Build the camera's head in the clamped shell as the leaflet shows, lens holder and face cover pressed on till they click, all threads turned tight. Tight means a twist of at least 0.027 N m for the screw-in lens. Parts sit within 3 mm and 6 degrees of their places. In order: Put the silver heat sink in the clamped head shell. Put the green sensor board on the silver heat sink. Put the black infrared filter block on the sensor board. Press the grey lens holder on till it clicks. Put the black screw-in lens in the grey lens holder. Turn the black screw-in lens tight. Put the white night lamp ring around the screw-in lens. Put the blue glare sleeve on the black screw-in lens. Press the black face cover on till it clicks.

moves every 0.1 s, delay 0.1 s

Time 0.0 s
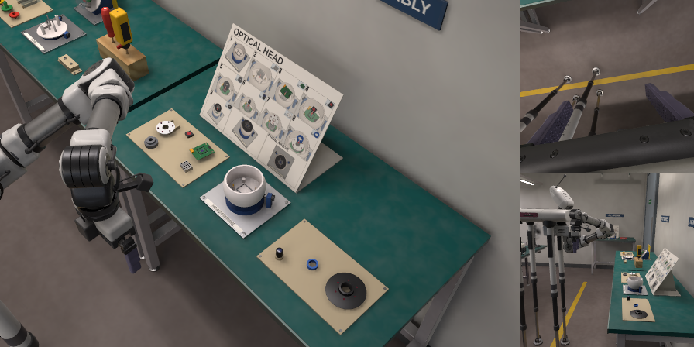C549 R430717392500600500572500430110e417688477

hold
B501498500
B505492500
B509484500
B513477500
B517471500
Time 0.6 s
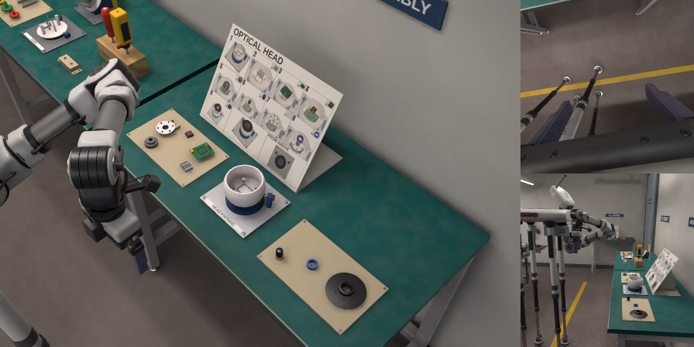C549 R437717390501600500572500430110e424688475

B520466500
B521463500
B522461500
B522462500
B521464500
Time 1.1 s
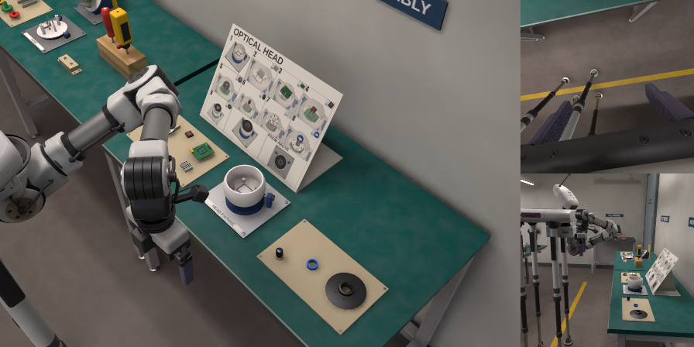C549 R459717384500600500572500430110e446688470

B519468500
B516473500
B512480500
B507487500
hold
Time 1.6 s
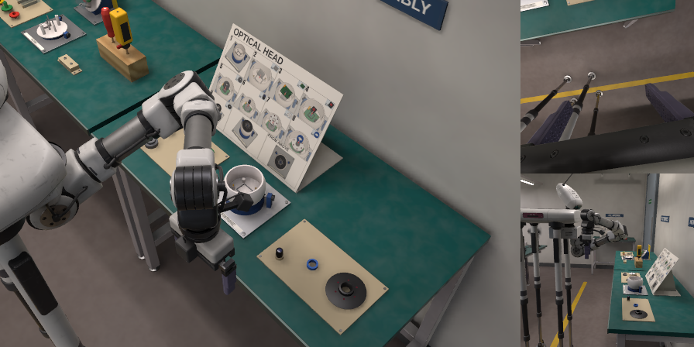C549 R475717381500600500572500430110e461688466

hold
hold
hold
hold
hold
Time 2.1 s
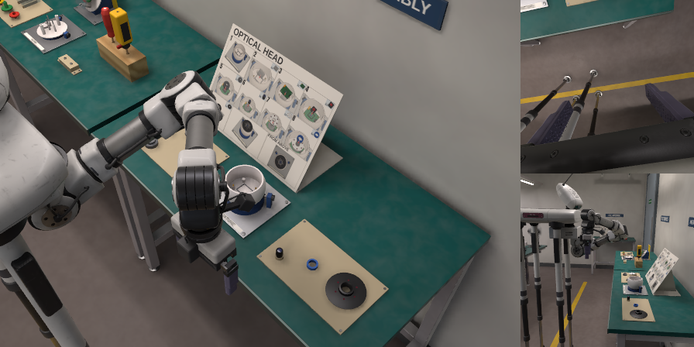C549 R474717381500600500572500430110e461688466

hold
R503503511500497500460
R507507523500494500460
R510511535500491500460
R512513542500488500460
R512514547500487500460
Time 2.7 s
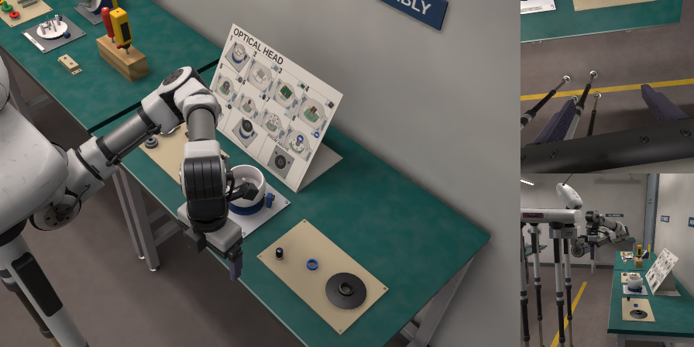C549 R478720392500600500579500438084e456692478

R512515549500487500460e472506539
R510515549500487500464e465498537
R508515549500487500500e466503534
R507515550500486500500
R505516550500486500500
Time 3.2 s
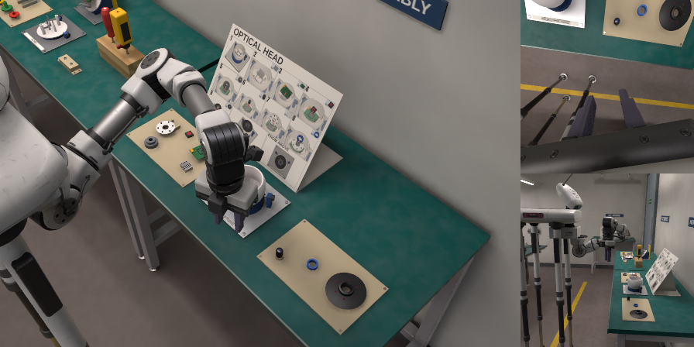C549 R483729419500600500592500460034e439696498

R501515550501487500500e460498526
R497515550501487500500e456495524
R493515550500487500500e458505523
R492516550500487500500
R489515549500487500500
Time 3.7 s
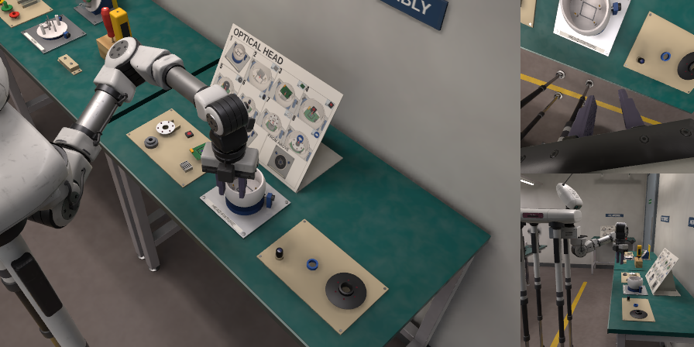C549 R482737446500600500599500484034e417699511

R485515547500487500500
R482515547500486500500
R480515546501486500500e451496507
R477515544501487500500e449493504
R474515543500487501500e452502503
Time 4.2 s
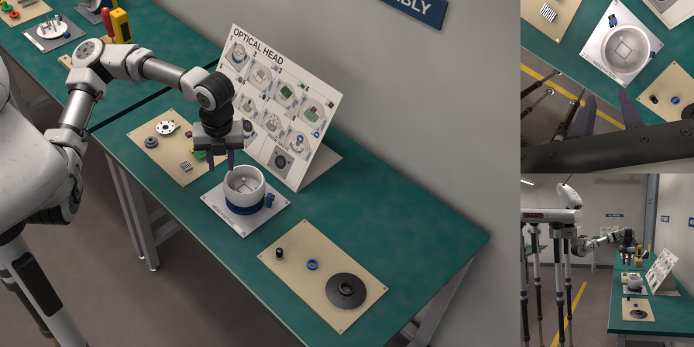C549 R473746472501600500600499510034e391702517

R472516542500487501500
R470516540500487500500
R468515538500487500500
R468515536500487500500
R471516532501488500500
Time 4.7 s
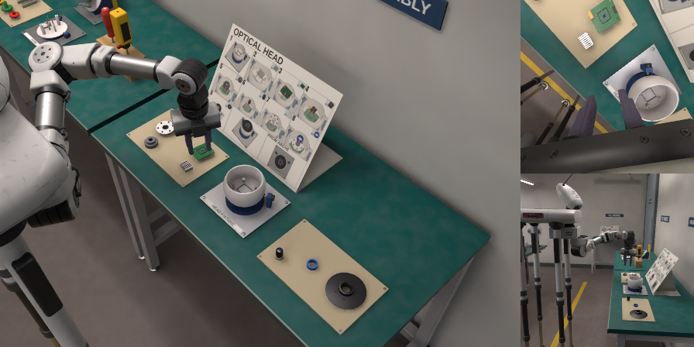C549 R456754494500600499594500534034e366708516

R475517527501489501500
R480525520500490501500
R485533515500490500500
R491539509500489500500
R495540505500490500500
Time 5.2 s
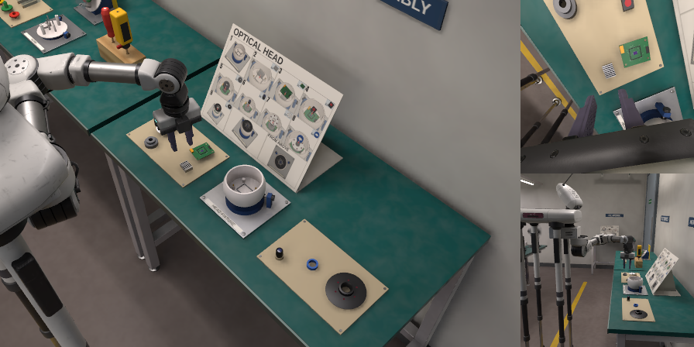C549 R445768506500600500585500552034e354716513

R499535502500494500500
R500526500
R500514499501499500500
R500505500
hold
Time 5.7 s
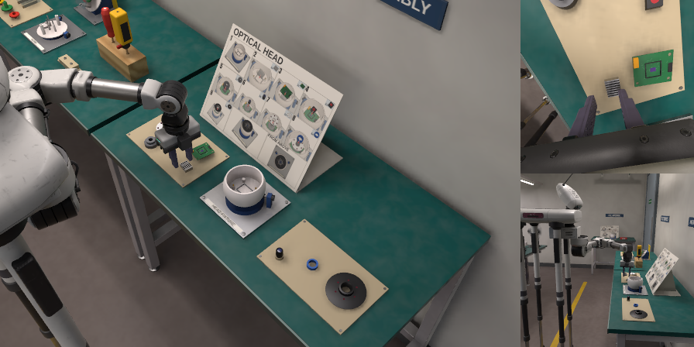C549 R444782507500600500581500559034e353722513

hold
R502503503
R504507506500501500500
R504511506
R503513503500501500500
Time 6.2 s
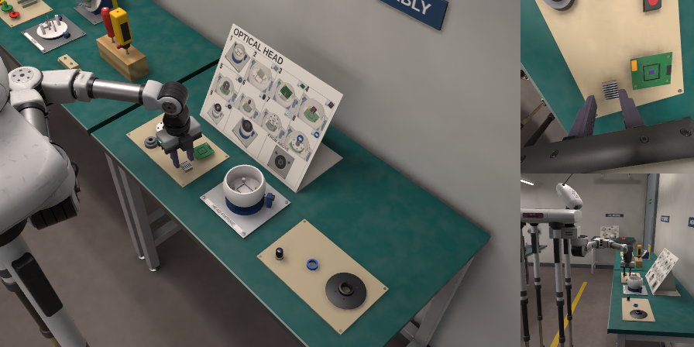C549 R445784509500600500581500559034e355723514

R502511501
R501508501
R500504500
R500502500
hold
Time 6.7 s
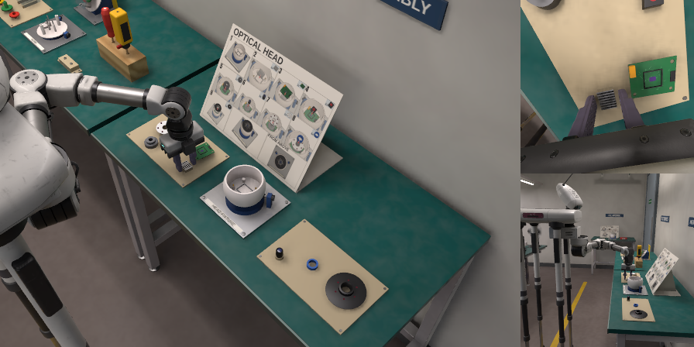C549 R446789509500600500581500558034e355725514

hold
R500499500500500500486
hold
hold
hold
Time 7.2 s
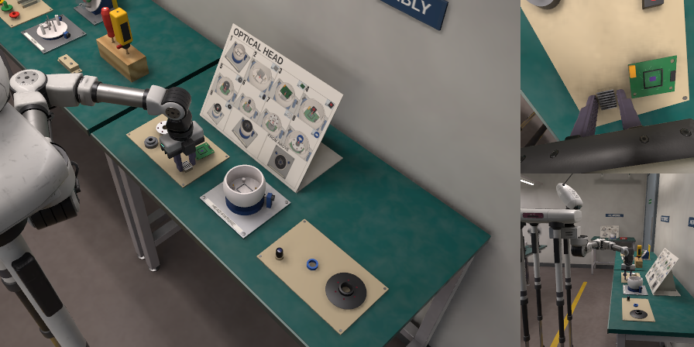C549 R446789509500600500581500558024e355725514

hold
hold
R500489500500500500495
R500477500
R502469499500499500500
R505467497e504486501
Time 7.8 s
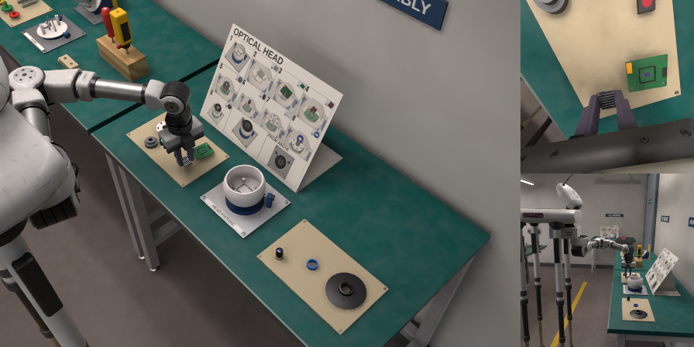C549 R446780509500600500581500559023e355720514

R510470493500498500500e511488503
R515474489499498500500
R523476484500498501500
R530478480500497501500
R535482476500497500500
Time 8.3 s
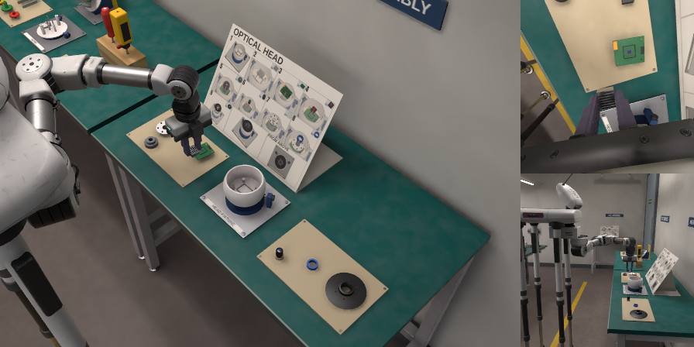C549 R457766502499600500578500562023e367712517

R537485474500497499500
R539488473500497500500
R540491473499497500500
R539494474500497500500
R535497475500497499500
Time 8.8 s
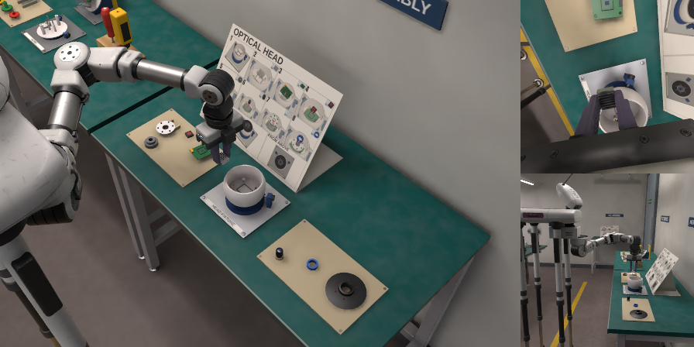C549 R478760488499600500575501566023e392707518

R529503479500498499500
R522509485
R514518491500499500500
R506525496
R502525499
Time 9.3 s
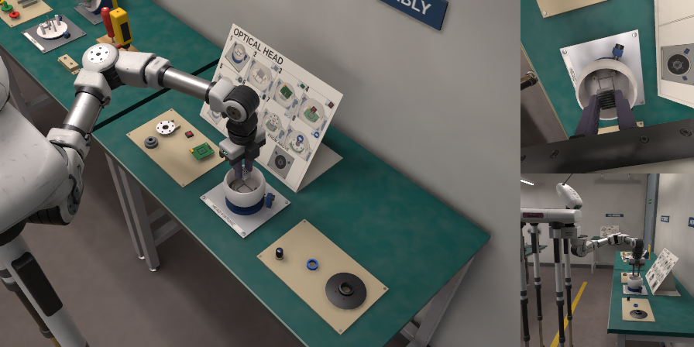C549 R488767480499600500573500568023e405709517

R500520499
R500511499
hold
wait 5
R499503499
R499506497
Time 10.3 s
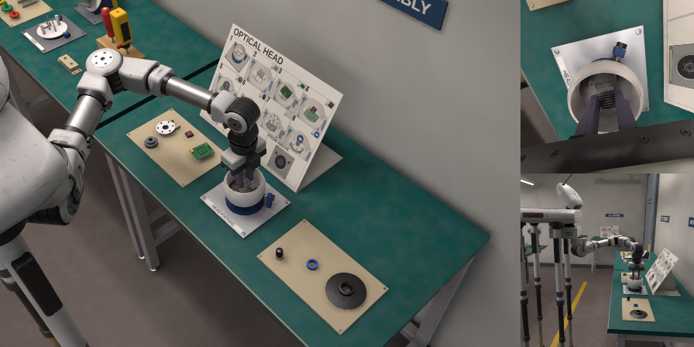C549 R488772480500600500573500568023e405712517

R499508498
R500509499
R500508500
R500506500
R500505500
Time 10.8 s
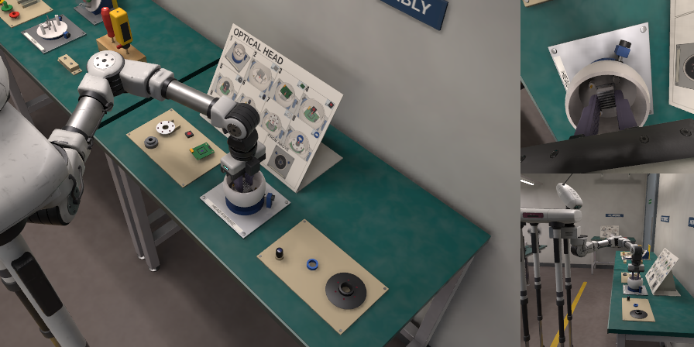C549 R488776480500600500573500568023e405713517

R500504500
R500503500
hold
R500501500
hold
hold
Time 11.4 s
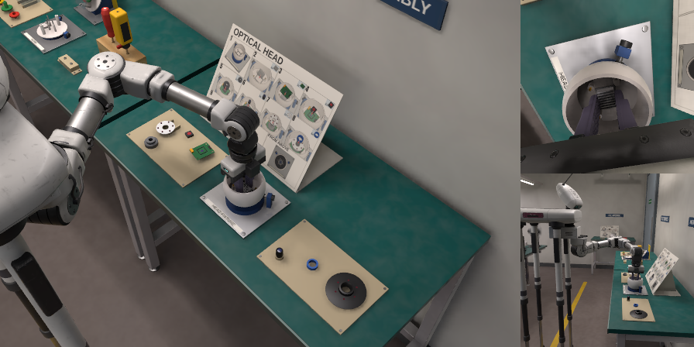C549 R488778480500600500573500568023e405714518

R500501500500500500531
hold
hold
hold
hold
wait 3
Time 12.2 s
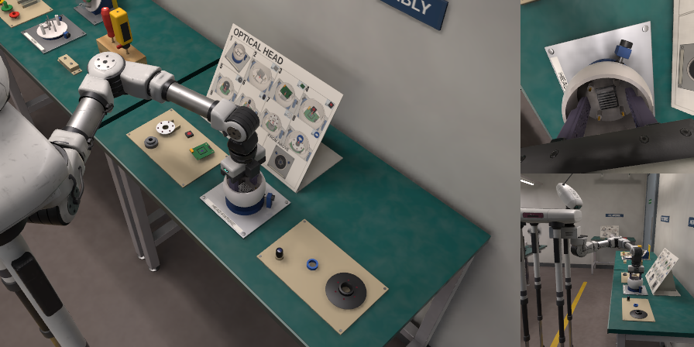C549 R488778480500600500573500568054e405714518

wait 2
R500488500
R500476500500499500500
R500470500500496500500
R500471501500492500500
R496475506500488500500
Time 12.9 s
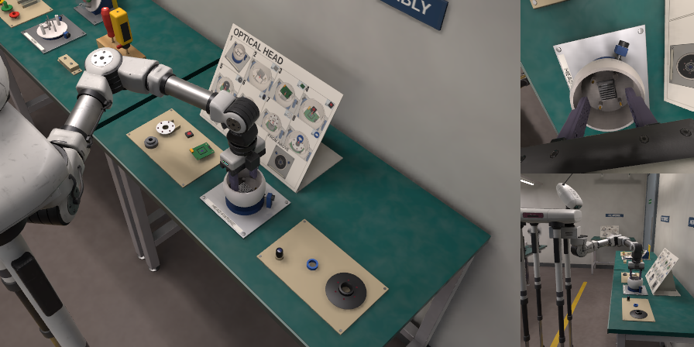C549 R488768480500600500570500571054e405708517

R492481511500484500500
R488489517499483501500
R485497521500483501500e479500503
R483501522500482500500
R483502522500482500500
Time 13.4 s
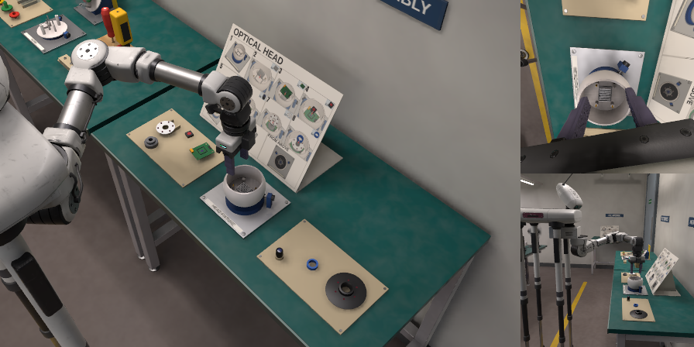C549 R482761488500600500546500589054e395706518

R484503522500483500500
R484503522500483500500
R484503523500482500500
R483503523500482500500
R484504522500483500500
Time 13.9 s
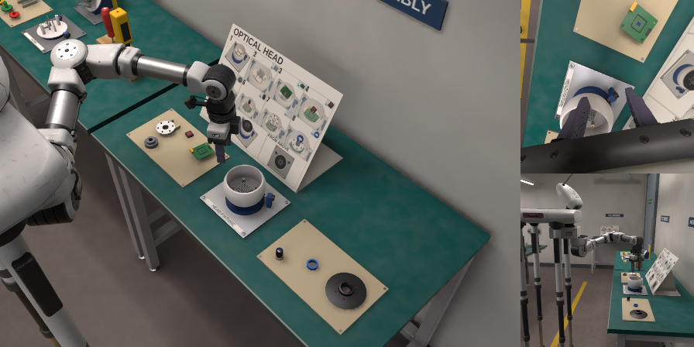C549 R473763500500600500513500599054e382705518

R484504522500483501500
R484504522500483501500
R484504522500482500500
R484504522501482500500
R484505522501483500500
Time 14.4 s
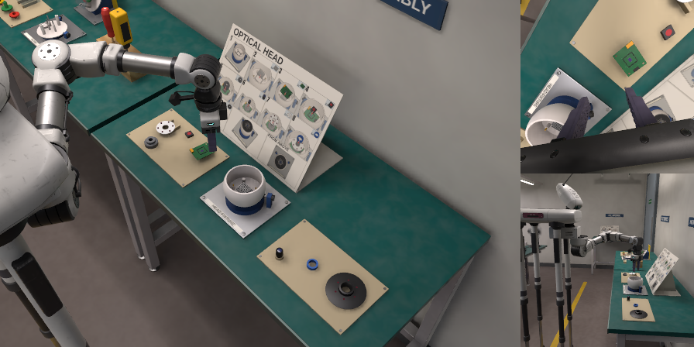C549 R464765512500600500480500598054e372705516

R485508521500483500500
R486512518500483500500
R489518514500483500500
R493523510500484500500
R497524505500490500500
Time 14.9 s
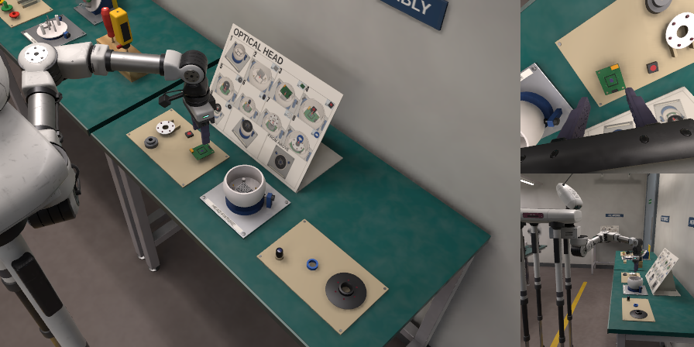C549 R457772521500600500450500586054e366708516

R499522502
R500514500500499500500
R500505500
hold
hold
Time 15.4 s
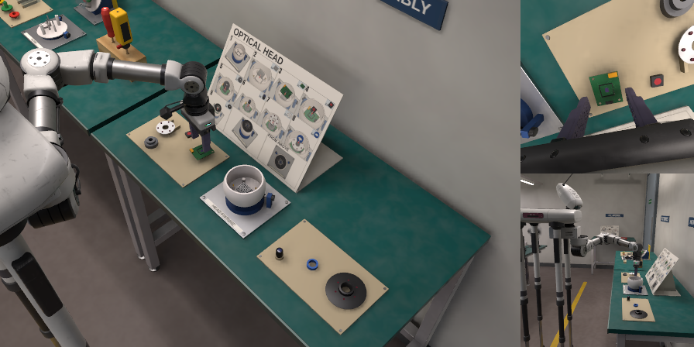C549 R456780522500600500444500583054e366711516

R500505500500500500504
R500511499
R500515499
R500514500
R500512500
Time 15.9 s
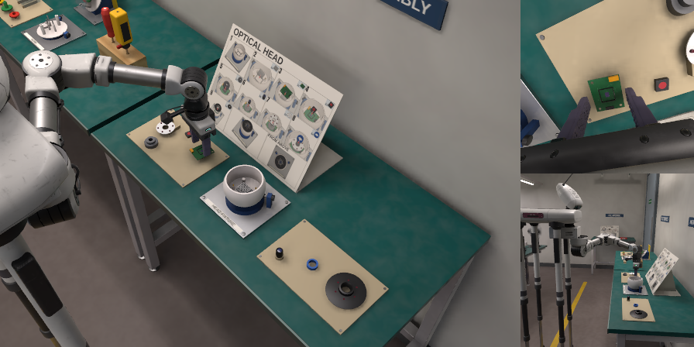C549 R456785522500600500444500583058e366713517

R500509500
R500505500
hold
hold
R500500500500501500486
hold
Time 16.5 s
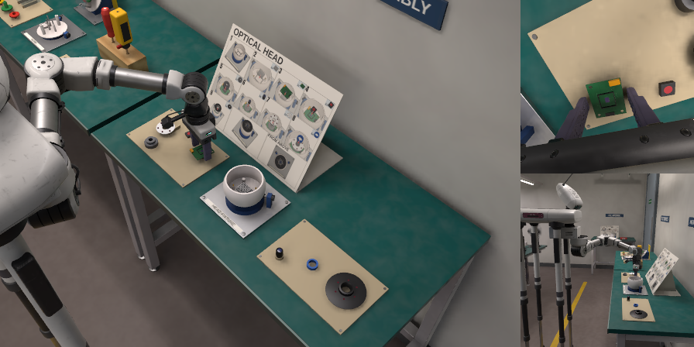C549 R456788522500600500445500583058e366714517

hold
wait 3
R500500500500500500495
hold
hold
R500489500
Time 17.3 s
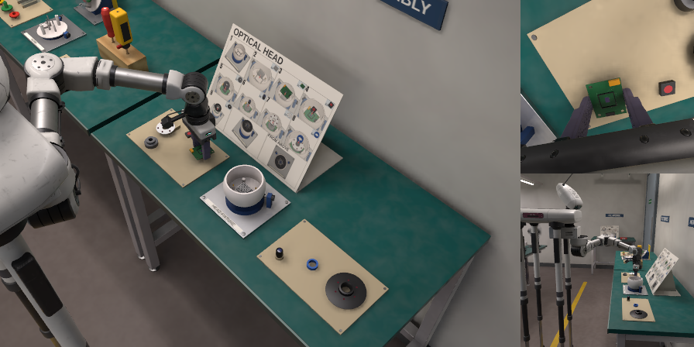C549 R456788522500600500445500583047e367714517

R500477500500501500500
R501472499500507500500
R502473497500514500500
R505474493500517500500
R508477489500518500500
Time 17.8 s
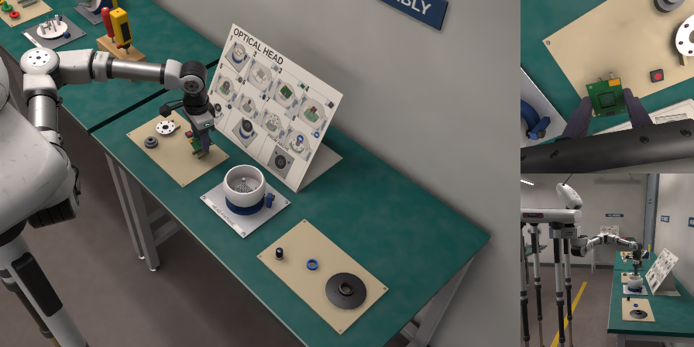C549 R457775521500600500457500590047e367708516

R512482484500518500500
R514486481500518500500
R516488479500519500500e517500503
R516490479500519500500
R516492478500518500500
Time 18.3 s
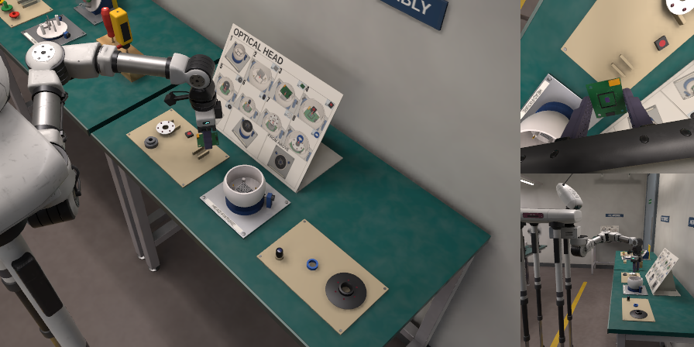C549 R464767512500600500491500600047e374706517

R516493478500518500500
R516493478500518500500
R516494478500518500500
R517495478500519500500
R517496477499519500500
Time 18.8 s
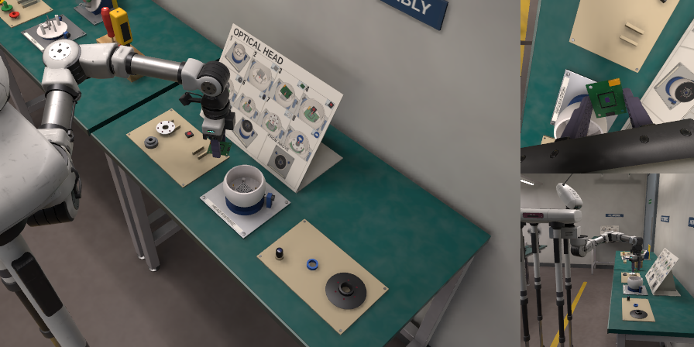C549 R473763500500600500525500597047e385705518

R516497477499518500500
R516498477500518500500
R517498477500518500500
R517498478500518500500
R516501478500518499500
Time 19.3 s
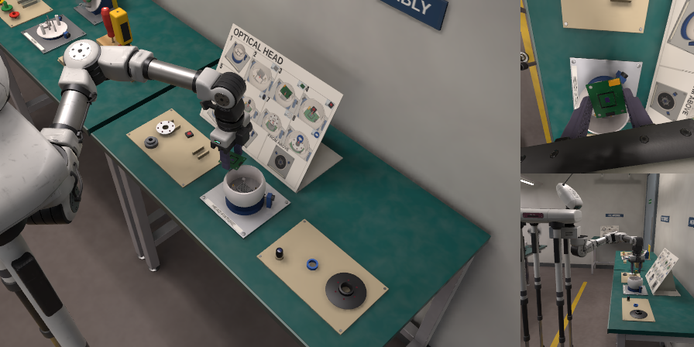C549 R482761487499600500557500582047e398705517

R514506480500517499500
R510516486500512500500
R506524492500506500500
R502525497
R501521499
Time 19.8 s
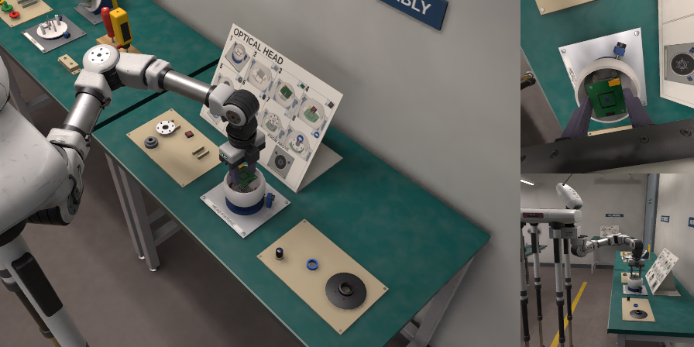C549 R488769479500600500574500568047e405710517

R500512500
hold
hold
hold
hold
R500502500
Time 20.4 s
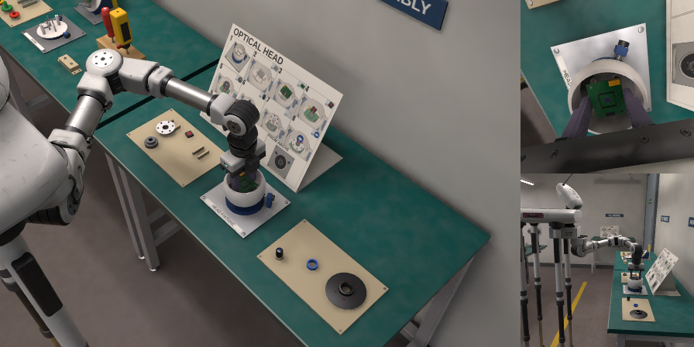C549 R488773479500600500574500568047e405712517

R500504499
R500505499
R500504500
R500504500
R500504500
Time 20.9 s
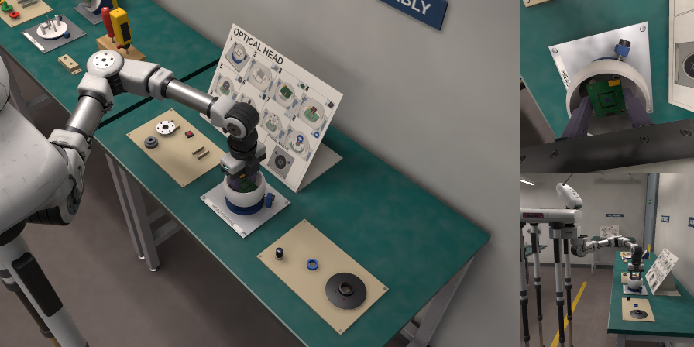C549 R488776479500600500574500568047e405713517

R500504500
R500504500
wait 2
R500500500500500500510
R500500500500500500506
hold
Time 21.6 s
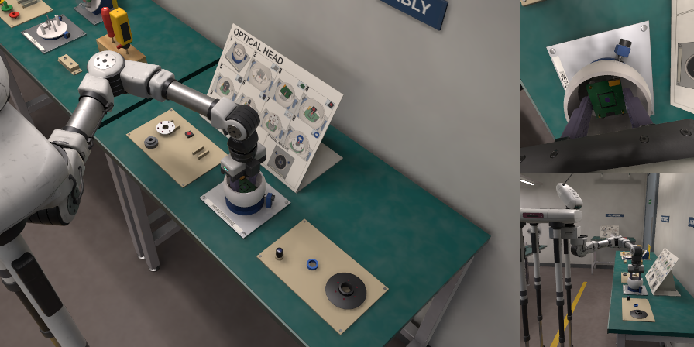C549 R488777479500600500574500568047e405713517

hold
hold
hold
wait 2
R500487500
R500474501
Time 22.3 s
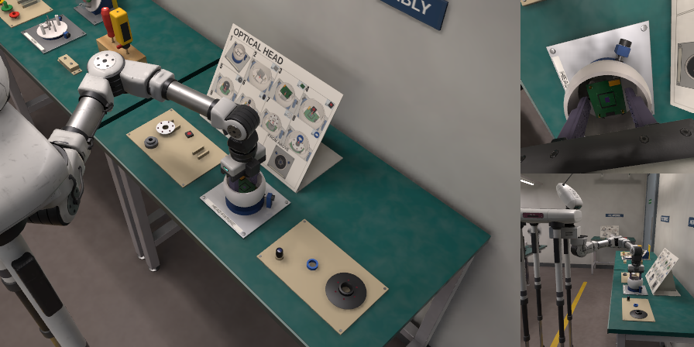C549 R488776479500600500574500568053e405712517

R499468502500501500500
R497469504
R492478512500502500500
R485488521
R479497532500502500500e470506505
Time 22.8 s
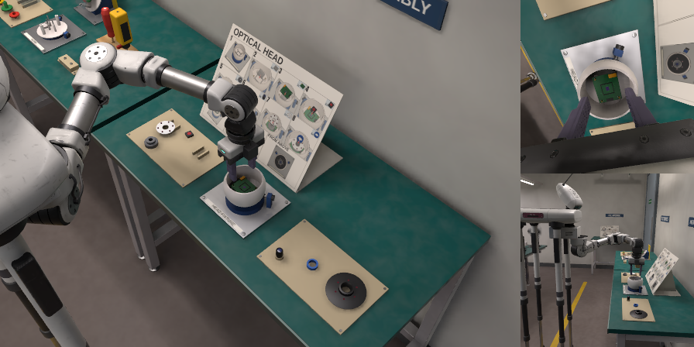C549 R485762483500600500575500566053e399706517

R474502539500502500500
R471505543500503500500
R469506545500503500500
R469507545500503500500
R469508545
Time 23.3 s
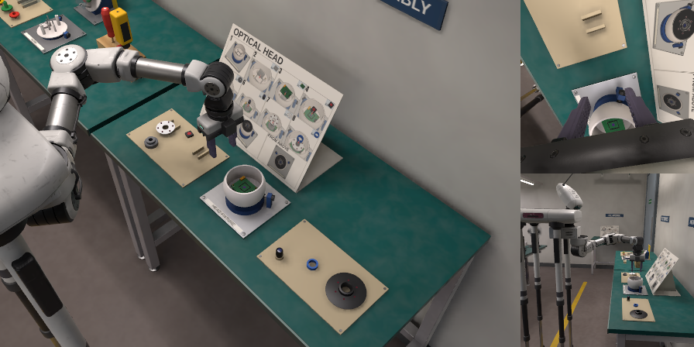C549 R470763505500600500578500562053e378711518

R469508545500502501500
R470508545500503501500
R471508543500503500500
R472508540501503500500
R476509534501502500500
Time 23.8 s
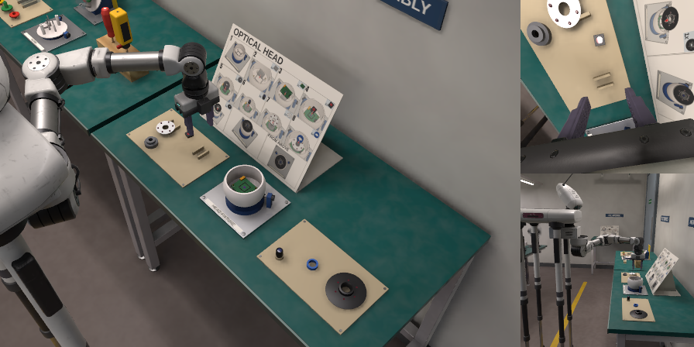C549 R454768529500600499581500558053e363715516

R481511528500501500500
R487517521500501500500
R491523514500502500500
R495527507
R498525503
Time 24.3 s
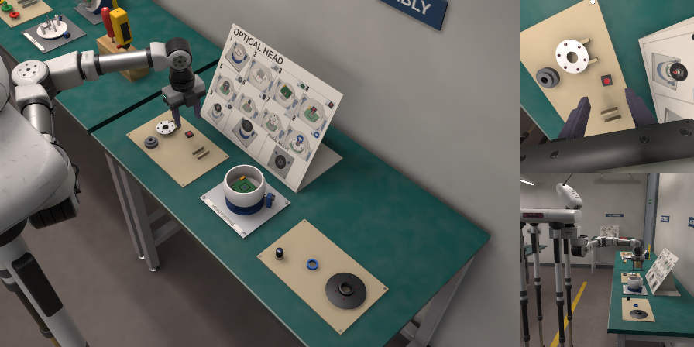C549 R445777541500600499583500556053e358721515

R500515500
R500505500
hold
hold
R500507500500501500477
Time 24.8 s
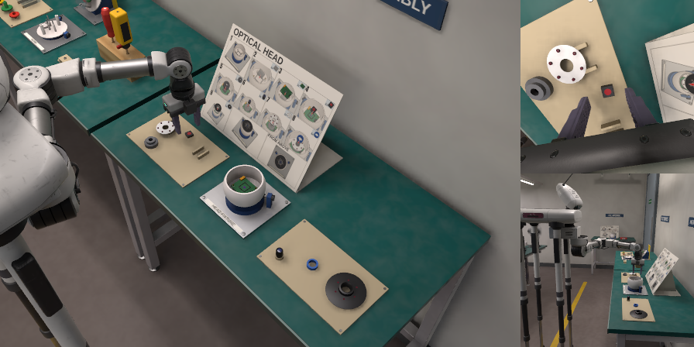C549 R445782542500600500583500556053e358723515

R501514500
R501516500
R500513500
R500507500
hold
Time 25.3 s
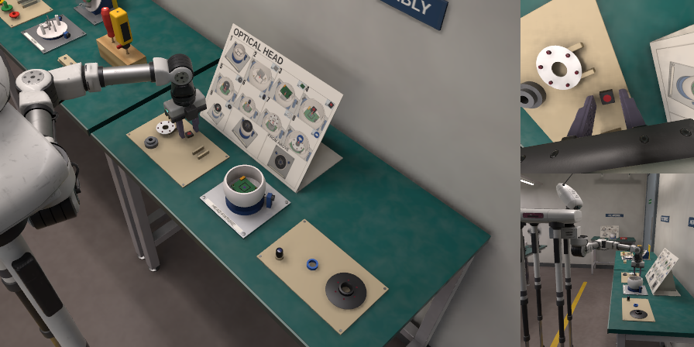C549 R445789542500600499584500555030e358726515

hold
hold
hold
hold
R500500500500500500486
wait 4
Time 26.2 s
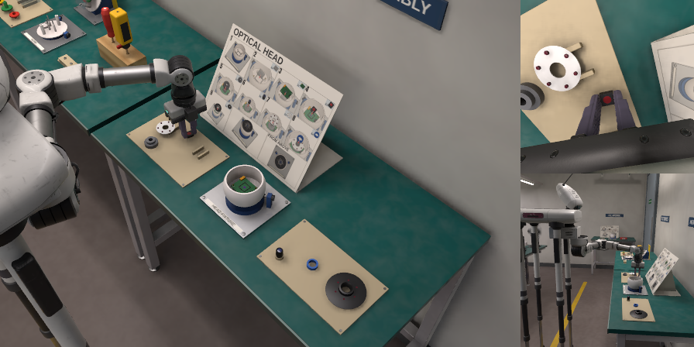C549 R445789542500600500584500555019e359726515

hold
R500500500500500500495
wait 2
R500490500
R500478500
R501471498
R503470495500499500500e501489500
R507473489500498500500
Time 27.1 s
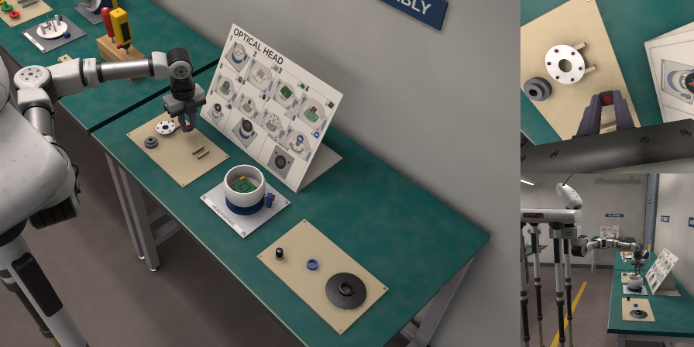C549 R446779541500600500583500555019e359721515

R512477483
R518482475500498501500
R522486467500498501500
R525487462500498500500
R527486460500497499500
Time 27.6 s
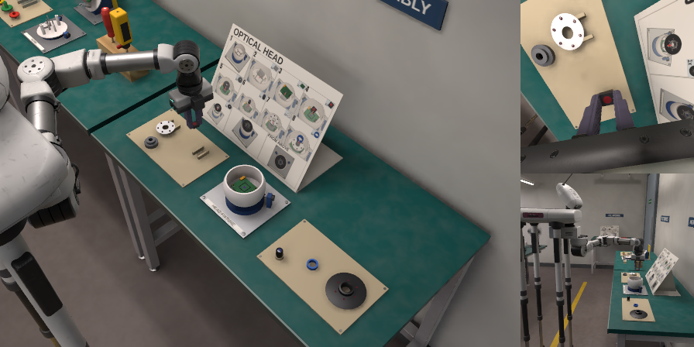C549 R455769528499600500581500558019e366715517

R528487459500497500500
R529488458499497500500
R529489458499497500500
R529490458500498500500
R529492457500498500500
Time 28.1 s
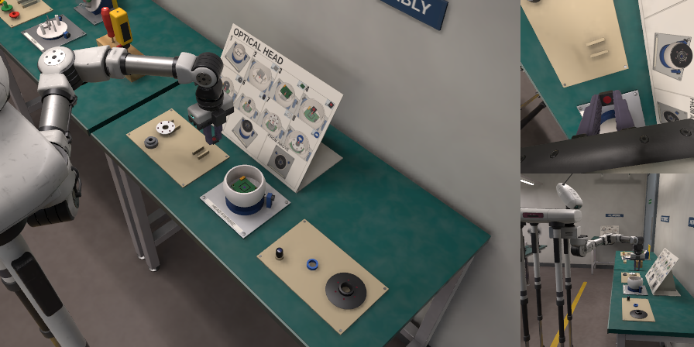C549 R470762505499600500578500563019e383709518

R528494457499497500500
R527496460500497500500
R524498465500498499500
R519503471499498499500
R514509478
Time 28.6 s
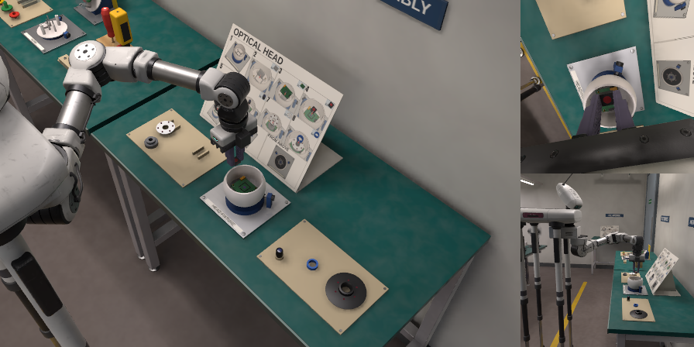C549 R485760484500600500575500566019e401706517

R509519487500499500500
R505526494
R501525498
R500519500
R500510500
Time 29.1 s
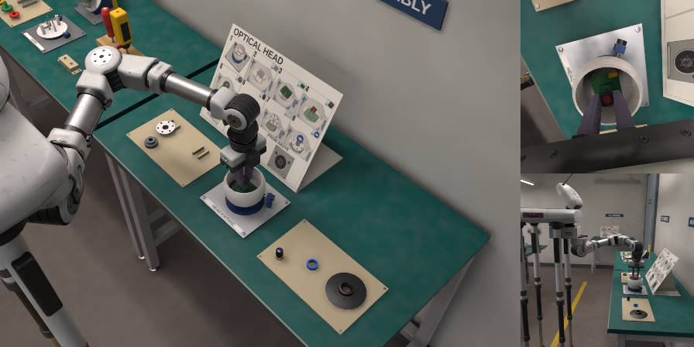C549 R488771479500600500574500567019e405711517

R500504500
hold
hold
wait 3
R500501500
R500503500
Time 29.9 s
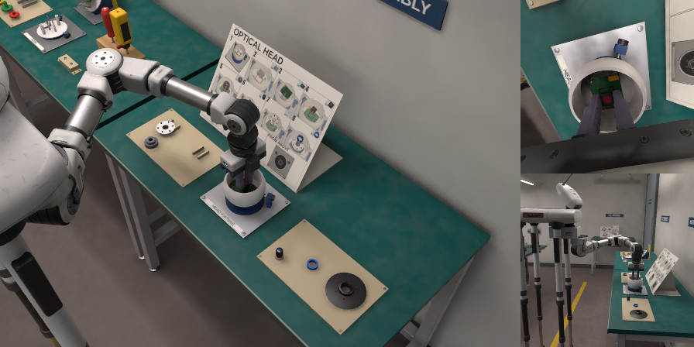C549 R488773479500600500574500567019e405711517

R500504500
R500503500
R500502500
R500502500
R500502500
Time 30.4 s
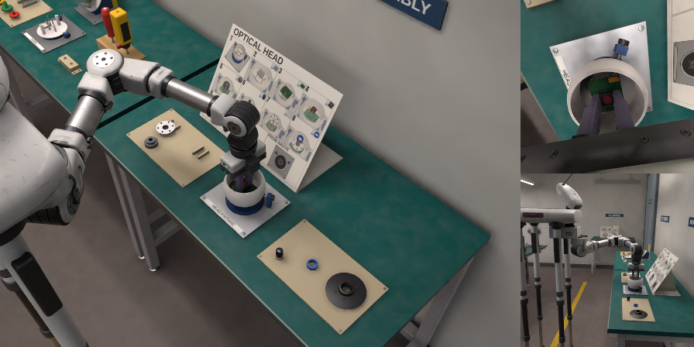C549 R488774479500600500574500567019e405712517

R500502500
hold
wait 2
R500500500500500500518
hold
hold
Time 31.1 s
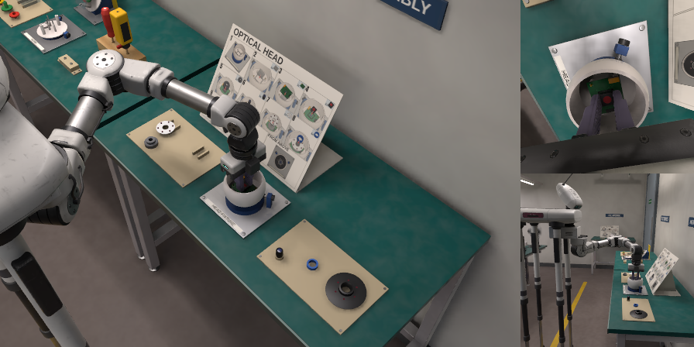C549 R488775479500600500574500567019e405712517

hold
hold
hold
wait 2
R500488500
R499475501
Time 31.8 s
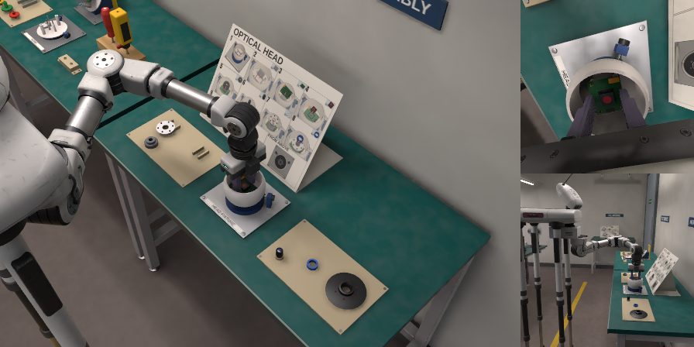C549 R488773479500600500574500567037e405711517

R497470502
R494473505e492492500
R486482511500499500500
R477492518
R469499525
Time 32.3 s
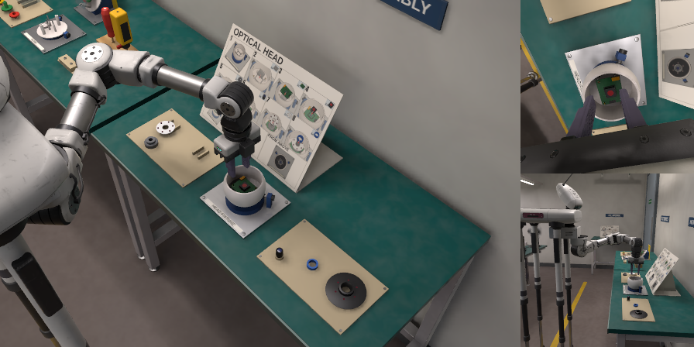C549 R482761484500600500574500568037e397707518

R462503530
R459504532500499500500
R458504532
R458505532
R458505533
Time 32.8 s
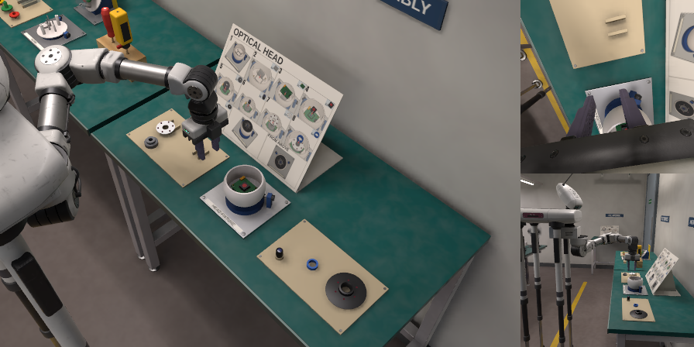C549 R460764501500600500573500568037e370710517

R458505533500499501500
R459505532
R459505532
R458505532
R459505532500499500500
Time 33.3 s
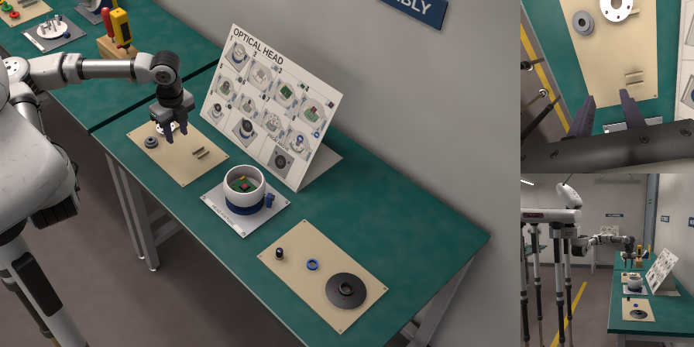C549 R437766518500600500572500569037e347714509

R461506530
R466507526
R472510522
R480517515
R487523510
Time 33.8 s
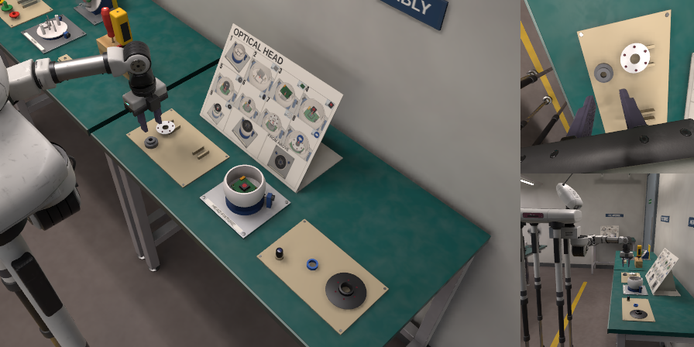C549 R420772531500600499572500570037e334718502

R494526506501499500500
R497524502e498516499
R499515500e500510500
Re500502500
hold
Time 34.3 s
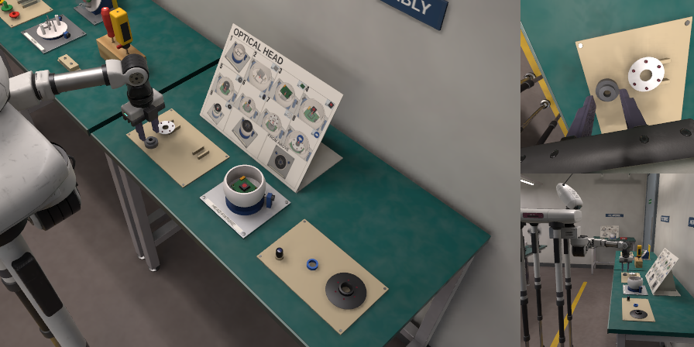C549 R418781533500600500571500570037e333724501

hold
R500507499
R501513499
R501514500
R500511500
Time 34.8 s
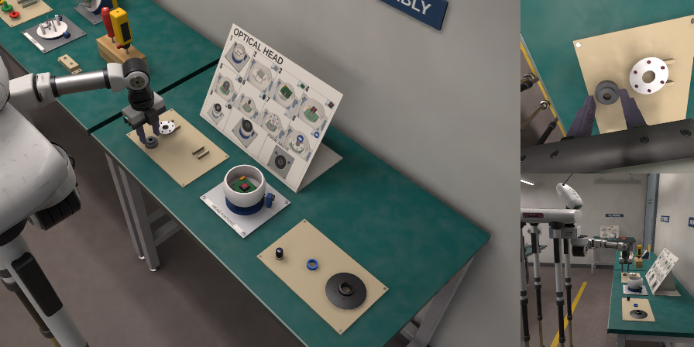C549 R418785533500600500571500570037e333726501

R500506500
R500502500
hold
hold
R500500500500500500482
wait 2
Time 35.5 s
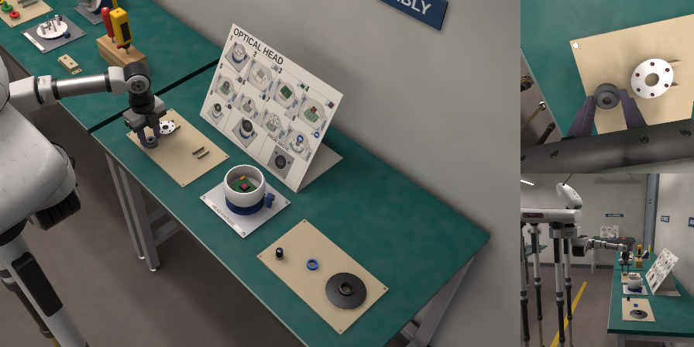C549 R418787533500600500571500570037e333726501

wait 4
R500500500500500500490
hold
hold
R500488500
R500476500
R503469497500496500500
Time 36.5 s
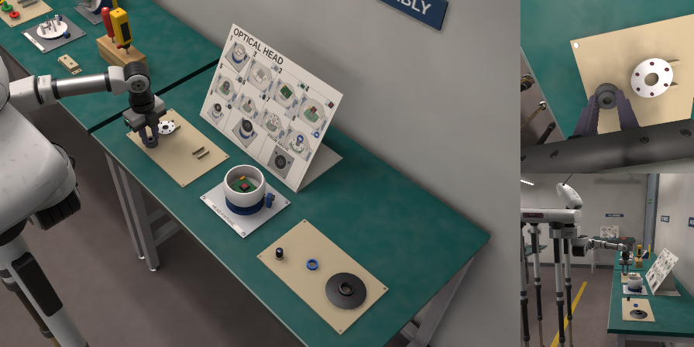C549 R418784533500600500571500570026e333724501

R507468494499491500500
R514473489499489500500
R521480484500488500500
R530485477500487500500
R536488472500485500500
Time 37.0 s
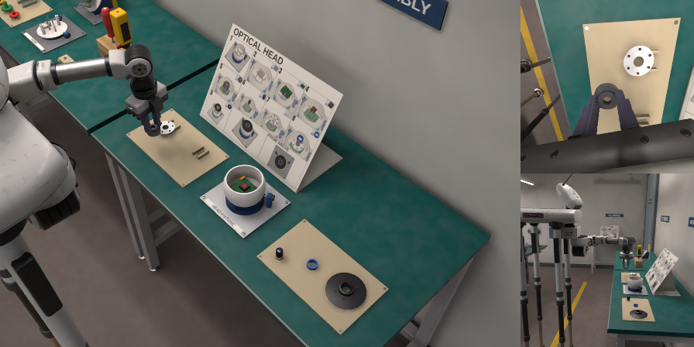C549 R426770527500600500557500582026e339716505

R541489469500484500500e533490517
R542489468500483500500e538490517
R543488467499483500500
R543488467499483500500
R543489467500482500500
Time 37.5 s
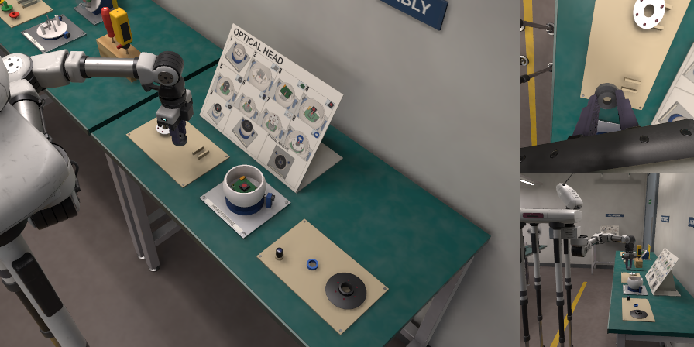C549 R448763510499600500530500595026e360709514

R543491467500482500500
R543492467500483499500
R543493467500483499500
R542495467499483500500
R541497468499484500500
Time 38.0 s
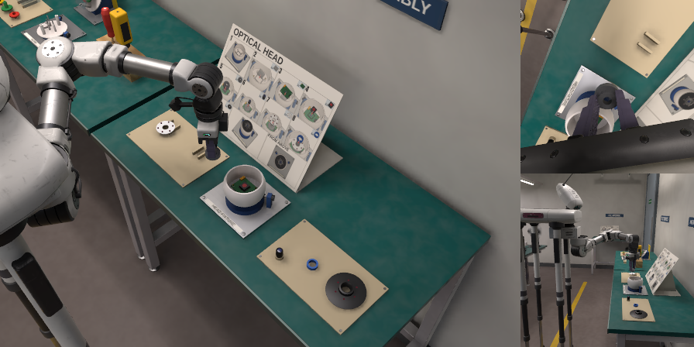C549 R472759492500600500497500600026e387701517

R536499473500486500500
R528503478500488500500
R518514486500492499500
R510523492500496499500
R504524497
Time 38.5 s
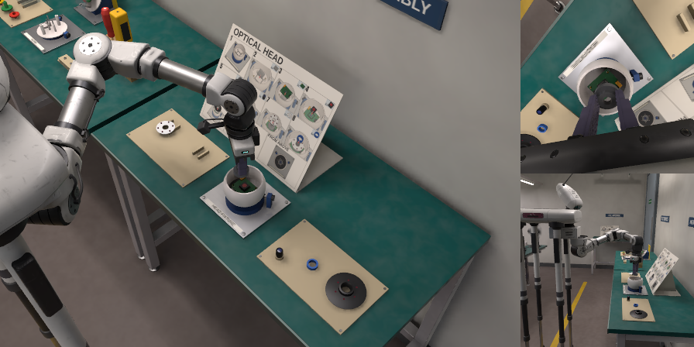C549 R487762480500600500476500597026e404700515

R501520499
R500512499
hold
R500500500
hold
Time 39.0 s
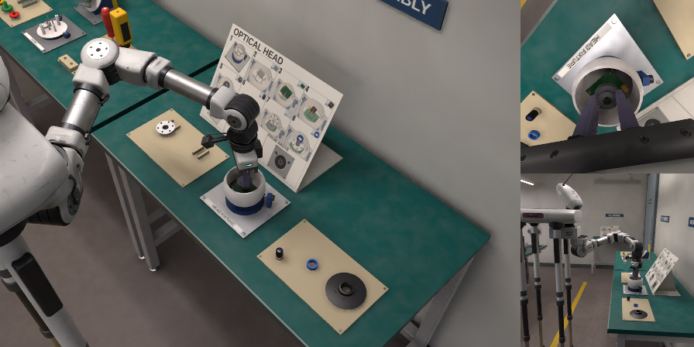C549 R488769479500600500475500597026e405703515

hold
R500502500
R500505500
R500506500
R500505500
R500505500
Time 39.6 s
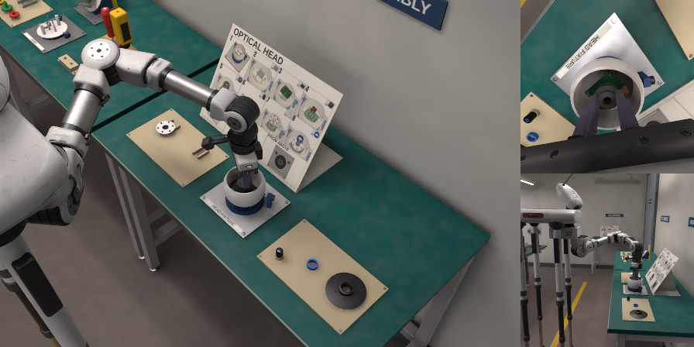C549 R488771479500600500475500597026e405704516

R500504500
R500503500
R500502500
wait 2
R500503500
R500505500
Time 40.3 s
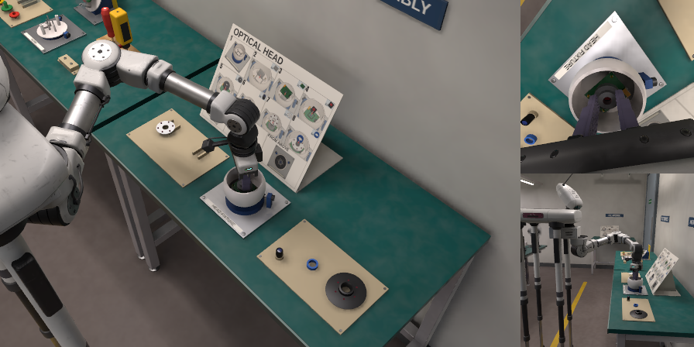C549 R488773479500600500475500597026e405704516

R500507500
R500508500
R500510500
R499511500
hold
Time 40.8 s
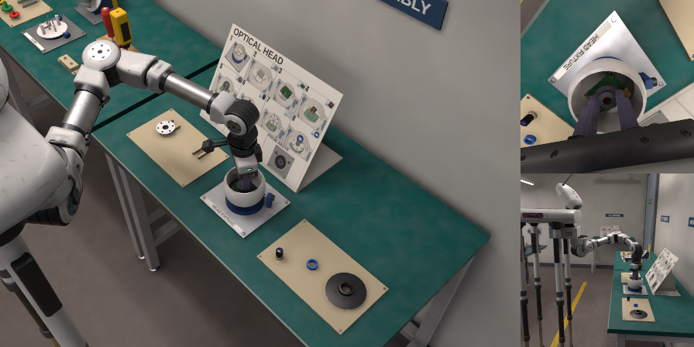C549 R488773479501600500475500597026e405704516

hold
R500507500
R500504500
R500502500
R499500500
R499499500
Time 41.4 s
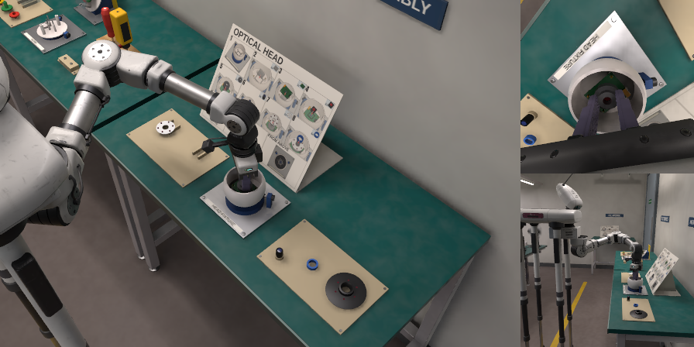C549 R488773479500600500475500597026e405704516

R500499500
hold
hold
R500500500500500500510
R500500500500500500508
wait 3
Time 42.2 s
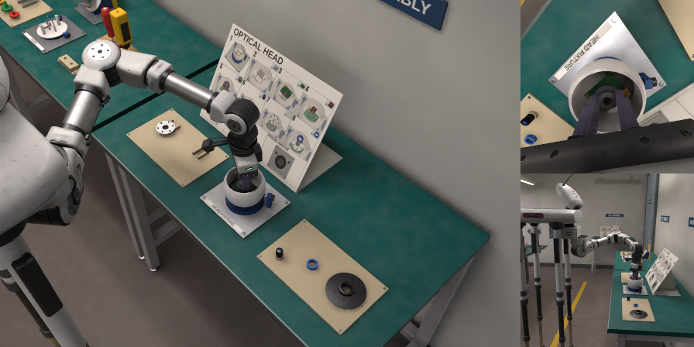C549 R488773479500600500475500597035e405704516

hold
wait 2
R500488500500498500500
R500476499500496500500e499491498
R502473495500493500500
R506478489500491500500
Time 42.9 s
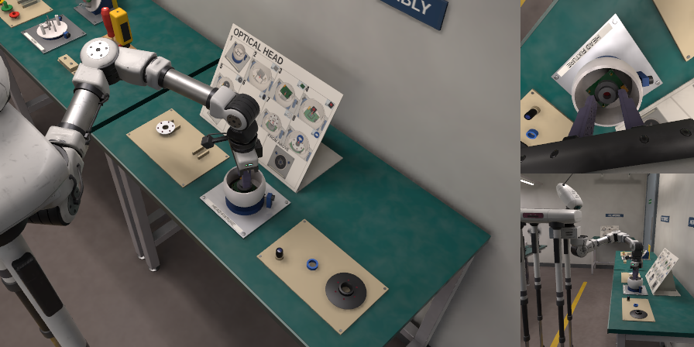C549 R488766479500600500471500596034e405701515

R510487480500489500500
R514496472500487500500
R518502464500484501500
R520504459500482501500
R521505456500482500500
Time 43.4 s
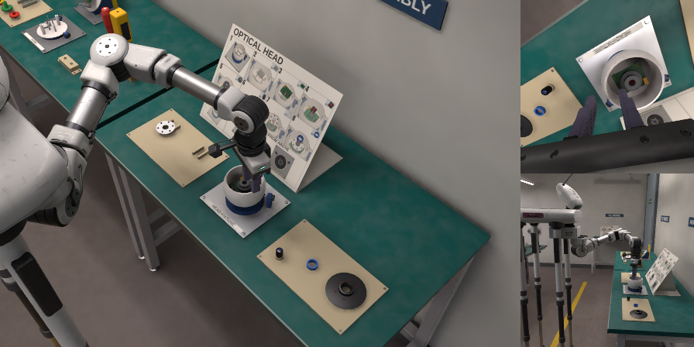C549 R495762465500600500448500585034e419696509

R521505456500482500500
R520505459500482500500
R519506461500483500500
R515508467500486500500
R512511474500488500500
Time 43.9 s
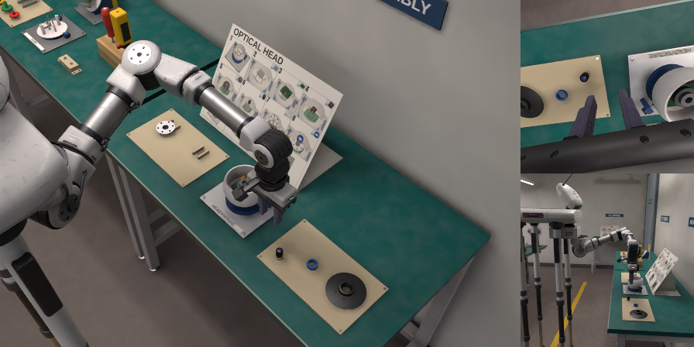C549 R506765442499600500423500564034e438694498

R509517482500489499500
R506522487500490499500
R503525493500493500500
R501525497
R500516499
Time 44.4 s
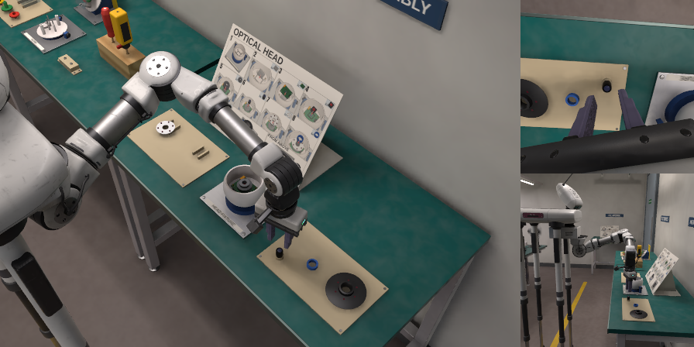C549 R510776435500600500413500550034e445699494

R500505500
hold
hold
R500505501500500500494
R500511501
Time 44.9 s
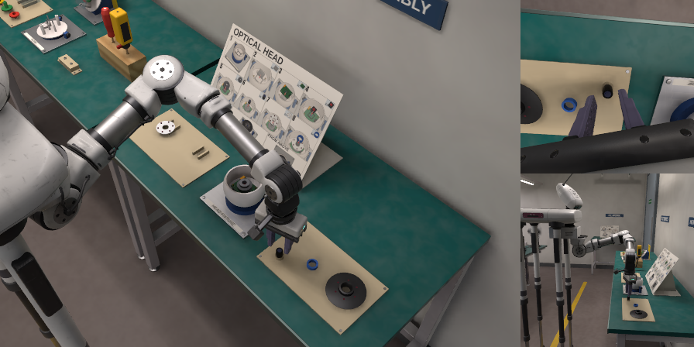C549 R510779435500600500413500550034e445700495

R500515501
R500514501
R500512500
R500509500
R500505500
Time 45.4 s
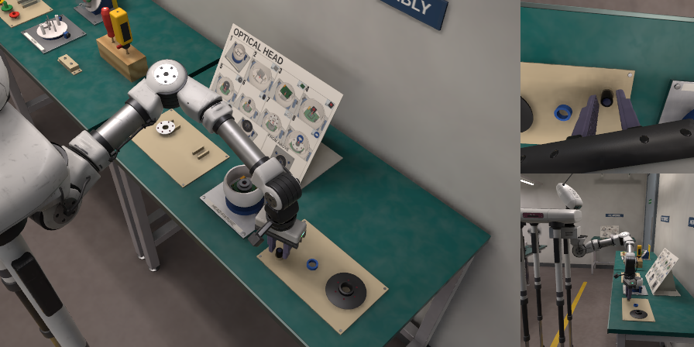C549 R510786435500600500413500550028e446703495

hold
hold
R500500500500500500486
hold
hold
hold
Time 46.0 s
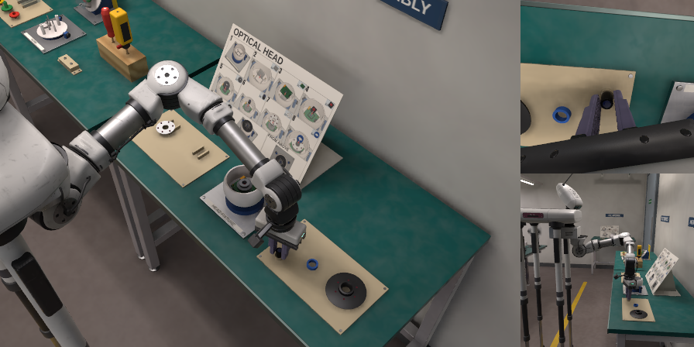C549 R510786435500600500413500550017e446703495

hold
hold
R500489500500500500495
R500478500500499500500
R499471502500493500500
R498469504500488500500e491486502
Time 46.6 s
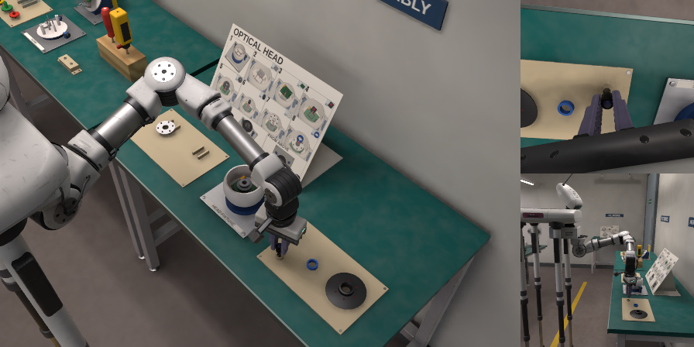C549 R510778435500600500411500546017e444699495

R496470509500485500500e488491506
R494474514500485500500e486499511
R491478519500484501500e483499513
R489482523500484501500e479494513
R487485527500483500500e477501516
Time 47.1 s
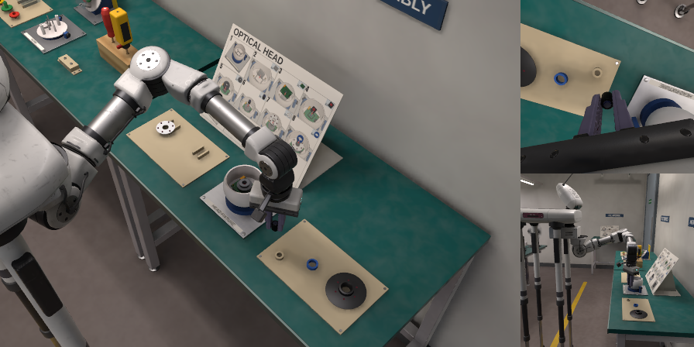C549 R506765444500600500402500519017e435696500

R486486529500483500500e475505518
R486489530500483500500e474500515
R486491530500483501500e474494511
R485493530500483501500e473493510
R484494530500483500500e472493509
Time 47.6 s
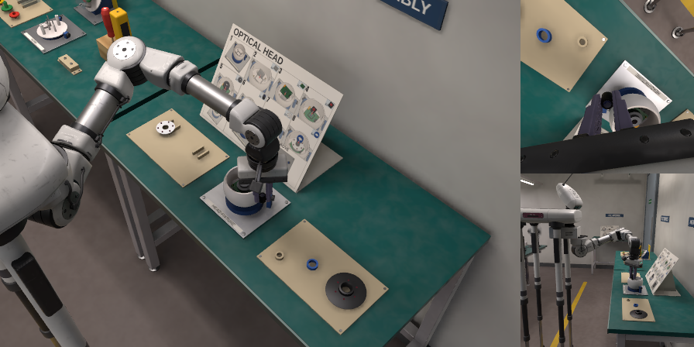C549 R498759460500600500401500486017e421695508

R485496531501482500500e472495509
R485497531500482500500e474496507
R486499529500484501500e475496506
R487501527500486501500e478498505
R490509520500489500500
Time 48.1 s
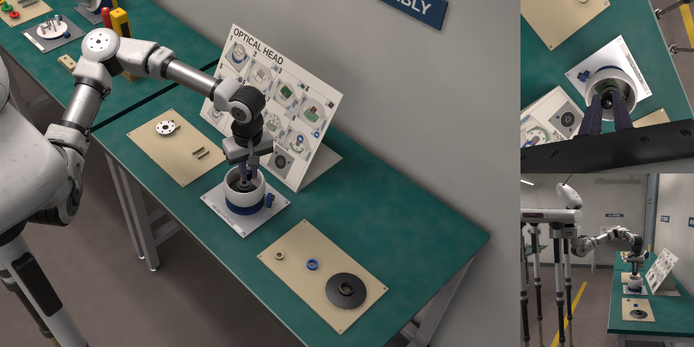C549 R490758476500600500410500456017e406693512

R493517513500492500500
R497520507501496500500
R500518502
R500511500
hold
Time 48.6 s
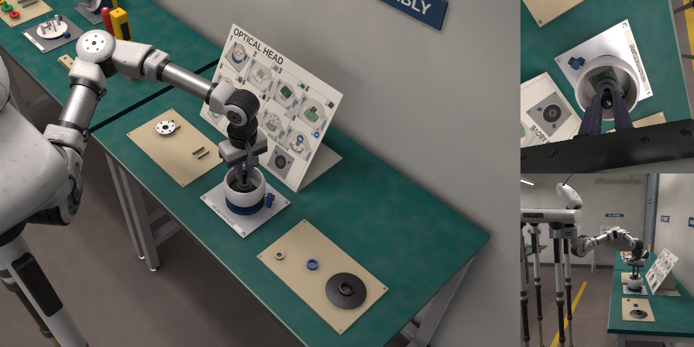C549 R488766479500600500413500450017e404696513

hold
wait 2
R500501499
R500503499
R500504500
R500504500
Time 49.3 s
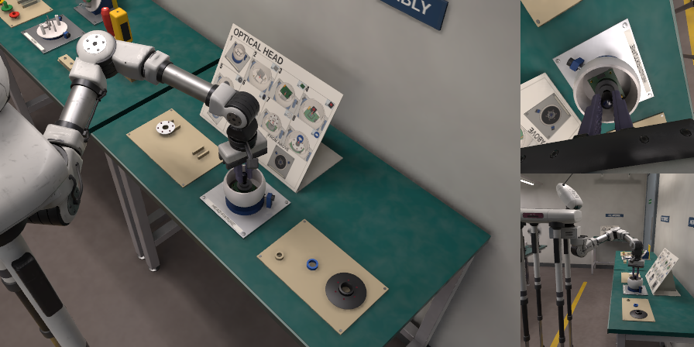C549 R488768479500600500413500450017e405696513

R500504500
R501504500
R501503500
R500502500
hold
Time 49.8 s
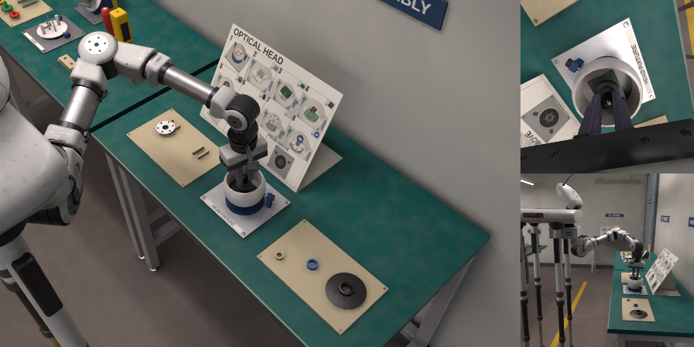C549 R488769479500600500413500450017e405697514

hold
R500500500500523500500
R500500500500546500500
R500500500500554500500
R500500500500555500500
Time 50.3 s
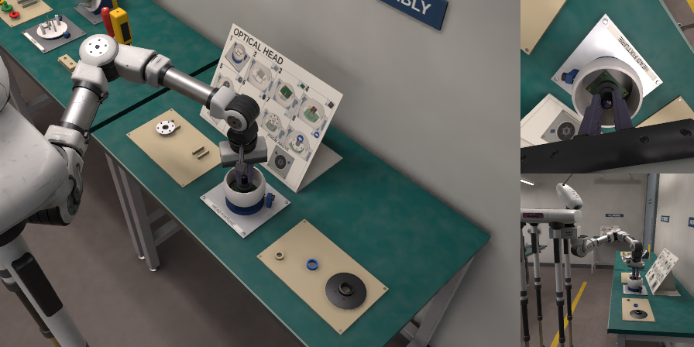C549 R488769479500600500400500502017e405701515

R500500500500555500500e500518505
R500500500500555499500
R500501500500555499500
R500500500500556500500
R500500500500556500500
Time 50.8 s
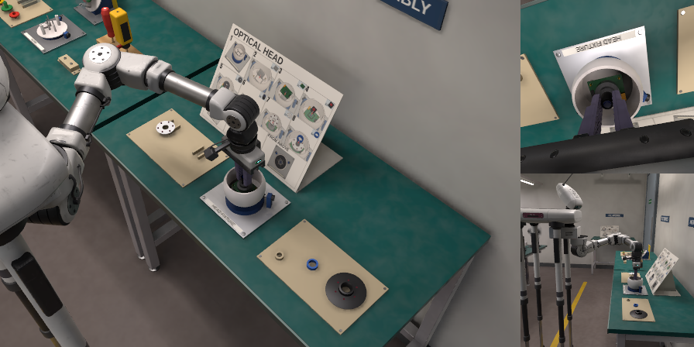C549 R488769479500600500451500587017e405708517

R501501500500555500500
R500500500500555500500
R500500500499555499500
R500500500499555499500
R500500500500556500500
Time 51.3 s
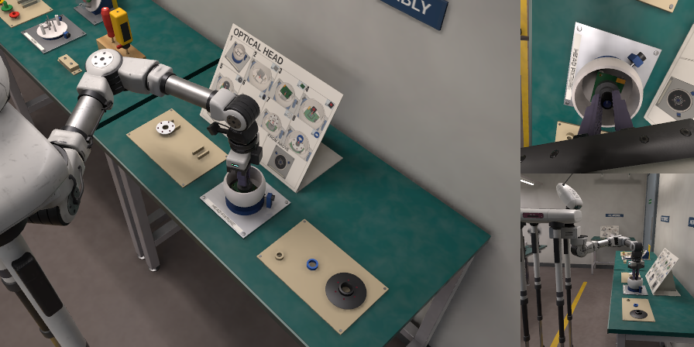C549 R488769479500600500550500586017e405713517

R500501500500556500500
R500501500500555500500e501510501
R500500500499555500500
R500501500499555500500
R500501500500555500500
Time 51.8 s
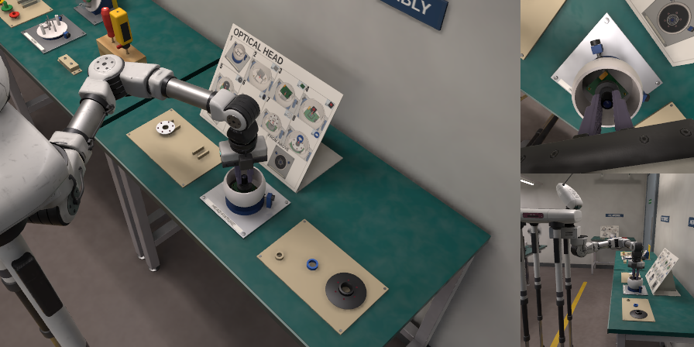C549 R488769479500600500600500500017e406717518

R500501500500556499500
R500501500500556500500
R500501500500555500500e502508500
R500500500500555500500
R500500500500555500500
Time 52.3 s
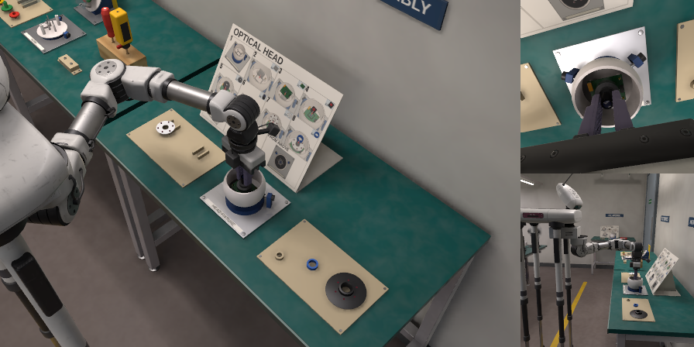C549 R488769479500600500550500413017e406720518

R500500500500555500500
R500500500500552500500
R500500500500533500500
hold
hold
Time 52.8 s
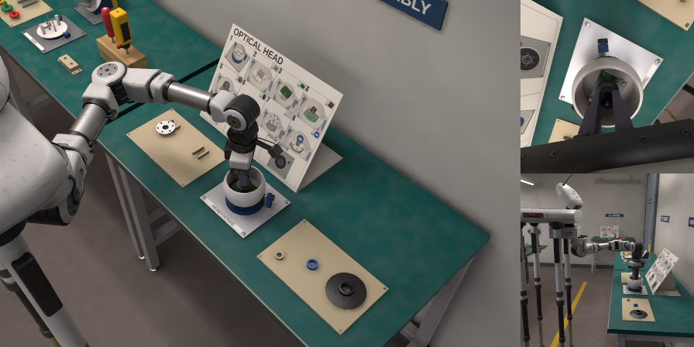C549 R488769479500600500482500402017e406722518

R500500500500500500500
hold
R500501500500500500510
R500501500500500500508
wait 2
R500500500
hold
R500499500500496500500
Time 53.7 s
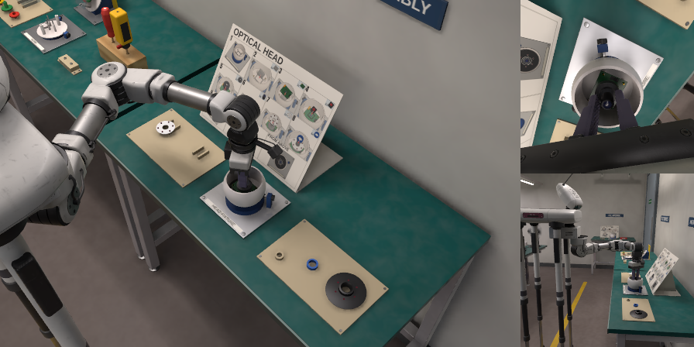C549 R488770479500600500482500402025e406722518

R500500500500477500500
R500500500500457500500e500501500
R500500500500447500500
R500500500500445501500
R500500500500445501500
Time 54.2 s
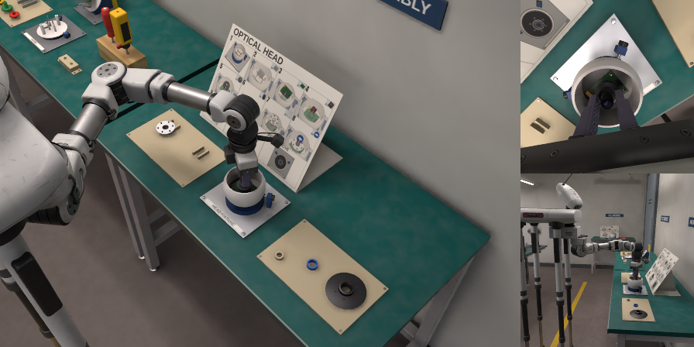C549 R488770479500600500545500411025e406721518

R500500500500445500500
R500500500500445500500
R500500500500445500500
R500500500500445500500
R500500500500445501500
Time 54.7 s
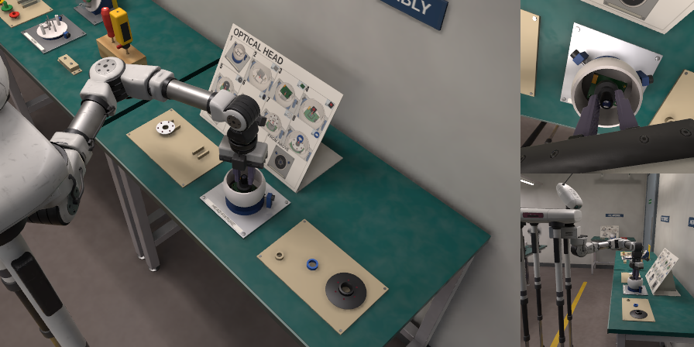C549 R488770479500600500600500493025e406717518

R500500500500445501500
R500500500500444500500
R500500500500444500500
R500500500500445500500e500495499
R500500500500445500500
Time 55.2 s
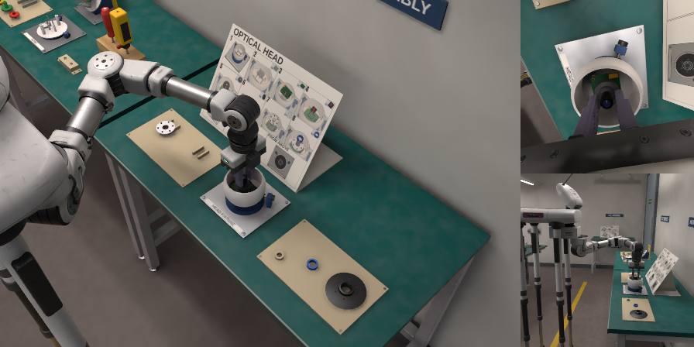C549 R488770479500600500556500583025e406713517

R500500500500445500500
R500500500500445500500
R500500500500445500500
R500500500500445501500
R500499500500445501500
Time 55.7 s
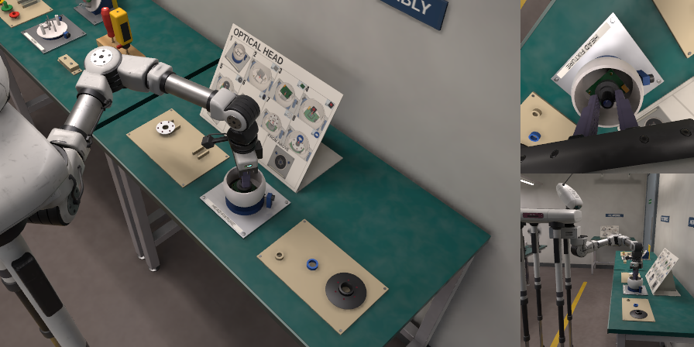C549 R488770479500600500457500590025e405708516

R500500500500445500500
R500500500500445500500e500492498
R500500499500445500500
R500500500500449501500
R500500500500468500500
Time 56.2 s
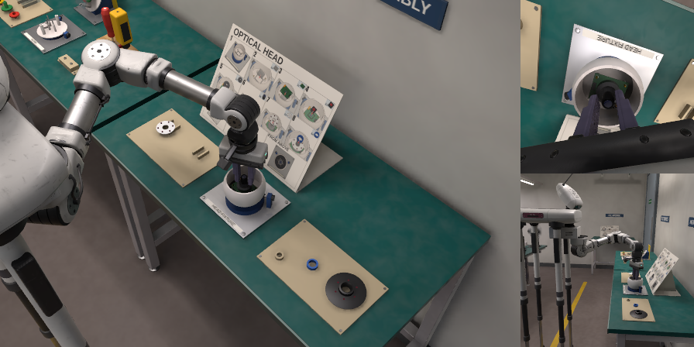C549 R488770479500600500401500510025e405702515

R500500500500489500500
hold
R500500500500500500500
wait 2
R500500500500500500489
hold
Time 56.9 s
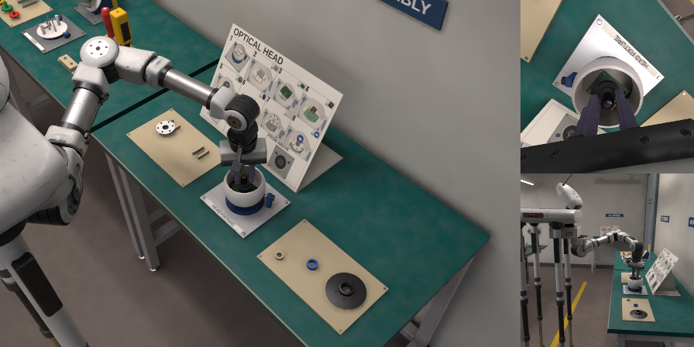C549 R488770479500600500400500491025e405701515

hold
hold
R500500500500504500500
R500500500500523500500
R500500500500544500495
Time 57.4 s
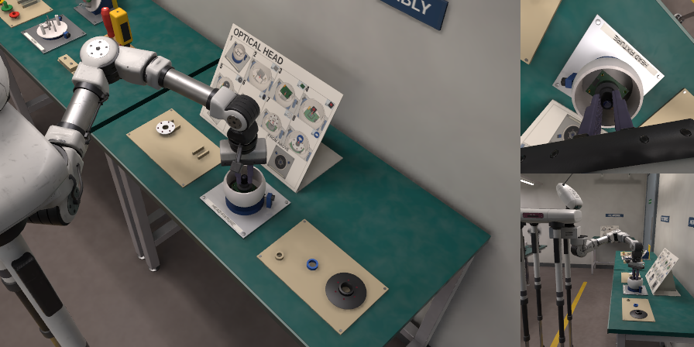C549 R488770479500600500400500506017e405702515

R500500500500554500500
R500500500500555499500
R500500500500555499500e500514503
R500500500500555499500
R500500500500555500500
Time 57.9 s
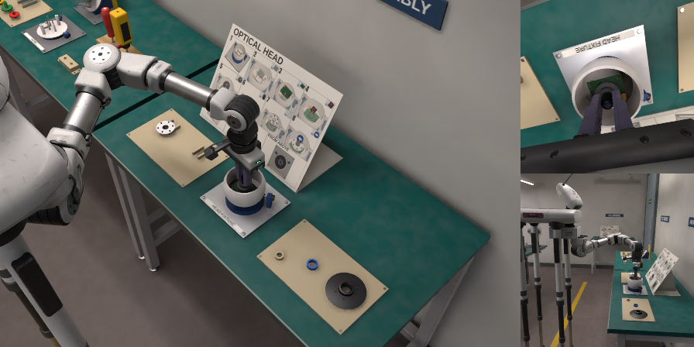C549 R488770479500600500453500588017e405709517

R500500500500555500500
R500500500500556500500
R500500500500556499500
R500500500500555499500
R500500500500555500500e502512501
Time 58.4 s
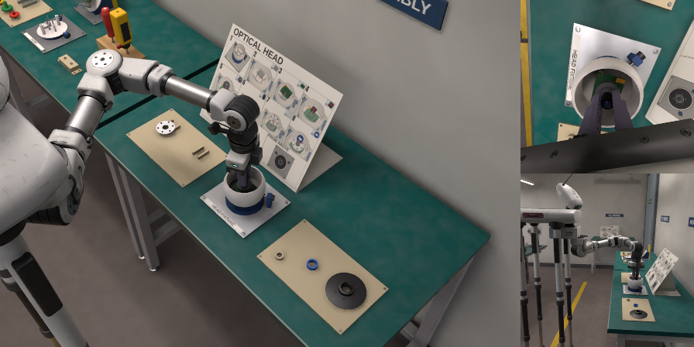C549 R488770479500600500553500585017e405713517

R500500500500555500500
R501500500500555500500
R500500500500556500500
R500500500500556500500
R500500500499555500500
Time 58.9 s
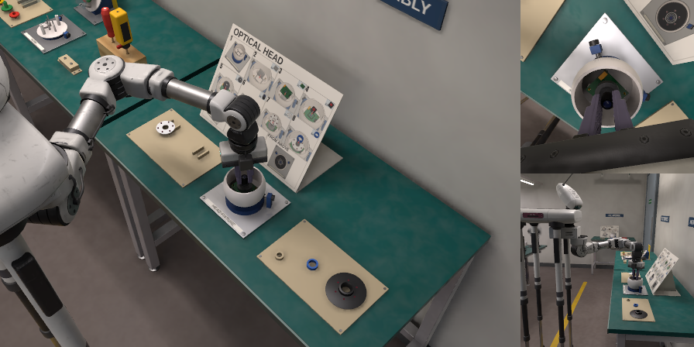C549 R488770479500600500600500497017e406717518

R500500500499555500500
R500500500500555499500
R500500500500555499500
R500500500500556500500
R500500500500556500500e502508500
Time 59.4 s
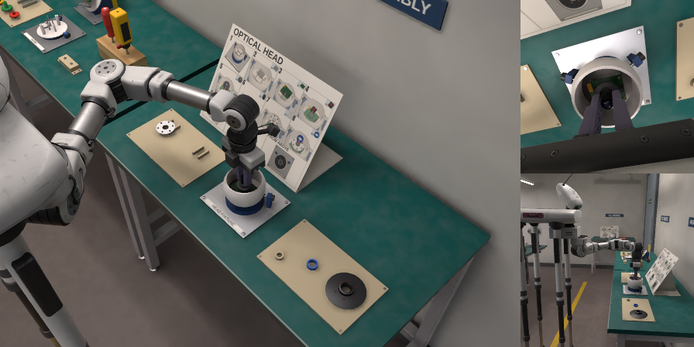C549 R488770479500600500548500412017e406720518

R500500500500555500500
R500500500500551499500
R500500500500532499500
R500500500500512500500
hold
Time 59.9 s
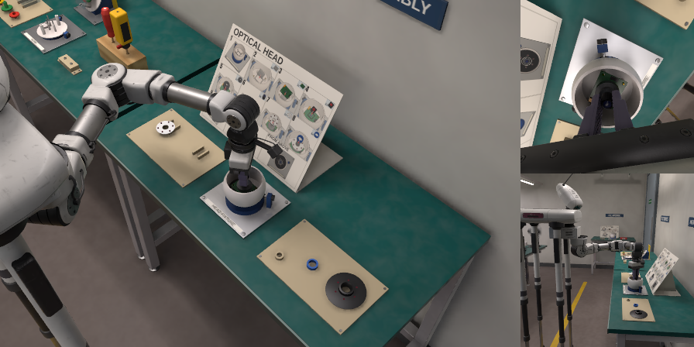C549 R488770479500600499480499402017e406723518

hold
R499500500501499500510
R499500500501500500508
R500500500500500500500
hold
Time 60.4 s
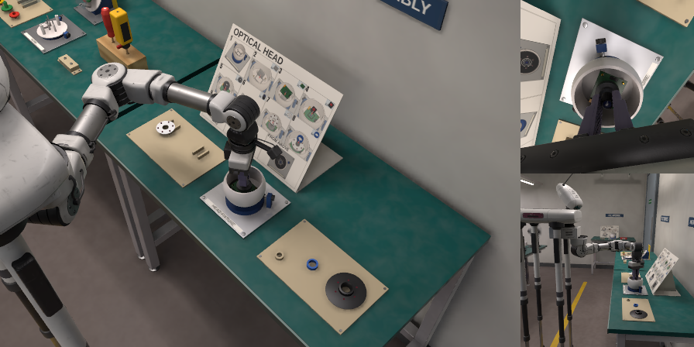C549 R488770479500600500480500402027e406722518

R500500500500496500500
R500500500500477500500
R500500500500456500500
R500500500500447500500
R500500500500445500500
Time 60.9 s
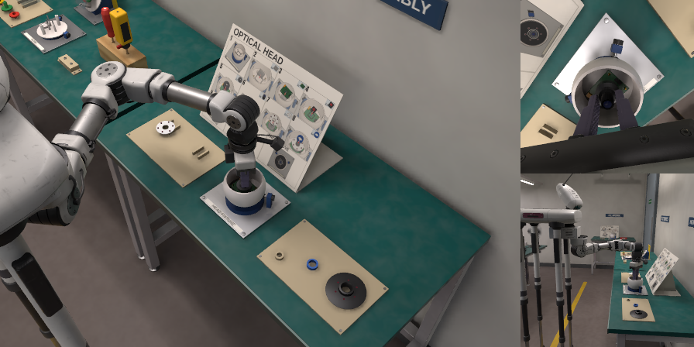C549 R488770479500600500533500406025e406721518

R500500500500444501500e500497500
R500500500500444501500
R500500500500445500500
R500500500500445500500
R500500500500445500500
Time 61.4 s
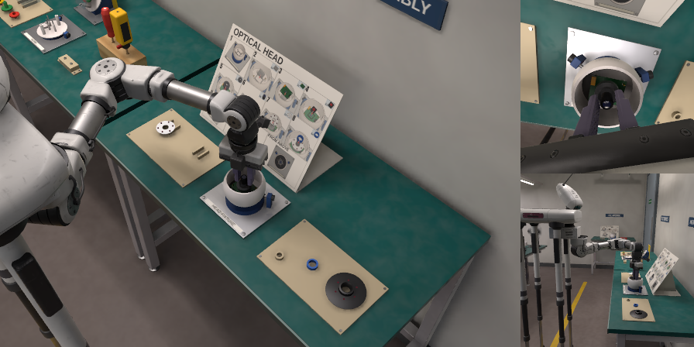C549 R488770479500600500598500482025e406718518

R500500500500445500500
R500500500500445500500
R500500500500444500500e499496500
R500500500500444500500
R500500500500445500500
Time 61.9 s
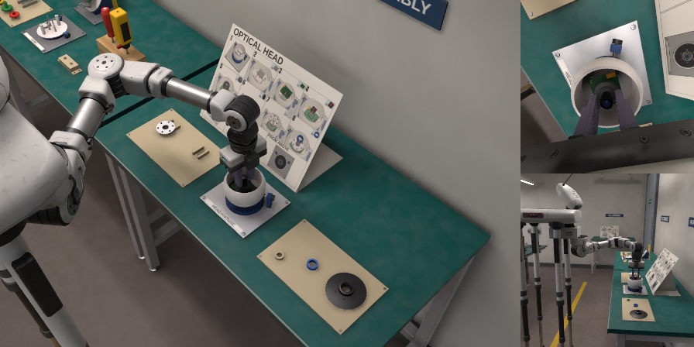C549 R488770479500600500565500576025e405714518

R500500500500445500500
R500499500500445500500
R500500500500445500500
R500500500500445500500
R500500499499444500500
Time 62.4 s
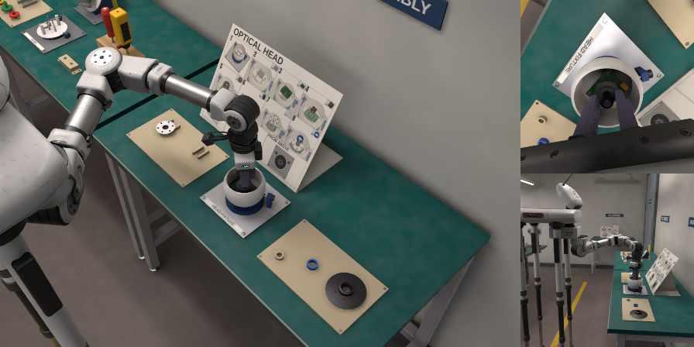C549 R488770479500600500468500595025e405709517

R500500500500444500500
R500500500500445501500
R500500500500445501500e501492498
R501500500500445500500
R500500500500449500500
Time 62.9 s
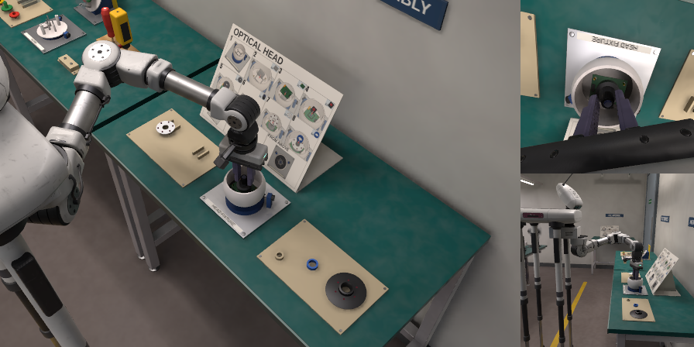C549 R488770479500600500402500520025e405704516

R499499500500468500500
R500500499500488500500
hold
hold
R500499501500501500489
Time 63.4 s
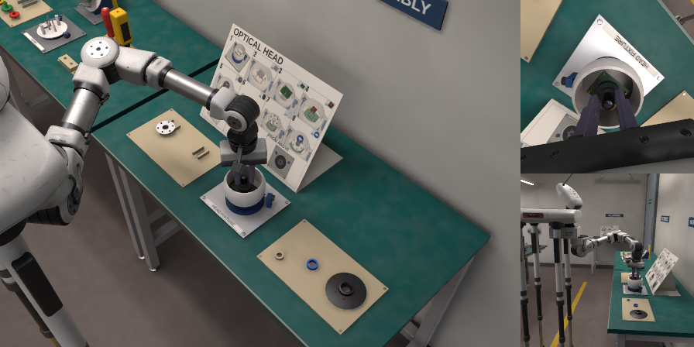C549 R488770479500600500400500491025e405702515

hold
R500500500500500500500
hold
hold
hold
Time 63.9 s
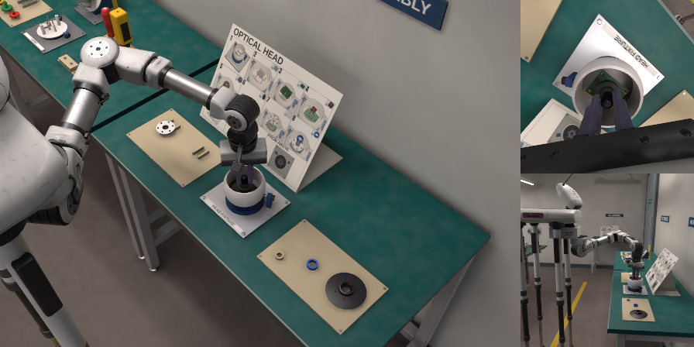C549 R488770479500600500400500491017e405702515

R500500500500504500495
R500500500500523500500
R500500500500544500500
R500501500500553500500
R500501500500555499500
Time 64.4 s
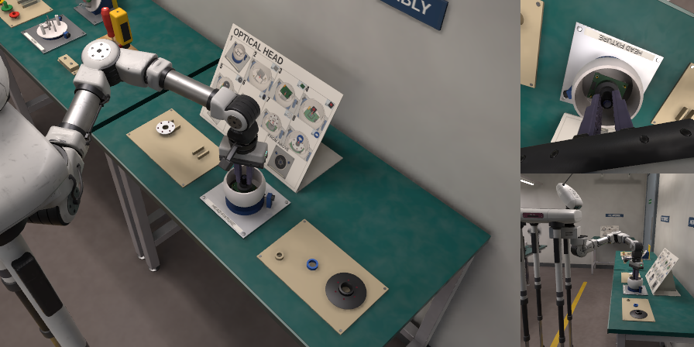C549 R488770479500600500410500544017e405705516

R500500500500555499500e500515503
R500500500500555500500
R500501500500555500500
R500500500500555500500
R500500500499556499500
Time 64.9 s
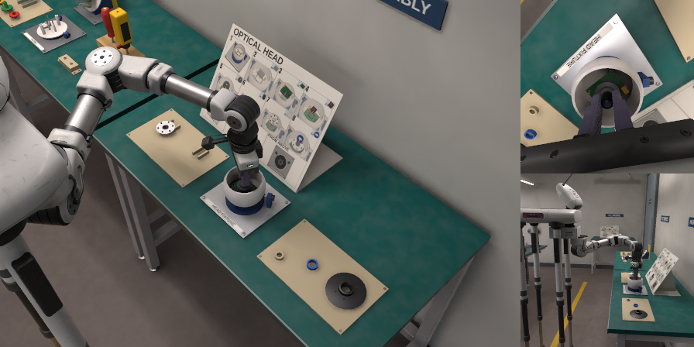C549 R488770479500600501493499600017e405711517

R500501500499556500500
R500501500500555500500
R500501500500555500500
R500501500499555499500
R500501500499555499500e500511501
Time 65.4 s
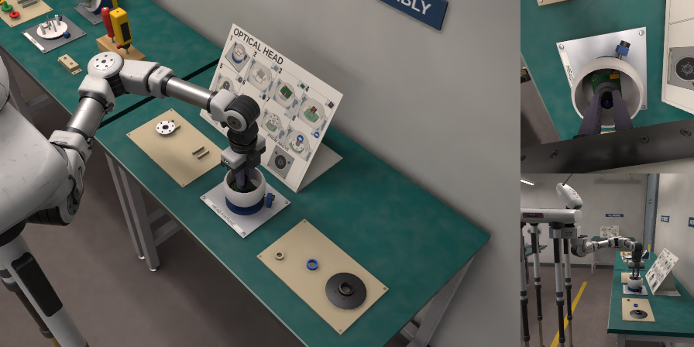C549 R488770479500600500582500557017e405715518

R500501500500556500500
R500501500500556500500
R500501500500555500500
R500501500500555500500
R500501500500555500500e502509500
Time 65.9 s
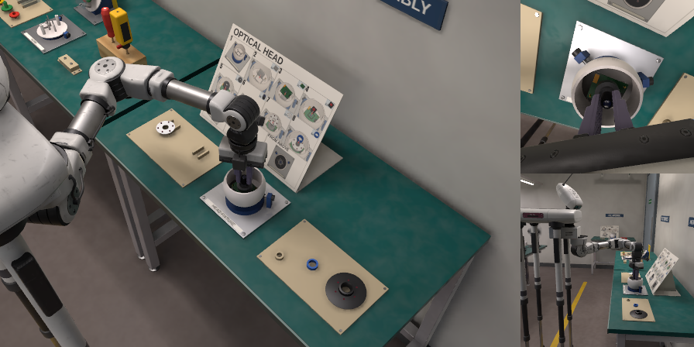C549 R488770479500600500590500457017e406718518

R500500500499555500500
R500501500499556500500
R500501500500556500500
R500501500500555500500
R500501500500551500500
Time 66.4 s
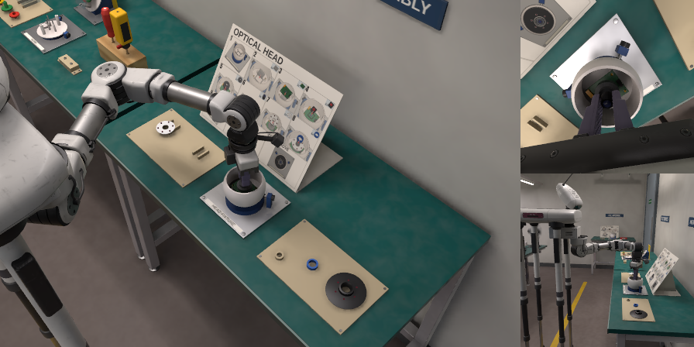C549 R488770479500600500509500400017e406722518

R500501500500532500500
R500501500500512500500
hold
hold
R500501500500499500510
R500501500500499500508
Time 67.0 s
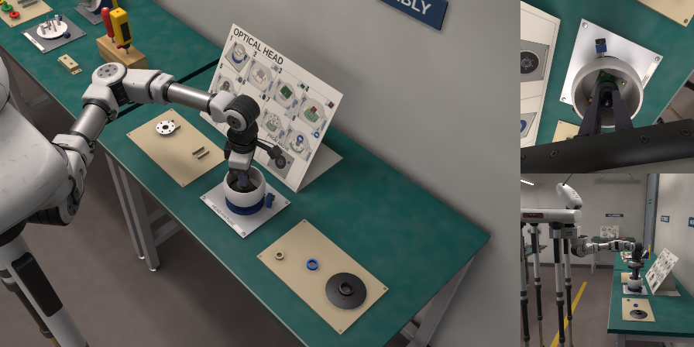C549 R488770479500600500479500402017e406722518

hold
hold
R500499500500496500500
R500499500500477500500
R500500500500456500500e500500500
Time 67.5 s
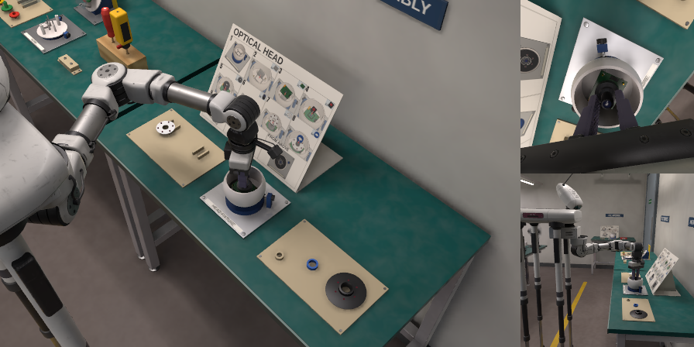C549 R488770479500600500494500400025e406722518

R500500500500446500500
R500500500500445501500
R500500500500445501500
R500500500500445500500
R500500500500444500500
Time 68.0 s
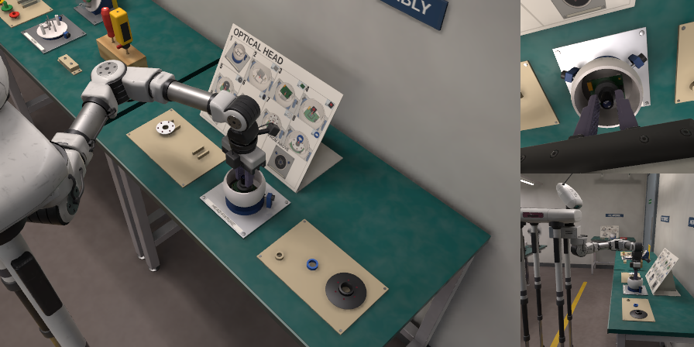C549 R488770479500600500582500443025e406720518

R500500500500444500500
R500500500500445500500
R500500500500445500500
R500500500500445501500
R500500500500445500500
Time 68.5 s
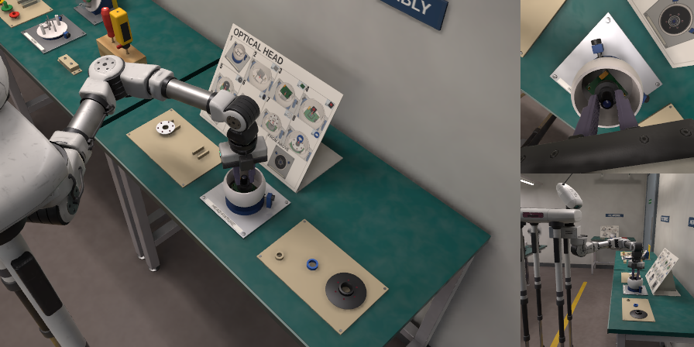C549 R488770479500600500591500542025e406716518

R500500500500444500500
R500500500500444500500
R500500500500445500500e500496499
R500500500500445500500
R500500500500445500500
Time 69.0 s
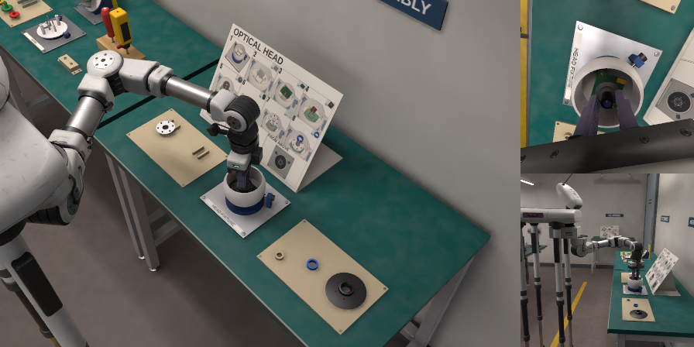C549 R488770479500600500509500600025e405712517

R500499500500445500500
R500500500500445500500
R500500500500444500500
R500500500500444501500
R500500500500445501500
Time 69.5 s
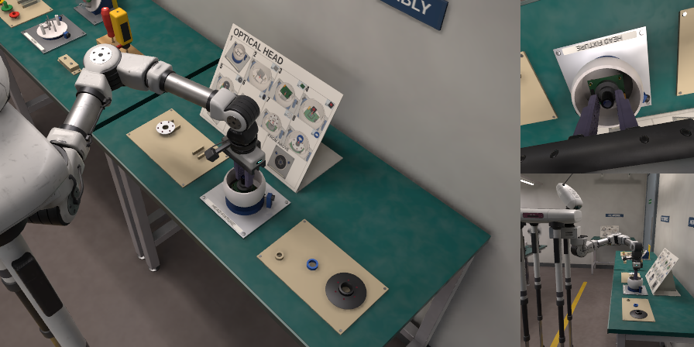C549 R488770479500600500418500558025e405706516

R500500500500445500500
R500500500500449500500
R500500500500468500500
R500500499500488500500
R500500500e500504501
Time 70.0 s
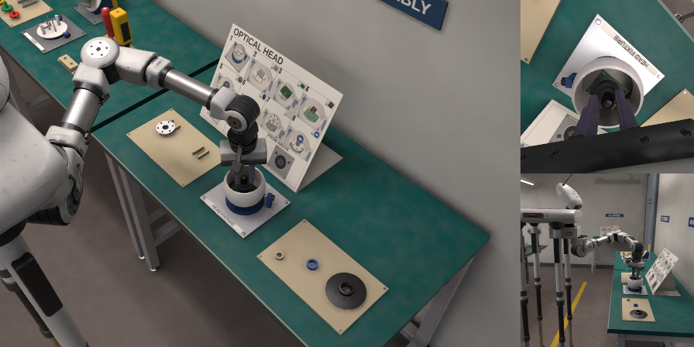C549 R488770479500600500400500491025e405702515

Re500504501
hold
R500500500500500500489
hold
hold
hold
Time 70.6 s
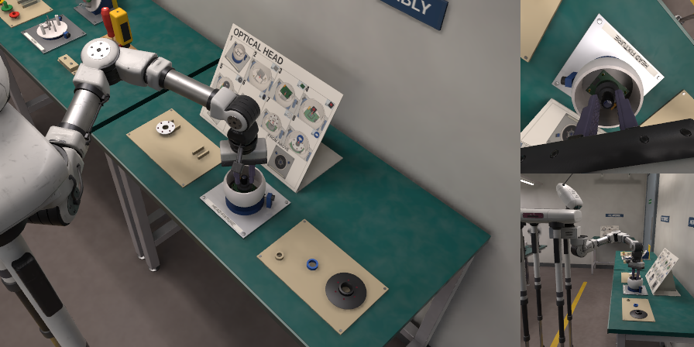C549 R488770479500600500400500491018e405703515

hold
hold
R500500500500504500495
R500500500500524500500
R500500500500544500500
R500500500500553499500
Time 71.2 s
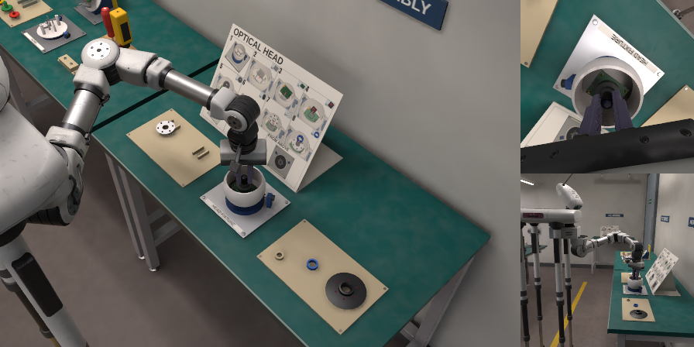C549 R488770479500600500401500515017e405705516

R500500500500555499500
R500500500500555500500
R500500500500555500500
R500500500500556500500e502514502
R500500500500556500500
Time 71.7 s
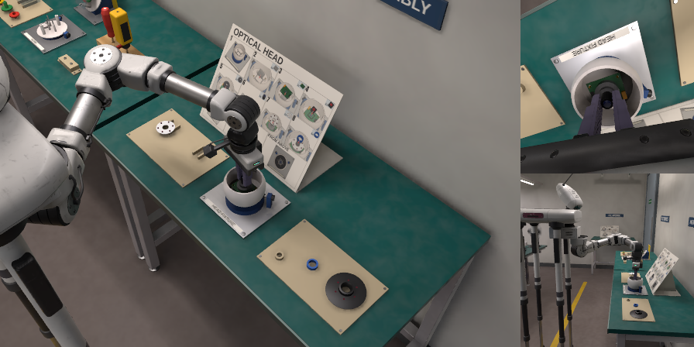C549 R488770479500600500462500593017e405711517

R500500500500555500500
R500500500499555499500
R500500500499555499500
R500500500500555500500
R500500500500556500500
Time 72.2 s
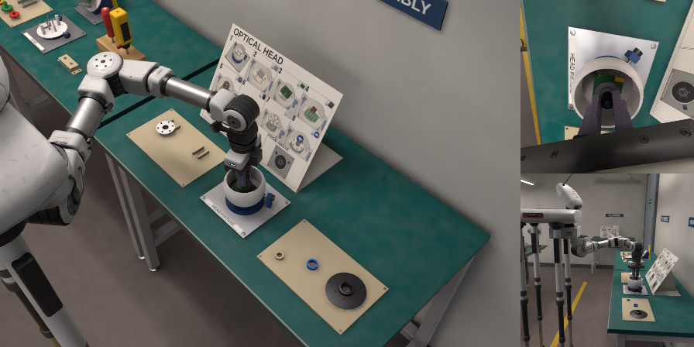C549 R488770479500600500561500579017e405715518

R500500500500556500500
R500500500500555499500
R500500500500555499500
R500500500500555500500e500509501
R500500500500555500500
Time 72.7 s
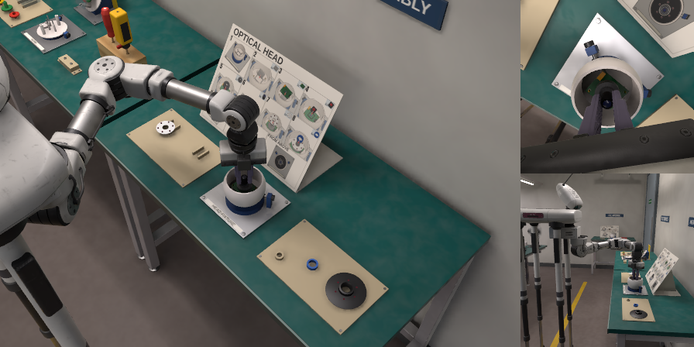C549 R488770479500600500599500487017e406719518

R500500500500556500500
R500500500500556500500
R500500500500555500500
R500500500500555499500
R500500500500555499500
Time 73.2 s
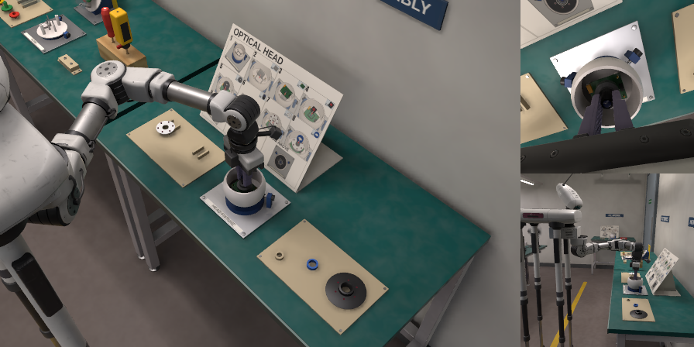C549 R488770479500600500539500408017e406721518

R500500500500552500500
R500500500500532500500
R500500500500511500500
hold
hold
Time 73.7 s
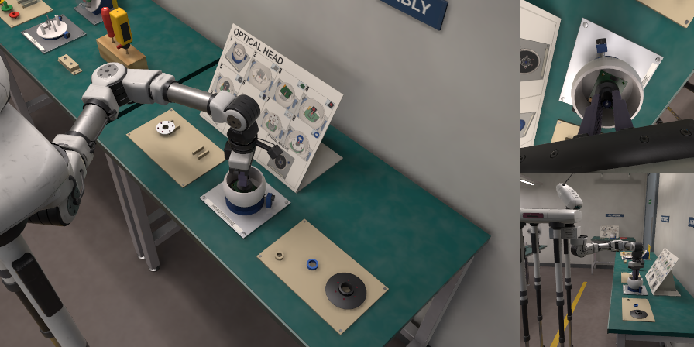C549 R488770479500600500480500402017e406722518

R500500500500500500510
R500500500500500500508
hold
hold
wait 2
R500500500500497500500
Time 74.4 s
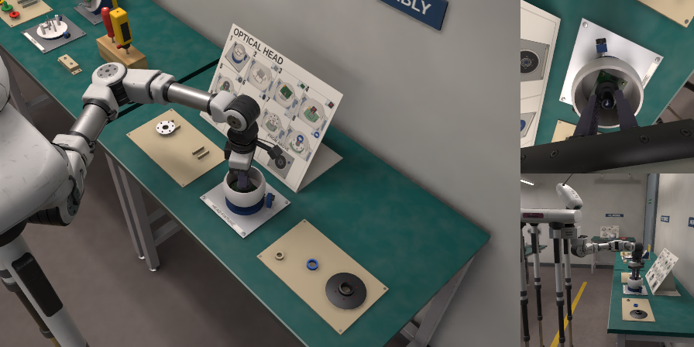C549 R488770479500600500480500402025e406722518

R500500500500479500500e500501500
R500500500500459500500
R500500500500450500500
R500500500500448500500
R500500500500448501500
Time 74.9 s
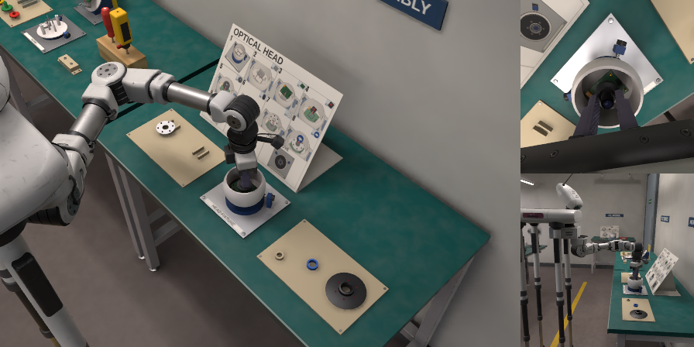C549 R488770479500600500539500408025e406721518

R500500500500448501500e500497500
R500500500500449500500
R500500500500449500500
R500500500500448501500
R500500500500448501500
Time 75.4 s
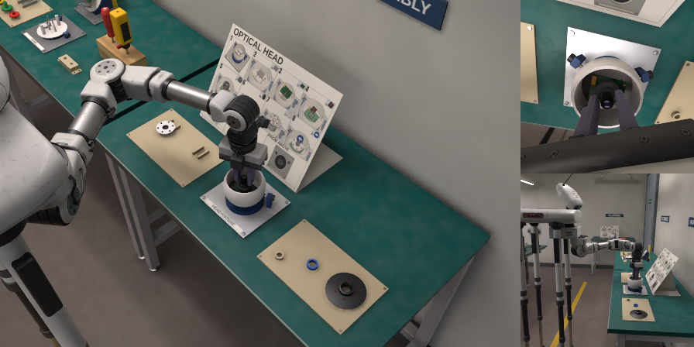C549 R488770479500600500598500481025e406718518

R500500500500448500500
R500500500500448500500e499497500
R500500500500449500500
R500500500500449500500
R500500500500448500500
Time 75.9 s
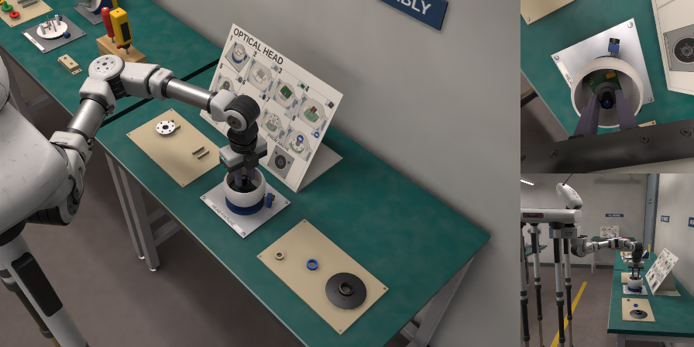C549 R488770479500600500571500570025e405715518

R500500500500448500500
R500500500500449500500
R500500499500449501500
R500500500500448501500
R500500500500448500500e499494499
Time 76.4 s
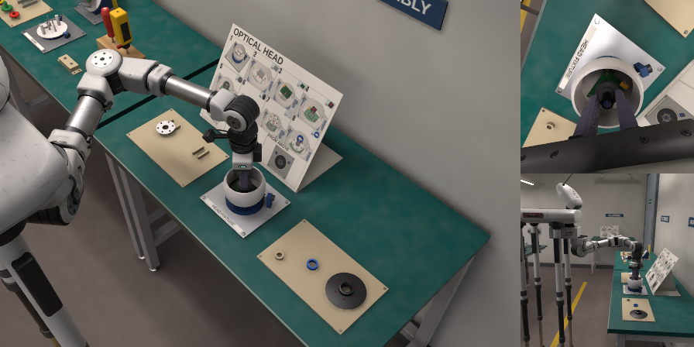C549 R488770479500600500482500598025e405710517

R500500500500448500500
R500500500500449500500
R500499500500449500500
R500500500500448501500
R500500500500448501500
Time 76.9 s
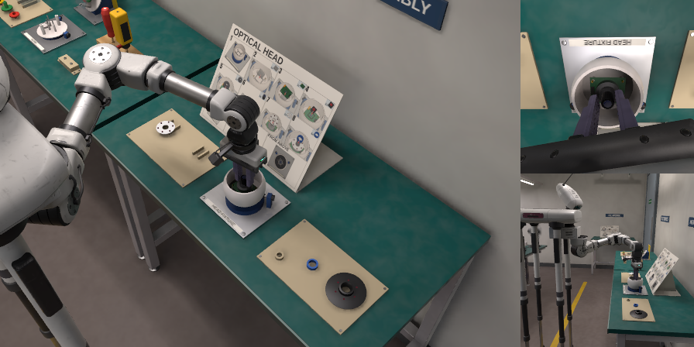C549 R488770479500600500408500540025e405705516

R500500499500452500500
R500500500500470500500
R500500500
hold
R500500500500500500500
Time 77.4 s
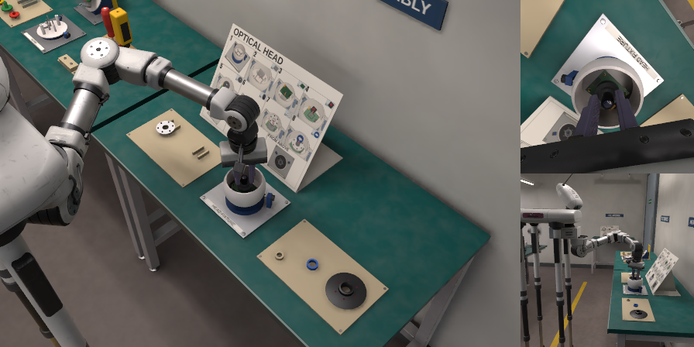C549 R488770479500600500401500485025e405702515

hold
R500500500500500500489
hold
hold
hold
R500500500500504500500e500503501
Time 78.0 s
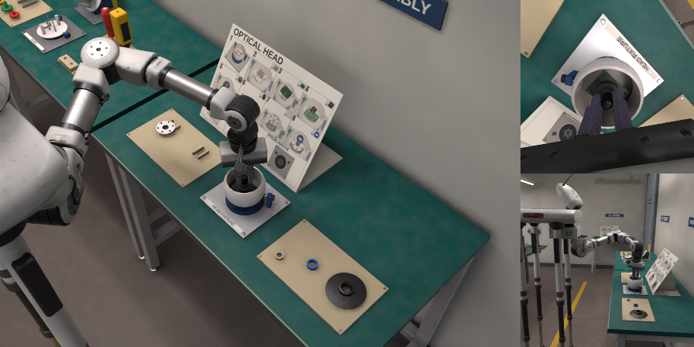C549 R488770479500600500401500485017e405702515

R500500500500522500500e501508502
R500500500500542500495
R500500500500551499500
R500500500500553499500
R500500500500553500500
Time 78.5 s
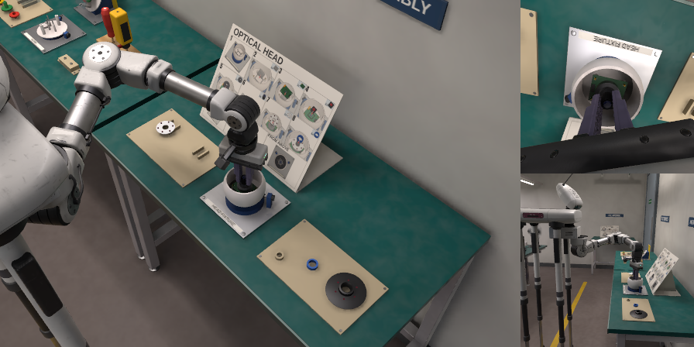C549 R488770479500600500416500554017e405707516

R500500500500553500500
R500500500500553499500e500512502
R500500500500553499500
R500500500500553500500
R500500500500553500500
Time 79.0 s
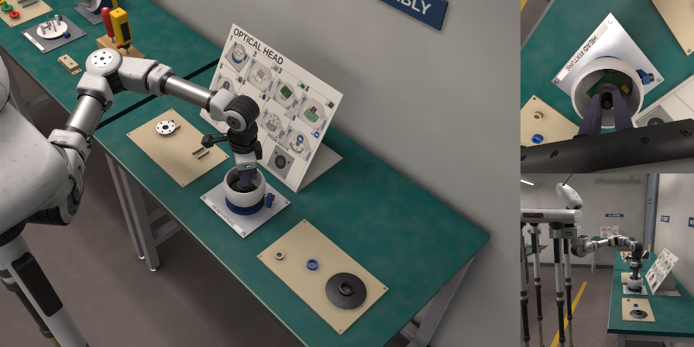C549 R488770479500600500500500600017e405712517

R500500500500553500500
R500500500500553499500
R501500500499553499500
R500500500499552500500e501511501
R500500500500552500500
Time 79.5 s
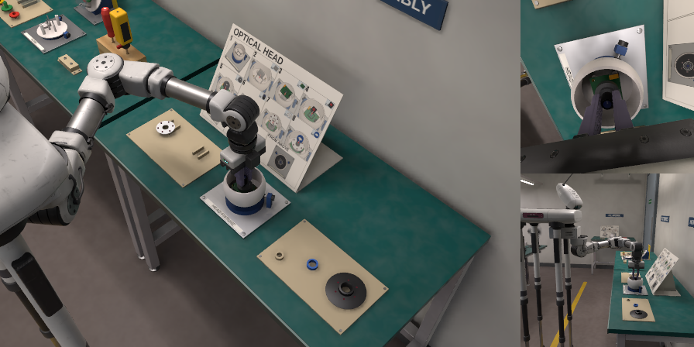C549 R488770479500600500584500554017e405716518

R500500500500553500500
R500500500500553500500
R500500500500553499500
R500500500500553499500
R500500500500553500500
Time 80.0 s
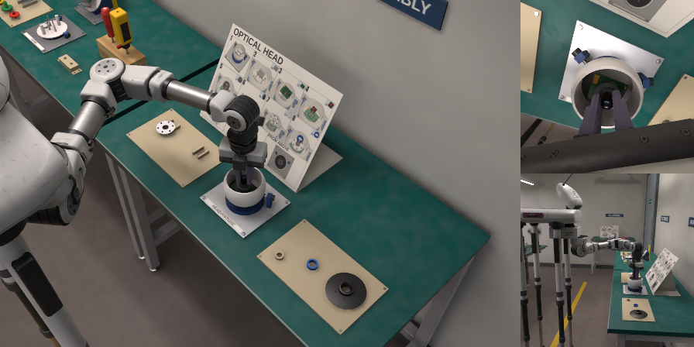C549 R488770479500600500591500459017e406719518

R500500500500553500500
R500500500500553500500e502509500
R500500500500553500500
R500500500500551500500
R500500500500543500500
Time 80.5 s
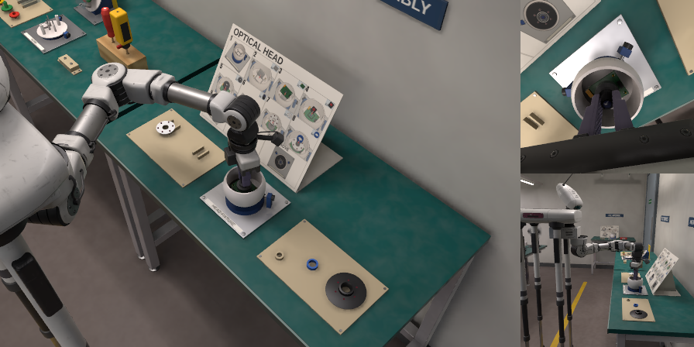C549 R488770479500600500516500401017e406723518

R499500500500531500500
R500500500500517500500
R500500500
hold
hold
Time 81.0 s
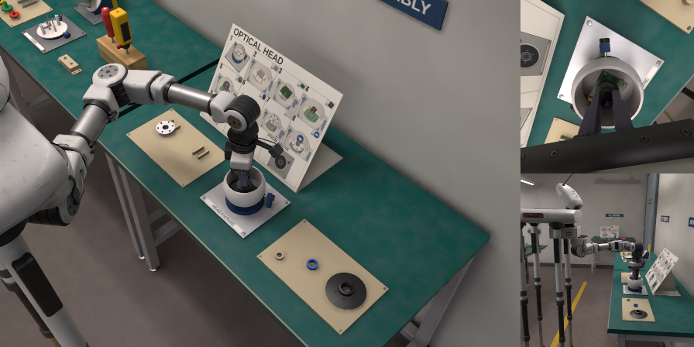C549 R488770479500600500487500401017e406723518

R500500500500501500540
R500500500500501500540
R500500500500501500540
R500500500500500500540
hold
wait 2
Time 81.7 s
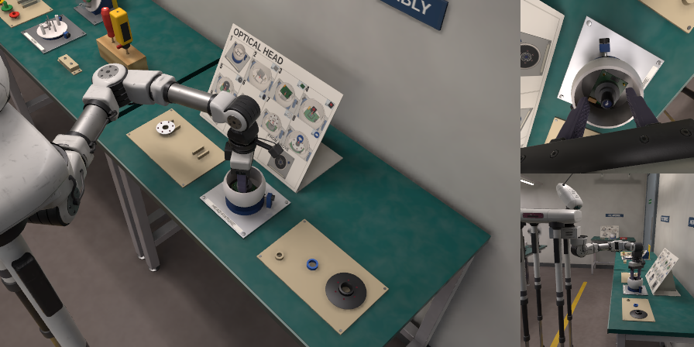C549 R488770479500600500487500401059e406723518

hold
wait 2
R500488500500499500500
R499477501500497500500
R495474505500495500500
R491479511500493500500
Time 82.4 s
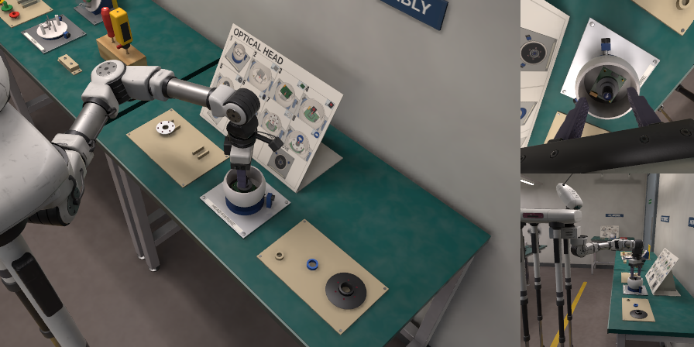C549 R487762480500600500491500400059e406719518

R483489520500490500500
R476498527500489500500
R470502533500487500500
R467504537500486500500e452491502
R466504539500486500500e452489499
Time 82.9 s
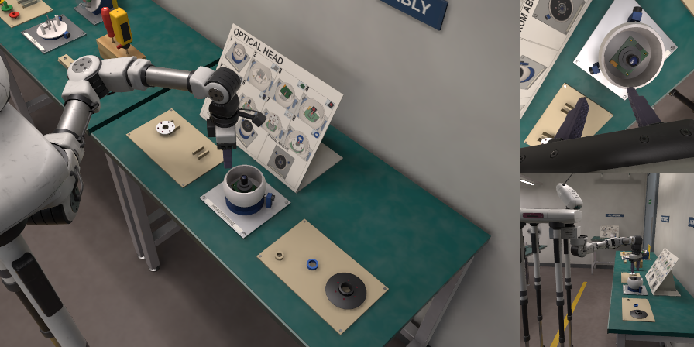C549 R474760495500600500513500401059e387717520

R465504539500485500500e454497497
R465505539500485500500e458501495
R465505540500485501500e461503494
R465505540500485501500
R465506539500485500500
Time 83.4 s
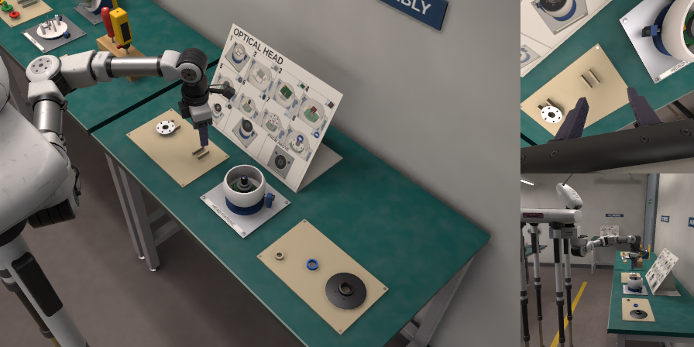C549 R455763517500600499540499408059e364717517

R465506539501485500500
R465505539501486501500
R466505538500486501500
R468505536500486500500
R472507531500488500500
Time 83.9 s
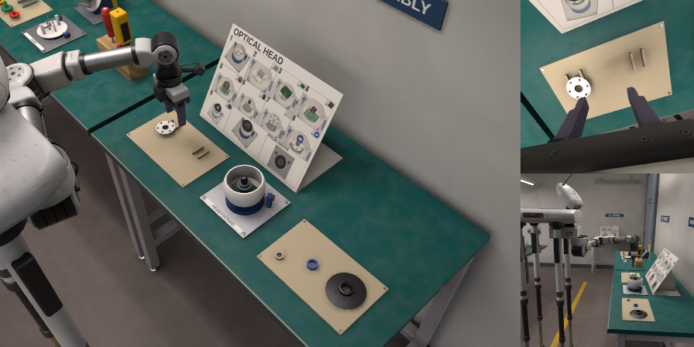C549 R436766538500600500563500423059e349719511

R477510525500490500500
R484517518501491500500
R489523513501492500500
R494526507500495501500
R498524502500497501500
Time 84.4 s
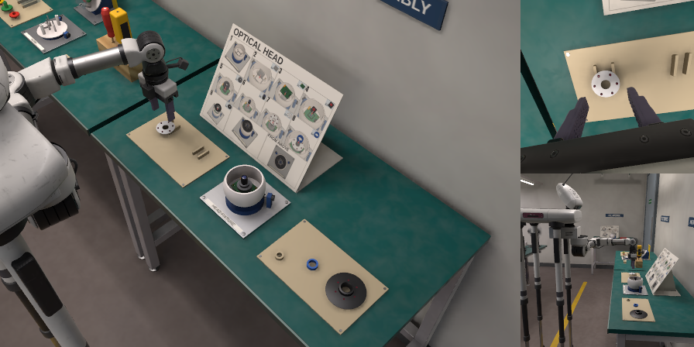C549 R427776547500600500575500433059e345724509

R501514500
R500505500
R500500500
hold
hold
hold
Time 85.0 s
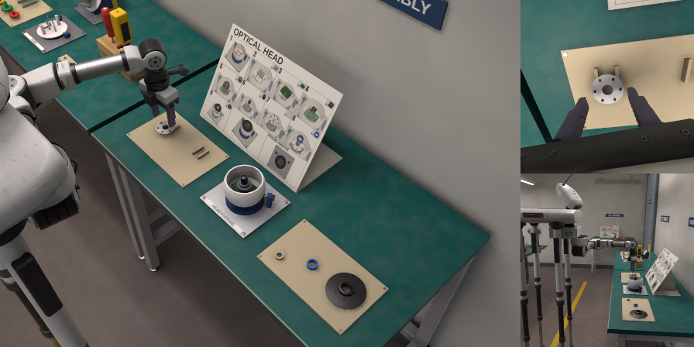C549 R427779547499600500575500434059e345725509

R500506499500500500506
R500512499
R501514500
R501514500
R500512500
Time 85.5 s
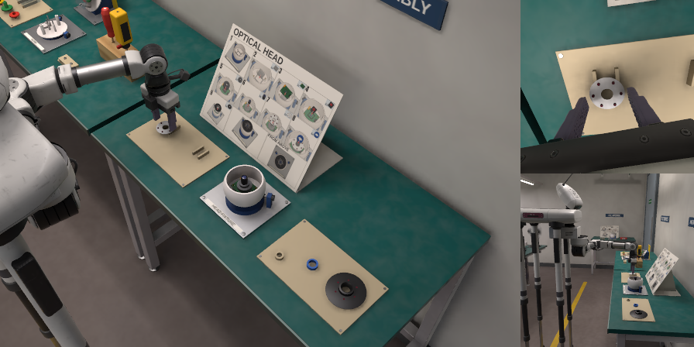C549 R428785547499600500575500434065e345728509

R500509500
R500505500
hold
hold
hold
R500500500500500499485
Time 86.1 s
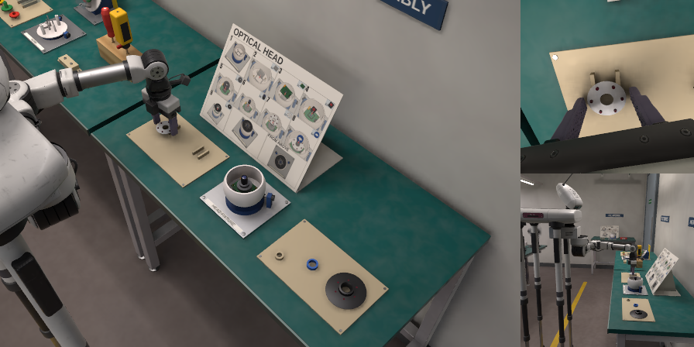C549 R428787547499600500575500434065e345729509

hold
hold
hold
hold
hold
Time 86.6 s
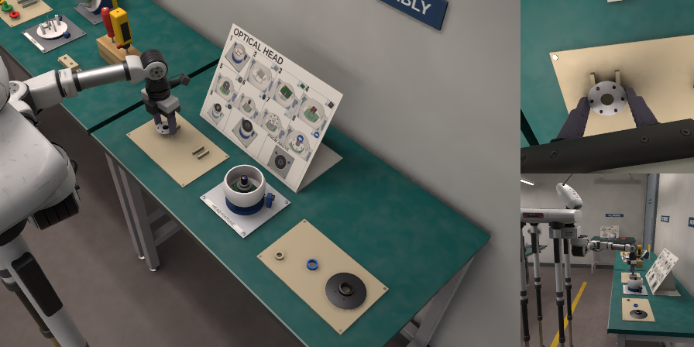C549 R428787547500600500575500434055e345730509

hold
R500500500500500501494
hold
R500500500500500500500
hold
R500494500
R500483500
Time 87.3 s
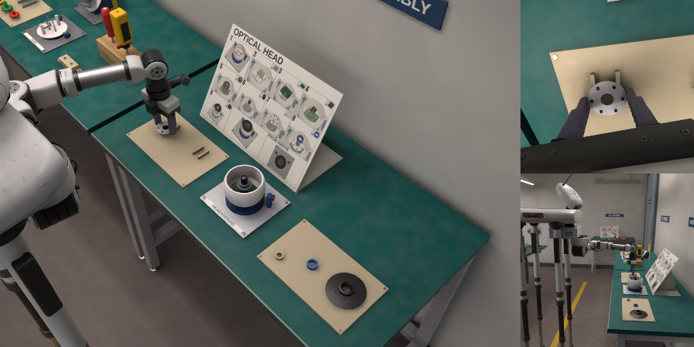C549 R428787547500600500575500434055e345729509

R501474499
R503469497e501489502
R508471492
R513477485
R520483477
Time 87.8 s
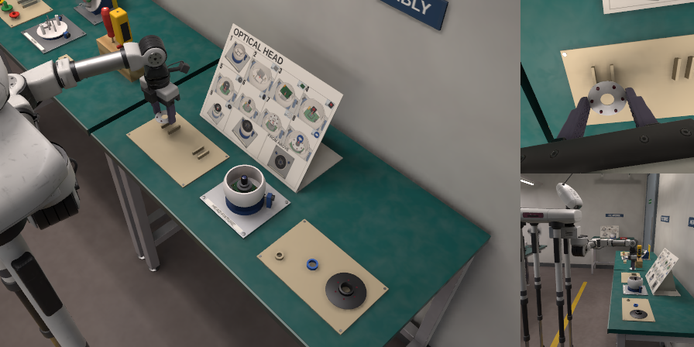C549 R430773544500600500575500434055e346723510

R527487470
R531490465
R534491462
R535490461500499500500
R535490461
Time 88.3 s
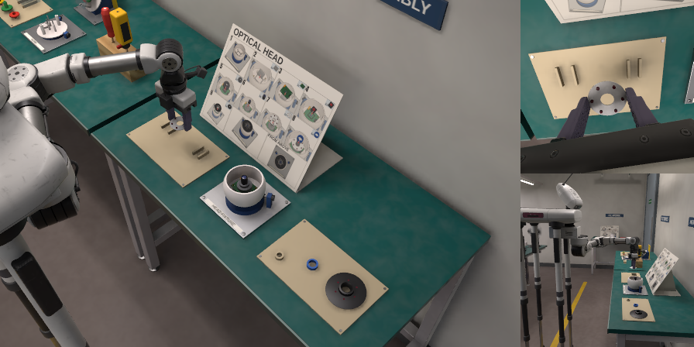C549 R446767526500600500575501434055e358718515

R535490461
R535491461
R535491460
R535492460
R535492461499499500500
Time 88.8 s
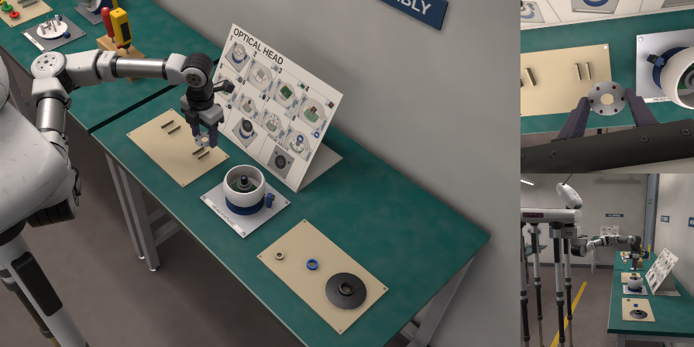C549 R465762505499600500576501435055e378713519

R535493461
R534494462
R531495465
R526499471
R520506477
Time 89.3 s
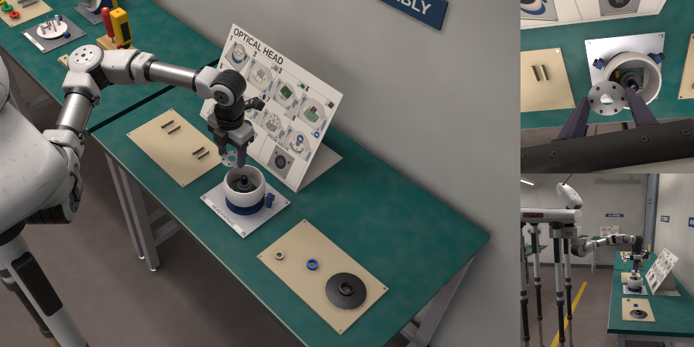C549 R483758485499600500577500436055e401709518

R513512485
R506517493
R502514498
R500507500
hold
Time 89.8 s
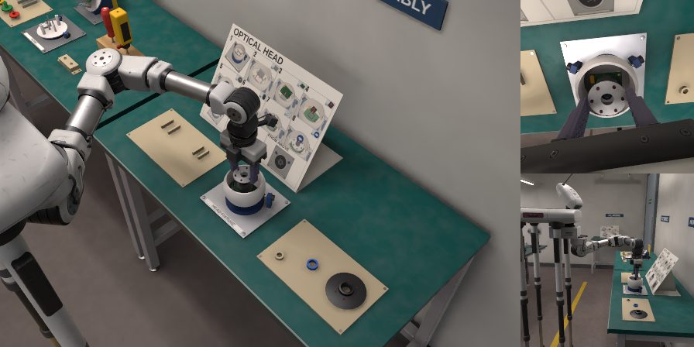C549 R488765479500600500577500436055e406712517

hold
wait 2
R500502501
R500504501
R500505500
R500506500
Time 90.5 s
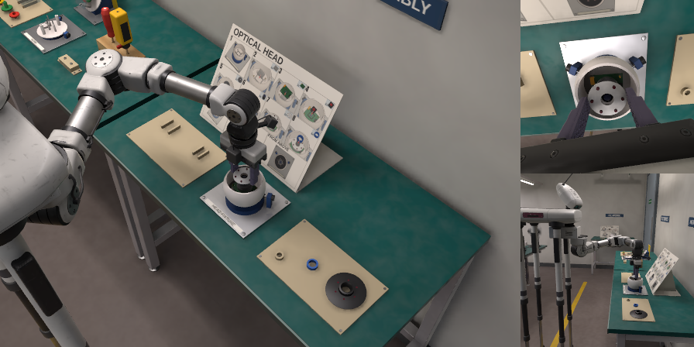C549 R488766479500600500577500436055e405712517

R500507500
R500508500
R500509500
R500508500
R500505500
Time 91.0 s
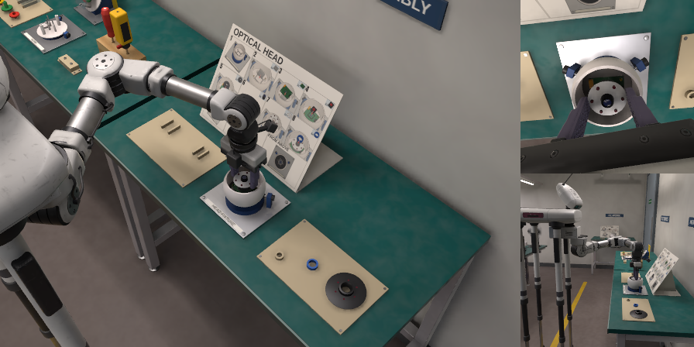C549 R488770479500600500577500436055e405714518

R500503500
R500502500
R500502500
hold
hold
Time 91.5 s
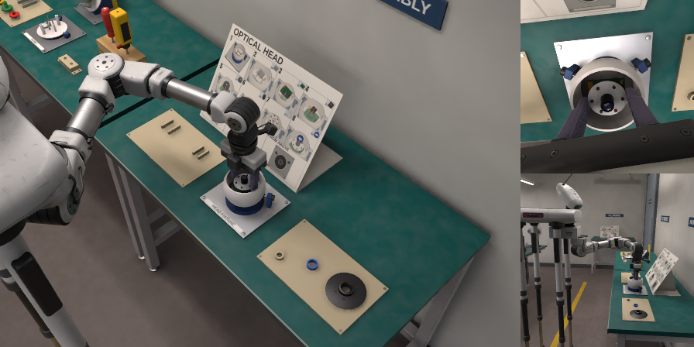C549 R488772479500600500577500436055e405715518

hold
R500500500500499500510
R500500500500499500506
hold
hold
hold
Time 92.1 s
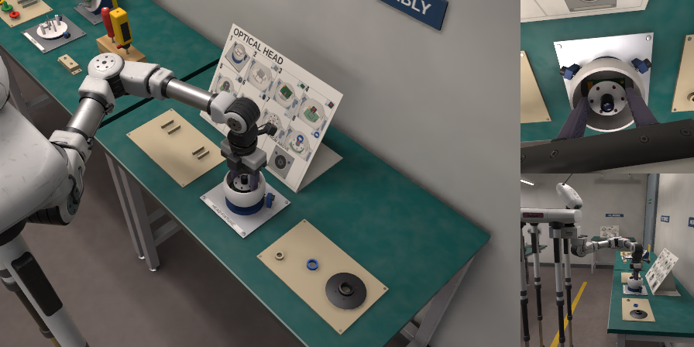C549 R488772479500600500577500436062e405715518

hold
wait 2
R500487500
R501475499500501500500
R503471496
R506476492
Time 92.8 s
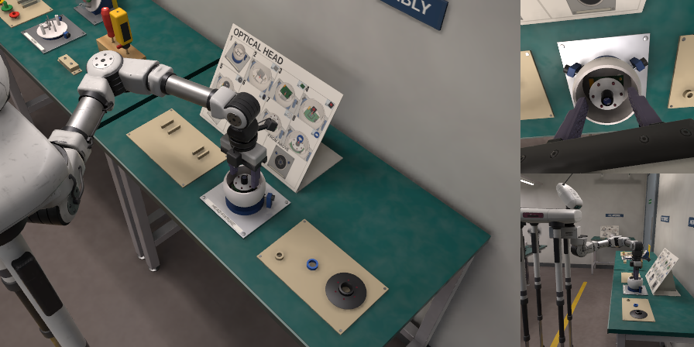C549 R488765479500600500577500436061e406711517

R514485484500501500500
R520495476
R527502467500501500500
R532505461500501500500
R535507458
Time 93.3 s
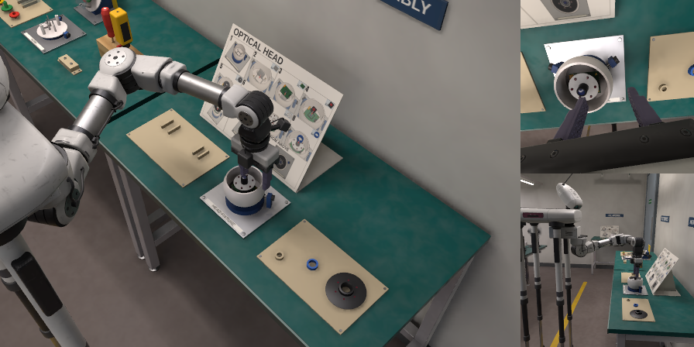C549 R499760466500600500576500435061e423708511

R535509458500502500500
R534510458
R534512458500501499500
R532512460500501499500
R530512464500502500500
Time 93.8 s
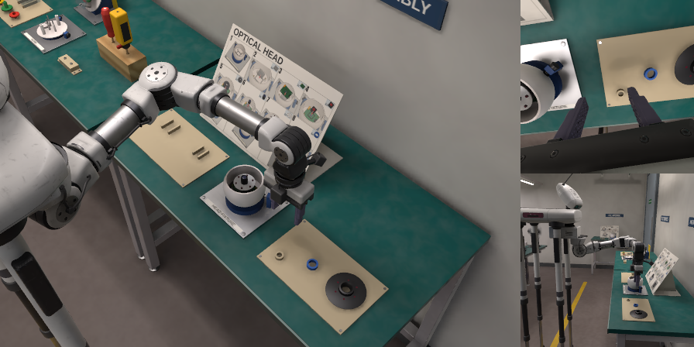C549 R518765444500600500574500433061e447710496

R525512470
R520515475
R515520482500501499500
R510524488
R505526493
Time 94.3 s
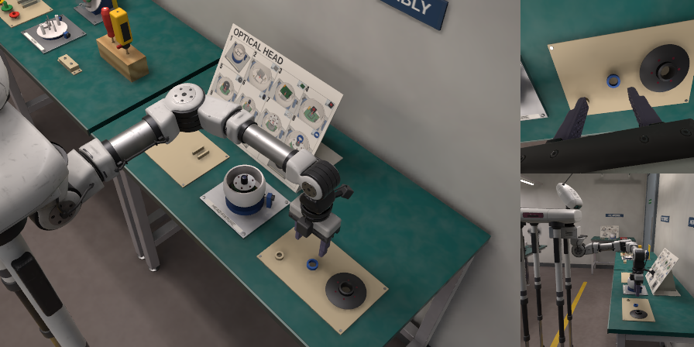C549 R529774430499600500572500431061e458715485

R502525498
R500516499
hold
hold
hold
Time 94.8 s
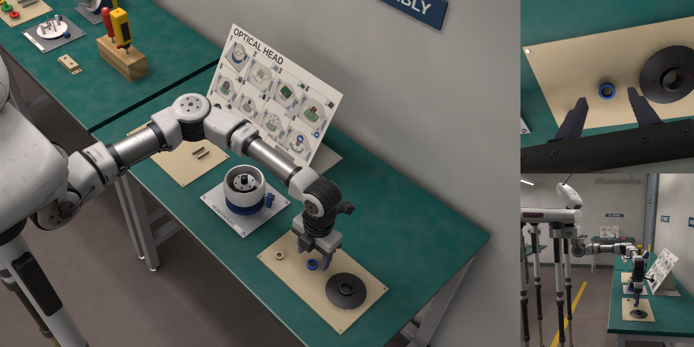C549 R530782429500600500572500431061e459719485

R500507501500500500478
R501514501
R501515500
R500512499
R500507500
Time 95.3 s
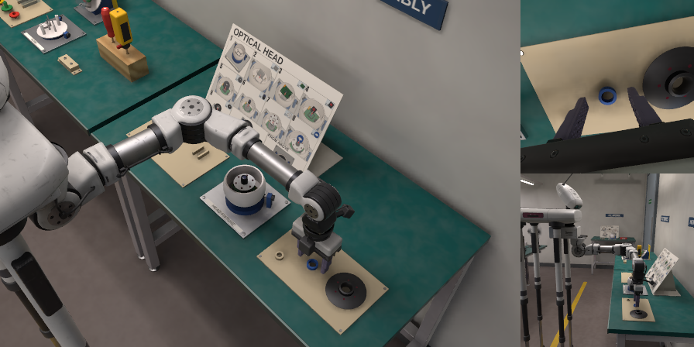C549 R530787429500600500572500431048e459722485

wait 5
R500500500500500500485
hold
hold
hold
hold
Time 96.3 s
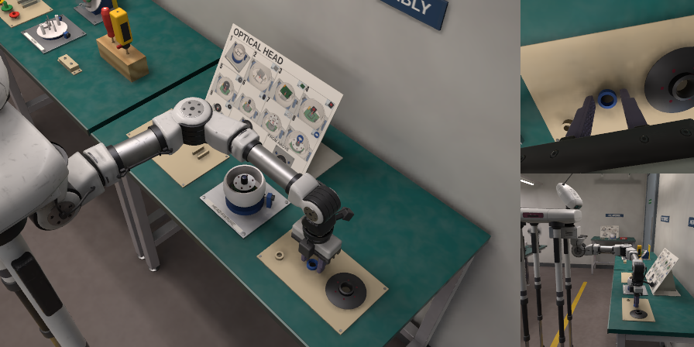C549 R530789429500600500572500431027e459722485

hold
hold
R500500500500500500495
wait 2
R500488500
R500476500
R498469502e498489502
R495469505e495488505
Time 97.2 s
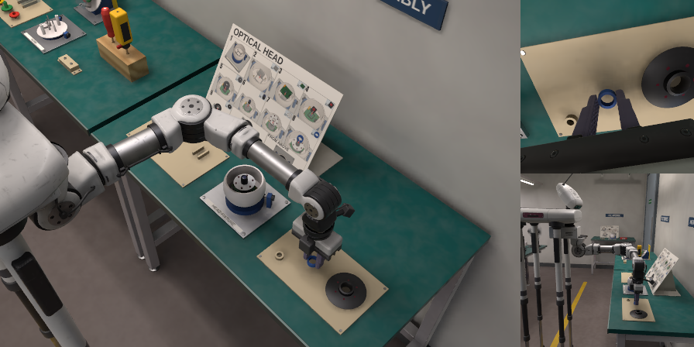C549 R530782429500600500572500431027e458718485

R492472512
R487475518
R480479524
R474481531
R470481536
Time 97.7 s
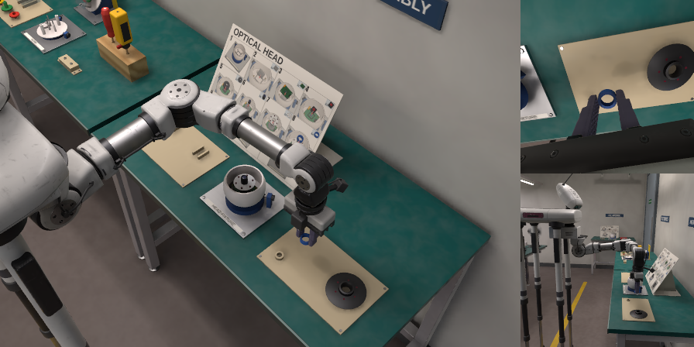C549 R523768438500600500572500431027e448712495

R468481539
R467483541
R466485541
R466488542500500500500
R466490541
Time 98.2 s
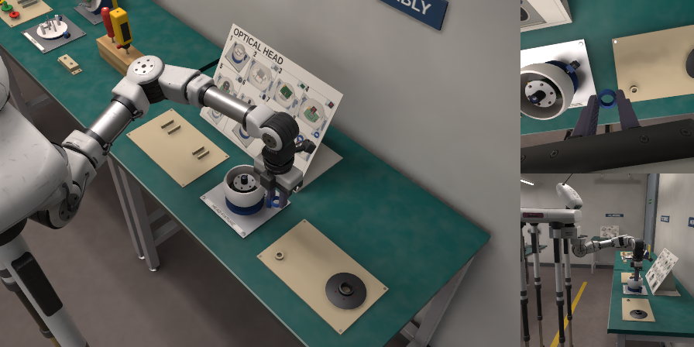C549 R505759459500600500572500431027e425708510

R469493538
R473496534
R478503527
R484509520
R491515511
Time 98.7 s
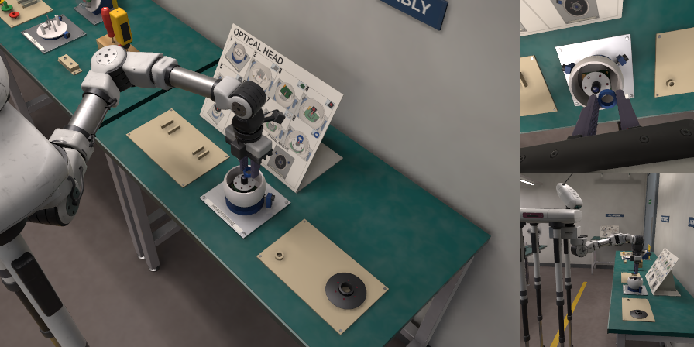C549 R490758477500600500572500431027e407709516

R496517504
R499511501
hold
R500500500
hold
hold
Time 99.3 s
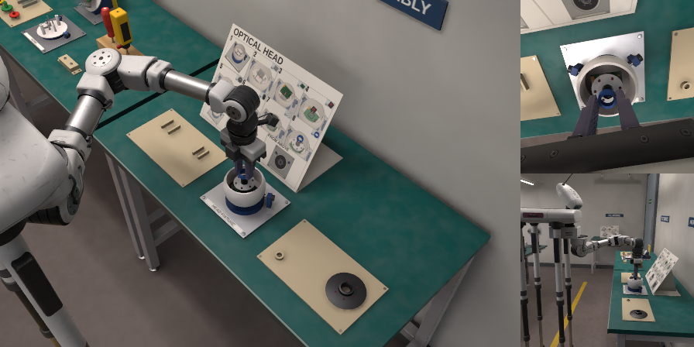C549 R488763479500600500572500431027e405711517

R500502500
R500504500
R500506500
R500506500
R500507500
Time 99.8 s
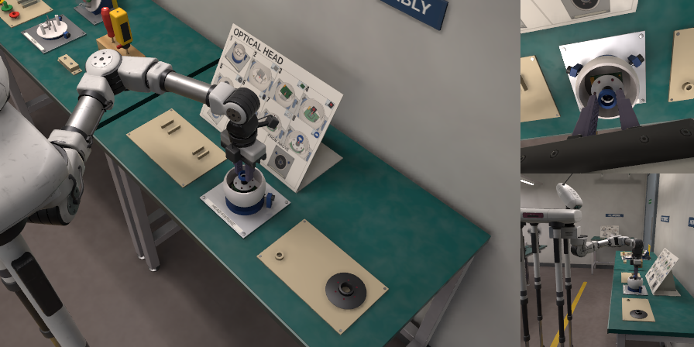C549 R488765479500600500572500431027e405712517

R500509500
R500512500
R501509500
R500505499
R500503499
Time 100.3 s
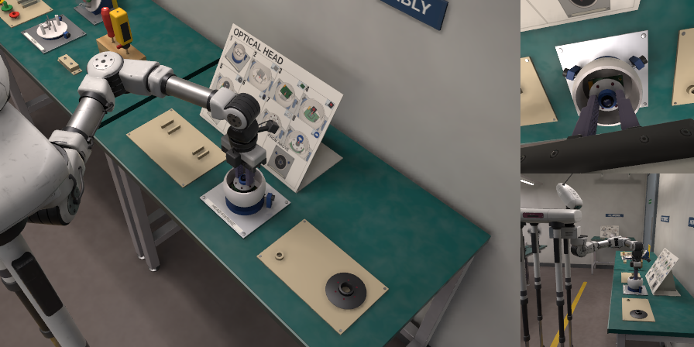C549 R488769479500600500572500431027e405714517

hold
hold
hold
R500500500500500500518
hold
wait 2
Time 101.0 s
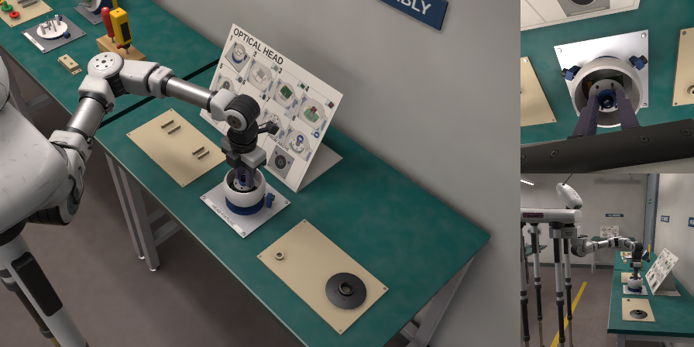C549 R488770479500600500572500431031e405714518

hold
hold
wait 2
R500488500
R501477500
R505475495
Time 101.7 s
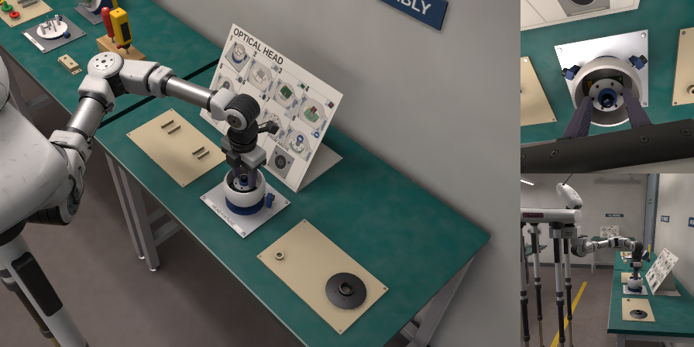C549 R488766479500600500572500431045e406712517

R510481488500501500500
R518490480
R525499472500501500500
R530503466500501500500
R533505462500501500500
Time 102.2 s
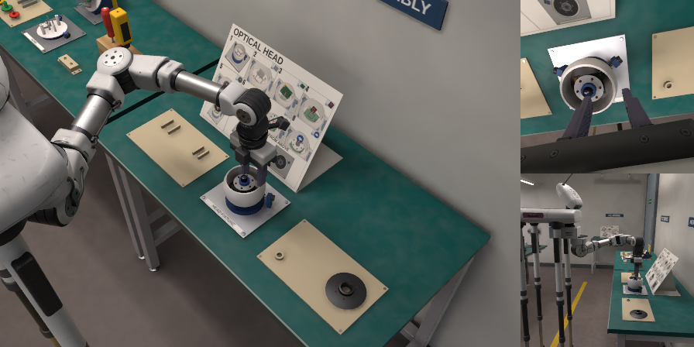C549 R497760469500600500571500430045e420709512

R535505460500501500500
R535506460500501500500
R534506461500501500500
R534507461
R535506461500501499500
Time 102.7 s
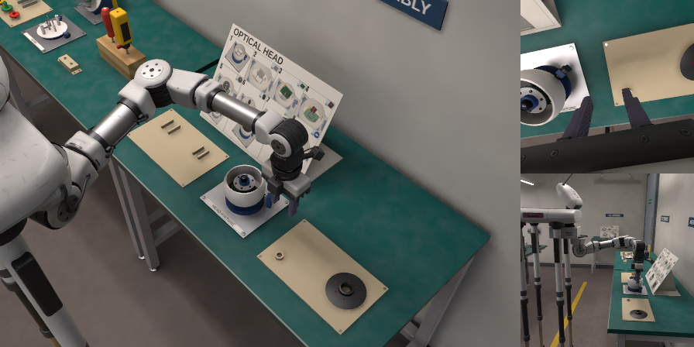C549 R516763448499600500570501429045e444709498

R535507461500502499500
R535507461
R534507461500501500500
R533507462500501500500
R532507463500501499500
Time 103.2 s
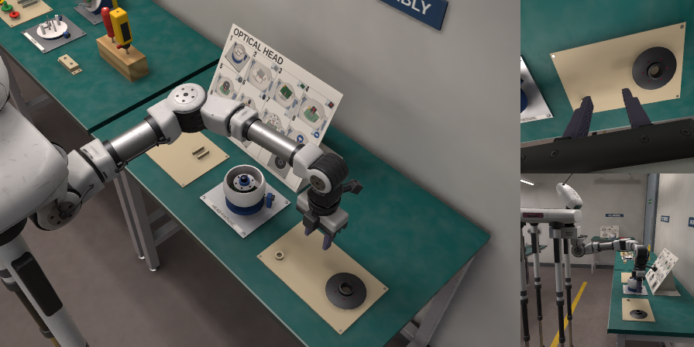C549 R535766426499600500569501427045e463712477

R528509469500501499500
R523511475
R517518482500501499500
R511524487
R506526494
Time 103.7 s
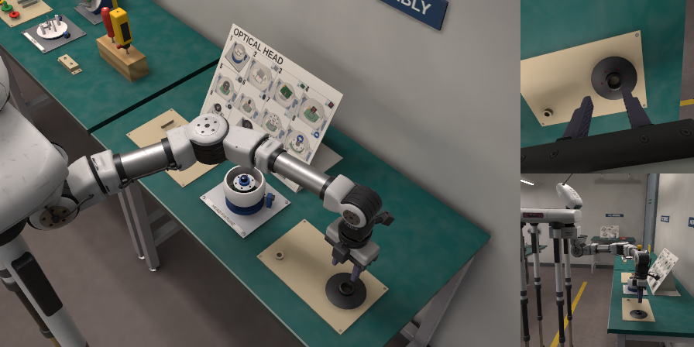C549 R548773412500600500567500426045e472717461

R503524498
R500515499
R500505500
hold
hold
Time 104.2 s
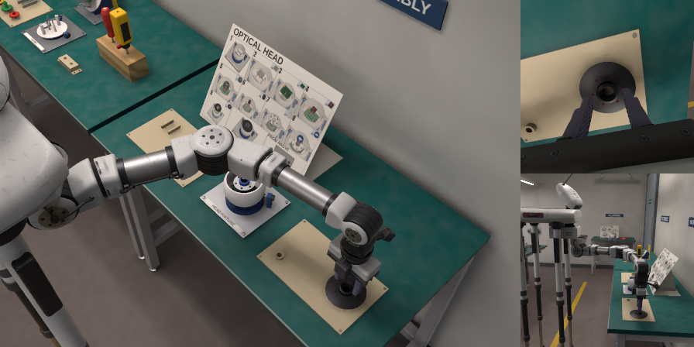C549 R549781411500600500567500426045e472720460

R500507499
R500513499
R500514499
R500511500
R500506500
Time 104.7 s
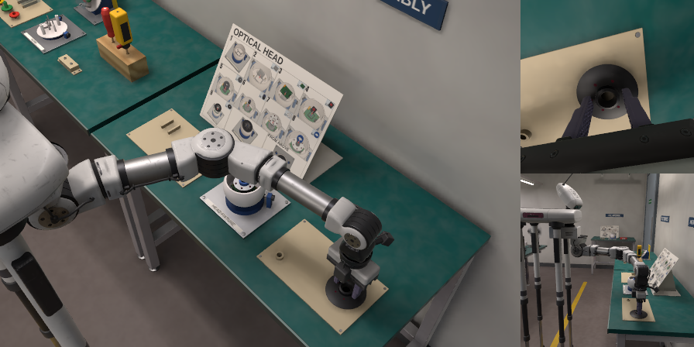C549 R549786411500600500567500426045e473723460

R500502500
hold
hold
R500500500500500501483
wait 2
R500500500
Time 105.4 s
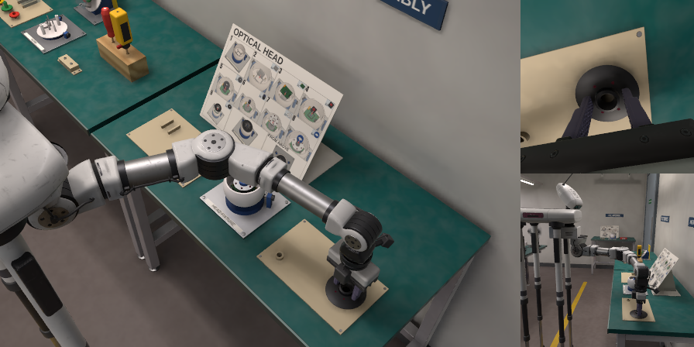C549 R549787411499600500567500426041e473723459

hold
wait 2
R500500500500500499490
hold
R500500500500500500500
hold
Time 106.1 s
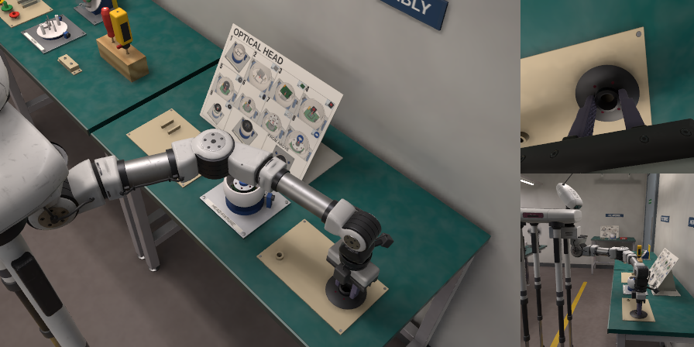C549 R549787411500600500567500426034e473723460

hold
R500489500
R500477501
R498469503
R495468506
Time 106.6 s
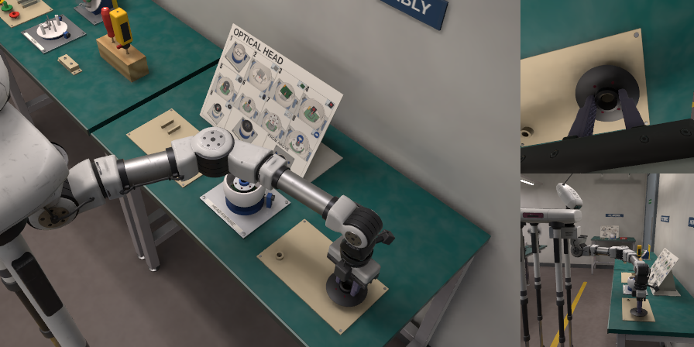C549 R549780411500600500567500426034e472719461

R489473513
R483478520
R476484528
R471487534
R467488537
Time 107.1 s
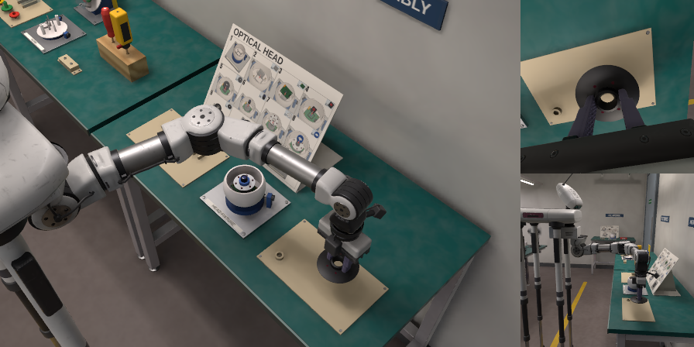C549 R540768421500600500567500426034e464712476

R466488539e468495543
R465488540e466497541
R465488540
R465487540500500500500
R465488540
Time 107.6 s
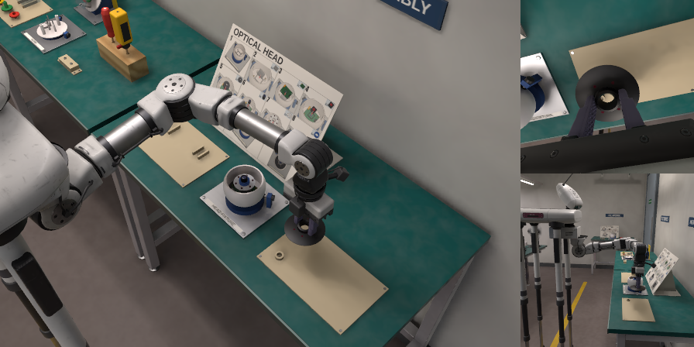C549 R521762443500600500567500426034e445709498

R465488540
R465489541
R465489541
R465490540
R467490537
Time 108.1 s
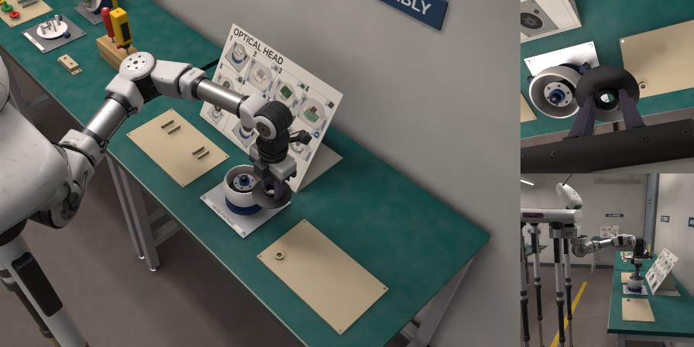C549 R501756464500600500567500426034e421707512

R471493533
R477500526
R483508519
R490514511
R496516505
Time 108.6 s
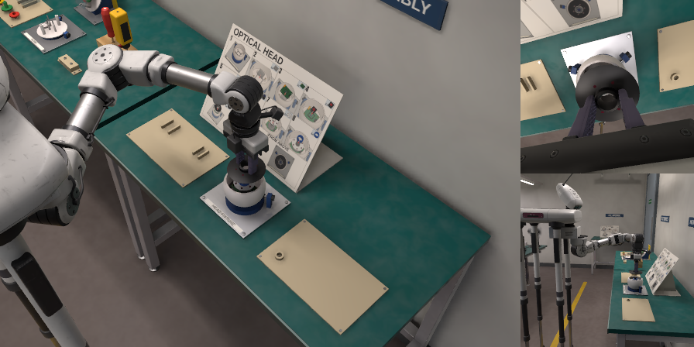C549 R488756479500600500567500426034e406709517

R500511501
hold
hold
hold
hold
R500504500
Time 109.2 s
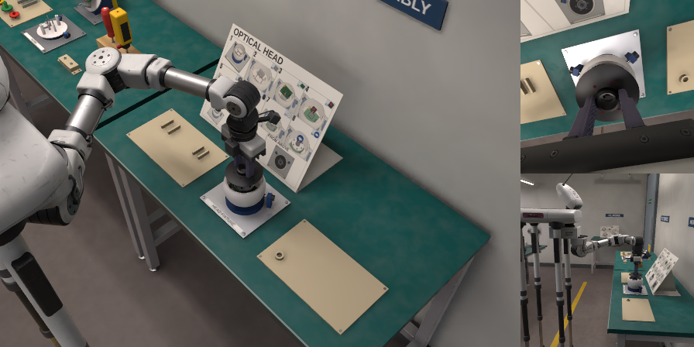C549 R488760479500600500567500426034e406710517

R500508500
R500511500
R500510500
R500508500
R500506500
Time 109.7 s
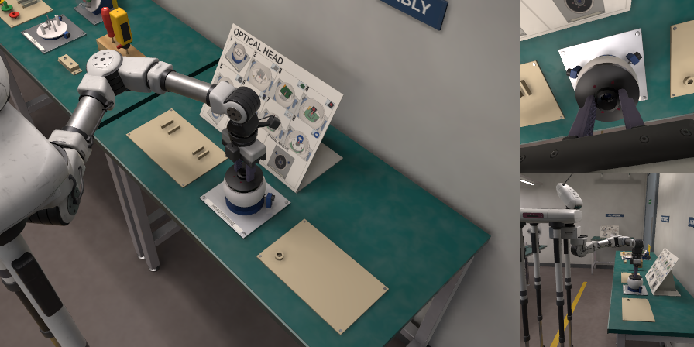C549 R488764479500600500567500426034e406713517

R500505500
R500503500
R500502500
R500502500
hold
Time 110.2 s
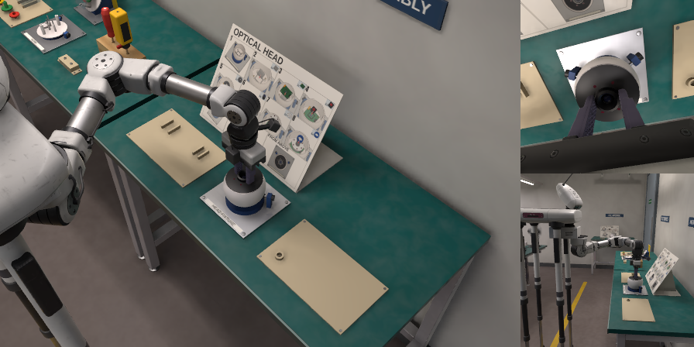C549 R488766479500600500567501426034e406713517

hold
R500504500
R500506500
R500509500
R500511500
R500513500
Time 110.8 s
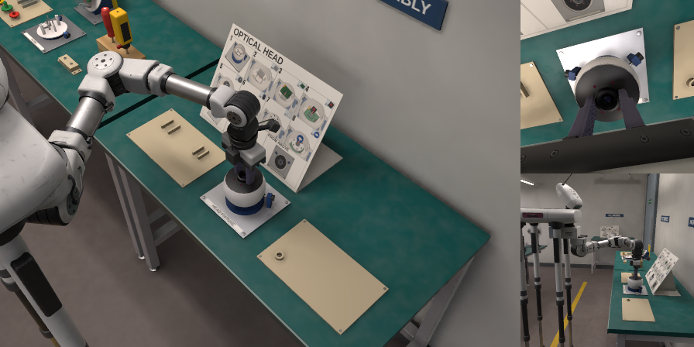C549 R488766479500600501567501426034e406714517

R500513500
R500514500499500500500
R500513500
R500510500
R500505500
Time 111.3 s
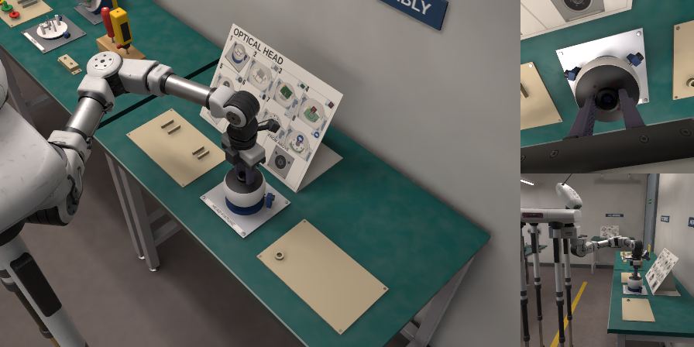C549 R488766479500600501567500426034e406714517

R500502500
R500498500
hold
hold
R500500500
hold
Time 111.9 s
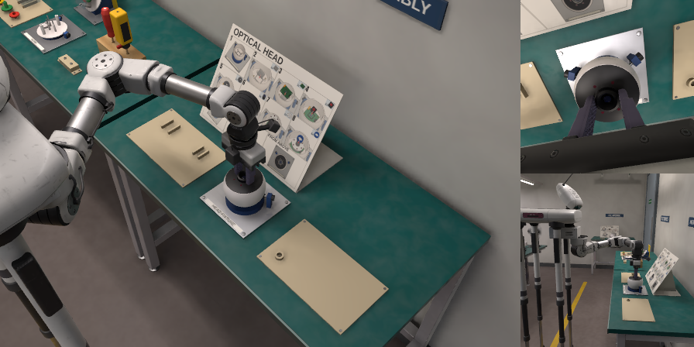C549 R488766479500600500567500426034e405714517

hold
hold
R500500500500500500516
hold
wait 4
R500487500500500500529
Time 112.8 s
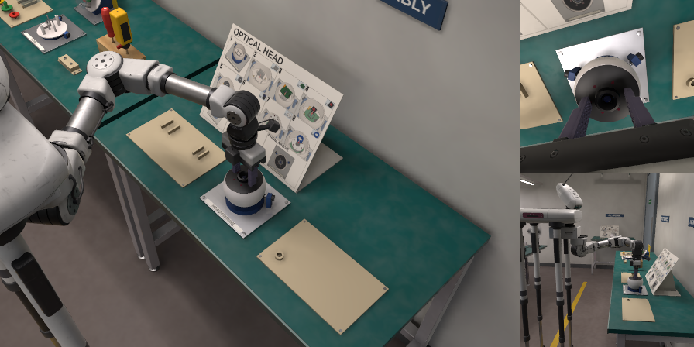C549 R488766479500600500567500426050e406714517

R499475500
R498472499
R498474499
R496475496
R493477493
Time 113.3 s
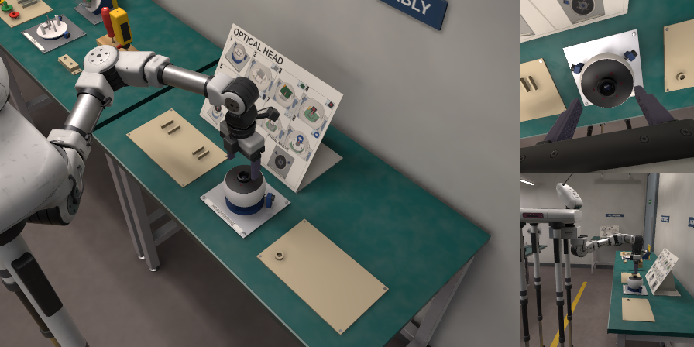C549 R487754479500600500567500426079e405707516

R490479491
R487481489
R484482486
R482482483
R482484484
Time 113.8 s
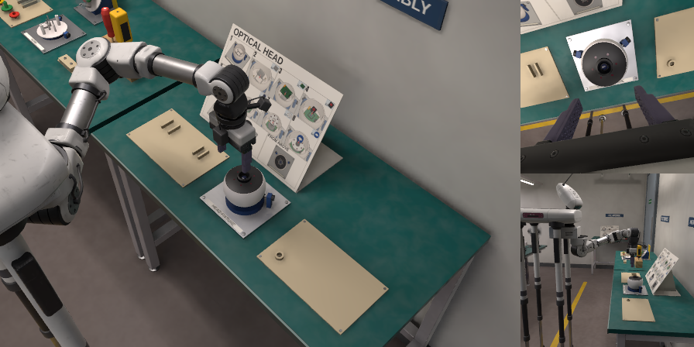C549 R480743472500600500567500426079e401701516

R484487486
R491493492
hold
R500500500
hold
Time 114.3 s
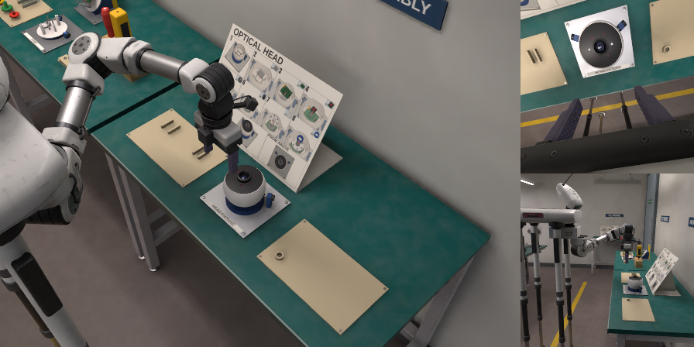C549 R475738468500600500567500426079e400699515

hold
hold
hold
hold
hold
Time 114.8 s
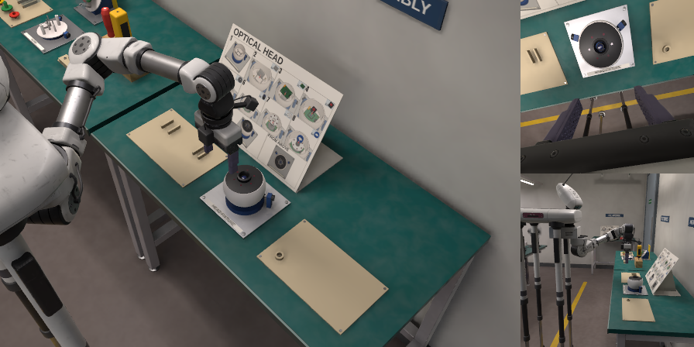C549 R475738468500600500567500426079e400699515

hold
hold
hold
hold
hold
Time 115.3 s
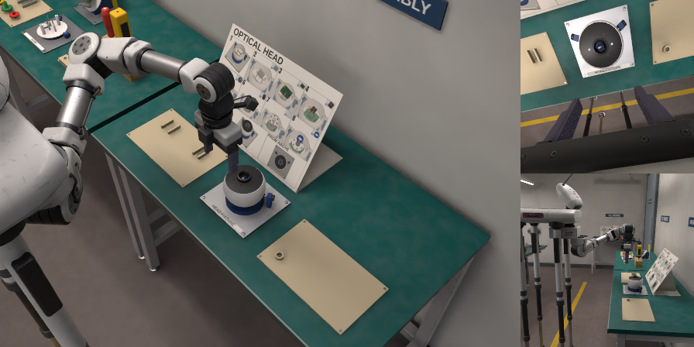C549 R475738468500600500567500426079e400699515

done
